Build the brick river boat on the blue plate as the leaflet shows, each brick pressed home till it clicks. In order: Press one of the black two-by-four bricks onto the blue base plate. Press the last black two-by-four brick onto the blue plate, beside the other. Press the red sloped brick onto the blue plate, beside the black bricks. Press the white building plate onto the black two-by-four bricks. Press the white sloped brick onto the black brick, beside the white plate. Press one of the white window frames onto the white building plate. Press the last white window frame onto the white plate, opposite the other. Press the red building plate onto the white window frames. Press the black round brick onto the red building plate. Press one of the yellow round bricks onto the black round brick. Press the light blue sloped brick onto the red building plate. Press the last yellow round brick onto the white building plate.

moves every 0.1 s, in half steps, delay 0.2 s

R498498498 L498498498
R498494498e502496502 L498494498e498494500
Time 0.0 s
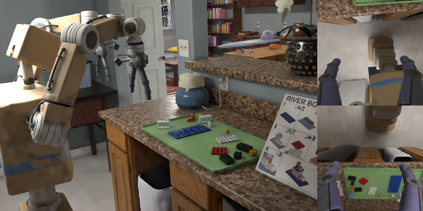C516 R476575565500600500455500589126t500426646i500574647e435519527 L433571642500600500545500411126t500575646i500426647e377515630

R498482498e502484498 L498482498e490480501
R495466497e499468494 L496466499e492466501
R495452497e496458499 L496452499e501460494
R498442498e491456505 L498442498e509458493
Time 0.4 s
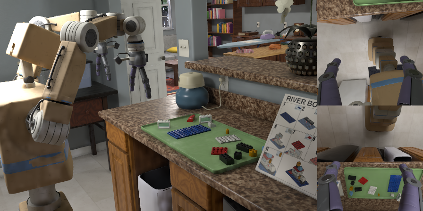C516 R476572565500600500455500589126t500426646i500574647e435518526 L433569642500600500545500411126t500575646i500426647e376513630

R500442498e492454503 L500442498e509458495
R498446498e498452498 L498446498e508456497
R498452498e502454498 L498450498e506458499
R498452498e502456502 L498452498e508458499
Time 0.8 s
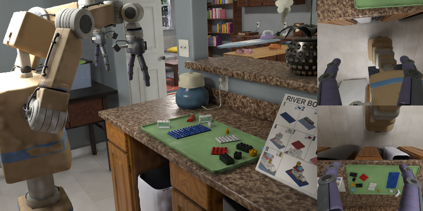C516 R476561565500600500455500589126t500426646i500574647e433508526 L433558642501600500545499411126t500575646i500426647e376504628

R498454498e504458501 L498452498e508458499
R498452498e502456500 L498450498e506458499
R498456498e504456501 L500454498e510458499
R498468498e512460496 L500466498e513464506
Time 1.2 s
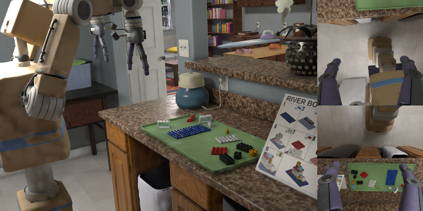C516 R476553565500600500455500589126t500426646i500574647e433498526 L432549642501600500545499411126t500575646i500426647e376494628

R498484498 Le511480507
hold
hold
hold
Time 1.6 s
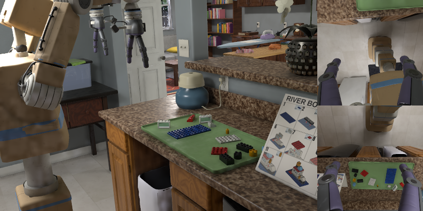C516 R476546565500600500455500589126t500426646i500574647e434489524 L433543641500600500545500411126t500575646i500426647e378487629

L496496499
hold
B500500497
B501500491
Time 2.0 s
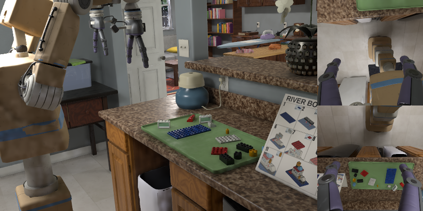C516 R476546565500600500455500589126t500426646i500574647e434489524 L433543642500600500545500411126t500575646i500426647e378487629

B502500483
B503500475
B504500467
B504500459
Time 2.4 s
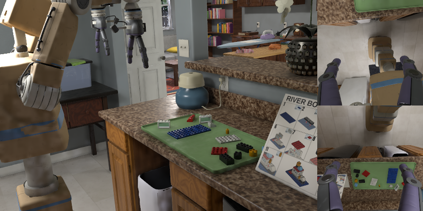C516 R477546562500600500458500591126t500426646i500574647e434489523 L436543640500600500542500409126t500575646i500426647e380487629

B505499452
B506499445
B507500439
B507500433
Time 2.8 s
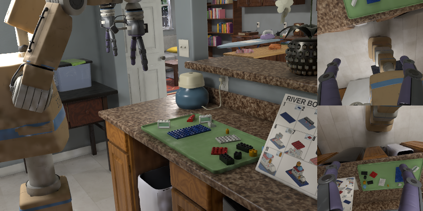C516 R478546550500600500470500595126t500426646i500574647e431489517 L447543632500600500530500405126t500575646i500426647e389487629

B508499428
L496498499 B508499424
B509499420
B509499415
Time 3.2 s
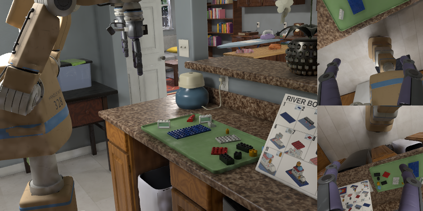C516 R478546531500600500489500599126t500426646i500574647e425489508 L464543618500600500511500401126t500575646i500426647e405487625

B509499415
B509499414
B510499412
B510499412
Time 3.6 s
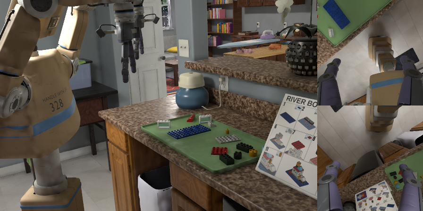C516 R472546508500600500513500599126t500426646i500574647e415489499 L479543595500600500487500401126t500575646i500426647e424487617

B509499414
B509499414
B509499417
B509500420
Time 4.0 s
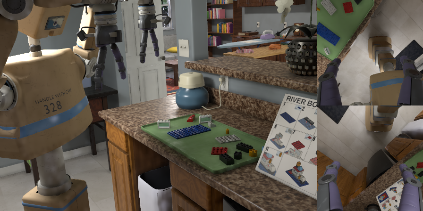C516 R460546486500600500538500593126t500426646i500574647e403489491 L489543569500600500462500407126t500575646i500426647e441487604

B508500425
B508499430
B507499435
R496498501 B506499440
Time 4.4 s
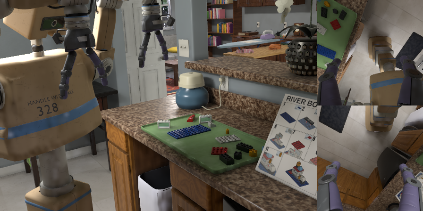C516 R445546470500600500558500582126t500426646i500574647e390489488 L492543544500600500442500418126t500575646i500426647e454487589

B506500447
B505500454
B504500461
B503500469
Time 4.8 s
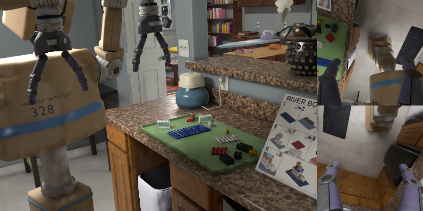C516 R432546460500600500570500571126t500426646i500574647e380489487 L490543526500600500430500429126t500575646i500426647e460487575

B503500476
B502500484
B501500493
hold
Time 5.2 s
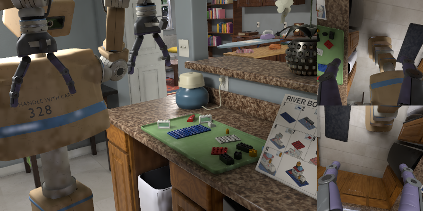C516 R425546456500600500576500565126t500426646i500574647e375489487 L488543517500600500424500435126t500575646i500426647e463487568

hold
hold
L498504502500498502500
L500512502501496506500
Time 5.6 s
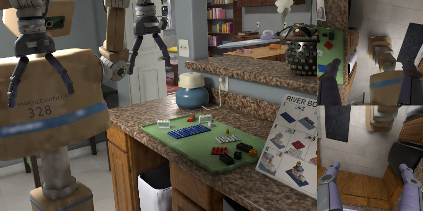C516 R424546456500600500577500564126t500426646i500574647e374489487 L488543516500600500423500436126t500575646i500426647e463487567

L503522504502494512500
L505532503504490516500
L505542505505486522500
L505552507506482525500e571526502
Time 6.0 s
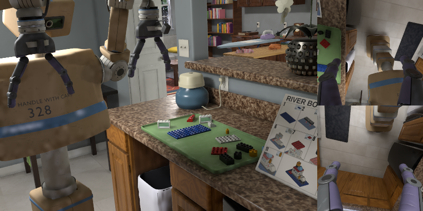C516 R424546456500600500577500564126t500426646i500574647e375489487 L489546516494600501426496433126t500575646i500426647e467488567

L506560511506478529500e584530509
L504566514509474533500e592544511
L504570516509470535500e599556513
L502576518511464539500e604572520
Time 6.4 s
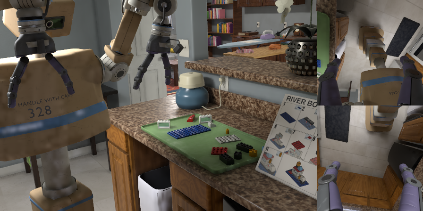C516 R424546456500600500577500564126t500426646i500574647e375489488 L490556517478597504435488425126t500575646i500426647e481493568

L503576522514458541500
L504578528516454540500
L505578534518448540500
L507576539522442539500
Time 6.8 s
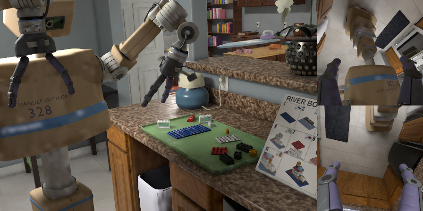C516 R425546456500600500577500564126t500426646i500574647e375489488 L490571520451587502461481410126t500575646i500426647e502507573

L514574544525438537500
L519572552527434535500
L523572561531428534500e528612611
L530570573537424531500e508602618
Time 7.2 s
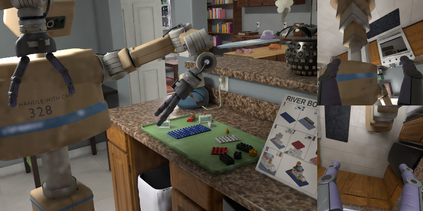C516 R425546456500600500577500564126t500426646i500574647e374489488 L493590529428569487510493401126t500575646i500426647e519529588

L536568584540420529500e485580627
L539562594544420524500e469556627
Re506500497 L541556607547416520500
L542546617551418515500
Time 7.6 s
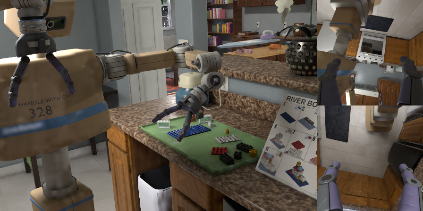C516 R425546456500600500577500564126t500426646i500574647e374490488 L500604544428559463560525424126t500575646i500426647e521550613

L542536629554418511500e429492611
L539528638555420506500e423472598
L536514640555424503500e420444582
L528502642556430498500e425432559
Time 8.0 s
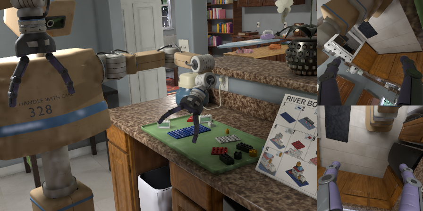C516 R425546456500600500577500564126t500426646i500574647e374489487 L510614569449568448585550482126t500575646i500426647e508553639

L519492639556436494500e427430544
L512484634553440493500e430426532
L505476624551446491500e438426517
L501468613547452489500e444428506
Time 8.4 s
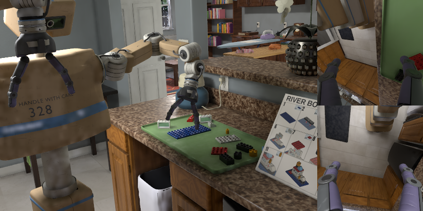C516 R425546456500600500577500564126t500426646i500574647e375489487 L516616595471586457581546538126t500575646i500426647e491540654

L499464597541458488500e451438499
L499464583537464487500e459446494
L499466567531472488500e468454490
L497470551523478491500e478462489
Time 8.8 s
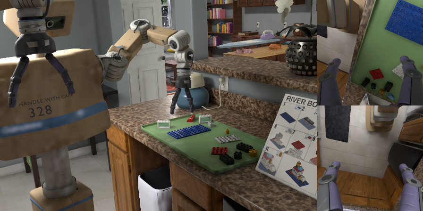C516 R425546456500600500577500564126t500426646i500574647e375490487 L518609622492598484559518578126t500575646i500426647e478525656

L497474537517484492500
L497482523511490494500
L497490510
hold
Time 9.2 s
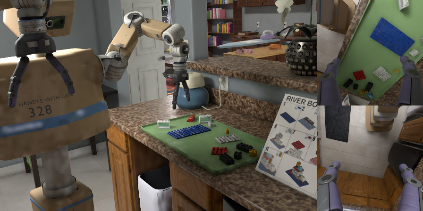C516 R425546456500600500577500564126t500426646i500574647e375490487 L518605631499600497549503587126t500575646i500426647e472517654

hold
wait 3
L496496499
L494494499
hold
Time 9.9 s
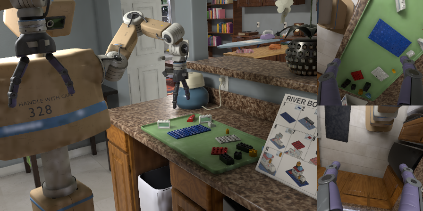C516 R425546456500600500577500564126t500426646i500574647e375490487 L518604633500600500547500588126t500575646i500426647e471516654

hold
L496500501t500499500i500501500
L498516498t500488500i500512500
L499536494500502500500i500512500
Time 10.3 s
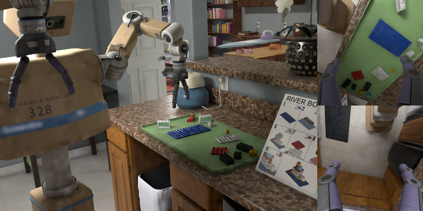C516 R425546456500600500577500564126t500426646i500574647e375490487 L518603632500600500547500588126t500575646i500426647e471516654

L502550488500504500500t500490500i500511500
L507554481500506500500t500493500i500511500
L512552472502508500500t500494500i500511500
L517548463502512498500t500495500i500511500
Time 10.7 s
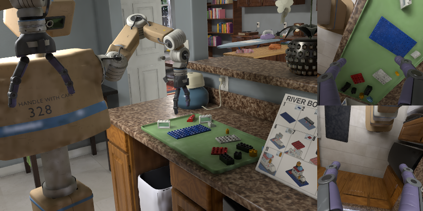C516 R425546456500600500577500564126t500426646i500574647e375490487 L519612631499600500549501587105t500562646i500439647e474520655

L520542455500514498500t500494500i500511500
L523534448500516498500t500493500i500511500
L525528446500516500500t500492500i500511500
L527522444500518500500t500492500i500511500
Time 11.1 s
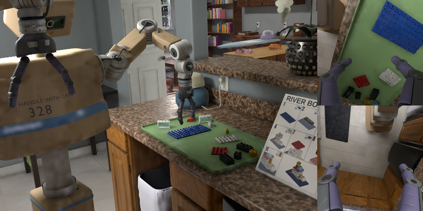C516 R425546456500600500577500564126t500426646i500574647e375490487 L523622622500600500556500583084t500554647i500453647e484526653

L528518442500518498500t500492500i500512500
L528512442500518498500t500492500i500505500e552530465
L528510442500518498500t500492500i500505500e549526461
L528508440500520500500t500489500i500504500e551534457
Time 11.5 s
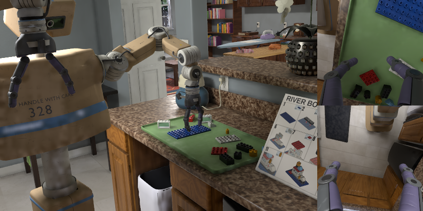C516 R425546456500600500577500564126t500426646i500574647e375489487 L530627611500600500566500575060t500544647i500466647e496534648

L526506442500518500500t500498499i500505499e545546461
L527504444500518500500t500497500i500502500e542566466
L521502459500514498500t500493499i500509498e529550474
L512500472500510498500t500481496i500523493e519518477
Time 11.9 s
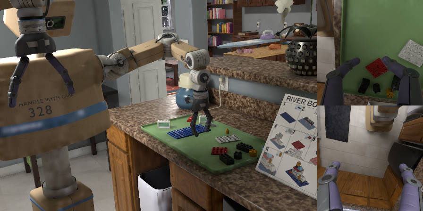C516 R425546456500600500577500564126t500426646i500574647e375490487 L536629598499600501576500565048t500535646i500471647e507541639

L509498479500506498500t500499500i500500499e515488476
L507496477498506498500t500503501i500491502e512466472
L507496479498506498500
L509498477500508500500
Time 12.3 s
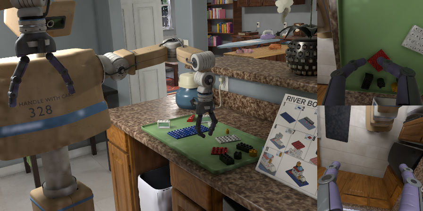C516 R425546456500600500577500564126t500426646i500574647e375489487 L539630593500600501580500560022t500523644i500484643e511546634

L517498463500512500500
L525500448498516500500
L528500440498518498500
L530500437498520498500
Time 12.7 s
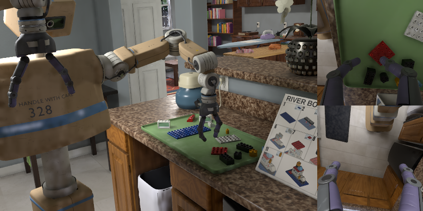C516 R425546456500600500577500564126t500426646i500574647e375490487 L543630586500600501584500554041t500529646i500471647e514537626

L530500439500520498500
L528502442500520500500
L527506444498518500500
L525510448498516498500
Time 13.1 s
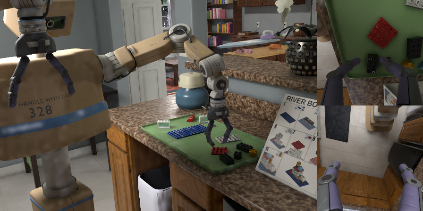C516 R425546456500600500577500564126t500426646i500574647e375489487 L550631573500600501591500542042t500529646i500471647e518532610

L519516461498512498500
L512522472500510498500
L504514485
L499502496
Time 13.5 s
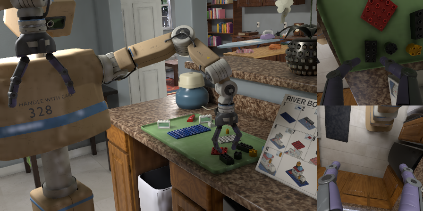C516 R425546456500600500577500564126t500426646i500574647e375489487 L555635563500600500595500532042t500529646i500471647e521533596

hold
hold
hold
hold
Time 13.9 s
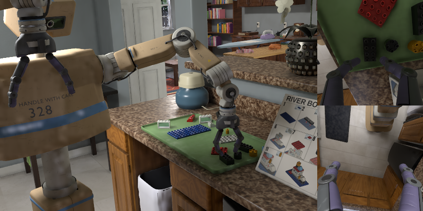C516 R425546456500600500577500564126t500426646i500574647e374489487 L556637562500600500595500530042t500529646i500471647e521534594

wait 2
L496512503500502500500
L496528501
L498532500
L498526500
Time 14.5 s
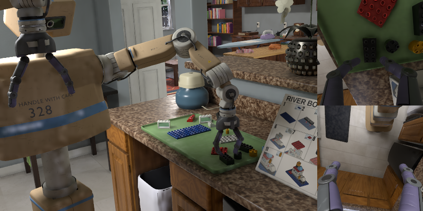C516 R425546456500600500577500564126t500426646i500574647e375489487 L556638562500600500595500530042t500529646i500471647e521535594

L496514501
hold
hold
Lt500495500i500505500
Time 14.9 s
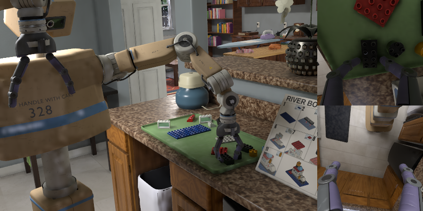C516 R425546456500600500577500564126t500426646i500574647e375489487 L556644562500600501595500530042t500529646i500471647e522539592

hold
Lt500495500i500505500
Lt500495500i500505500
Lt500495500i500505500
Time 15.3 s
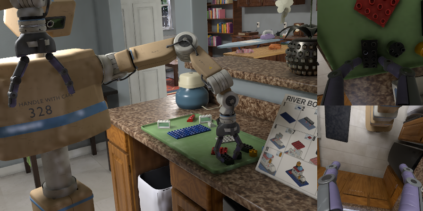C516 R425546456500600500577500564126t500426646i500574647e374489487 L556644562500600500595500530033t500525646i500475647e522539592

Lt500499500i500502500
Lt500490496i500516494
Lt500479491i500531486
Lt500471485i500541476
Lt500472486i500540477
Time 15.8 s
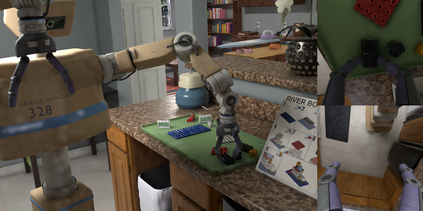C516 R425546456500600500577500564126t500426646i500574647e375489487 L556644562500600500595500530027t500522646i500478647e522539592

Lt500472486i500541477
hold
hold
L491478511500506500500
L485460526500512500500
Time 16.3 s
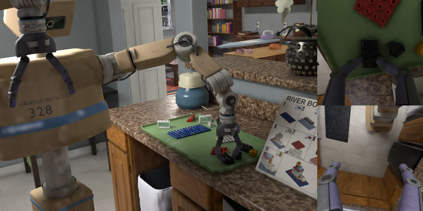C516 R425546456500600500577500564126t500426646i500574647e375489487 L556644562500600500595500530025t500520645i500479646e522539592

L473456552500524500500
L462466574500534500500
L454474591500540502500e481486597
L449478598500544502500e474498607
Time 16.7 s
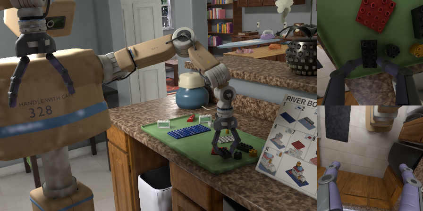C516 R425546456500600500577500564126t500426646i500574647e374489487 L554639565500600500597500524025t500520645i500479646e521534599

L451484596502544502500e470510603
L452488589502542502500e466510590
L452490589502542502500e460488572
L450490592502544502500e455460553
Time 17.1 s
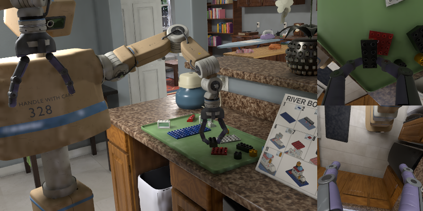C516 R425546456500600500577500564126t500426646i500574647e375489487 L544634586500600499600500490024t500520645i500479646e515533622

L451490598502544502500e453444537
L446494604502546502500
L444496607502546502500
L446498604502546502500
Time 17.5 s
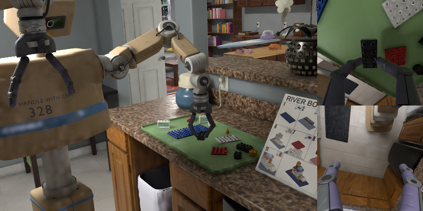C516 R425546456500600500577500564126t500426646i500574647e375489487 L534633605499600500592501460024t500520645i500479646e505527635

L448500604502546502500
L449502600500546500500
L450504594500544500500
L457506581502536502500
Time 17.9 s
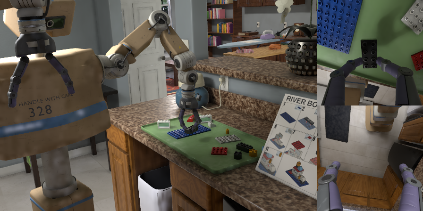C516 R425546456500600500577500564126t500426646i500574647e375489487 L524633626499600501574502432024t500520645i500479646e495517639

L463510568502530502500
L471512552502524500500
L479518537502518500500
L488524518
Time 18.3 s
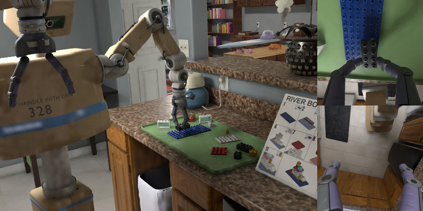C516 R424546456500600500577500564126t500426646i500574647e375490487 L516635642499600502555502416024t500520645i500479646e490514642

L495520507
hold
L496500501
L496498499
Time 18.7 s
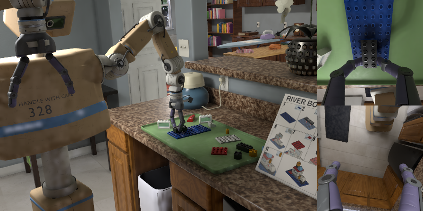C516 R425546456500600500577500564126t500426646i500574647e375490487 L513640648499600502546503411024t500520645i500479646e491517643

hold
hold
hold
L498498500
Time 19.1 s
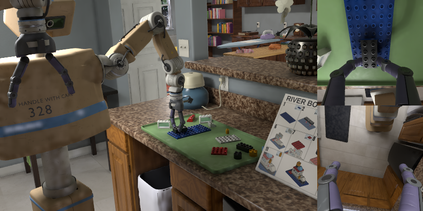C516 R425546456500600500577500564126t500426646i500574647e375489487 L513640648499600503546503411024t500520645i500479646e491518644

hold
hold
L498496500
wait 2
L498500500497502496500
L498502500
L498502498497500496500
L498502500
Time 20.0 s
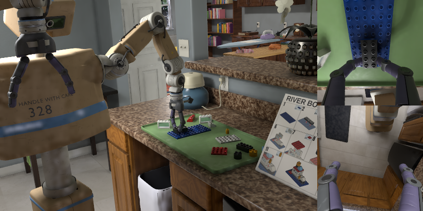C516 R425546456500600500577500564126t500426646i500574647e375489487 L513640648499600503546503411024t500520645i500479646e491518644

L498504500
L498506500
L498508498
L498512500
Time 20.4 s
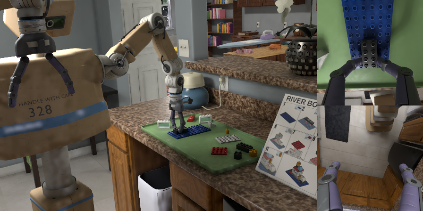C516 R425546456500600500577500564126t500426646i500574647e375489487 L513642648501600501546501411024t500520645i500479646e491519644

L498516500
L498518500t500473488
hold
L498516500
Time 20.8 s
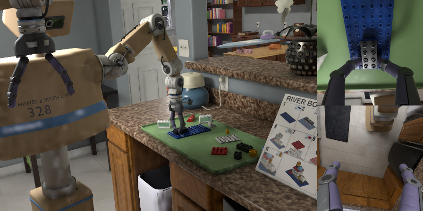C516 R424546456500600500577500564126t500426646i500574647e375490487 L513643648501600501546501411024t500520644i500479646e492520645

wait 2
L498506500t500486495i500523492
L498498500t500501500i500501500
L498496500t500502500i500498500
L498492500t500503500i500497500
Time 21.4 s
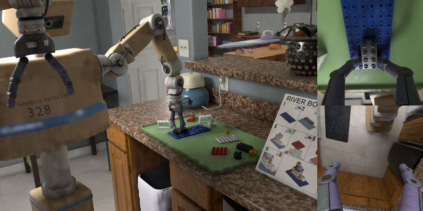C516 R424546456500600500577500564126t500426646i500574647e375490487 L513643648501600502546501411025t500520645i500479646e492520645

L498476500498500502500t500503500i500497500
L496460503
L499468524
L502488544t500502500i500498500
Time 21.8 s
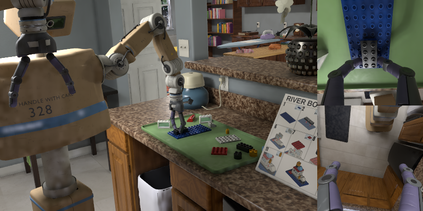C516 R425546456500600500577500564126t500426646i500574647e375490487 L513641648500600501546500411032t500524645i500475646e491518644

L503504536t500503501
L500514514
L498520500t500502501i500499501
L498528500500500500500
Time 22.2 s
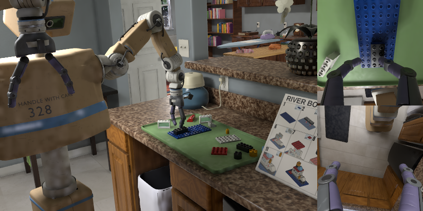C516 R424546456500600500577500564126t500426646i500574647e375490487 L514637653500600501546500411036t500526645i500473646e489517644

L494528503t500503502
L494522503
L495502505t500505504
L493484505t500506504
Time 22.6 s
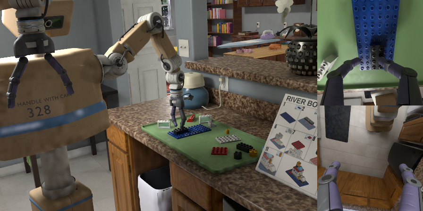C516 R424546455500600500577500564126t500426646i500574647e375490487 L515639654502600498545498411036t500525643i500472647e490518645

L488484516
L481492525t500501500
L483504521t500498499
L491512507
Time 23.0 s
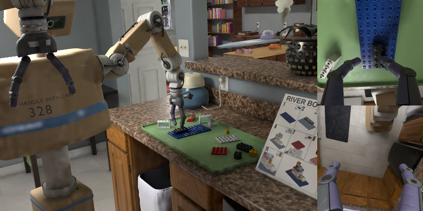C516 R425546457500600500577500564126t500426646i500574647e375490487 L514637656500600499545499411042t500531647i500472647e489516645

L498520500
L498530502t500499500
L497528505
L495522505
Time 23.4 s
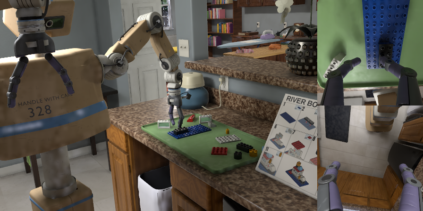C516 R424546456500600500577500564126t500426646i500574647e375489487 L512639658501600499545499411039t500528645i500472647e489517645

L497506505e502504500
L497488505t500502503e495490497
L496468503
L496452501
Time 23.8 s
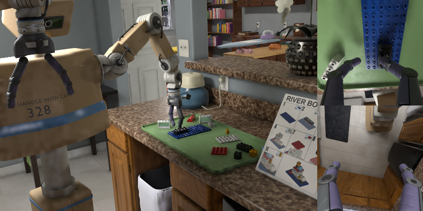C516 R424546456500600500577500564126t500426646i500574647e375490487 L512639658501600498545497411039t500528645i500472647e488518646

L494462497t500500499
L494482497
hold
hold
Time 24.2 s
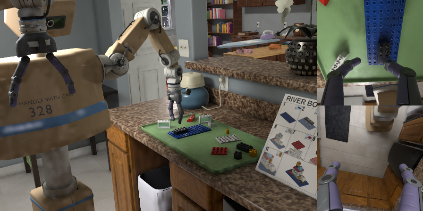C516 R425546456500600500577500564126t500426646i500574647e375489487 L512632658500600500545500411040t500529647i500472647e485512644

hold
hold
B500503498
B498513493
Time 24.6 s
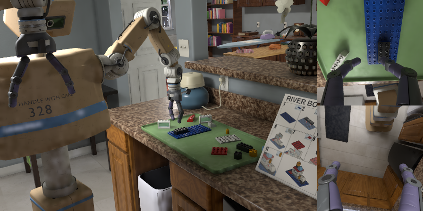C516 R425546456500600500577500564126t500426646i500574647e375489487 L512632658500600500545500411040t500529646i500472647e485512644

B497525488
B496533485
B496531486
B497523490
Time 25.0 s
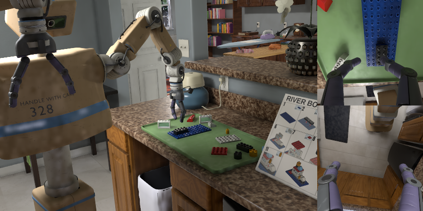C516 R425546458500600500578500563126t500426646i500574647e377489491 L516631659500600500544500410040t500529646i500472647e491513646

hold
hold
hold
hold
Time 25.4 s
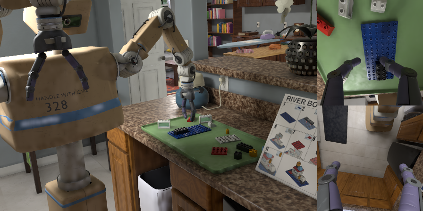C516 R431546466499600500580501561126t500426646i500574647e382489498 L528633664500600500541500409040t500529646i500472647e500512650

hold
hold
hold
hold
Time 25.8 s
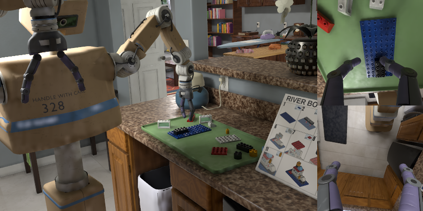C516 R430546465500600500580500561126t500426646i500574647e382489498 L526632663500600500541500409040t500529646i500472647e500512650

L514482470500516500500i500499500
R496498501 L536472442500532500500
L554474422500544500500
L561482413500548500500
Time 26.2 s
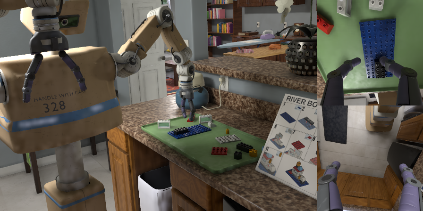C516 R430546465500600500580500561126t500426646i500574647e382489498 L528631661500600500538500407040t500529646i500472647e500512649

L563490404500552500500
L563492402500554500500
L562494405498554498500
L565496402498554498500
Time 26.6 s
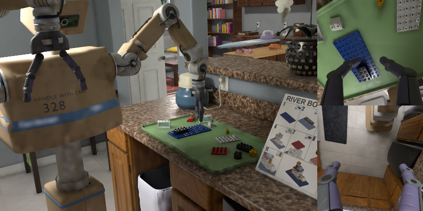C516 R430546465500600500580500561126t500426646i500574647e382489498 L541628643500600501505501400041t500529646i500471647e507510641

L565500402498554498500
L563502404500552498500
L565504404500552498500
L565506402500554498500
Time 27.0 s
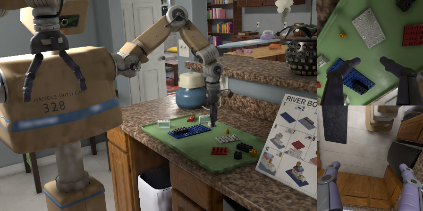C516 R430546465500600500579500561126t500426646i500574647e382489498 L555628623500600500467500406041t500529646i500471647e517514631

L563510402498554500500
L560516407498550500500
L550526422498542498500
L538532440498534498500
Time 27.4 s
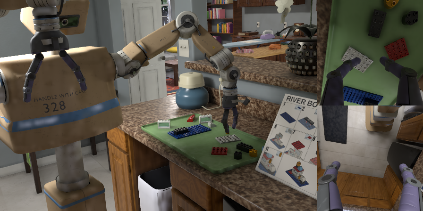C516 R430546465500600500579500561126t500426646i500574647e382489498 L569630603500600501434500425041t500529646i500471647e526520615

L520522467498520498500
hold
hold
hold
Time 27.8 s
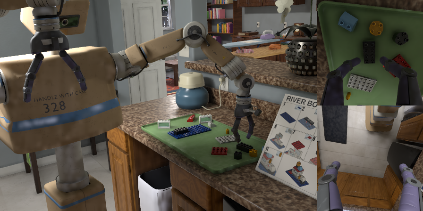C516 R430546465500600500579500561126t500426646i500574647e381489499 L577635591499600501418500443041t500529646i500471647e531529603

hold
hold
hold
L496496503
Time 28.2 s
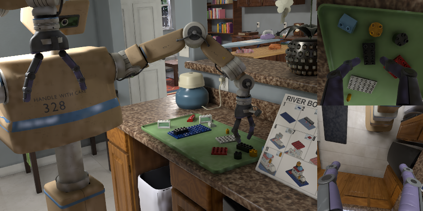C516 R430546465500600500580500561126t500426646i500574647e381489498 L578636590500600500417500444041t500529646i500471647e531529603

hold
hold
hold
L498516500
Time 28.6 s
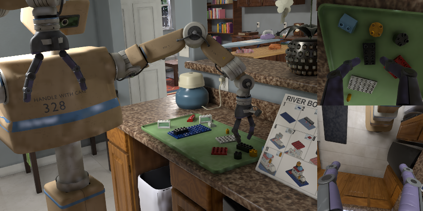C516 R430546465500600500579500561126t500426646i500574647e381489499 L578636591500600500417500444041t500529646i500471647e531529603

L500534500
L500536500
L498528500
L496514501
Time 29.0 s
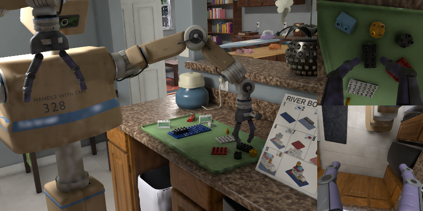C516 R430546465500600500580500561126t500426646i500574647e382489498 L578641591500600500417500444041t500529646i500471647e532532602

hold
hold
Lt500495500i500506500
hold
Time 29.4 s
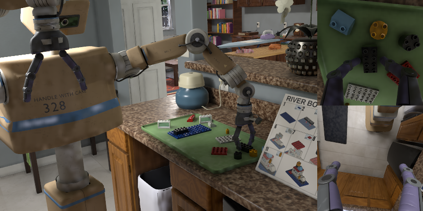C516 R430546465500600500579500561126t500426646i500574647e381489498 L578644591500600500417500444041t500529646i500471647e533535601

Lt500495500i500506500
Lt500495500i500506500
Lt500495500i500506500
Lt500496499i500508498
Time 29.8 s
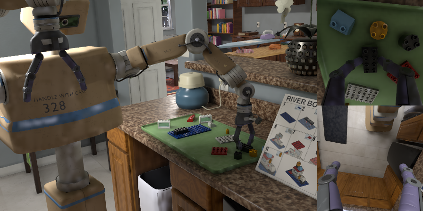C516 R430546465500600500580500561126t500426646i500574647e381489499 L578644591500600500417500444030t500524646i500477647e533535602

Lt500485494i500524490
Lt500475488i500538479
Lt500471486i500541476
Lt500471486i500542476
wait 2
L491478509502494500500
L483460523502486500500
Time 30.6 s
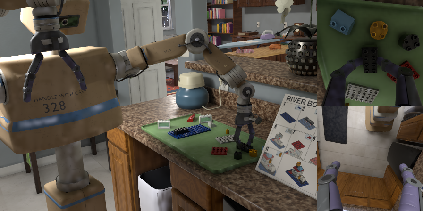C516 R430546465500600500579500561126t500426646i500574647e381489499 L578644591500600500417500444025t500521645i500480646e533535602

L468454543500474498500
L452462563500462500500
L441470581500450500500
L436476590500446500500
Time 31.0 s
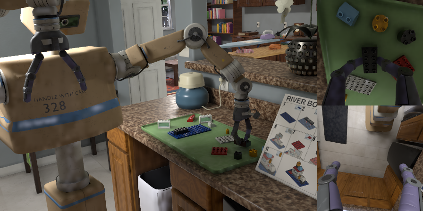C516 R430546465500600500579500561126t500426646i500574647e381489499 L576639593500600501421500438025t500521645i500480646e531529607

L432482592500444500500
L432486592500442502500
L432490590502442502500
L432492590502444500500
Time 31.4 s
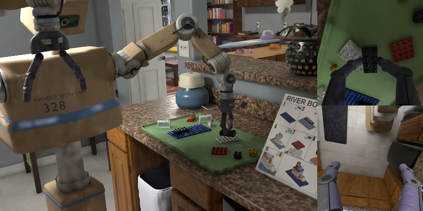C516 R430546465500600500580500561126t500426646i500574647e382489499 L563634613501600500452500412024t500521645i500480646e524521625

L432494592502444500500
L434496592500444500500
L434500592500444502500
L438502589500446502500
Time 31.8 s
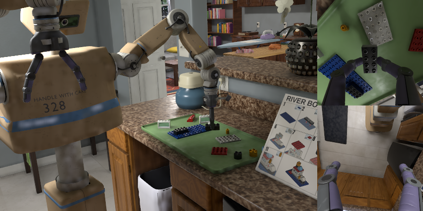C516 R430546465500600500580500561126t500426646i500574647e382489498 L549633631501600500491500400024t500521645i500480646e515516638

L444506578502452500500
L453508567502460500500
L461512552502468500500
L469514539500476500500
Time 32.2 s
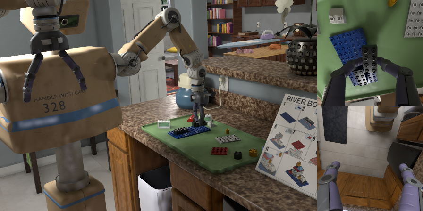C516 R430546465500600500580500561126t500426646i500574647e382489498 L538634647500600500525500403024t500521645i500480646e507514645

L481520523
L491524511500496502500
L498516502
L496504499502500500500
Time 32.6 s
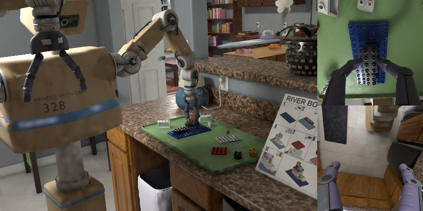C516 R430546465500600500580500561126t500426646i500574647e382489498 L531638657500600500545500411024t500521645i500480646e505517649

hold
hold
hold
hold
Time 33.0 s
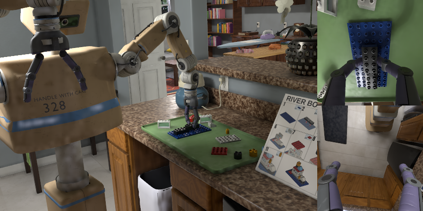C516 R430546465500600500580500561126t500426646i500574647e382489498 L531640657500600501545501411024t500521645i500480646e506518649

L500502500498500500500
L500506500496500499500
L498506498
L494502499
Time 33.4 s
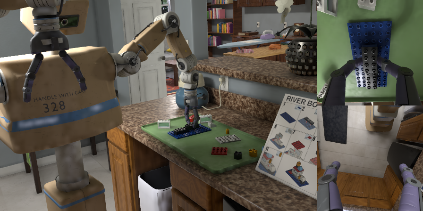C516 R430546465500600500580500561126t500426646i500574647e382489498 L531640657500600501545501411024t500521645i500480646e506519649

L496502499
L496504501
L498508500
L498512500
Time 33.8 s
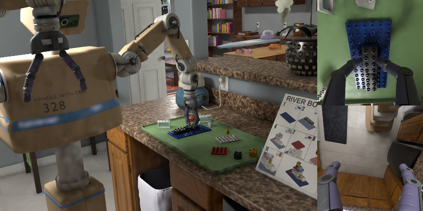C516 R430546465500600500580500561126t500426646i500574647e382489498 L531642657500600499545499411024t500521645i500479646e507520650

L498516500
L498520500
L498520500
hold
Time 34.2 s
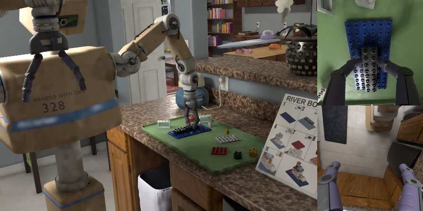C516 R430546465500600500580500561126t500426646i500574647e382489498 L531642657501600499545499411024t500520645i500479646e507521650

hold
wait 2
L498506500t500485494i500523491
L498498500t500501500i500501500
L498496500t500502500i500498500
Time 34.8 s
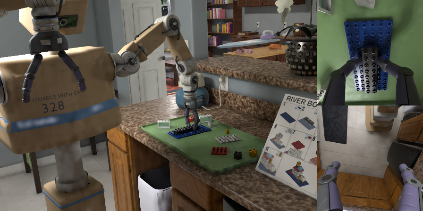C516 R430546465500600500580500561126t500426646i500574647e382490499 L531643657501600499545499411024t500520645i500479646e508521650

L498494500t500503500i500497500
L496476501t500505500i500495500
L494460503t500506500i500494500
L488468518t500503501i500496500
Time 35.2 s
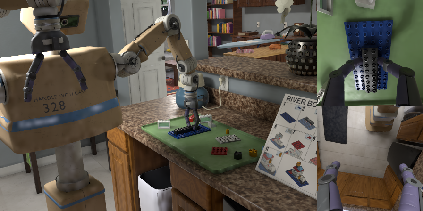C516 R430546465500600500580500561126t500426646i500574647e382490499 L531643657500600499545499411031t500524645i500476646e507521650

L482486531
L487504526500500500500
L494510513
L498518500
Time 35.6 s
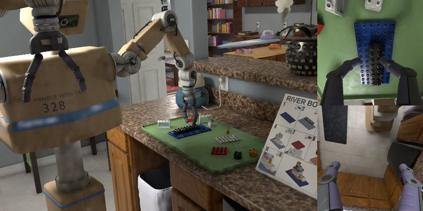C516 R430546465500600500580500561126t500426646i500574647e382489498 L529638660501600499545499411040t500528646i500472646e504517649

L498522498
L496520501
L497516505t500503502
L497498505
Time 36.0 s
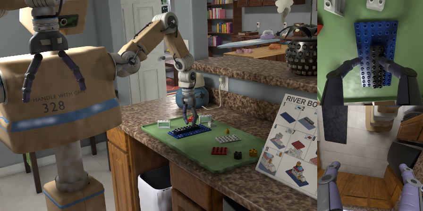C516 R430546465500600500580500561126t500426646i500574647e382489498 L529640661502600498545498411037t500526644i500472646e505518650

L495480507
L488482518t500503502
L481490527
L485502520t500499500
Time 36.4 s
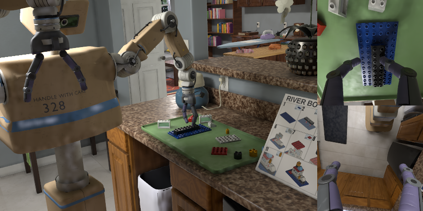C516 R430546466500600500579500561126t500426646i500574647e382490499 L529638662501600499545498411041t500529646i500472646e504517650

L491510507
L496518501
L498524500t500499499
L496522503
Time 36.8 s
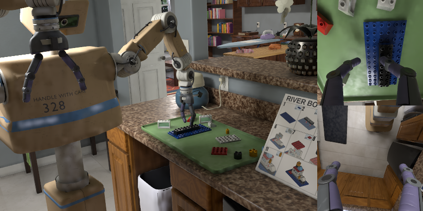C516 R430546465500600500580500561126t500426646i500574647e382489498 L527639665501600499545499411040t500529646i500472646e504518651

L495518505t500501501
L495502505
L495486505t500502502
L496482503t500501502
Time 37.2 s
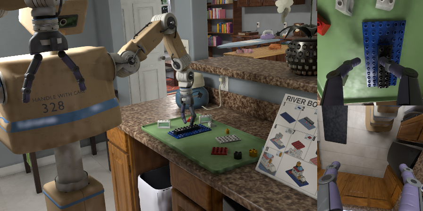C516 R430546465500600500579500561126t500426646i500574647e382489499 L527640665502600498545497411039t500527644i500472646e504519651

L498484498
L496488499t500499500
hold
hold
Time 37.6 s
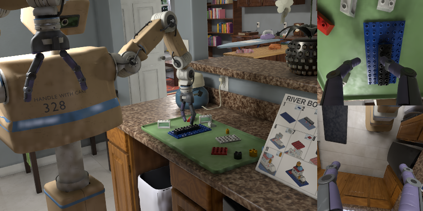C516 R430546466500600500580500561126t500426646i500574647e382490499 L527638666501600499545499411041t500530647i500472646e503517650

hold
hold
hold
L497486506500486500500t500512500i500488501
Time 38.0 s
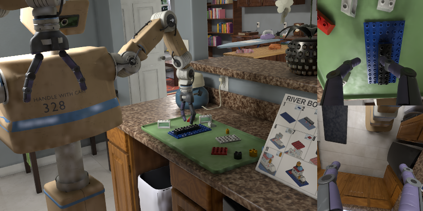C516 R430546465500600500580500561126t500426646i500574647e382489498 L527637666500600499545499411040t500529646i500472646e503516650

L500474514500470500500t500517500i500483501
L501474522500460500500i500486500
L504480526500454500500i500492499
L504486530500446500500
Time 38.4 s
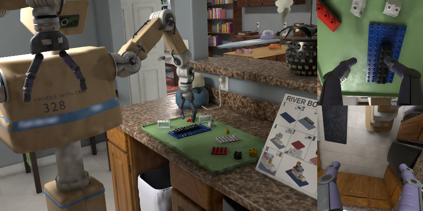C516 R430546465500600500580500561126t500426646i500574647e382489498 L527634667500600499557499418065t500542646i500460647e502515650

L505488534500438500500
L505490536500434500500
L503490538502432500500
L503492536502432500500e487518522
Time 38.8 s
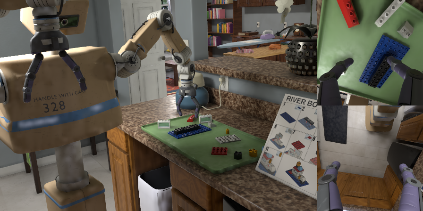C516 R430546465500600500580500561126t500426646i500574647e382489498 L529632673500600499581499442074t500545646i500455646e499515652

L505494536500430500500
L505494538500430500500
L505496538500428500500
L505498538500430500500
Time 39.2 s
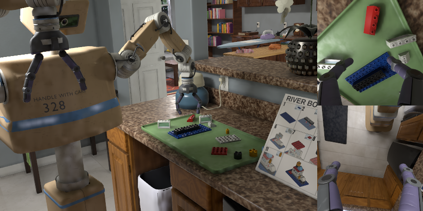C516 R430546465500600500580500561126t500426646i500574647e382489498 L530631682500600500600500495074t500545646i500455646e496518657

L505498538500430500500
L505500536502430500500
L505502536502430500500
L505504536500434500500
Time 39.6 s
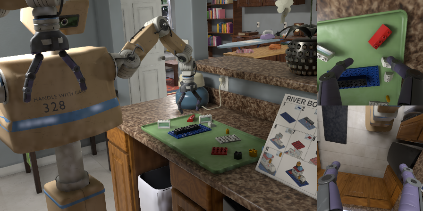C516 R430546465500600500580500561126t500426646i500574647e382489498 L532631690500600499590500545074t500545646i500455646e495523660

L505504536500436500500
L504506532500442500500
L502508526502450500500
L501514522502458500500
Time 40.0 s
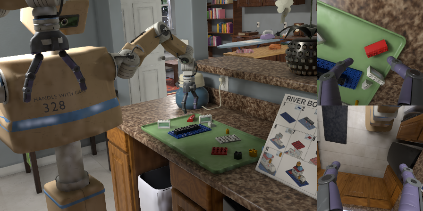C516 R430546465500600500580500561126t500426646i500574647e382489498 L533632697500600499559500581074t500545646i500455646e496530663

L500516518502466500500
L499512510500478500500
hold
hold
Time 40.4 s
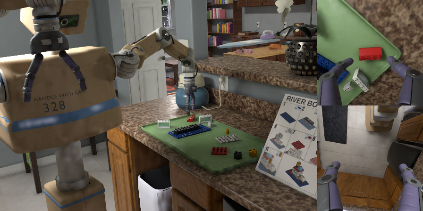C516 R430546465500600500580500561126t500426646i500574647e382489498 L534636701500600500534500594074t500545646i500455646e497536664

hold
hold
hold
L498516498500502500500
L499534496500504500500
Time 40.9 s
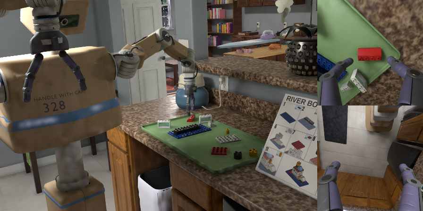C516 R430546465500600500580500561126t500426646i500574647e382489498 L534636701500600500532500595074t500545646i500455646e497537664

L499538496
L498530498
L496514499
hold
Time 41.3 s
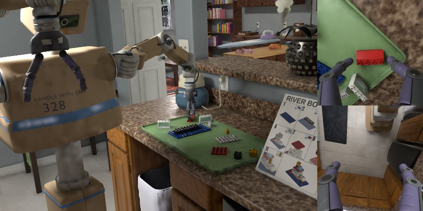C516 R430546465500600500580500561126t500426646i500574647e382489498 L534643701500600500534500594074t500545646i500455646e499541664

hold
Lt500495500i500505500
hold
Li500505500
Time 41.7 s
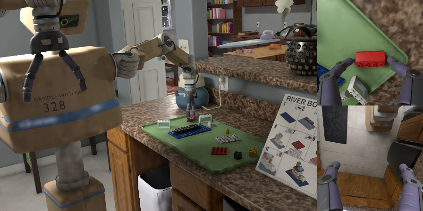C516 R430546465500600500580500561126t500426646i500574647e382489498 L534644701500600500534500594074t500545646i500455646e499543664

Lt500495500i500505500
Lt500495500i500505500
Lt500495500i500505500
Lt500495499i500509499
Lt500483496i500527494
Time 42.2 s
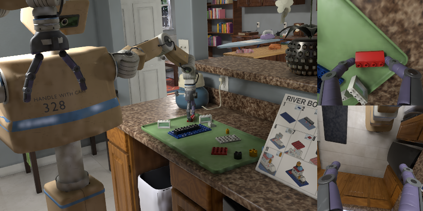C516 R430546465500600500580500561126t500426646i500574647e382489498 L534644701500600500534500594061t500538647i500461647e499543664

Lt500471492i500542486
Lt500469490i500545483
Lt500467489i500546482
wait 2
L497474496500506500500
L499452492500514500500
L498444486500526500500
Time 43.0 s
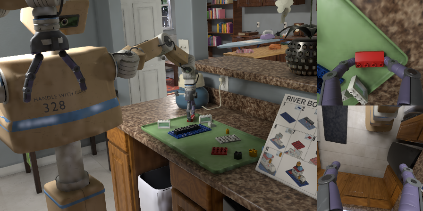C516 R430546465500600500580500561126t500426646i500574647e382489498 L534644701500600500534500594056t500536646i500463646e499543664

L501454478500538500500
L502462471500550500500
L504468467498558498500
L505474463498564500500
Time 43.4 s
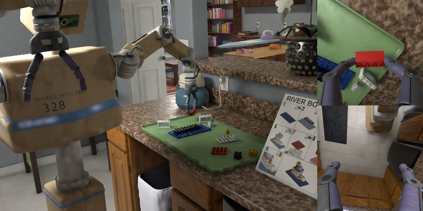C516 R430546465500600500580500561126t500426646i500574647e382489498 L535634697500600501554500584056t500536646i500463646e498534663

L504476459500572500500
L504480457500574500500
L504484457498576500500
L506488459498574500500e510482483
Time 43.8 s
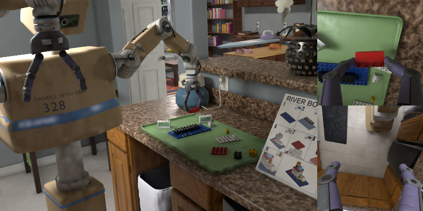C516 R430546465500600500580500561126t500426646i500574647e382489498 L537629689500600501587500550056t500536646i500463646e498525659

L506492457498576500500
L504496459500574498500
L504498459500574498500
L506500459498574500500
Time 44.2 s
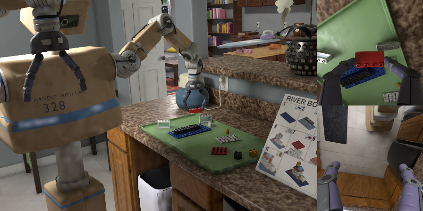C516 R430546465500600500580500561126t500426646i500574647e382490498 L539628680500600500600500497056t500536646i500463646e500520655

L506504457498574500500
L504510459498570500500
L505512461500568498500
L504516467500560498500
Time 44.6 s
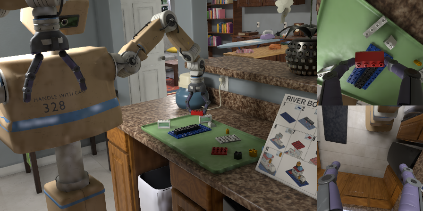C516 R430546465500600500580500561126t500426646i500574647e382489498 L541629672500600500585500447056t500536646i500463646e504517650

L502520471500552500500
L501528478500542500500
L501534482498532500500
L499534490500518500500
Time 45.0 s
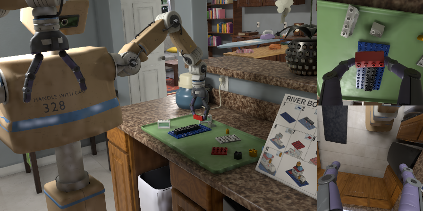C516 R430546465500600500580500561126t500426646i500574647e382489498 L542633665500600500556500417056t500536646i500463646e508517646

L498528498500506498500
L496514501
hold
L496496499500500500500
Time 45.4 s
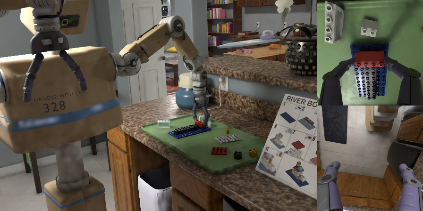C516 R430546465500600500579500561126t500426646i500574647e382489498 L542640663500600500546500411056t500536646i500463646e511522646

L498496500
L498498500
hold
hold
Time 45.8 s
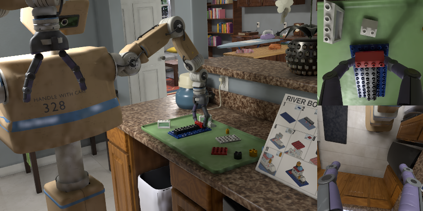C516 R430546465500600500580500561126t500426646i500574647e382489498 L542640663500600500546499411056t500536646i500463646e512523647

hold
L496500501
L494502499
L494504499
L494502499
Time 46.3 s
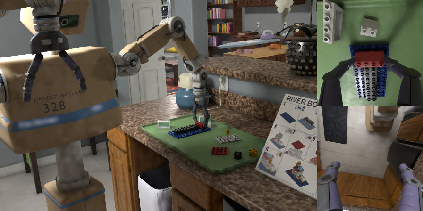C516 R430546465500600500580500561126t500426646i500574647e382489498 L542641663500600500546499411056t500536646i500463646e512523647

L496502499
L496504501
L496508501
L496514501
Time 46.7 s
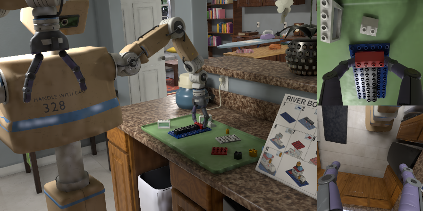C516 R430546465500600500580500561126t500426646i500574647e382489498 L542642663500600500546500411056t500536646i500463646e512524647

L496518501
L496520501
L496520501500500502500
hold
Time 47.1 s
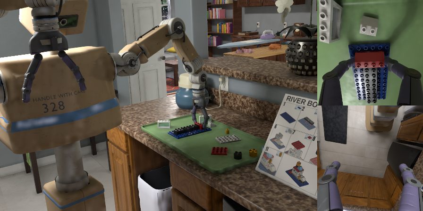C516 R430546465500600500580500561126t500426646i500574647e382489498 L541643663501600500546500411056t500536645i500463646e512525647

hold
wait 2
L496506501t500483497i500525495
L496498501t500499500i500501500
L496496501t500502500i500498500
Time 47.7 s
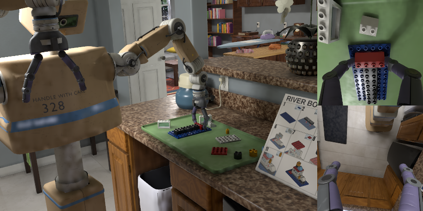C516 R430546465500600500580500561126t500426646i500574647e382490499 L541643663500600500546500411056t500536645i500463646e513525647

L496492501t500504500i500497500
L496474501t500507500i500494500
L494458503t500507500
L483466527t500504500i500497500
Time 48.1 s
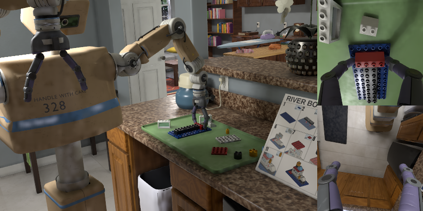C516 R430546465500600500580500561126t500426646i500574647e382490499 L542642663500600500546500411063t500540645i500460646e512524647

L473486552i500499501
L469498565t500499501
L470502563
L479508541
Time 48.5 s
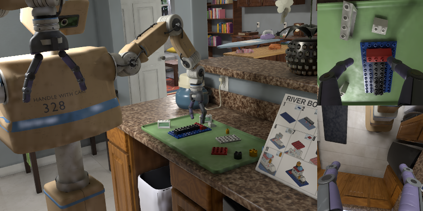C516 R430546465500600500580500561126t500426646i500574647e382489498 L538637670500600500546500411073t500545646i500456646e510521647

L490516514
L496522501
L498524498
Lt500501500
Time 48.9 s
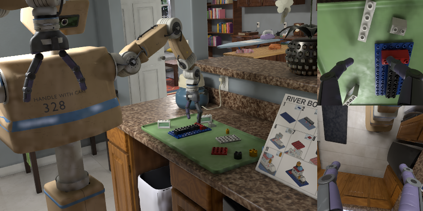C516 R430546465500600500580500561126t500426646i500574647e382489498 L535639677500600500546500411072t500544646i500456647e509523650

L498518498
L496498499t500501501
L499478494
L510476472e498476486
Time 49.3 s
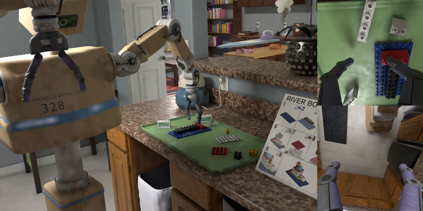C516 R430546465500600500579500561126t500426646i500574647e382490499 L535640677501600498546497411071t500544645i500456647e509525651

L518486453
L511504464
L504518485
L500524500
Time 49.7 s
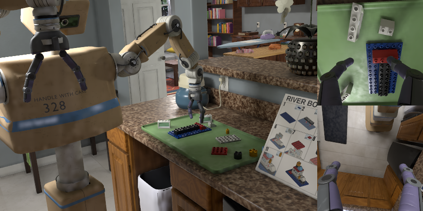C516 R430546465500600500580500561126t500426646i500574647e382490498 L538638670500600500546500411073t500545646i500456647e508521649

L498524500
L498524500
L498518500
L498502500
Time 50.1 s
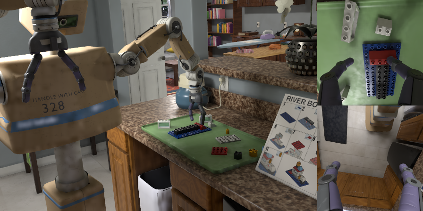C516 R430546465500600500580500561126t500426646i500574647e382489499 L539640670501600499546499411072t500545645i500456647e510524649

L498480500
L498460500
L494446501
L492460499
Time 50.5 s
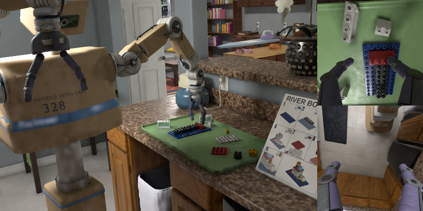C516 R430546465500600500580500561126t500426646i500574647e382490499 L539639670501600498546498411072t500545646i500456647e509523649

L494480499
hold
hold
hold
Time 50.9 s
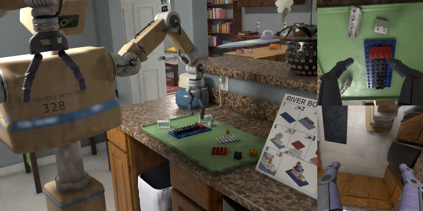C516 R430546465500600500580500561126t500426646i500574647e382490498 L538632670500600500546500411073t500545646i500456647e507517647

hold
Lt500501500i500499500
Lt500509502i500492501
Lt500518502i500481501
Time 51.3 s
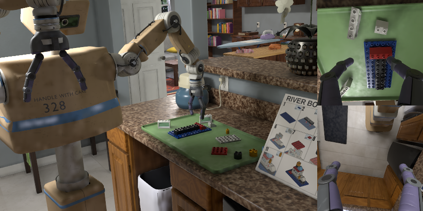C516 R430546465500600500580500561126t500426646i500574647e382490498 L539632670500600500546500411073t500545646i500456647e507517647

Lt500522501i500475500
Lt500518499i500479499
Lt500511498i500488498
Lt500507498
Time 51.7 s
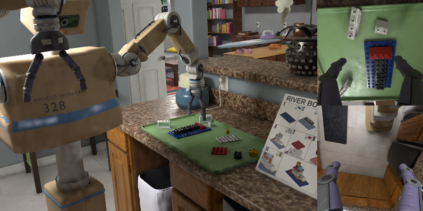C516 R430546465500600500580500561126t500426646i500574647e382490498 L539632670500600500546500411108t500563648i500438648e507517647

hold
Lt500501500
L501492496t500487500i500512500
L506482485500502500500t500487500
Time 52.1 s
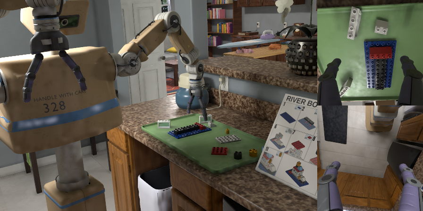C516 R430546465500600500580500561126t500426646i500574647e382490498 L539632670500600500546500411126t500575646i500426647e507517647

L513478474500504500500t500490499i500511500
L517480463500506500500t500493499i500511499
L522484457500506500500t500494500i500511500
L524488452500508498500t500494500i500512500
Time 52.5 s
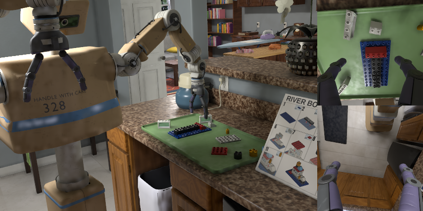C516 R430546465500600500580500561126t500426646i500574647e382490498 L541629666500600500544500410105t500562646i500440647e507515645

L525492450500508498500t500494500i500512498
L525494448498508500500t500493500i500512494
L527496450498508500500t500492500i500506497
L527498450500508500500t500492499i500505494
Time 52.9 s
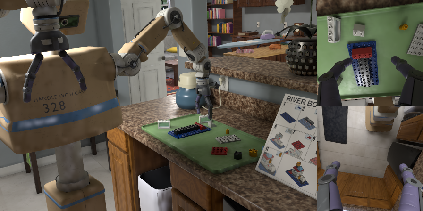C516 R430546465500600500580500561126t500426646i500574647e382490498 L547628656500600500539500408082t500553646i500455645e509513641

L527498450500508500500t500492496
L525500448500508500500t500492493
L525502450500506498500t500495501i500509497
L526504452500506498500t500500501i500499500
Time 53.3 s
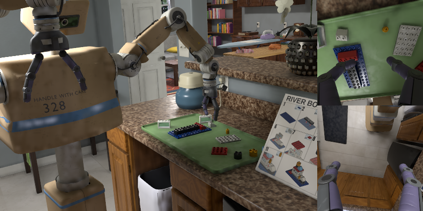C516 R430546465500600500580500561126t500426646i500574647e382490498 L553628646500600500534500406064t500543644i500462639e513514637

L526504452498508498500t500497499i500502500
L525506450498508500500t500490496i500510498
L525510450500508500500t500484495i500520494
L524512452500508500500t500503497i500495501
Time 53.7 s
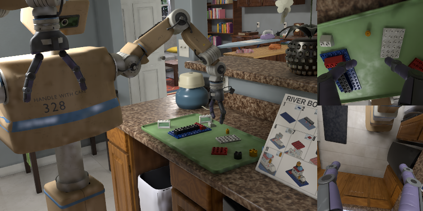C516 R430546465500600500579500561126t500426646i500574647e382489499 L559629635500600500529500404056t500538642i500465638e517516633

L522516457500506498500
L519518463500506498500
L514522472
L507526479
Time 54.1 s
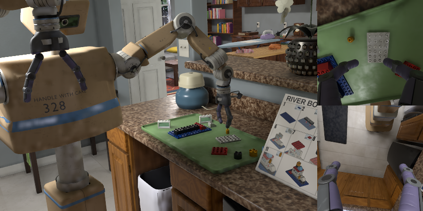C516 R430546465500600500579500561126t500426646i500574647e382489499 L565633626500600500524500403054t500537638i500466638e522521629

L504520487500502498500
Li500499500
L498498500
L496496501
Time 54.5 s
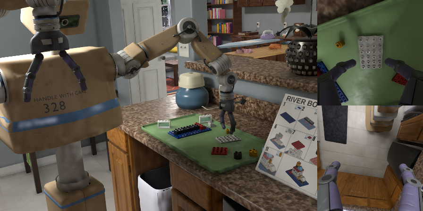C516 R430546465500600500579500561126t500426646i500574647e382489499 L567638622500600500522500402059t500539638i500463639e525526627

hold
hold
hold
L498518500
L500538498
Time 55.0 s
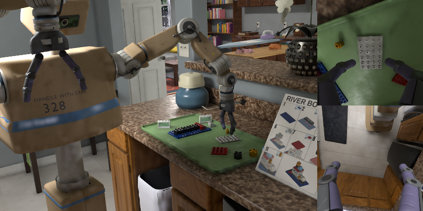C516 R430546465500600500580500561126t500426646i500574647e382489499 L567638622500600500522500402060t500539638i500462639e525526627

L498542500
L498530500500500500500
L496520501
L496512501
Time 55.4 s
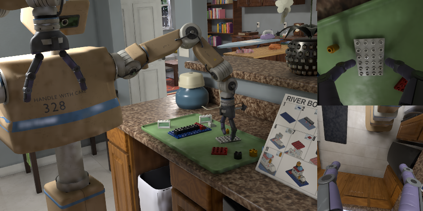C516 R430546465500600500580500561126t500426646i500574647e382489499 L567645621500600500522500402060t500539638i500462639e528531626

L496504501
hold
hold
hold
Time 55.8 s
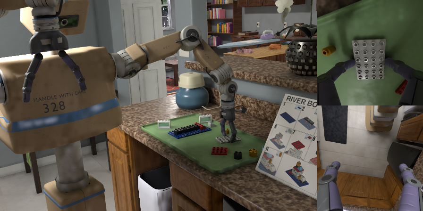C516 R430546465500600500579500561126t500426646i500574647e382489498 L568648621500600500522500402060t500538638i500461638e528534626

Lt500496496
Lt500492496i500508499
Lt500495500
L496496501t500498502i500509499
L494494501
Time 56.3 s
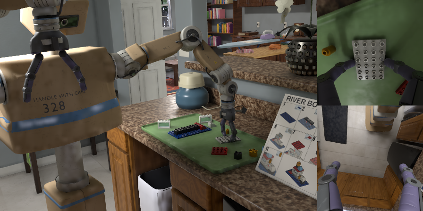C516 R430546465500600500580500561126t500426646i500574647e382490499 L568648621500600500522500402059t500537636i500462638e529534626

L494494501i500507499
L496492501t500497500
L496490501t500496499i500506498
L496484499
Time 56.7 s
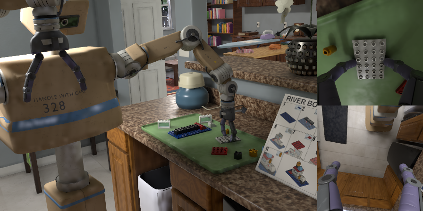C516 R430546465500600500580500561126t500426646i500574647e382489499 L567647621500600500522500402055t500536637i500464638e528534626

L496476499
L496474501t500498499i500504499
Lt500497498i500505498
Lt500495498i500506498
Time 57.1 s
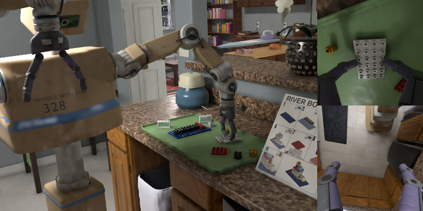C516 R430546465500600500580500561126t500426646i500574647e382489499 L567645621500600500522500402051t500534637i500467637e528532626

Li500508497
Lt500494498i500509497
L494486503t500493497i500510496
L489466508500498500500t500492496i500511496
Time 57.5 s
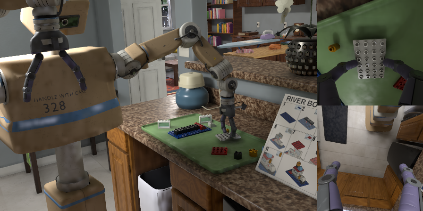C516 R430546465500600500580500561126t500426646i500574647e382489499 L567643621500600500522500402051t500535636i500467636e527530626

L474452520500496500500t500491497i500512496
L457450536500492500500t500490496i500514495
L439460553498490500500
L426468565498488500500t500489496i500516494
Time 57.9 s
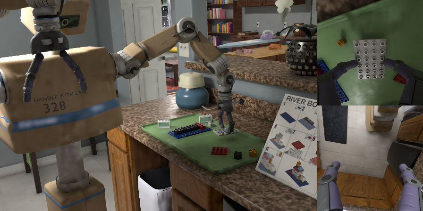C516 R430546465500600500579500561126t500426646i500574647e382489499 L564637624500600500524500403052t500535636i500467636e525526628

L421478570500486500500t500488496i500517494
L419484572500486500500i500518494
L421490570500486502500t500487495i500519493
L422496567500486502500t500486495i500520492
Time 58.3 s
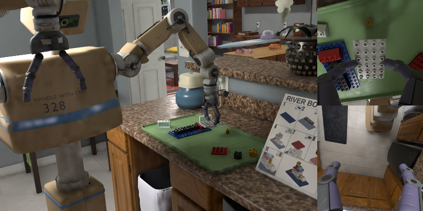C516 R430546465500600500580500561126t500426646i500574647e382489499 L552632635501600499531499405052t500535635i500466636e515516635

L428502562500486500500
L439506553500490500500t500485494i500522491
L449510543500492502500
L462516533500494502500t500484494i500524491
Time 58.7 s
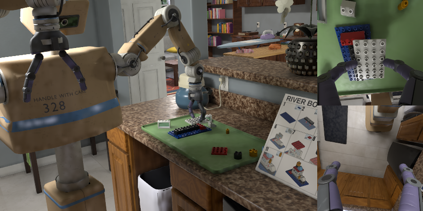C516 R430546465500600500580500561126t500426646i500574647e382490499 L536632649501600499541499409052t500535635i500466636e507511641

L475520522500496500500
L485524510t500482493i500525489
L494520501i500526489
Lt500481492i500527488
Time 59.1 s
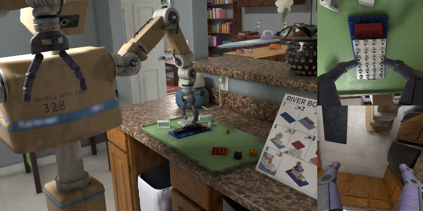C516 R430546465500600500580500561126t500426646i500574647e382490498 L528636656500600499545499411052t500535635i500467636e506513645

hold
hold
hold
Lt500489491i500515489
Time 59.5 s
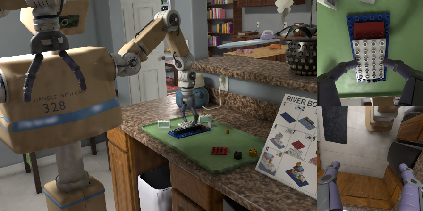C516 R430546465500600500580500561126t500426646i500574647e382490498 L528638656500600499545499411034t500527633i500476632e507515646

Lt500492494i500510493
Lt500495496i500506495
Lt500497498i500504497
L496498503498500500500t500499499i500500499
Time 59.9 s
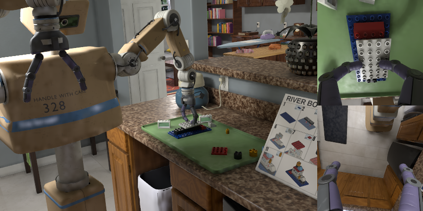C516 R430546465500600500580500561126t500426646i500574647e382490498 L528638656500600499545499411032t500526630i500477630e507515646

L493500507494500503500t500500499i500499500
L493502509493500505500t500501500i500498500
L493502509493500505500
L493500507494502503500
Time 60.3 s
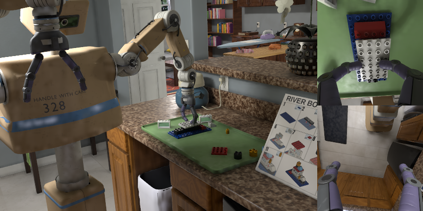C516 R430546465500600500580500561126t500426646i500574647e382490498 L527639657499600496545497411032t500526629i500477630e507516646

Li500497501
Lt500502501
hold
L498498500
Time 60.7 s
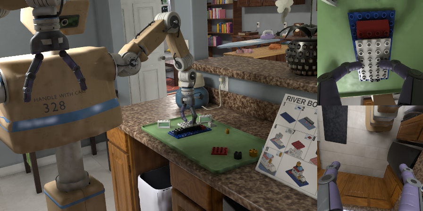C516 R430546465500600500580500561126t500426646i500574647e382490498 L527639658497600493545495411033t500526629i500476629e507517647

hold
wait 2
L498500498
L498504498498500498500
L498506498
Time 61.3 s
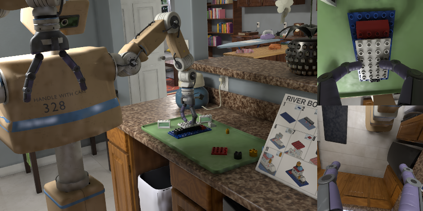C516 R430546465500600500580500561126t500426646i500574647e382490498 L527639658497600493545495411033t500526629i500476629e507517647

L498504500500500498500
L496504501
L496504501
L496506501
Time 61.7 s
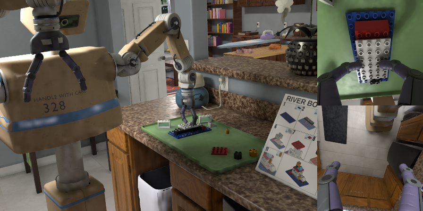C516 R430546465500600500580500561126t500426646i500574647e382490498 L527641658498600492544494411033t500526629i500476629e508519648

hold
hold
L496500499
L494498499
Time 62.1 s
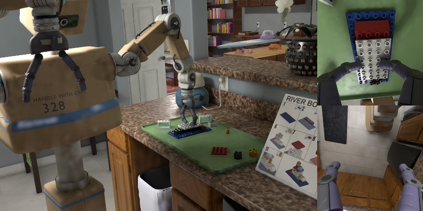C516 R430546465500600500580500561126t500426646i500574647e382490498 L527641658498600493544494411033t500526629i500477629e508519648

L494496499
hold
L496498499
L496500499t500507502i500492502
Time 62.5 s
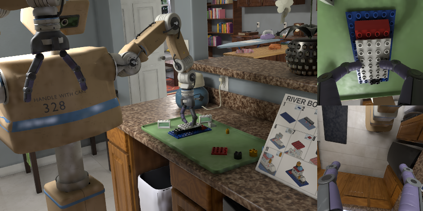C516 R430546465500600500580500561126t500426646i500574647e382490499 L527641658498600493545494411033t500526629i500476629e508519648

L496504499
L496508499
Lt500503500i500497500
Lt500502501i500498501
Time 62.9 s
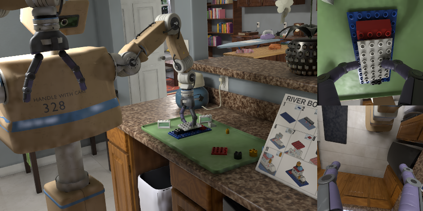C516 R430546465500600500580500561126t500426646i500574647e382490498 L526642657498600492545494411045t500531631i500470631e508519648

hold
Lt500502502
hold
hold
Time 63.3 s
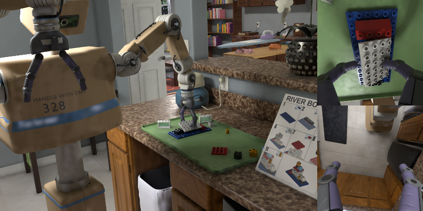C516 R430546465500600500580500561126t500426646i500574647e382490499 L526642657498600492544494411049t500533631i500467632e508520648

hold
hold
Lt500499501
hold
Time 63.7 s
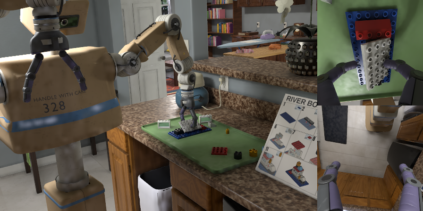C516 R430546465500600500580500561126t500426646i500574647e382490499 L527642657498600492544494411051t500535632i500467632e508520648

L496498503
L495496505
L495494507t500499500
L493494507t500498500
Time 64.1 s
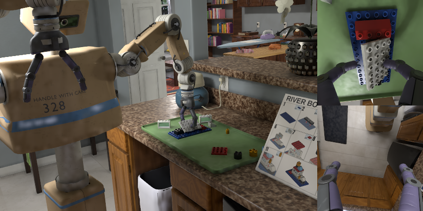C516 R430546465500600500580500561126t500426646i500574647e382490499 L527642657498600492544494411051t500534632i500467632e508520648

L493494509
L493494507
L493492509
L493492507t500499499
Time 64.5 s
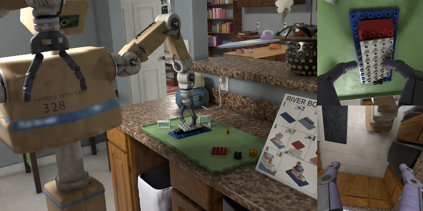C516 R430546465500600500580500561126t500426646i500574647e382490499 L526641659498600492544494411050t500534632i500467632e507519648

L495492507
hold
L496494503
hold
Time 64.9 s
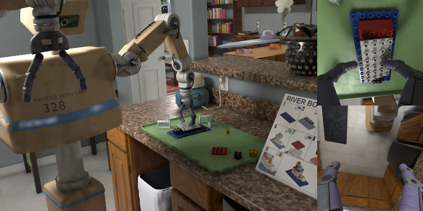C516 R430546465500600500580500561126t500426646i500574647e382490498 L525640660498600493544494411049t500533632i500467632e507519648

hold
Lt500501500
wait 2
L498488500
L498476500t500501503i500494508
L496466499508500497500t500507511i500489514
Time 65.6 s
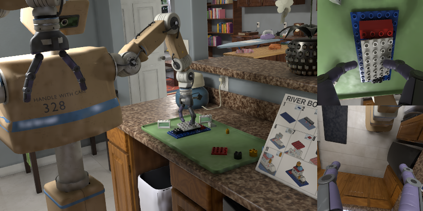C516 R430546465500600500580500561126t500426646i500574647e382490498 L525640660498600493544494411050t500534631i500467632e507518648

L494462499516500496500t500511514i500491512
L491474509i500495507
L487490522
L486500528
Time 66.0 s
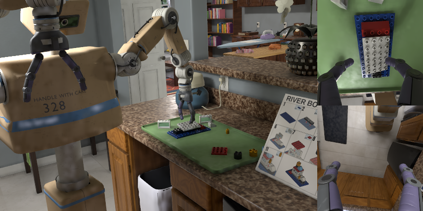C516 R430546465500600500580500561126t500426646i500574647e382490498 L525634660500600500544500410070t500543644i500456645e505513645

L484500530
L484498528t500501500
L483500525t500501500
L488512516
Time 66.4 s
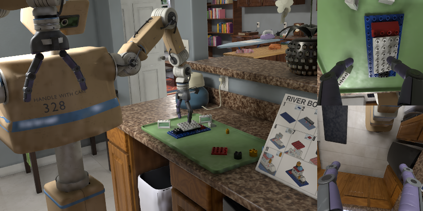C516 R430546465500600500579500561126t500426646i500574647e382490499 L523634665500600499544500410073t500545646i500455647e504512646

L495524507
L498532502
L498530500
L498524500502500500500
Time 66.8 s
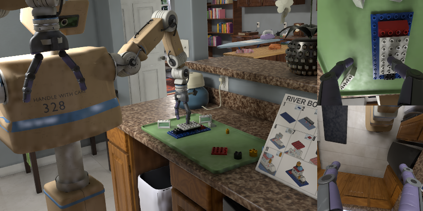C516 R430546465500600500580500561126t500426646i500574647e382490498 L521637669500600499544499410074t500546646i500455647e504515648

L498518500
L498490500
L498466498
L501466492t500501501
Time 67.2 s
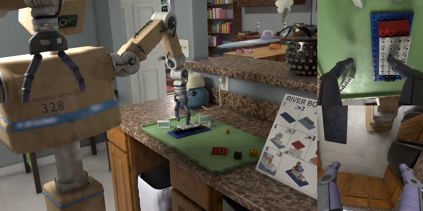C516 R430546465500600500580500561126t500426646i500574647e382490499 L521638669502600497544497410073t500545645i500455647e504517650

L502484484
L500510486
L499528494
L498534502
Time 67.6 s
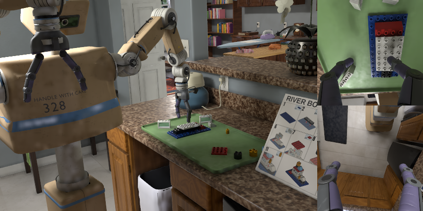C516 R430546465500600500580500561126t500426646i500574647e382490498 L522634667500600500544500410074t500546646i500455647e504513647

L498532502t500499500
L498532500
L500526500t500497501
L500500502
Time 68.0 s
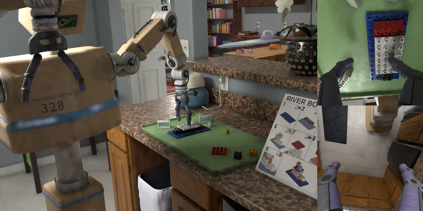C516 R429546465500600500579500561126t500426646i500574647e382490499 L522638666502600497544497410075t500547645i500455647e505516648

L500476502
L498464502
L494464499
L492478499t500501500
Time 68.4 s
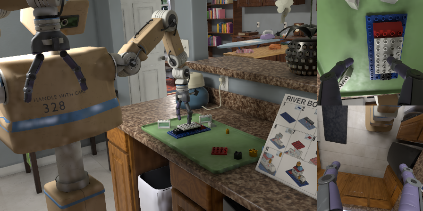C516 R430546465500600500580500561126t500426646i500574647e382490499 L522636667501600497544497410073t500545646i500455647e504515648

hold
hold
hold
hold
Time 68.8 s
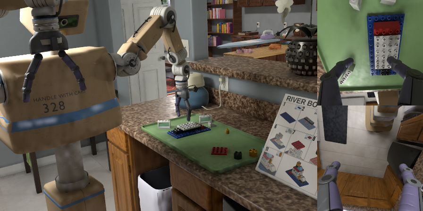C516 R430546465500600500580500561126t500426646i500574647e382490498 L522632666500600500544500410073t500545646i500455647e503511646

hold
L490506514
L483518527
L487528522
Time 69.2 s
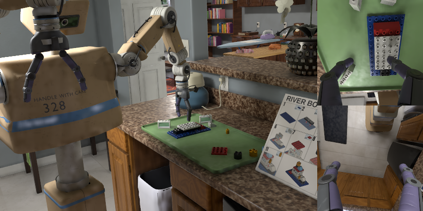C516 R430546465500600500580500561126t500426646i500574647e382490498 L522632667500600500544500410074t500546646i500455647e503511646

L493530509
L496528503
L498530500
L498530498
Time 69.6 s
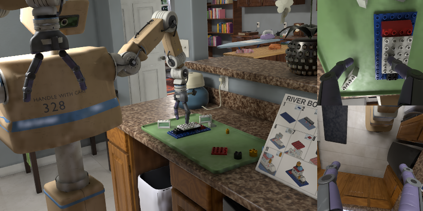C516 R430546465500600500579500561126t500426646i500574647e382490499 L520637670500600499544499410074t500546645i500455647e504516649

L498524498
L498504500t500500502
L498480498
L498468498t500500502e492472485
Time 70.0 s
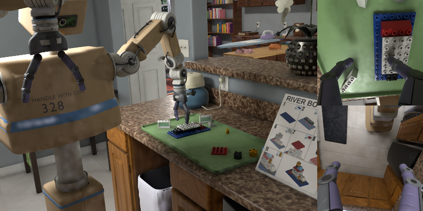C516 R430546465500600500579500561126t500426646i500574647e382490499 L520638670502600496545496411074t500546645i500455647e504517650

L496462501
L494474501t500500499
Lt500500499
L496496501
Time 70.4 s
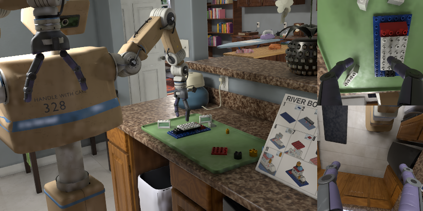C516 R430546465500600500580500561126t500426646i500574647e382490499 L520633670500600499544499410074t500546647i500455647e502513648

hold
hold
Lt500504502i500495501
Lt500512503i500486502
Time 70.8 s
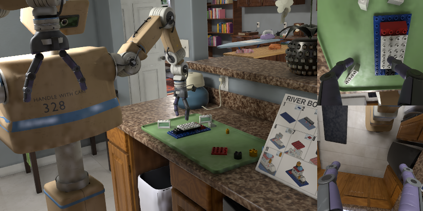C516 R430546465500600500580500561126t500426646i500574647e382490499 L520632670500600500544500410074t500546646i500455647e502512647

Lt500522501i500477500
L498498500t500521499i500477498
Lt500515498i500484498
Lt500508498
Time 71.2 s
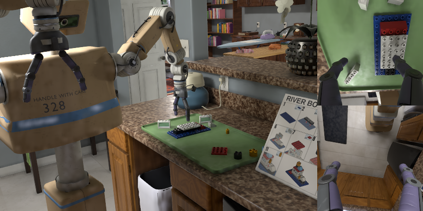C516 R430546465500600500580500561126t500426646i500574647e382490498 L520632670500600500544500410109t500563648i500437648e502512647

hold
hold
L502488500t500495500i500506500
L508480501500502500500t500487500i500512500
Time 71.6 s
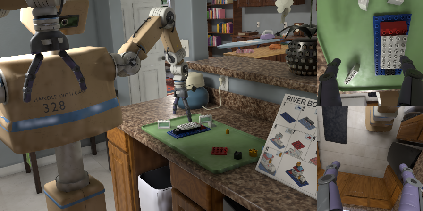C516 R430546465500600500580500561126t500426646i500574647e382490498 L520632670500600500544500410126t500574646i500426647e502512647

L516478502500504500500t500488500i500511500
L522482501500504500500t500491499i500510499
L528486500500504500500t500494500i500511500
L530490500500506500500t500495500i500511500
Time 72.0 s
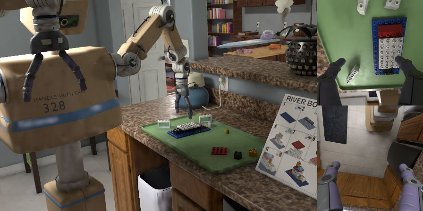C516 R430546465500600500580500561126t500426646i500574647e382490498 L522629670500600500543500410110t500563646i500437647e502510646

L532492500500506498500t500495500i500512500
L535492501500506498500t500494500i500511500
L536494501500506500500t500493500i500511500
L536496501500506500500t500492500i500512500
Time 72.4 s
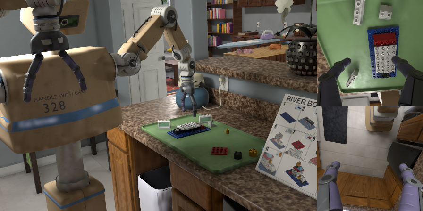C516 R430546465500600500579500561126t500426646i500574647e382490498 L530627670500600500539500408087t500555646i500451647e504511645

L536498501500506500500t500492500i500512500
L534498499500506498500t500492500i500511500
L535500501500506498500t500492500i500505500
L535502501500508500500t500492500i500505500
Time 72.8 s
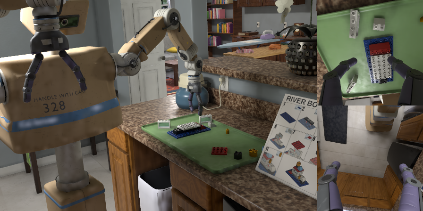C516 R430546465500600500580500561126t500426646i500574647e382490498 L537627670499600500536500407067t500547646i500463647e507513644

L536504499500508500500t500488500i500503500
L534504499500506498500t500497499i500508498
L533506502502506498500t500488497i500521494
L531508502502506500500t500496499i500505499
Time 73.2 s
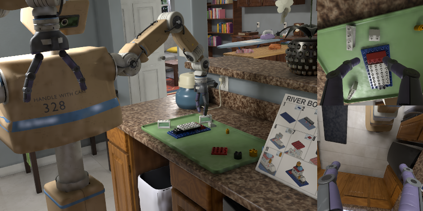C516 R430546465500600500580500561126t500426646i500574647e382489498 L545628671499600500531500405049t500536646i500470647e510517644

L530510500500506500500t500487498i500511497
L526512500t500502502i500488503
L520516501500504498500
L516516500
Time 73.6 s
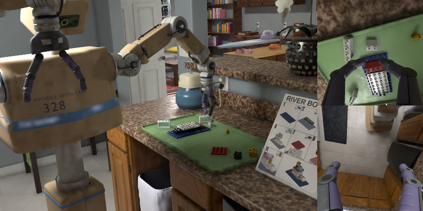C516 R430546465500600500580500561126t500426646i500574647e382489498 L553631671499600500526500404024t500524644i500483644e514522643

L510518499
L506516499500502500500
L502510500
hold
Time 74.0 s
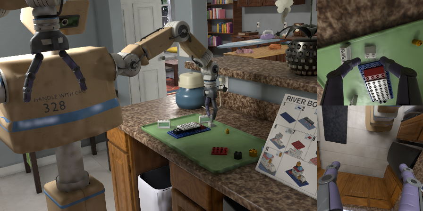C516 R430546465500600500580500561126t500426646i500574647e382489498 L557635671500600500525500403041t500529646i500472647e516527644

hold
hold
hold
L496514501
L496532501
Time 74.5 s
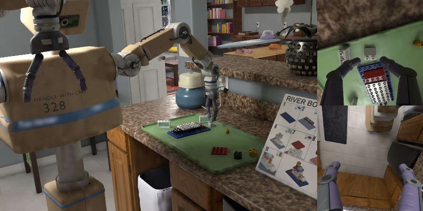C516 R430546465500600500580500561126t500426646i500574647e382489498 L557636671500600500524500403041t500529646i500471647e517529644

L496538501
L498528500
L496514501
hold
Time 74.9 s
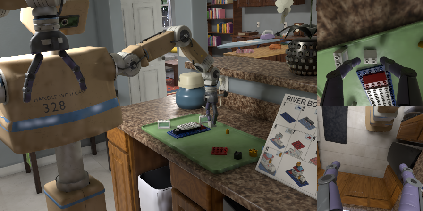C516 R430546465500600500580500561126t500426646i500574647e382489498 L557642671500600500524500403041t500529646i500471647e518533644

hold
Lt500494500i500505500
hold
Lt500494500i500505500
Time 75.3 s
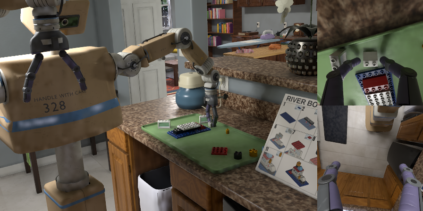C516 R430546465500600500580500561126t500426646i500574647e382489498 L557644671500600500524500403041t500529646i500471647e519535645

Lt500494500i500505500
Lt500494500i500505500
Lt500495498i500507498
Lt500484493i500524490
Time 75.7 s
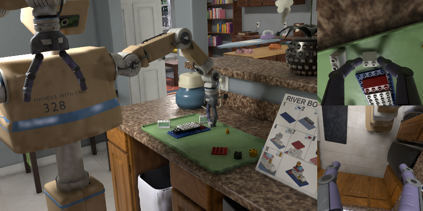C516 R430546465500600500580500561126t500426646i500574647e382489498 L557644671500600500524500403029t500522647i500477647e519535645

Lt500474487i500538480
Lt500471486i500541477
Lt500471486i500541477
Lt500472486
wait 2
L494476499500494498500
L489458495500484498500
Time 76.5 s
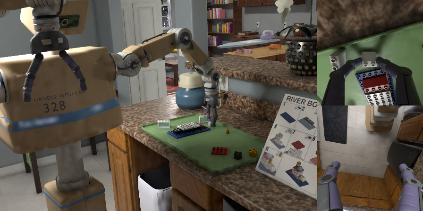C516 R430546465500600500580500561126t500426646i500574647e382489498 L557644671500600500524500403025t500519645i500478646e519535645

L483456494500470500500
L477468491500462502500
L475474491500454502500
L474478489500450500500
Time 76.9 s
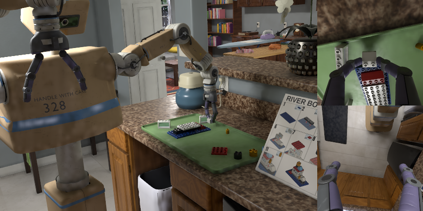C516 R430546465500600500580500561126t500426646i500574647e382489498 L556638670501600500535500406025t500519645i500478646e517529645

L470480488500442500500
L466480487500436500500
L466482487500430500500
L464484485500428500500
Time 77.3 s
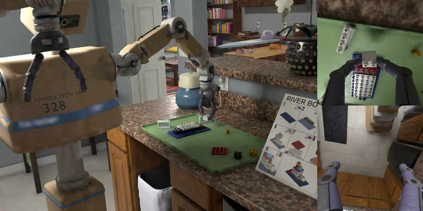C516 R430546465500600500580500561126t500426646i500574647e382489498 L551634668500600500566500425025t500519645i500478646e512523646

L462486485500426502500
L462486485500424502500
L464488485498424500500
L461490483498424500500e469492522
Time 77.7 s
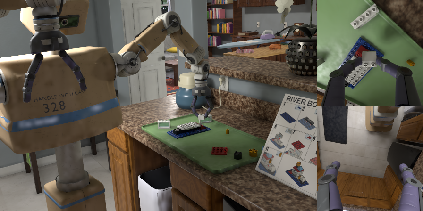C516 R430546465500600500580500561126t500426646i500574647e382489498 L544631664500600500594500467025t500519645i500478646e507518648

L462492485500426500500e470494520
L461492483500424502500e470496518
L461492483500424502500e474496516
L464492485500424500500
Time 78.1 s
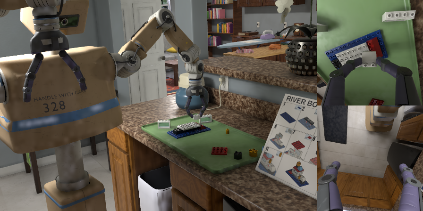C516 R430546465500600500579500561126t500426646i500574647e382489498 L536630661500600500598500521025t500519645i500478646e500515652

L462494485500422500500
L462496485498424500500
L461498483498424500500
L461498483498424502500
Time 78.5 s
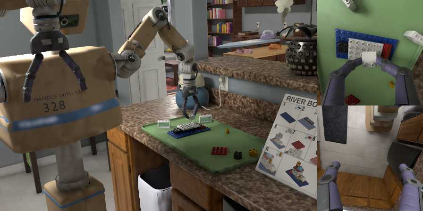C516 R430546465500600500579500561126t500426646i500574647e382489498 L529629658500600500573500568025t500519645i500478646e493514655

L464498485500426502500
L466500487500428500500
L468502486500434500500
L468502488500438500500
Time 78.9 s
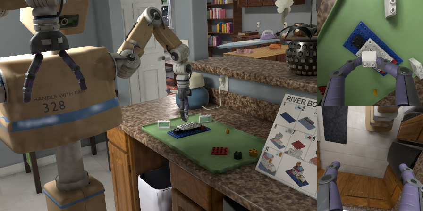C516 R430546465500600500580500561126t500426646i500574647e382489498 L522629654500600499526501596025t500519645i500478646e488513658

L470504488500444500500
L474506489498448500500
L477508491498456500500
L479512493500462500500
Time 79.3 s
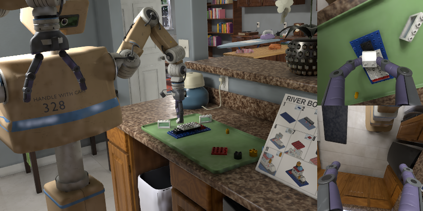C516 R430546465500600500580500561126t500426646i500574647e382489498 L516630651500600499482501598025t500519645i500478646e484514660

L485518494500474500500
L492522497
L496516501
L498504500
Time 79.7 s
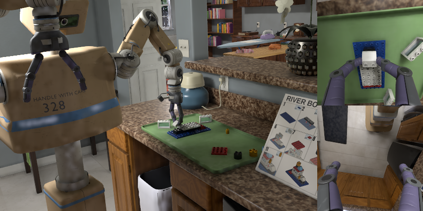C516 R430546465500600500580500561126t500426646i500574647e382489498 L512633650501600499458501591025t500519645i500478646e483516662

L498498500500498498500
hold
hold
hold
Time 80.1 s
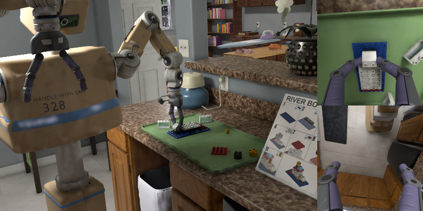C516 R430546465500600500580500561126t500426646i500574647e382489498 L512636650501600499455501589025t500519645i500478646e484518662

hold
L498500500500502500500
L500502502
L500504502
L500502502
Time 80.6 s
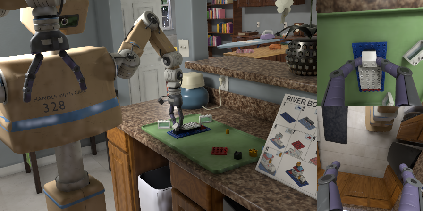C516 R430546465500600500580500561126t500426646i500574647e382489498 L512636650501600499455502589025t500519645i500478646e484518662

L498502500
L498504500
L498508500t500473487i500542476
L498514500
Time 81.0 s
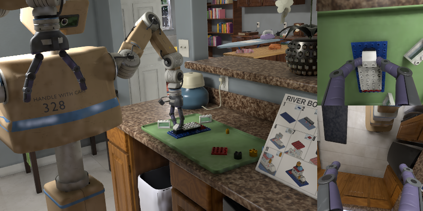C516 R430546465500600500580500561126t500426646i500574647e382489498 L513637650501600499455502589025t500519645i500478646e485519663

L498516500
L498516500
L498516500t500472486i500541478
L498516500
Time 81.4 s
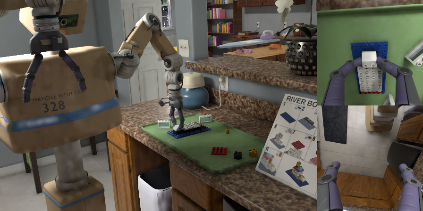C516 R430546465500600500580500561126t500426646i500574647e382489498 L513638650501600499455502589024t500519645i500478645e486520663

hold
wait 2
L498506500t500486495i500523492
L498498500t500500501i500501500
L498496500t500502500i500498500
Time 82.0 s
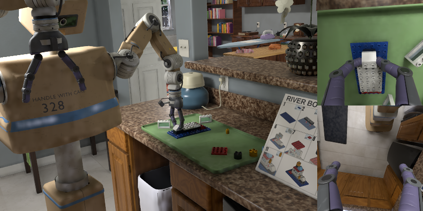C516 R430546465500600500580500561126t500426646i500574647e382489498 L513638650501600499455502589024t500519644i500478645e486520663

L498494500t500503499i500497500
L498476498502500500500t500503499i500497500
L496460499502500502500i500498500
L496466499502500502500t500502500i500499500
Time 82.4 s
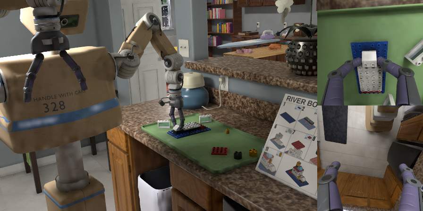C516 R430546465500600500580500561126t500426646i500574647e382490498 L513638650501600499455502589031t500522645i500475646e486520663

L496484501t500503501
Lt500504501
Lt500503501i500499501
hold
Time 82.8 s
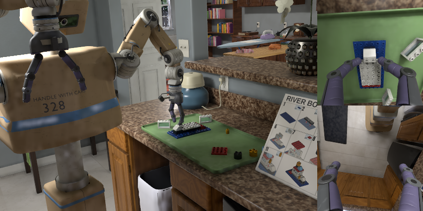C516 R430546465500600500580500561126t500426646i500574647e382489498 L513633650500600500455500589035t500526645i500473646e484515661

hold
L496498499t500501500
hold
hold
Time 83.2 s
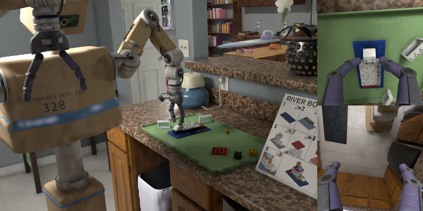C516 R430546465500600500580500561126t500426646i500574647e382489498 L513633650500600500455500589039t500528646i500472647e484515661

L498498500
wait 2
L481480521500490500500t500512500i500488500
L464464545500478500500t500517500i500483500
L448468564500470500500e450462489
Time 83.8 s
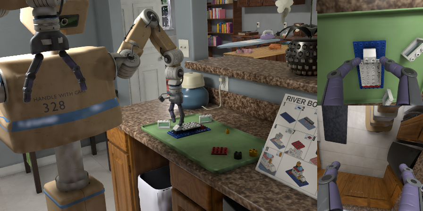C516 R430546465500600500580500561126t500426646i500574647e382489498 L513633650500600500455500589040t500529646i500472647e484516661

L441484571500466500500t500507500e490456469
L438496579500462500500e508466471
L442504579500464500500e507490489
L449520568500468500500e509512509
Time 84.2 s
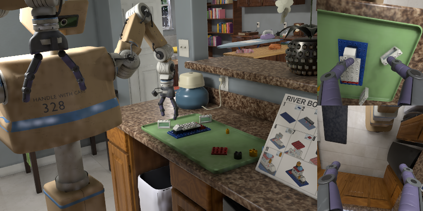C516 R430546465500600500580500561126t500426646i500574647e382490498 L502628663500600500436500577072t500545646i500456647e477508658

L457530552500476500500e518524514
L474522528502486500500e517520510
Le508508503
L496498501
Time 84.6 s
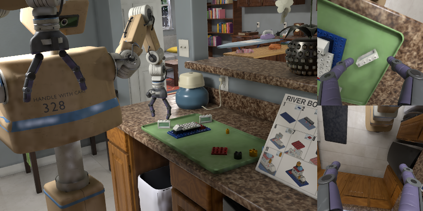C516 R430546465500600500580500561126t500426646i500574647e382490498 L493633676500600499422500562073t500545646i500456647e479509658

L496498501500500500500
hold
L498498500
hold
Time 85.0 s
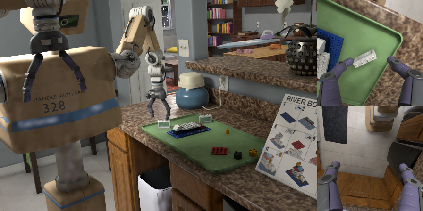C516 R430546465500600500580500561126t500426646i500574647e382490498 L492633676500600500421500561073t500545646i500456647e480510658

hold
L502498500500488500500e514500496
L508500499500476500500e527502492
L510500501500470500500e533504491
L510500501500470498500e529504492
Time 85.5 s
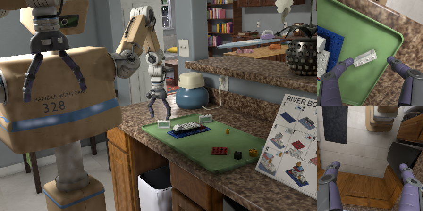C516 R430546465500600500580500561126t500426646i500574647e382490498 L493633676500600500418500557073t500545646i500456647e481510658

L508500501500470498500
L508502501500470500500
L508502501500470500500
L508502499500472500500
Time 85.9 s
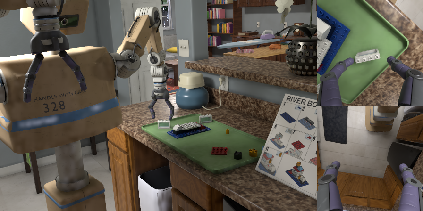C516 R430546465500600500579500561126t500426646i500574647e382489498 L496634676500600500407500538073t500545646i500456647e486511657

L506506499500482498500
L500512500
L496520501
L496524501
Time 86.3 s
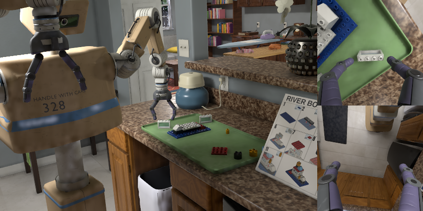C516 R430546465500600500580500561126t500426646i500574647e382489498 L498635676500600500403500523073t500545646i500456647e486512658

L498522500
L498514500
L498506500
hold
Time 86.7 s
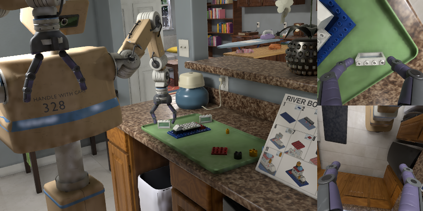C516 R430546465500600500580500561126t500426646i500574647e382489498 L497640676500600500402500522073t500545646i500456647e487516660

hold
Lt500495500i500505500
hold
Lt500495500i500505500
Lt500495500i500505500
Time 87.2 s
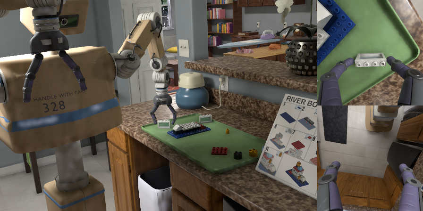C516 R430546465500600500580500561126t500426646i500574647e382489498 L498641676500600500403500522069t500543646i500458647e488517660

Lt500495500i500505500
Lt500500501i500501500
Lt500489498i500517497
Lt500477494i500534490
Lt500468490i500545483
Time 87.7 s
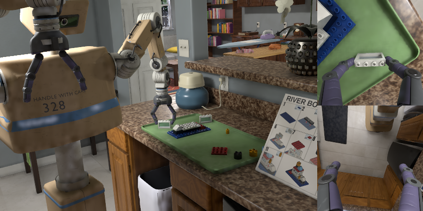C516 R430546465500600500580500561126t500426646i500574647e382489498 L498641676500600500403500522061t500539646i500461647e488517660

hold
Lt500468490i500546482
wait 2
L500474498500506500500
L505454495500516500500
L511450490500528500500
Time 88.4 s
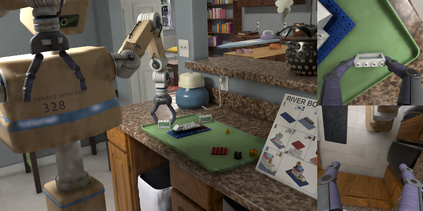C516 R430546465500600500580500561126t500426646i500574647e382489498 L498641676500600500403500522056t500536646i500463646e488517660

L516460486500540500500
L522466483500552500500
L528472482500560500500
L531476478500566500500
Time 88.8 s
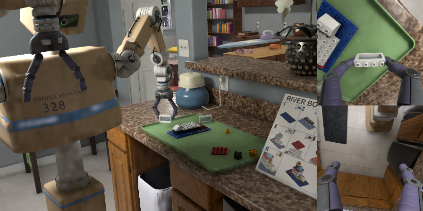C516 R430546465500600500580500561126t500426646i500574647e382489498 L500633674500600500408500540056t500536646i500463646e488510655

L535478475498574500500
L535480475498574500500
L535482475500576500500
L535486475500576500500
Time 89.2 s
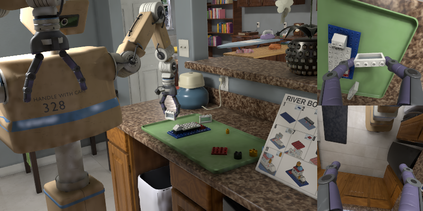C516 R430546465500600500579500561126t500426646i500574647e382489498 L507628670500600500437500577056t500536646i500463646e492506649

L535488475500576500500
L535492477498576498500
L535492475498576498500
L535494475500576498500
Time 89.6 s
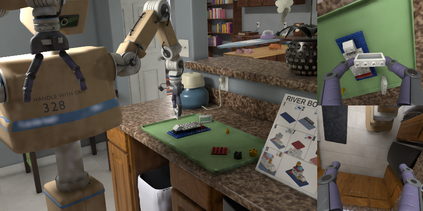C516 R430546465500600500580500561126t500426646i500574647e382489498 L514625665499600500480500598056t500536646i500463646e497504644

L535496475500574500500
L535498475500574500500
L533500477500572500500e531508474
L530502480500564498500
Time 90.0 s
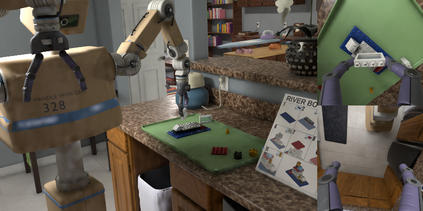C516 R430546465500600500580500561126t500426646i500574647e382489498 L523624659500600500541500591056t500536646i500463646e502504639

L526506482500558498500
L522510485500550498500
L516514488500542500500
L511520490500528500500
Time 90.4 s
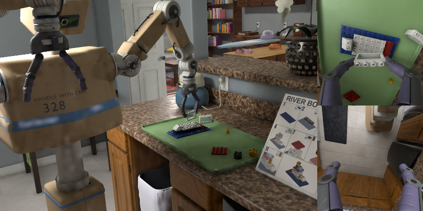C516 R430546465500600500580500561126t500426646i500574647e382489498 L530626655500600500578500563056t500536646i500463646e507506635

L503524495
L498516500500502498500
hold
hold
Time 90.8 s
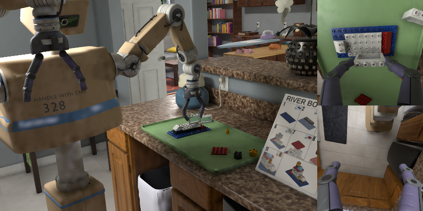C516 R430546465500600500580500561126t500426646i500574647e382489498 L533630653500600500589500545056t500536646i500463646e511509635

hold
hold
hold
L496500501500500502500
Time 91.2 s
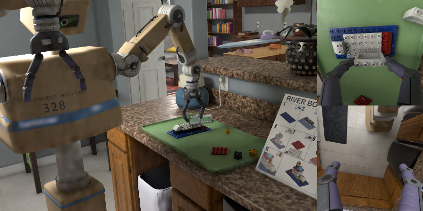C516 R430546465500600500580500561126t500426646i500574647e382489498 L533631653500600500589500545056t500536646i500463646e511510635

L496504501
L496506501
L498508500
L498508500
L498512500
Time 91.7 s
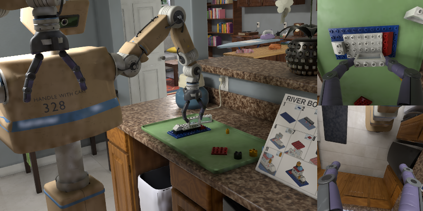C516 R430546465500600500580500561126t500426646i500574647e382489498 L533632653499600500589501545056t500536646i500463646e512511635

L496514501
L496514501
hold
hold
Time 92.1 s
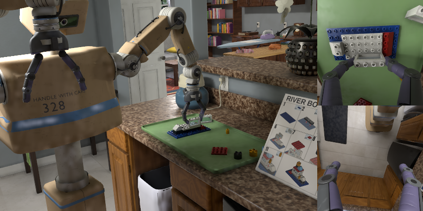C516 R430546465500600500580500561126t500426646i500574647e382489498 L533634653500600500589500545056t500536645i500463646e513512636

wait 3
L496504501t500484497i500525495
L496498501t500499500i500501500
L496496501t500502500i500498500
L496492501t500504500i500497500
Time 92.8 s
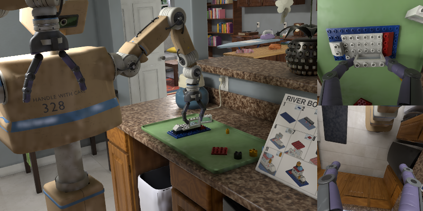C516 R430546465500600500580500561126t500426646i500574647e382489499 L533634653500600500589500545056t500536645i500463646e513513636

L496468499t500507500i500495500
L496448499500500498500t500507500i500495500
L496456499t500504500i500497500
hold
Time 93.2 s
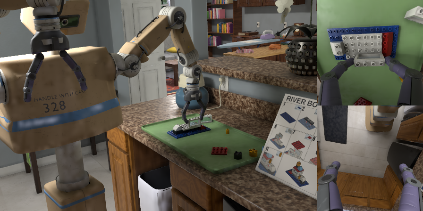C516 R430546465500600500580500561126t500426646i500574647e382489498 L533633653499600500589501545064t500539645i500459646e512510635

Lt500500501
hold
Li500501500
L496496501
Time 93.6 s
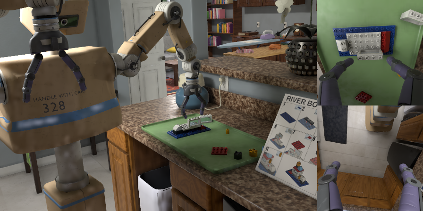C516 R430546465500600500580500561126t500426646i500574647e382489498 L533626653500600500589500545072t500545645i500456646e509507634

hold
L496496503
L496496503
hold
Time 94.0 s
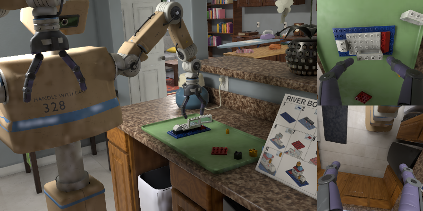C516 R430546465500600500580500561126t500426646i500574647e382489498 L533626653500600500589500545072t500544646i500456646e509507634

hold
hold
L509482519500506500500t500501500i500499501
L522468541500512500500
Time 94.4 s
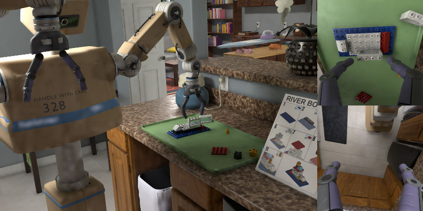C516 R430546465500600500580500561126t500426646i500574647e382489498 L533626653500600500589500545072t500544646i500456646e509507634

L533472564500518500500i500499500
L539486577500520500500
L544500583500522500500
L544508583500522498500
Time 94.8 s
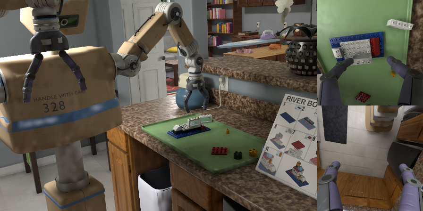C516 R430546465500600500579500561126t500426646i500574647e382489498 L538622663500600500593500536073t500545646i500455647e509507635

L541520579502522498500
L536530572502520498500
L528542555502516500500
L517546534502510500500
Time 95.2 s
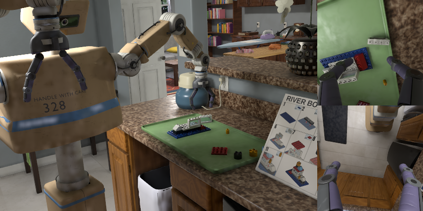C516 R430546465500600500580500561126t500426646i500574647e382489498 L548625680500600500598500521074t500545646i500455646e512518643

L508530517
L501510506
hold
L496496499500500498500
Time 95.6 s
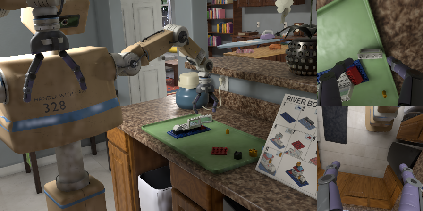C516 R430546465500600500580500561126t500426646i500574647e382489498 L552633686499600500599501515074t500545646i500455646e515531648

hold
hold
hold
hold
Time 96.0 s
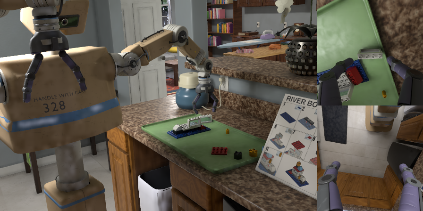C516 R430546465500600500580500561126t500426646i500574647e382489498 L551633686500600500599500515074t500545646i500455646e515531648

L496516501
L494534503
L496538501
L498528500
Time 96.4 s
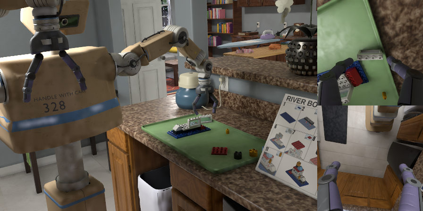C516 R430546465500600500580500561126t500426646i500574647e382489498 L551636686500600500599500515074t500545646i500455646e515532648

L498514498
L496504499
hold
Lt500496500i500505500
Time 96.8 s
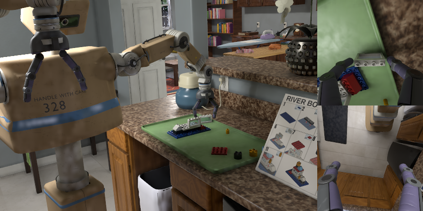C516 R430546465500600500580500561126t500426646i500574647e382489498 L551641686500600500599500515074t500545646i500455646e516537649

hold
Lt500496500i500505500
Lt500496500i500505500
Lt500495500i500505500
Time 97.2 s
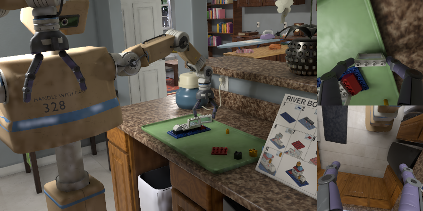C516 R430546465500600500580500561126t500426646i500574647e382489498 L551641686500600500599500515068t500542646i500458646e516538649

Lt500495500i500505500
Lt500495499i500508499
Lt500483496i500526494
Lt500472492i500541486
Lt500469490i500545483
Lt500468490i500546482
hold
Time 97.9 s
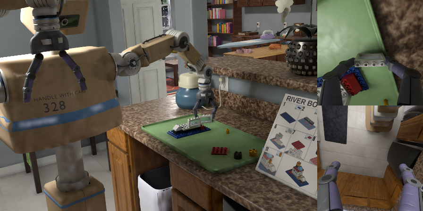C516 R430546465500600500580500561126t500426646i500574647e382489498 L551641686500600500599500515057t500537646i500463646e516537649

hold
L494472497
L487448492500498500500
L471432478500490500500
L452432460500482500500
L435444442500476500500
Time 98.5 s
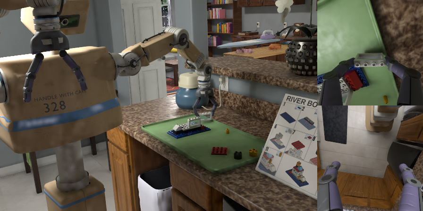C516 R430546465500600500580500561126t500426646i500574647e382489498 L551637686500600500599500515056t500536646i500463646e515533648

L426462432498472502500e479426463
L428480433498474502500
L435494442498476502500
L448508457498480502500
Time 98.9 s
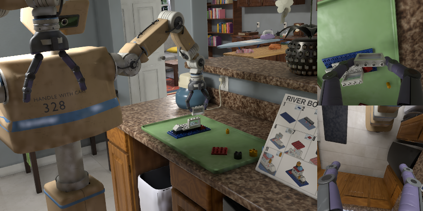C516 R430546465500600500580500561126t500426646i500574647e382489498 L539626675500600501595500530056t500536646i500463646e510515641

L461516469498486502500
L477524483498492500500
L489526491
L496516499
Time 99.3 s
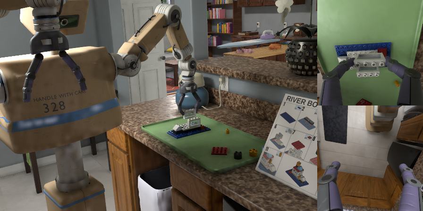C516 R430546465500600500580500561126t500426646i500574647e382490499 L529627665499600500590501544056t500536646i500463646e508509638

L498504500
hold
hold
hold
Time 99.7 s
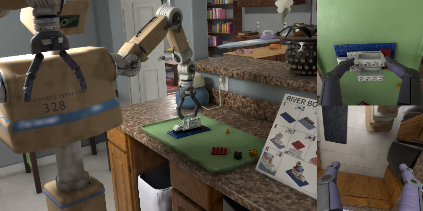C516 R430546465500600500580500561126t500426646i500574647e382490498 L528631664499600500589501545056t500536646i500463646e509511640

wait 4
L498498500
hold
hold
hold
L496500501
L496504499500500502500
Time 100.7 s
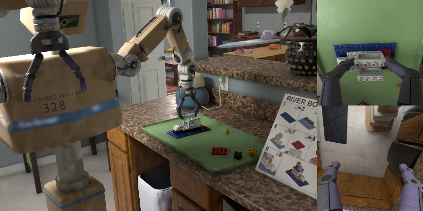C516 R430546465500600500580500561126t500426646i500574647e382490498 L528631664499600500589501545056t500536646i500463646e509512640

L498506498
L498506500
L496508503
L496512503
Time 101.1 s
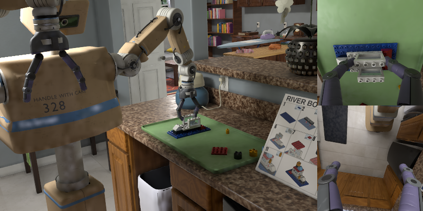C516 R430546465500600500580500561126t500426646i500574647e382490498 L528632664498600500589502545056t500536646i500463646e510513640

L496516503
L498518500500500500500
L498514500
hold
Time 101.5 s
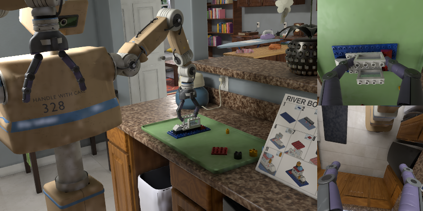C516 R430546465500600500579500561126t500426646i500574647e382490499 L528634664499600500589501545056t500536645i500463646e510514641

hold
hold
L496504501t500476494i500537489
L496496501t500492499i500513499
L496496501t500501500i500499500
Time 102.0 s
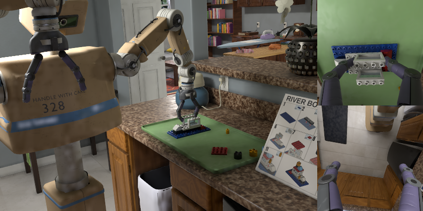C516 R430546465500600500580500561126t500426646i500574647e382490499 L528634664499600500589501545056t500536645i500462646e511514641

L496494499t500503500i500497500
L496478499t500505500i500496500
L496462499500500498500t500508500i500495500
L496450501i500497500
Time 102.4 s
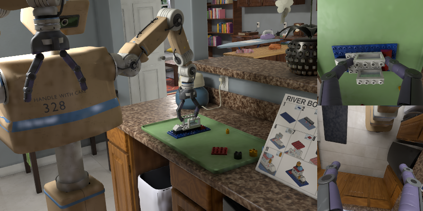C516 R430546465500600500580500561126t500426646i500574647e382490499 L528633664498600500589501545063t500539645i500459646e510513640

L496452501500500498500t500503500
L496470501
hold
hold
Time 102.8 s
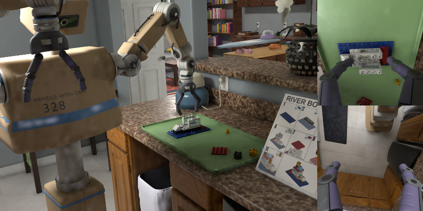C516 R430546465500600500580500561126t500426646i500574647e382490498 L528625664500600500589500545072t500545645i500456646e507507638

hold
Lt500500501
L496496501t500504502i500496501
Lt500514503i500486502
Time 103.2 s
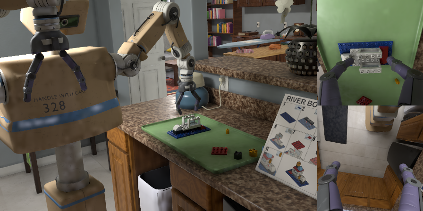C516 R430546465500600500580500561126t500426646i500574647e382490499 L528624664500600500589500545072t500545645i500456646e506507637

Lt500523501i500476501
Lt500521499i500475499
Lt500515498
Lt500508498
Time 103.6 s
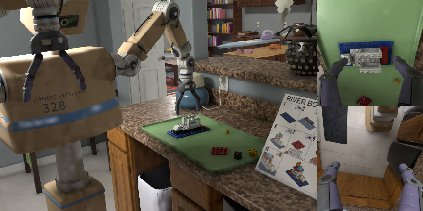C516 R430546465500600500580500561126t500426646i500574647e382490498 L528624664500600500589500545109t500564648i500438648e506506637

hold
hold
L503486481500506500500t500495500i500506500
L511476460500512500500t500487500i500512500
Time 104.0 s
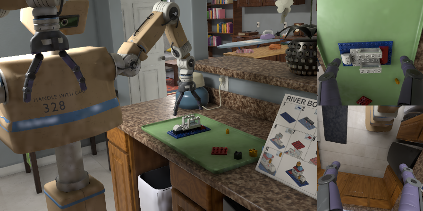C516 R430546465500600500580500561126t500426646i500574647e382490498 L528624664500600500589500545126t500574646i500426647e506506637

L514478443500516500500t500488500i500511500
L519484433500518498500t500490500i500510500
L522490426500520498500t500493500i500511500
L522494426500520500500t500495500i500511500
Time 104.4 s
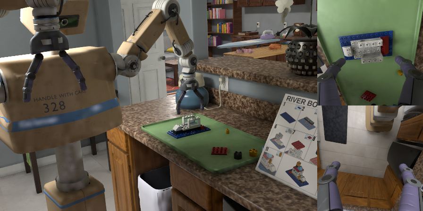C516 R430546465500600500580500561126t500426646i500574647e382490498 L531621655500600500593500537107t500562646i500438647e506503633

L522498424500520500500t500495500i500511500
L520500427498520500500t500494500i500511498e519498461
L520500425498522500500t500493500i500511494e516502468
L520502425500522500500t500492500i500506496e510504486
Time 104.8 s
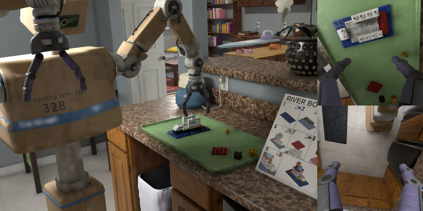C516 R430546465500600500579500561126t500426646i500574647e382490499 L536621639500600501597500523087t500555646i500451647e508501625

L522504424500520500500t500492498i500505494e509510505
L522506424498520500500t500492495i500502496e514516510
L520510427498520498500t500494494i500501499e519522509
L520512427500520498500t500495502i500510497e523528509
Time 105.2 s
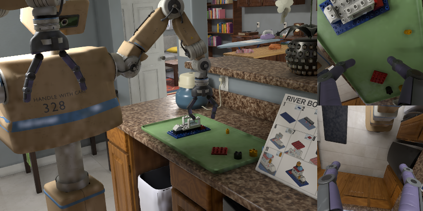C516 R430546465500600500579500561126t500426646i500574647e382489498 L541622624499600501600501508066t500544645i500462641e510502621

L522512426500520498500t500501501i500500499e529536506
L522514426500520500500t500497498i500502500e535538491
L520520429500520500500t500490496i500509499e538534470
L519524431500520500500t500483494i500521494e538532456
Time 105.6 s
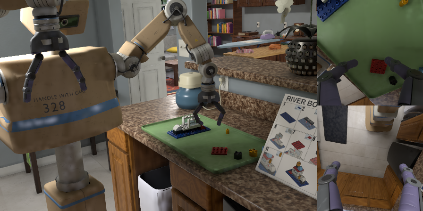C516 R430546465500600500580500561126t500426646i500574647e382489498 L546625608500600500600500494058t500540644i500466638e515507623

L517532435498518498500t500502498i500497500e536536453
L514536443498516498500t500509499i500487502
L509540460498512500500t500510500
L505538475
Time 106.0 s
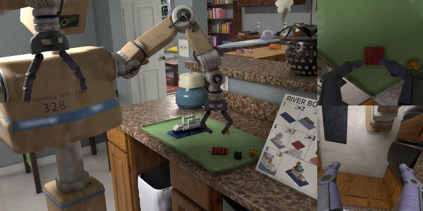C516 R430546465500600500580500561126t500426646i500574647e382489498 L551631594500600500598500480041t500532639i500474637e522514615

L503524490500502498500
hold
hold
L496496501
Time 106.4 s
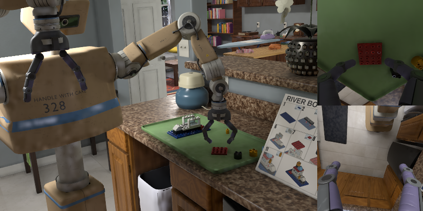C516 R430546465500600500579500561126t500426646i500574647e382489499 L552638590500600501597500476059t500538638i500462639e527520610

hold
hold
hold
L496516503
L496534503
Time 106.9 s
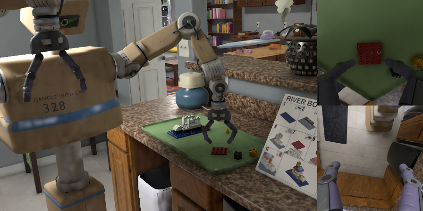C516 R430546465500600500580500561126t500426646i500574647e382489499 L552638590500600500597500476060t500538638i500462639e527520610

L496540503
L496532501
L496522501
L496512501
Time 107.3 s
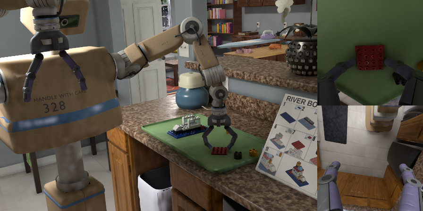C516 R430546465500600500580500561126t500426646i500574647e382489499 L552645590500600501597500476060t500538638i500462639e529525609

hold
L496502503
Lt500496499i500506499
Lt500495499i500508499
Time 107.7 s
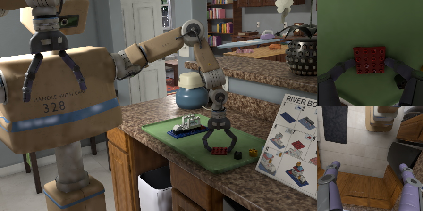C516 R430546465500600500579500561126t500426646i500574647e382489499 L552647590500600500597500476060t500538638i500462639e530528608

hold
L496498503
L496494503
hold
L498492500
L498490500i500506499
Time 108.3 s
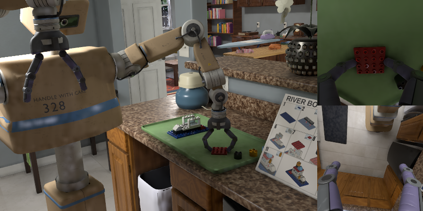C516 R430546465500600500580500561126t500426646i500574647e382489499 L552647590500600500597500476056t500536637i500464638e530528608

L498488500t500497499
L496482501t500498499i500505499
L496474501t500497499
L496478501i500506498
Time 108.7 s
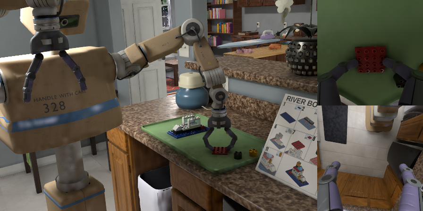C516 R430546465500600500579500561126t500426646i500574647e382489499 L552646590500600500597500476050t500534637i500467638e530527609

Lt500495498i500507497
Lt500494498i500508497
Lt500493497i500509497
L498494502t500492497i500510497
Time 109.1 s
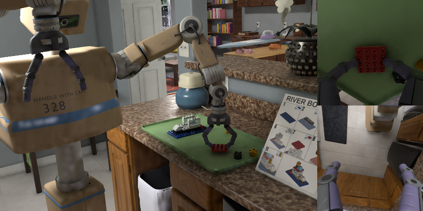C516 R430546465500600500580500561126t500426646i500574647e382489499 L552643590500600500597500476051t500535637i500467637e529524609

L497474505i500512496
L493454511500498500500t500491496i500513495
L487440526500492500500t500490496i500514495
L481438549500484500500i500515494e465452541
L474440572500478500500e459452552
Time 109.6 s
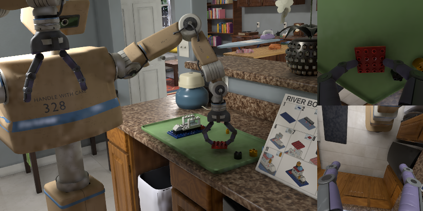C516 R430546465500600500579500561126t500426646i500574647e382489499 L552639591500600500597500476051t500535636i500467637e527521611

L470448587500474500500t500488496i500517494e453456557
L467458595500472500500t500487495i500518493
L465466598502472502500i500519493
L465474598502472502500t500486494i500520492
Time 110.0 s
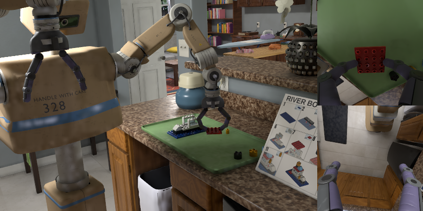C516 R430546465500600500579500561126t500426646i500574647e382489499 L548628602500600500599500488051t500535636i500467637e518511622

L466478602502470502500i500521492
L464482604502468500500t500485494i500522491
L464486604502470500500t500484494i500523491
L465492600500472500500i500524490e472494528
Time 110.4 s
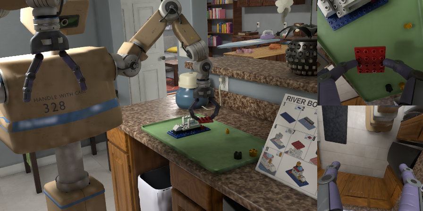C516 R430546465500600500580500561126t500426646i500574647e382490499 L541622624500600500599500511051t500535636i500467637e508505633

L469496595500472502500t500483493i500525489
L471500583502474502500
L475504568502480500500t500481492i500527488
L479508553502484500500
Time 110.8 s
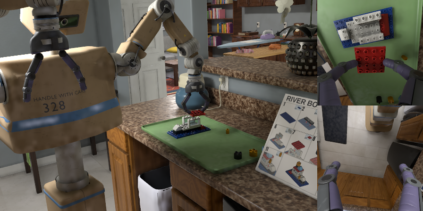C516 R430546465500600500579500561126t500426646i500574647e382489498 L534621645500600500595500532051t500535636i500467637e500503640

L484514543502488500500t500480491i500529487
L489520524
L495522511500498500500t500479491i500531486
L496514501
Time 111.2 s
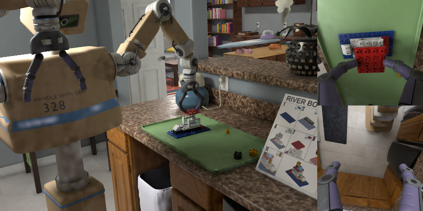C516 R430546465500600500580500561126t500426646i500574647e382489498 L530622656499600500590500543051t500535636i500467637e498506645

Lt500478490i500532485
hold
hold
hold
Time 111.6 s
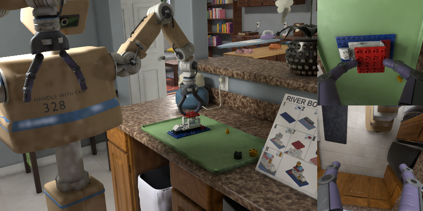C516 R430546465500600500580500561126t500426646i500574647e382489498 L530627658499600500589501545051t500535636i500467637e500508646

hold
L498502502
L498506502
L498508502
L498508500
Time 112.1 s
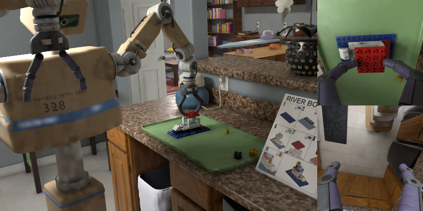C516 R430546465500600500580500561126t500426646i500574647e382489498 L530627658499600500590501545051t500535636i500467637e500508646

L498506500
L498504500
hold
hold
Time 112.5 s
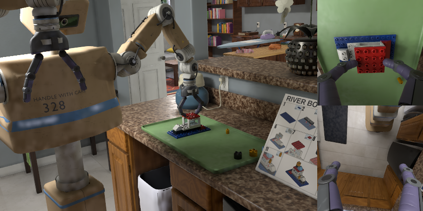C516 R430546465500600500580500561126t500426646i500574647e382489498 L530628658499600500589500545051t500534636i500467636e501510647

hold
hold
hold
L498500498
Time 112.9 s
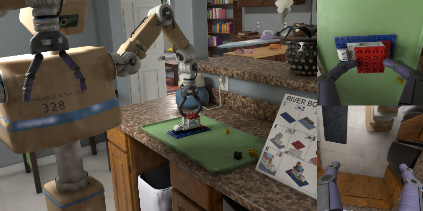C516 R430546465500600500580500561126t500426646i500574647e382489498 L530629659499600500589500545051t500534636i500466636e501510647

L498496498t500483494i500526490
L498496498500500500500t500494498i500509498
Lt500501502i500499502
Lt500503505i500497505
Lt500504507i500494508
Lt500510509i500489509
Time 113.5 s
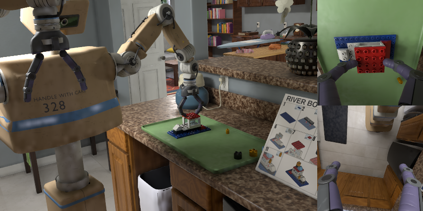C516 R430546465500600500580500561126t500426646i500574647e382489498 L530628658499600500589500545051t500535636i500466637e501510647

Lt500509507
Li500496502
Lt500501500
L496496501t500500499
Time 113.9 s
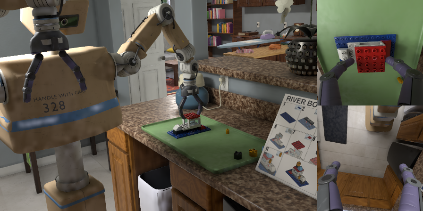C516 R430546465500600500580500561126t500426646i500574647e382489498 L530628658499600500589500545072t500544646i500456647e501510647

hold
hold
hold
L496486501
L496474501500500498500
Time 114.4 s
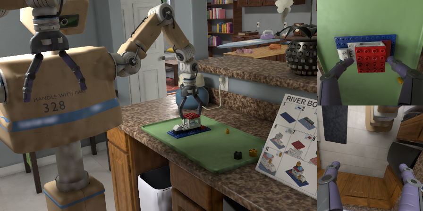C516 R430546465500600500580500561126t500426646i500574647e382489498 L530628658499600500589501545074t500546646i500455647e501510646

L496468501
L494474499
L482486484
L467494468
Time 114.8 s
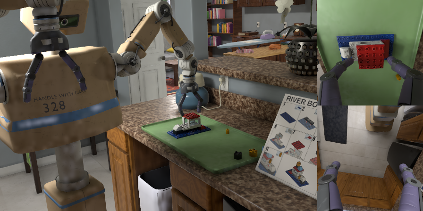C516 R430546465500600500580500561126t500426646i500574647e382489498 L530624658500600500589500545074t500546646i500455647e499507646

L458498461
L461500463
L472512476
L488526489
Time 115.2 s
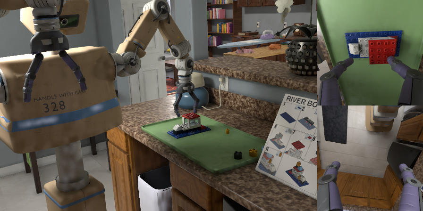C516 R430546465500600500580500561126t500426646i500574647e382489498 L525623653500600501589500545074t500546646i500455647e496504644

L496532499
L498526502
L496522501
L498516502
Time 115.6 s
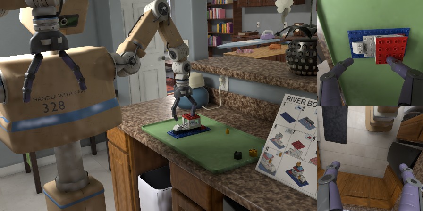C516 R430546465500600500579500561126t500426646i500574647e382489498 L522627650502600501589498545072t500544645i500455647e497505645

L498490502
L497466506t500502502
L486468530
L470486549
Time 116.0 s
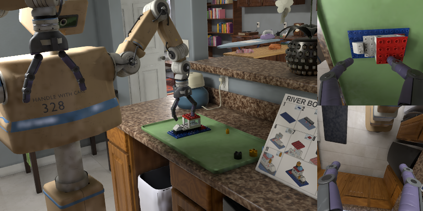C516 R430546465500600500580500561126t500426646i500574647e382490498 L522627649502600502589497545073t500545646i500455647e497505645

L473510538t500499500
L488526516t500499499
L498530502
L500526500
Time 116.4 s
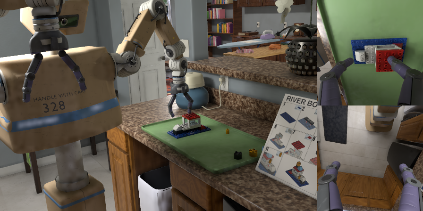C516 R430546465500600500580500561126t500426646i500574647e382489498 L518625657500600500589500545074t500546647i500455647e493503646

L496520499
L496514499
L498492500t500503502
L500472500
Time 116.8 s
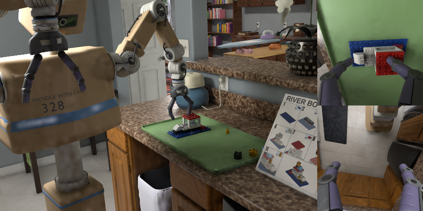C516 R430546465500600500579500561126t500426646i500574647e382489498 L518627657503600502589497545072t500545644i500455647e494506648

L500468502
L496474501498500502500
Lt500499500
L494494499
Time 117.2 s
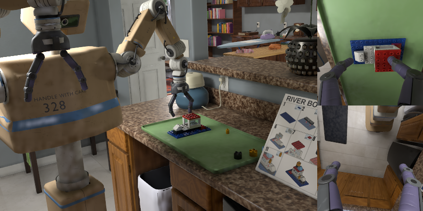C516 R431546466500600500579500561126t500426646i500574647e382490499 L519624657500600501589499545075t500547646i500455647e492503646

hold
hold
hold
B507501500
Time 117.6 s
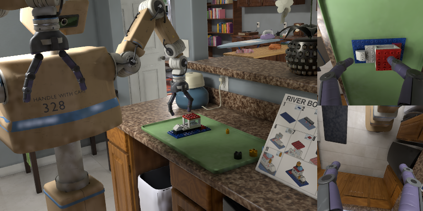C516 R430546465500600500580500561126t500426646i500574647e382489498 L518623657500600500589500545074t500546646i500455647e492502646

B518502500
B528502500
B533502500
B531503501
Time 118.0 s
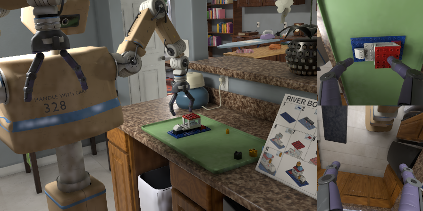C516 R431545464500600500580500561126t500426646i500574647e384489496 L520623656500600500589500545074t500546646i500455647e494502643

B522502501
B511501500
hold
hold
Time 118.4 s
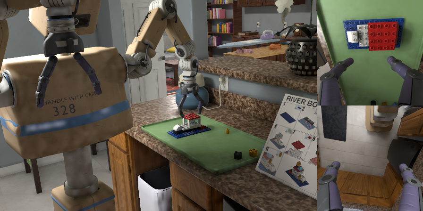C516 R442546453499600501579500561126t500426646i500574647e392489487 L529623645499600500589500545074t500546646i500455647e502502635

hold
hold
hold
hold
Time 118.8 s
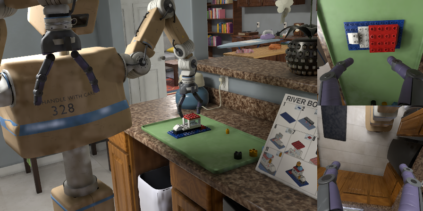C516 R440546454500600500579500561126t500426646i500574647e392489487 L528623646500600500589500545074t500546646i500455647e502502634

hold
hold
hold
hold
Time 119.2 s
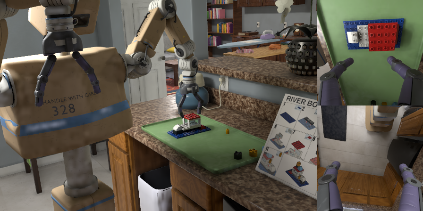C516 R441546453500600500579500561126t500426646i500574647e393489487 L529623645500600500589500545074t500546646i500455647e502502634

Lt500501500i500498500
Lt500508502i500491502
Lt500518502i500481502
Lt500521501i500476500
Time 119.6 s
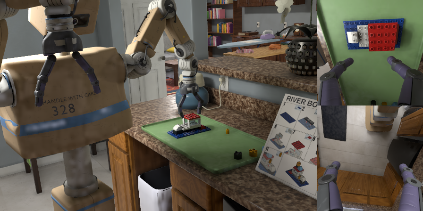C516 R441546454500600500579500561126t500426646i500574647e393489487 L529623645500600500589500545074t500546646i500455647e502502634

Lt500517498i500480498
Lt500512498
Lt500507498
Lt500503499
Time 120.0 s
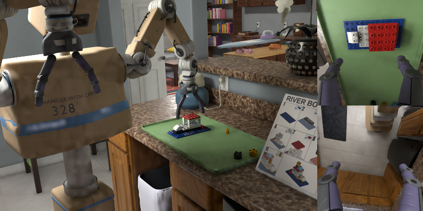C516 R441546454500600500579500561126t500426646i500574647e393489487 L529623645500600500589500545125t500570647i500429647e502502634

hold
L499492494t500488500i500512500
L507484481500498500500t500487500
L515480466500494500500t500489499i500510499
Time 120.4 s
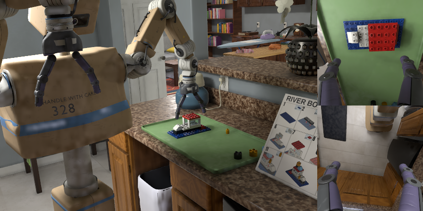C516 R441546454500600500579500561126t500426646i500574647e393489487 L529623645500600500589500545126t500574646i500427647e502502634

L522482453500494500500t500493499i500510499
L523486446500494500500t500494500i500511500
L527490444500492500500t500494500i500512500
L526494442500492498500t500494500i500512500
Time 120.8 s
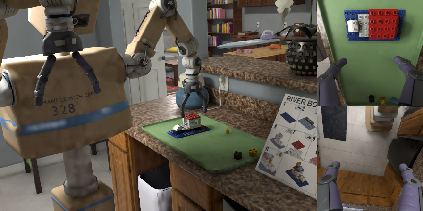C516 R441546454500600500579500561126t500426646i500574647e393489487 L532620639500600500588500547103t500560646i500441647e503500631

L526496442498492498500t500493500i500512500
L528496442498492500500t500493500i500512500
L526498442500492500500t500492500i500512500
L528500442500492500500t500492500i500512500
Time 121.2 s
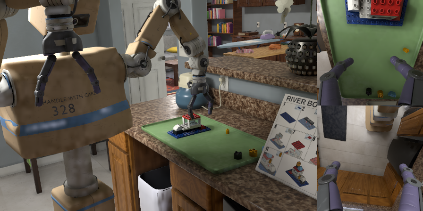C516 R441546454500600500579500561126t500426646i500574647e393489487 L539619626500600500585500553077t500551646i500457647e507500627

L526500442498492498500t500492500i500505500e527516494
L526502442498492498500t500492500i500505500e528522500
L527502444500494498500t500488500e531522492
L527504444500494500500t500498500i500505499
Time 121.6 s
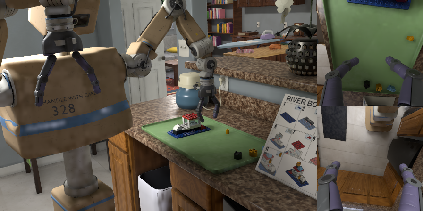C516 R441546453500600500579500561126t500426646i500574647e392489487 L546619613500600500582500558056t500541646i500468647e513502624

L526504442500492500500t500489498i500520495
L526506442500492500500t500496499i500505499
L526506442500492498500t500485497i500516495
L526508442498492498500t500500501i500490502
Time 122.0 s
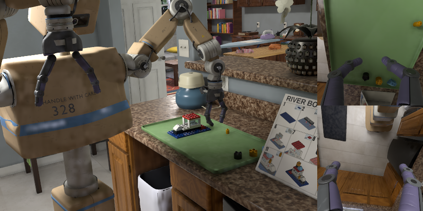C516 R441546454500600500579500561126t500426646i500574647e392489487 L551621603500600500579500561041t500533646i500476645e520506621

L527510444498492500500
L527512444500494500500
L527514444500494498500
L525518446500492498500e532524453
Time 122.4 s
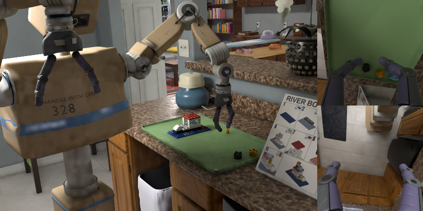C516 R441546454500600500579500561126t500426646i500574647e392489487 L558623589499600500575500566037t500528646i500475646e527511615

L523520448498492498500e529526450
L521524451498494498500
L520526457498496498500
L516530468500496500500
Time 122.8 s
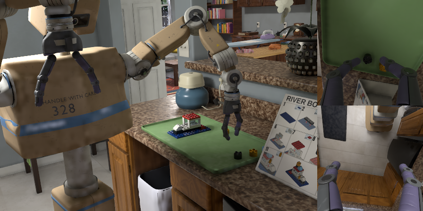C516 R441546453500600500579500561126t500426646i500574647e392489487 L564628578500600500571500570041t500529646i500472646e534516605

L509534479
L502528488
hold
hold
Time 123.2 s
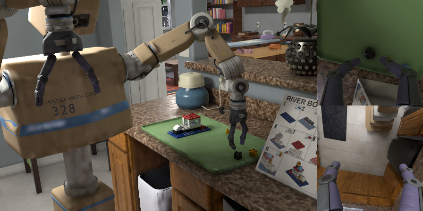C516 R441546453500600500579500561126t500426646i500574647e392489487 L568635571499600501570500572041t500529646i500472646e538522598

hold
hold
hold
L496508503
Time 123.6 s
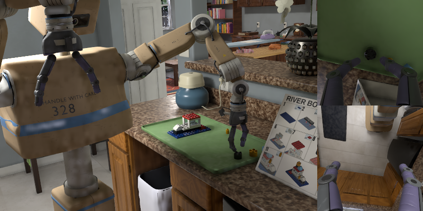C516 R441546454500600500579500561126t500426646i500574647e392489487 L567636571500600500570500572041t500529646i500472646e539523597

L495520505
L495528505500498498500
L496526503
L496520501
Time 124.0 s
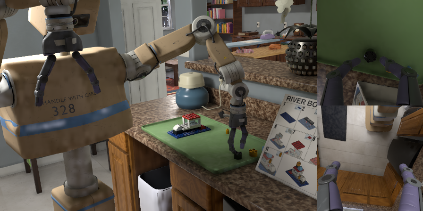C516 R441546453500600500579500561126t500426646i500574647e392489487 L567639572500600500570500572041t500529646i500472646e540525597

L496512501
L496504501
hold
hold
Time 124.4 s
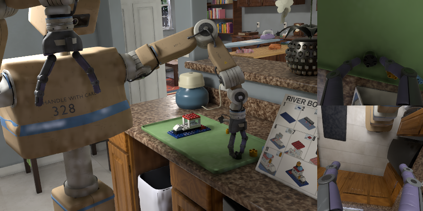C516 R441546454500600500579500561126t500426646i500574647e392489487 L567644572500600500569500572041t500529646i500472646e541528596

Lt500495500i500504500
hold
Li500504500
Lt500496500i500504500
Lt500496500i500504500
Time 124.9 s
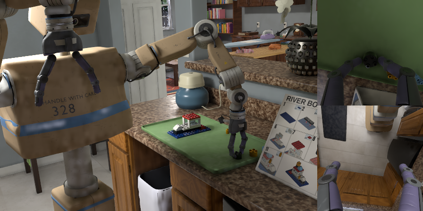C516 R441546454500600500579500561126t500426646i500574647e392489487 L567644572500600500569500572033t500525646i500475646e541528596

Lt500496500i500504500
Lt500495498i500507498
Lt500484494i500523491
Lt500474488i500537481
Lt500472487i500540478
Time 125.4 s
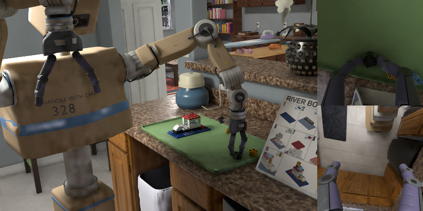C516 R441546454500600500579500561126t500426646i500574647e392489487 L567644572500600500569500572028t500522646i500477646e541528596

Lt500472486i500541478
hold
hold
L495476505500502500500
L493452511
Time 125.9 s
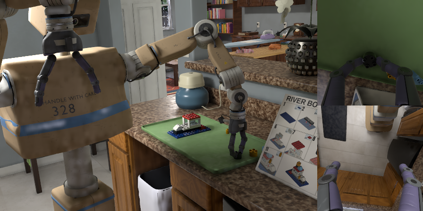C516 R441546454500600500579500561126t500426646i500574647e392489487 L567644572500600500569500572024t500520645i500479646e541528596

L488436528500506500500
L480434547500510500500
L473438568500514500500
L467446583500518500500e456452559
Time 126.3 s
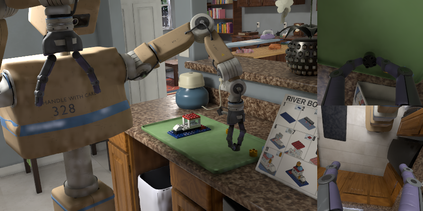C516 R441546453500600500579500561126t500426646i500574647e392489487 L566635576500600500571500570024t500520645i500479646e539523601

L462454592500520502500
L463460596502520502500
L463468596502520502500
L461472598502520500500
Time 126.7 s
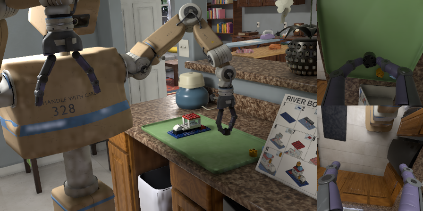C516 R441546454500600500579500561126t500426646i500574647e392489487 L559624593500600499580501560024t500520645i500479646e529513614

L460476602502520500500
L462480602502520500500e455474526
L462482602500522502500e461478522
L460484602500522502500
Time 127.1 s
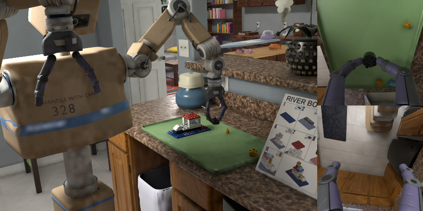C516 R441546454500600500579500561126t500426646i500574647e393489487 L552620613500600499588500548024t500520645i500479646e517506624

L460488602502520500500
L462492602502520500500
L461494600502522500500
L463496594500520500500
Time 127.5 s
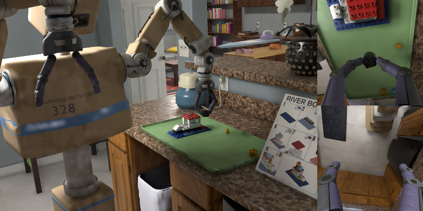C516 R441546454500600500579500561126t500426646i500574647e392489486 L545617632500600499593500536024t500520645i500479646e508502629

L467500581500518500500
L473504568502514502500
L477508556502512502500
L482512543502508500500
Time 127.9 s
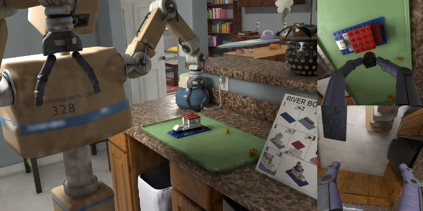C516 R441546454500600500579500561126t500426646i500574647e393489486 L537618653500600499598500521024t500520645i500479646e503503634

L487518524
L493522511500502500500
L496514503500502500500
hold
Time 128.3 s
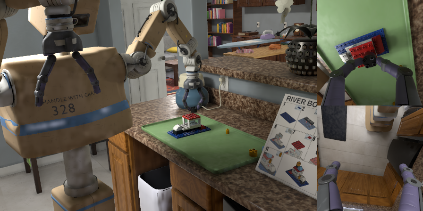C516 R441546454500600500579500561126t500426646i500574647e393489486 L534621660500600500599501516024t500520645i500479646e503506637

hold
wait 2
L498498500
hold
hold
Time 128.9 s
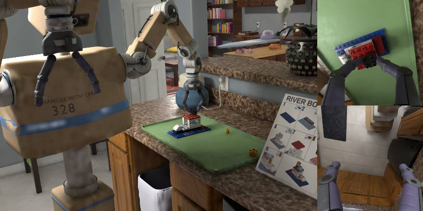C516 R441546454500600500579500561126t500426646i500574647e393489486 L534623660499600500599501516024t500520645i500479646e504507638

L496500501500498498500
L496504501500496498500
L498506500
L498508500
L496510501
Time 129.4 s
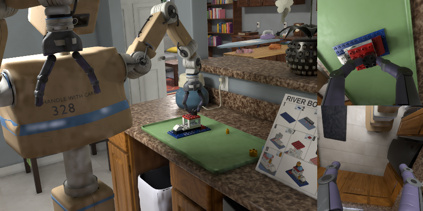C516 R441546454500600500579500561126t500426646i500574647e393489486 L534623660500600500599500517024t500520645i500479646e504508639

L496514501
L496518501
L496518501
L496516501
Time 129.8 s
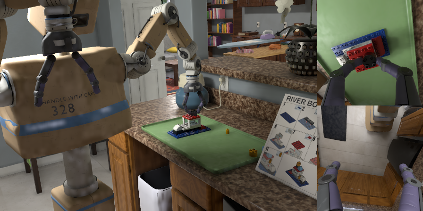C516 R441546453500600500579500561126t500426646i500574647e393489486 L535625660500600500599500517024t500519645i500478645e505509639

hold
hold
L496506501t500486495i500522492
L496498501t500501500i500501500
L496496501t500502500i500498500
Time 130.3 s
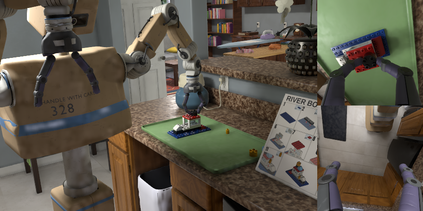C516 R441546453500600500579500561126t500426646i500574647e393489487 L535625660500600500599500517024t500520645i500479645e505510640

L496492501t500503500i500497500
L496476499t500503500i500497500
L496460499
L496468499t500502500i500499500
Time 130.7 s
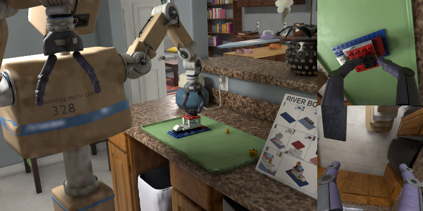C516 R441546454500600500579500561126t500426646i500574647e393489487 L535625661500600499599500517031t500523645i500475646e505509639

Lt500502501i500499501
L498496500t500503501i500499501
Li500499501
L499496496t500503500i500498500
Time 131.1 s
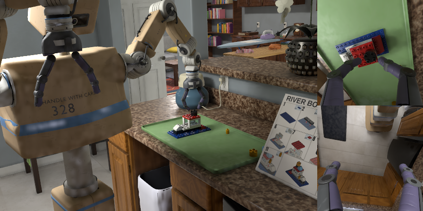C516 R441546453500600500579500561126t500426646i500574647e393489486 L534620660500600500598500517036t500526645i500473646e503505637

L511486474502504500500t500502500
L525476448502506500500
L540478426500508500500
L546486413498510500500
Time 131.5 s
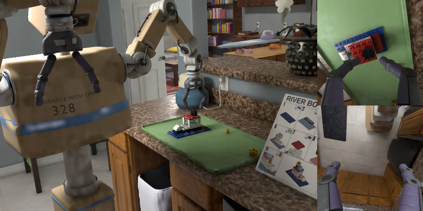C516 R441546454500600500579500561126t500426646i500574647e393489486 L536619657500600500599500516041t500529646i500472647e503505636

L550494408498512500500
L552496406500512500500
L550500406500510500500
L550502406498510498500
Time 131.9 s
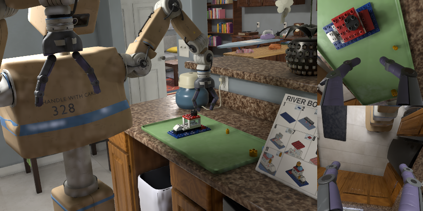C516 R441546453500600500579500561126t500426646i500574647e393489486 L545616642500600500600500510041t500529646i500471646e508502629

L548504409498510498500
L550506408500510498500
L550508406500510500500
L550510408498510500500e550526451
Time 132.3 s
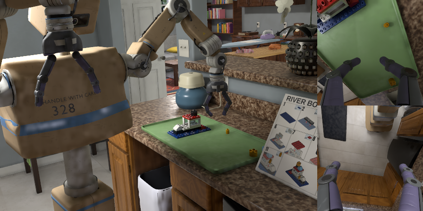C516 R441546454500600500579500561126t500426646i500574647e392489486 L558617620500600500600500501041t500529646i500471646e516504623

L550514408498510498500
L548516409498512498500
L546520411500512498500
L546524413500510498500
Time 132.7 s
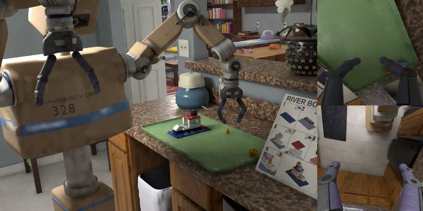C516 R441546453500600500579500561126t500426646i500574647e392489487 L569621601499600500600501494041t500529646i500471646e527509613

L547534415498510498500
L542540422498508498500
L530548441500506498500
L521552459500506498500
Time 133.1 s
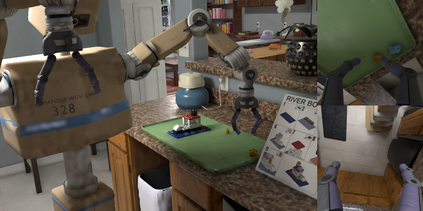C516 R441546453500600500579500561126t500426646i500574647e392489487 L579627583499600500599501486041t500529646i500471646e536518600

L509534481
hold
L496496501498500498500
hold
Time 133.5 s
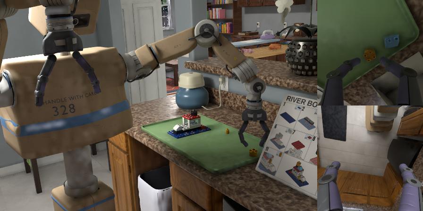C516 R441546453500600500579500561126t500426646i500574647e392489487 L584636575499600501599501483041t500529646i500471646e541527591

L496498501
L496514503500496500500
L494530503500494500500
L495534505500494498500
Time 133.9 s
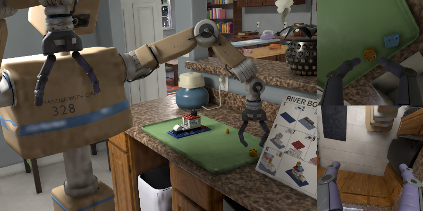C516 R441546454500600500579500561126t500426646i500574647e392489487 L584637575500600500599500483041t500529646i500471646e541527591

L496526501
L496514501
L496502501
hold
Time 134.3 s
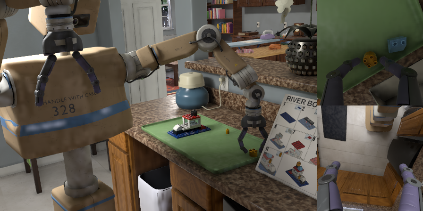C516 R441546454500600500579500561126t500426646i500574647e392489487 L583644575500600500599500487041t500529646i500471646e543532591

Lt500496500i500505500
hold
Lt500496500i500505500
Lt500496500i500505500
Lt500496500i500505500
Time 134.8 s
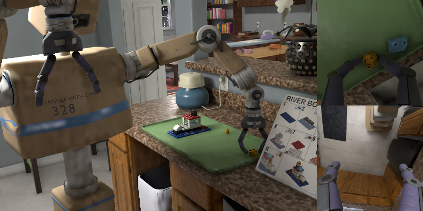C516 R441546454500600500579500561126t500426646i500574647e392489487 L583644576500600500599500487035t500526646i500474646e543533591

Lt500496500i500505500
Lt500495498i500508497
Lt500484494i500524490
Lt500474488i500538480
Lt500472486i500540477
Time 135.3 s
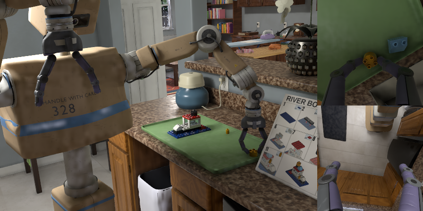C516 R441546454500600500579500561126t500426646i500574647e392489487 L583644576500600500599500487027t500523646i500479646e543533591

Lt500471486i500540477
hold
Lt500472487
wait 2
L494472503
L491448509
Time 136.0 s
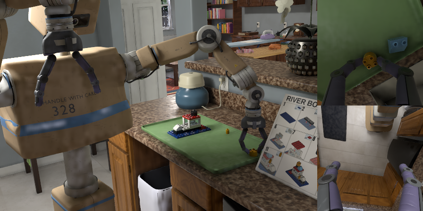C516 R441546454500600500579500561126t500426646i500574647e392489487 L583644576500600500599500487024t500521645i500480646e543533591

L483430525
L474428544
L462430564500498502500e466440547
L454436577
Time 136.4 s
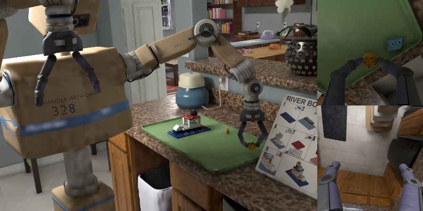C516 R441546453500600500579500561126t500426646i500574647e392489487 L582636578501600500599499487024t500521645i500480646e540526595

L447446586500498502500
L446456588502498500500
L444462593502496502500
L444466595
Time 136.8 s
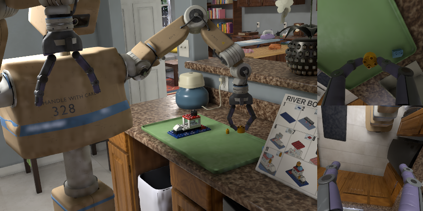C516 R441546454500600500579500561126t500426646i500574647e392489487 L573623593500600499599500488024t500521645i500480646e532513608

L443470599
L443474597500498500500
L443478597500496500500e454474531
L443482597e459480524
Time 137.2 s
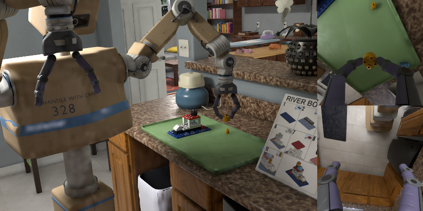C516 R441546454500600500579500561126t500426646i500574647e392489487 L562617612500600500599500490024t500521645i500480646e520506619

L443484599502498502500e461486526
L443488597502498502500
L443492597502496502500
L442494595
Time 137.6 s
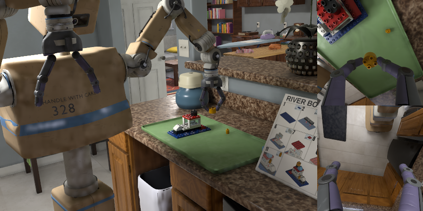C516 R441546454500600500579500561126t500426646i500574647e392489487 L551613632500600499600500492024t500521645i500480646e510501626

L449498584
L459502570500498500500
L465508555
L474512542
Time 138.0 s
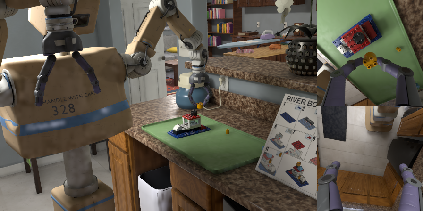C516 R441546454500600500579500561126t500426646i500574647e393489486 L540613651500600500600500493024t500521645i500480646e503500632

L483518525
L491522511
L496514503
L498502500
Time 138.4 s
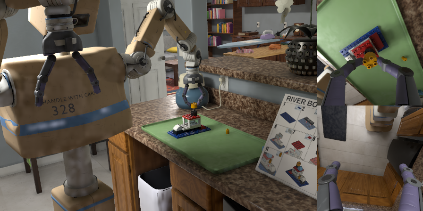C516 R441546454500600500579500561126t500426646i500574647e393489486 L535615660499600499600501494024t500521645i500480646e501503636

hold
hold
L496502499
L496506499500498500500
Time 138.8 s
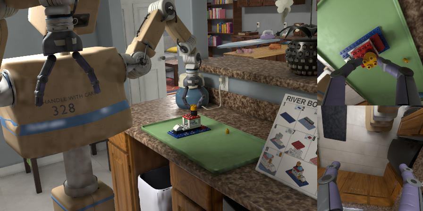C516 R441546454500600500579500561126t500426646i500574647e393489486 L534618661499600500600501494024t500521645i500480646e502504637

L498508500
L498508500
L498510500
L496514499
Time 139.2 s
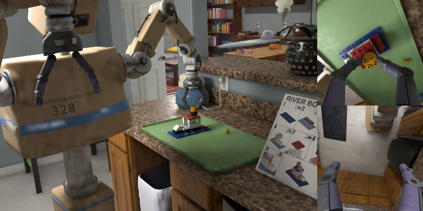C516 R441546454500600500579500561126t500426646i500574647e393489486 L534620660499600500600501495024t500521645i500480646e502505637

L496518501
L498518500
L498518498
hold
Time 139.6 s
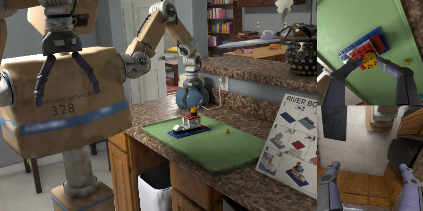C516 R441546453500600500579500561126t500426646i500574647e393489486 L534621660500600500600500495024t500521645i500480645e503506638

hold
hold
hold
L496506499t500486495i500522492
L496498501500500502500t500500501i500501500
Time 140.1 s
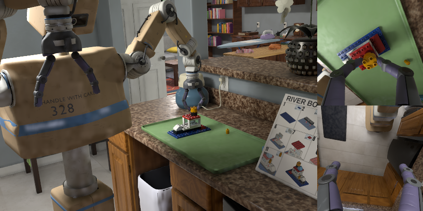C516 R440546453500600500579500561126t500426646i500574647e393489487 L534621660500600500600500495024t500520644i500479645e503507638

L496496501t500502500i500498500
L496492501t500503500i500497500
L496476499500500498500t500503499i500498500
L496460499
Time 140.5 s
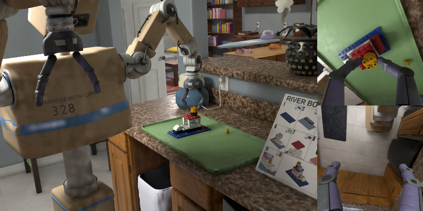C516 R441546454500600500579500561126t500426646i500574647e393489487 L534620661499600500600501495028t500522645i500477646e503506638

L496466499i500498500
Lt500501501
Lt500502501i500497500
Li500498501
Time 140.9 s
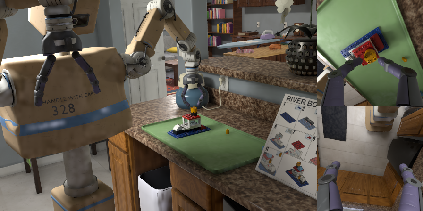C516 R441546453500600500579500561126t500426646i500574647e393489486 L534615660500600500600500495034t500525644i500475646e501503636

L496496501t500502501
L496488501
L496482501
L496486501
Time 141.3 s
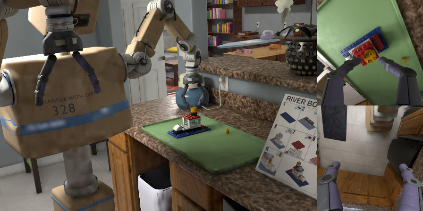C516 R441546454500600500579500561126t500426646i500574647e393489486 L534615660500600500600500495039t500528646i500472647e501503636

hold
hold
hold
B503499500
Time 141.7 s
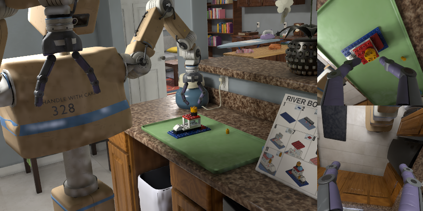C516 R441546454500600500579500561126t500426646i500574647e393489486 L534613660500600500600500495039t500528646i500472647e500501635

B512497500
B522496500
B526495500
L503496492 B522495500
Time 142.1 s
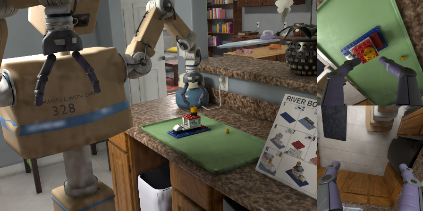C516 R441546452500600500579500561126t500426646i500574647e393489485 L535613659500600500600500495039t500528646i500472647e501501633

hold
hold
hold
hold
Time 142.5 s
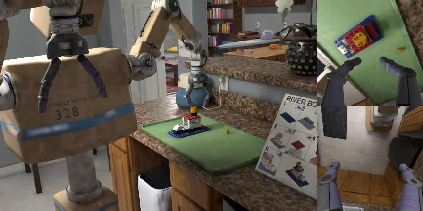C516 R446547442499600501579500561126t500426646i500574647e397489477 L539613649499600501600501495039t500528646i500472647e504501625

hold
hold
hold
L496496503500500498500
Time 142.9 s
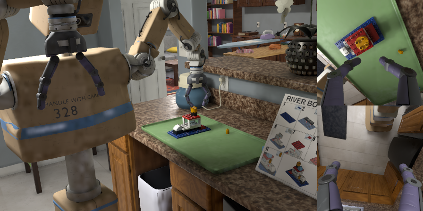C516 R445546445500600500579500561126t500426646i500574647e397489477 L538613652500600500600500495039t500528646i500472647e504501626

hold
hold
hold
L519486473t500501500i500499500
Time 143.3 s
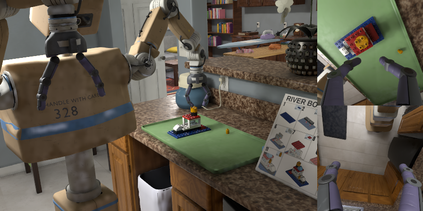C516 R445546444500600500579500561126t500426646i500574647e397489477 L538613651500600500600500495039t500528646i500472647e504501626

L541476446500498500500
L559478427500496500500
L567488416500496500500i500499500
L573498413
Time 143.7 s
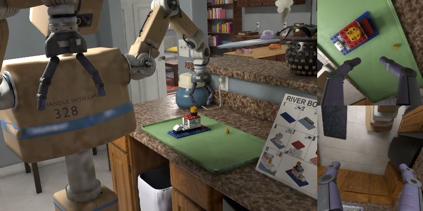C516 R445546444500600500579500561126t500426646i500574647e397489477 L544610644500600500600500496040t500529646i500472647e505500623

L573504413498496500500
L573508411
L571508412500496498500
L569512414
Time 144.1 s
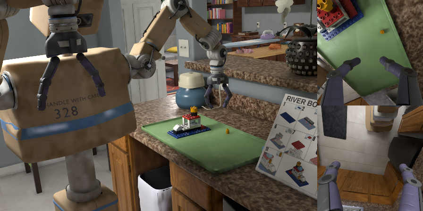C516 R445546444500600500579500561126t500426646i500574647e397489477 L560611626499600500600501499041t500529646i500471647e514501617

L569516416500496498500
L569520416
L571524413498496498500
L569530418
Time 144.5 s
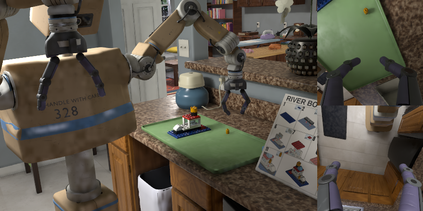C516 R445546444500600500579500561126t500426646i500574647e397489477 L576614608500600501600500501041t500529646i500471647e526507610

L568536420500498498500
L562546425500498498500
L555558432
L540568450500498498500
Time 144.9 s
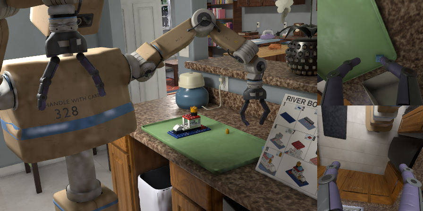C516 R445546444500600500579500561126t500426646i500574647e396489477 L589620593499600500600501503041t500529646i500471647e539518599

L524566468
L508542487497500496500
L499512496
hold
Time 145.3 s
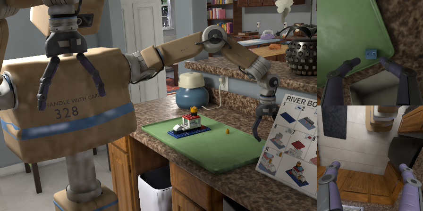C516 R445546444500600500579500561126t500426646i500574647e396489477 L599635582499600501600501505041t500529646i500471647e547533588

hold
hold
hold
L498496500
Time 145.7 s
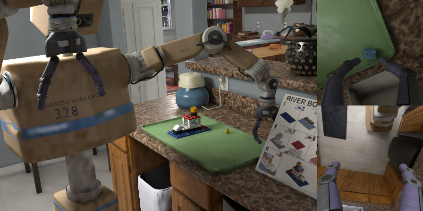C516 R445546444500600500579500561126t500426646i500574647e396489477 L599636581500600500600500505041t500529646i500471647e547534588

L498494500
hold
hold
hold
L494516501
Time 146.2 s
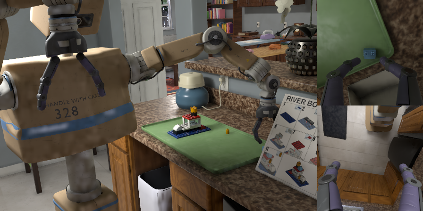C516 R445546444500600500579500561126t500426646i500574647e396489477 L599636581500600500600500504041t500529646i500471647e547534588

L494534503
L494538503
L496526501500502500500
L494512501
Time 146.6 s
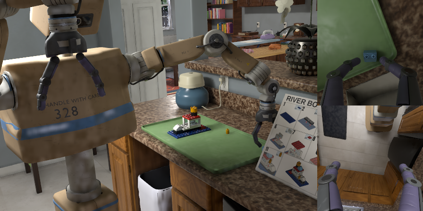C516 R445546444500600500579500561126t500426646i500574647e396489477 L599640582500600500600500505041t500529646i500471647e548537588

hold
L496496501
Lt500495500i500505500
hold
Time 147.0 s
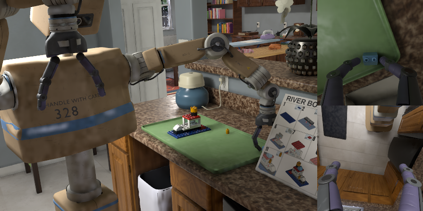C516 R445546444500600500579500561126t500426646i500574647e396489477 L599644581500600500600500504041t500529646i500471647e549539587

Lt500495500i500505500
Lt500495500i500505500
Lt500495500i500505500
Lt500499500i500501500
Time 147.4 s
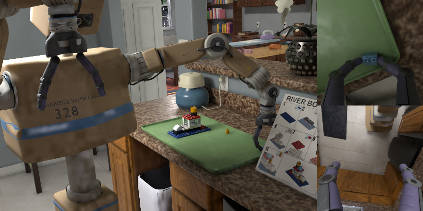C516 R445546444500600500579500561126t500426646i500574647e396489477 L599644582500600500600500504031t500524646i500476647e549540587

Lt500489496i500517494
Lt500478490i500532485
Lt500471485i500542476
hold
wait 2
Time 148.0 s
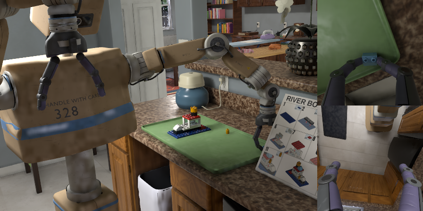C516 R445546444500600500579500561126t500426646i500574647e396489477 L599644582500600500600500504025t500520645i500479646e549540587

Lt500473487
L494496501
hold
hold
hold
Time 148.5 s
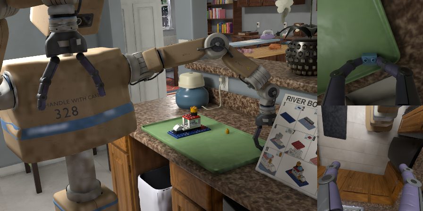C516 R445546444500600500579500561126t500426646i500574647e396489477 L599644582500600500600500504024t500520645i500479646e549539587

L494472503
L489446508500502500500
L476430519500508500500
L463424535500516500500
L449428552500524500500e467428539
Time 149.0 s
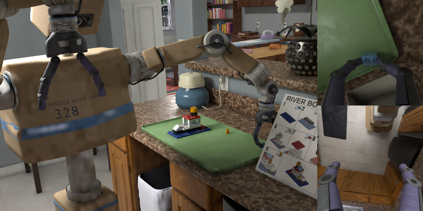C516 R445546444500600500579500561126t500426646i500574647e396489477 L598639582500600500600500503024t500520645i500479646e548535589

L436434565502528502500
L427444573502532502500
L426452575500534502500
L424460579500534502500
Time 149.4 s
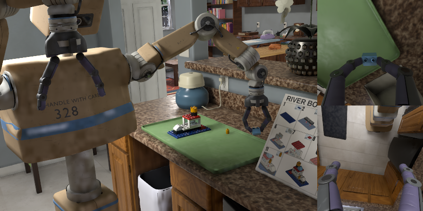C516 R445546444500600500579500561126t500426646i500574647e396489477 L588625592500600500599500488024t500520645i500479646e540520598

L422466579503534504500
L420470582503536504500
L422472579502536502500
L422476579500536502500
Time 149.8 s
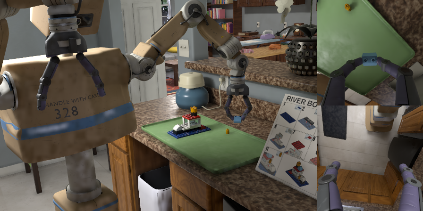C516 R445546444500600500579500561126t500426646i500574647e397489477 L573617608500600500593500464024t500520645i500479646e528508607

L420480582500536502500e459472512
L420484582500536502500
L422486579502536502500
L418488582502536502500
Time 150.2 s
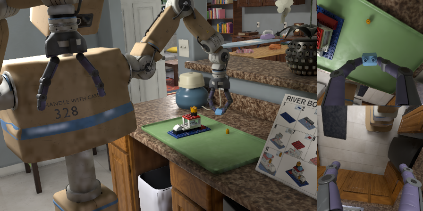C516 R445546444500600500579500561126t500426646i500574647e397489477 L557613625499600500581501441024t500520645i500479646e518500611

L419490584502536502500
L422496581502534502500
L424500577502534502500
L436510565500530500500
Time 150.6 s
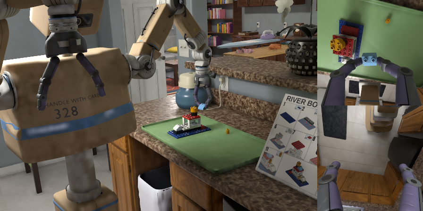C516 R445546444500600500579500561126t500426646i500574647e397489477 L541611641499600502564502423024t500520645i500479646e510497615

L450520549500524500500
L470534528
L487540510502504502500
L496538503
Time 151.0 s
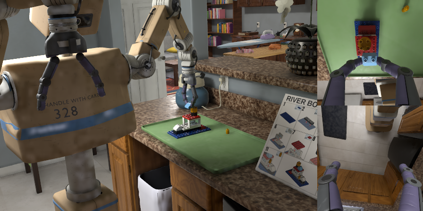C516 R445546444500600500579500561126t500426646i500574647e397489477 L528614655499600502546502411024t500520645i500479646e507499621

L498530500
L498516500
L496504501
hold
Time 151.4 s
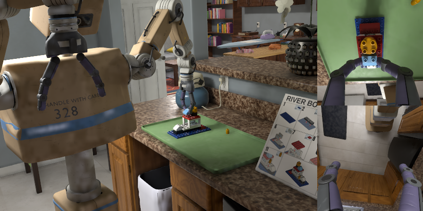C516 R445546444500600500579500561126t500426646i500574647e397489477 L527621656498600502544503410024t500520645i500479646e509504625

hold
hold
hold
L498498500
hold
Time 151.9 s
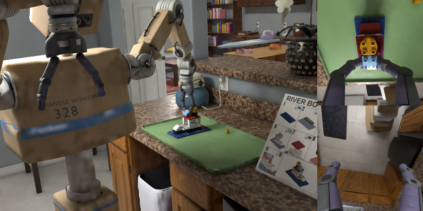C516 R445546444500600500579500561126t500426646i500574647e397489477 L527623656499600503544503410024t500520645i500479646e510505626

L498498500
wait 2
L500502502498498498500t500473488i500542476
L503506504495498497500
L503504504
L500502502
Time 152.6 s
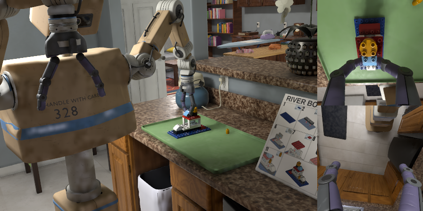C516 R445546444500600500579500561126t500426646i500574647e397489477 L527623656499600502545502411024t500520645i500479646e510505626

L498502500
L498504500500498500500
L498510500
L498514500
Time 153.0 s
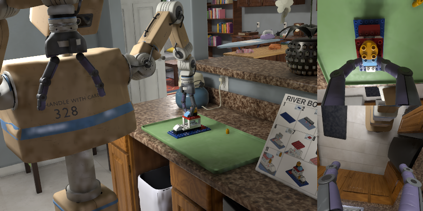C516 R445546444500600500579500561126t500426646i500574647e397489477 L528625657500600501545501411024t500520645i500479646e510507627

L498518500
L498518500
L498518500t500472486i500541477
hold
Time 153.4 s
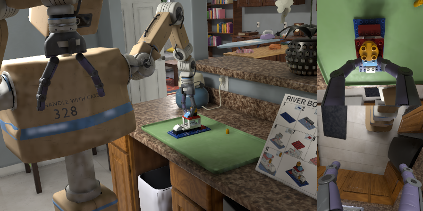C516 R445546444500600500579500561126t500426646i500574647e397489477 L528626657500600501546501411024t500520645i500479646e510508628

hold
L498506500t500485495i500523492
L498498500t500500501i500501500
L498496500t500502500i500498500
L498492500t500504500i500497500
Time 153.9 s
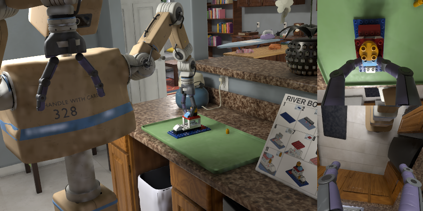C516 R445546444500600500579500561126t500426646i500574647e397489477 L528626657500600501546501411025t500520645i500478646e510508628

L498476498t500503499i500497500
L492460503
L479466523t500502500i500498500
L468486543t500503501
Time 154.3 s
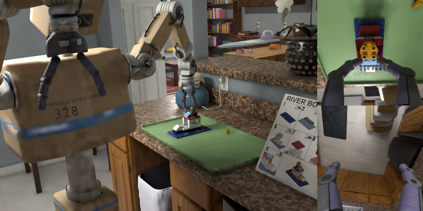C516 R445546445500600500579500561126t500426646i500574647e397489477 L528623657500600501546501411033t500524645i500475646e510506627

L475506538i500498500
L488518516t500502501
L496522503
L498520498500500500500
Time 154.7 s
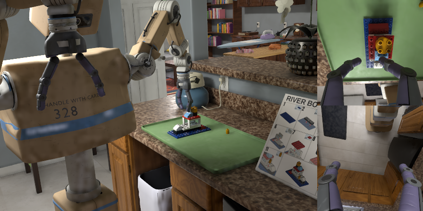C516 R445546444500600500579500561126t500426646i500574647e397489477 L524621663500600500546500411037t500527645i500473646e507506628

L498522500t500502501
L496518503
L496502503t500505503
L496484501
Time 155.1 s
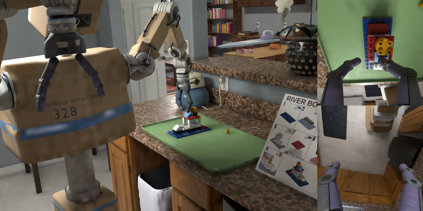C516 R445546444500600500579500561126t500426646i500574647e397489477 L524622663501600499546499411037t500525644i500472646e507507630

L498480498t500504503
L496482499
L494488499t500499500
Lt500498499
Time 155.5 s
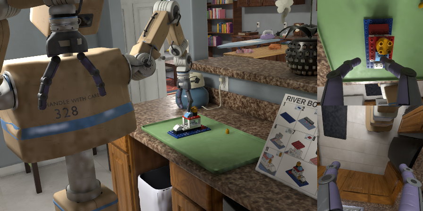C516 R445546445500600500579500561126t500426646i500574647e397489478 L524621663500600500546500411041t500530647i500472646e506506629

L498496500
hold
L500494500t500494499i500504500
L513472492
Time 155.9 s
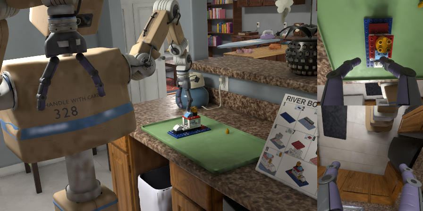C516 R445546444500600500579500561126t500426646i500574647e397489477 L524619663500600500546500411040t500529647i500472646e506505628

L530452484t500494500
L557452472i500504500
L578468463t500497499i500504499
L589488457t500489496i500517495
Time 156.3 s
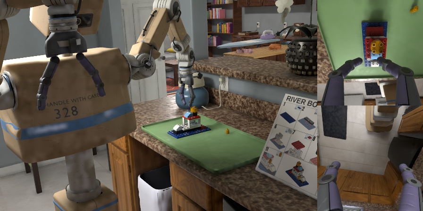C516 R445546444500600500579500561126t500426646i500574647e397489477 L528613661500600500546501411030t500522646i500476646e507502625

L589502457t500496499i500504499
L589514457500498498500t500493498i500511497
L587524458t500507502i500493503
L581538460500498498500
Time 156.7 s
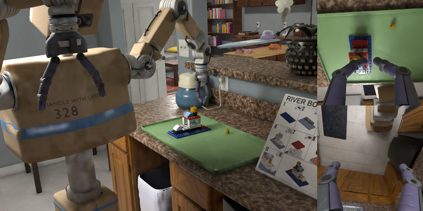C516 R445546444500600500579500561126t500426646i500574647e397489477 L547612652499600500546501411013t500515644i500486644e513502620

L574548466
L563564471
L549572475
L530572484
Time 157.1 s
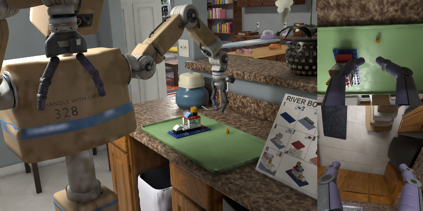C516 R445546444500600500579500561126t500426646i500574647e397489477 L564621644499600500547500412024t500521646i500480646e524511619

L515566492
L504538497
hold
L498496500
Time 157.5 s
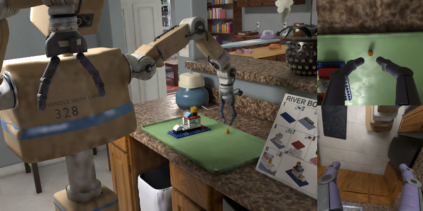C516 R445546444500600500579500561126t500426646i500574647e397489477 L571636642499600500547500412025t500522646i500480646e532524620

hold
L496500501
L496516503
L496532503
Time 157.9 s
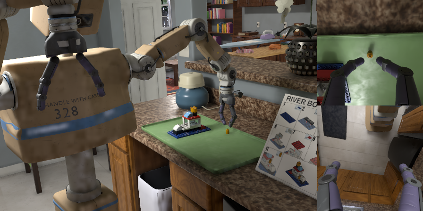C516 R445546444500600500579500561126t500426646i500574647e397489477 L571636641500600500547500412025t500522646i500480646e532525620

L498536500
L496528501
L496514501
hold
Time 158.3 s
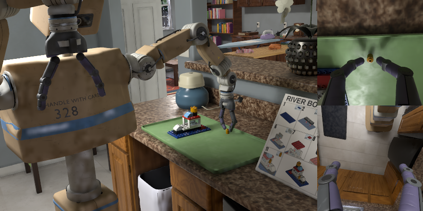C516 R445546444500600500579500561126t500426646i500574647e397489477 L571643642500600500547500412025t500522646i500480646e534530621

hold
Lt500496500i500504500
hold
Lt500496500i500505500
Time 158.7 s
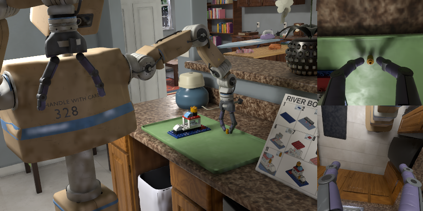C516 R445546444500600500579500561126t500426646i500574647e397489477 L571644642500600500547500412025t500521646i500480646e534531622

Lt500496500i500505500
Lt500496500i500504500
Lt500496500i500505500
Lt500496498i500507497
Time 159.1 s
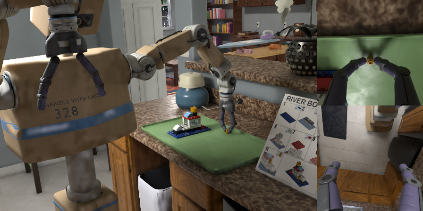C516 R445546444500600500579500561126t500426646i500574647e397489477 L571644642500600500547500412014t500516646i500485647e534531622

Lt500485493i500523489
Lt500476487i500536478
Lt500473485i500538475
Lt500473485i500538475
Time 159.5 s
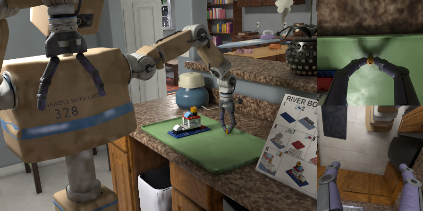C516 R445546444500600500579500561126t500426646i500574647e397489477 L571644642500600500547500412010t500514645i500487646e534531622

hold
hold
L496474501
L494448501
L484422504500498500500
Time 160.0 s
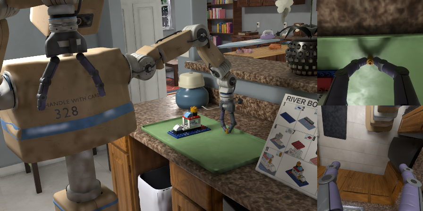C516 R445546444500600500579500561126t500426646i500574647e397489477 L571644642500600500547500412009t500513645i500488646e534531622

L471412508
L451408513
L436412519500498502500
L418426523
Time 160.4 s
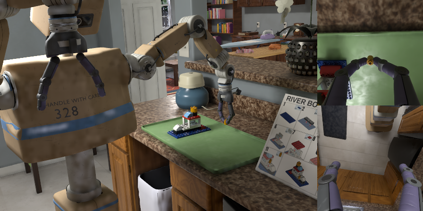C516 R445546444500600500579500561126t500426646i500574647e397489477 L569633642500600501548500412009t500513645i500488646e530520620

L409440527500498502500e443444500
L399456530502498502500
L394470533502496502500
L390490533
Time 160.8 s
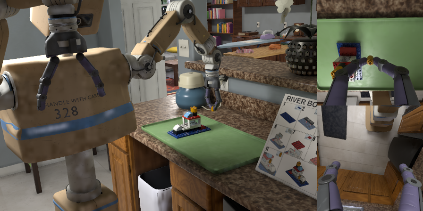C516 R445546444500600500579500561126t500426646i500574647e397489477 L555617646500600501549501413009t500513645i500488646e518505618

L391506531500498502500
L399526528501498504500e496506515
L411542526e524524513
L434554521502498502500e530538524
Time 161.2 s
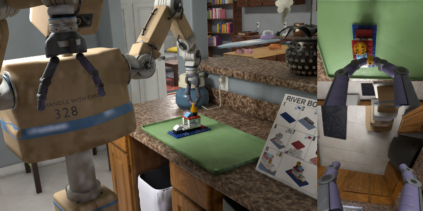C516 R445546444500600500579500561126t500426646i500574647e397489477 L531613653500600502551502414009t500513645i500488646e508499620

L457560512
L475556506
L486550504
L494538503
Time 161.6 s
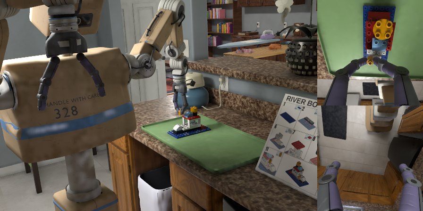C516 R445546444500600500579500561126t500426646i500574647e397489477 L517624657499600503552503414009t500513645i500488646e512505625

L498530500
L498516498
hold
hold
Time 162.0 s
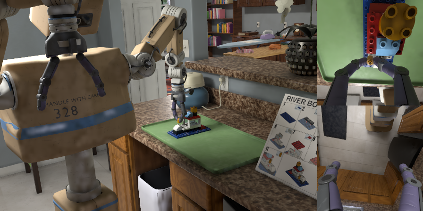C516 R445546444500600500579500561126t500426646i500574647e397489477 L516633658498600503552503414009t500513645i500488646e514512630

hold
L498500500502500502500
L498504500
L498506500502500502500
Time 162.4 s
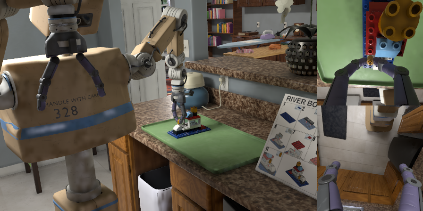C516 R445546444500600500579500561126t500426646i500574647e397489477 L516634658498600503552504414009t500513645i500488646e514513630

L498506500
L498506500
L496508501
hold
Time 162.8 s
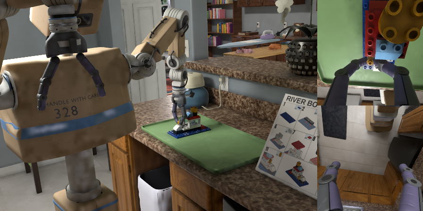C516 R445546444500600500579500561126t500426646i500574647e397489477 L516636658497600505552506415009t500513645i500488646e516514630

hold
hold
L498498502t500486494i500522490
L498496502t500501500i500501500
Lt500502500i500498500
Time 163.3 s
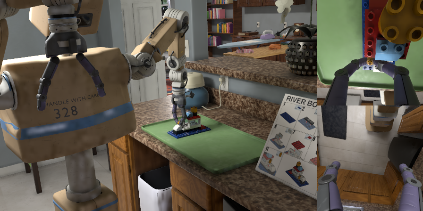C516 R445546444500600500579500561126t500426646i500574647e397489477 L516637658497600505552505415009t500513645i500488646e516515630

L498492500t500503500i500496500
L496476501495500497500t500503500
L494460503491500493500
L484468518491500495500t500501500i500497500
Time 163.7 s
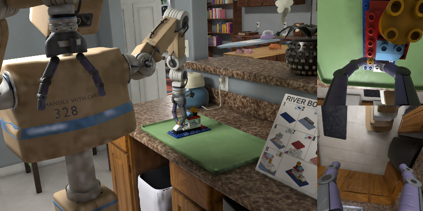C516 R445546444500600500579500561126t500426646i500574647e397489477 L516636658497600505552506415014t500516645i500485646e516515630

L476488530t500501500i500497500
L481504525t500502500
L491510511t500502501i500498500
L496512501
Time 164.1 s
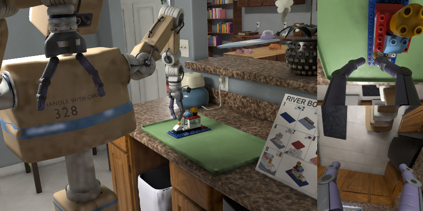C516 R445546444500600500579500561126t500426646i500574647e397489477 L513631662500600500552500414020t500519645i500482646e511512631

L498512500
L498514500
L496512503t500503502
L496502503
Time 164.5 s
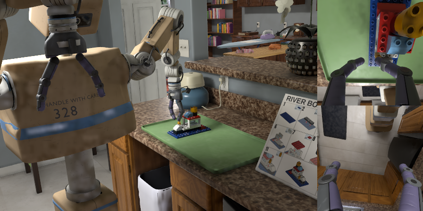C516 R445546444500600500579500561126t500426646i500574647e397489477 L513632662500600499552499414021t500518645i500480646e511513633

L498492498t500504503
L508480483
L516470468
L510476472t500499499
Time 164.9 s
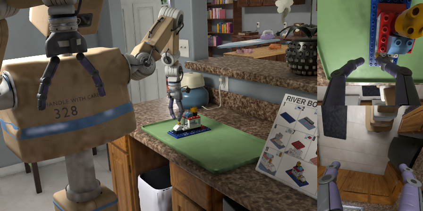C516 R445546445500600500579500561126t500426646i500574647e397489477 L513632662500600499552499414024t500521647i500480646e511513632

hold
hold
hold
hold
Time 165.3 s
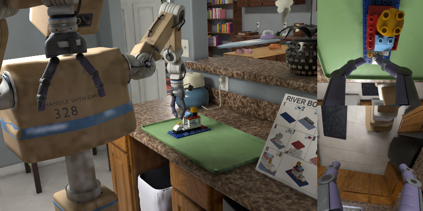C516 R445546444500600500579500561126t500426646i500574647e397489477 L515628657500600500552500414024t500521646i500480646e512509628

hold
L498462500t500512500i500488500
L502426502t500515500i500485500
L511402507e485446450
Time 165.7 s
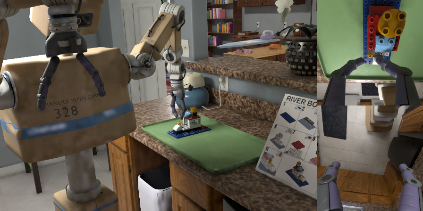C516 R445546444500600500579500561126t500426646i500574647e397489477 L515628658500600500552500414025t500521646i500480646e512509628

L522396513e504460441
L536400523e523480446
L550408529e521490463
L566422537e507498491
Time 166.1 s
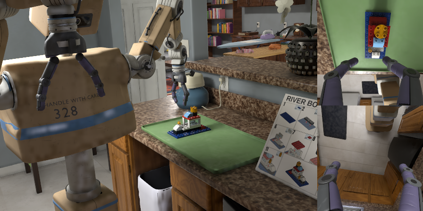C516 R445546444500600500580500561126t500426646i500574647e397489477 L519608659500600501552501414053t500535646i500466646e510499618

L575436544e500508516
L577466546
L574494540
L548506526
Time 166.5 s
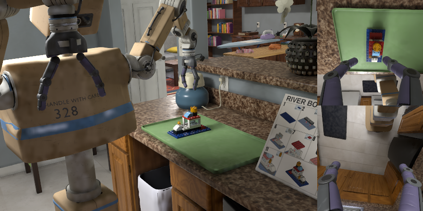C516 R445546444500600500579500561126t500426646i500574647e397489477 L533593667499600500552500414054t500536646i500465646e512498615

hold
L498496500
hold
hold
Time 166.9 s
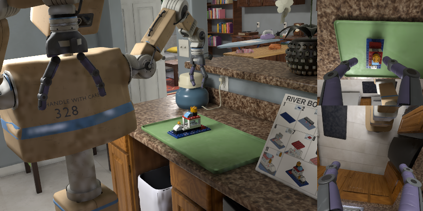C516 R445546445500600500579500561126t500426646i500574647e397489477 L542595672499600500552500414054t500536646i500465646e514503620

hold
hold
L496500503
L496498503
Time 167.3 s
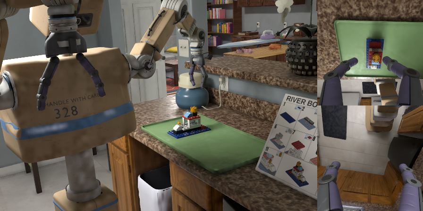C516 R445546444500600500579500561126t500426646i500574647e397489477 L542594672500600500552500414054t500536646i500465646e514503620

hold
hold
hold
hold
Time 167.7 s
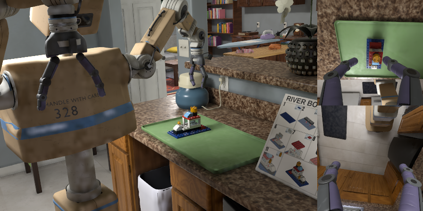C516 R445546444500600500579500561126t500426646i500574647e397489477 L542594672500600500552500414054t500536646i500465646e514503621

hold
hold
hold
hold
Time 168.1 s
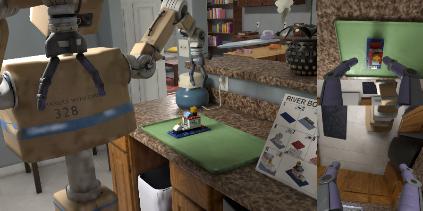C516 R445546444500600500579500561126t500426646i500574647e397489477 L542594672500600500552500414054t500536646i500465646e514503621

hold
hold
hold
hold
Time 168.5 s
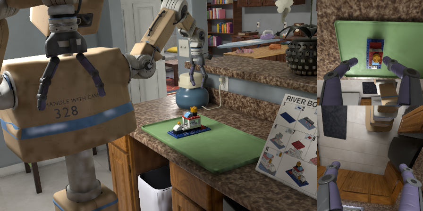C516 R445546444500600500579500561126t500426646i500574647e397489477 L542594672500600500552500414054t500536646i500465646e514503621

done
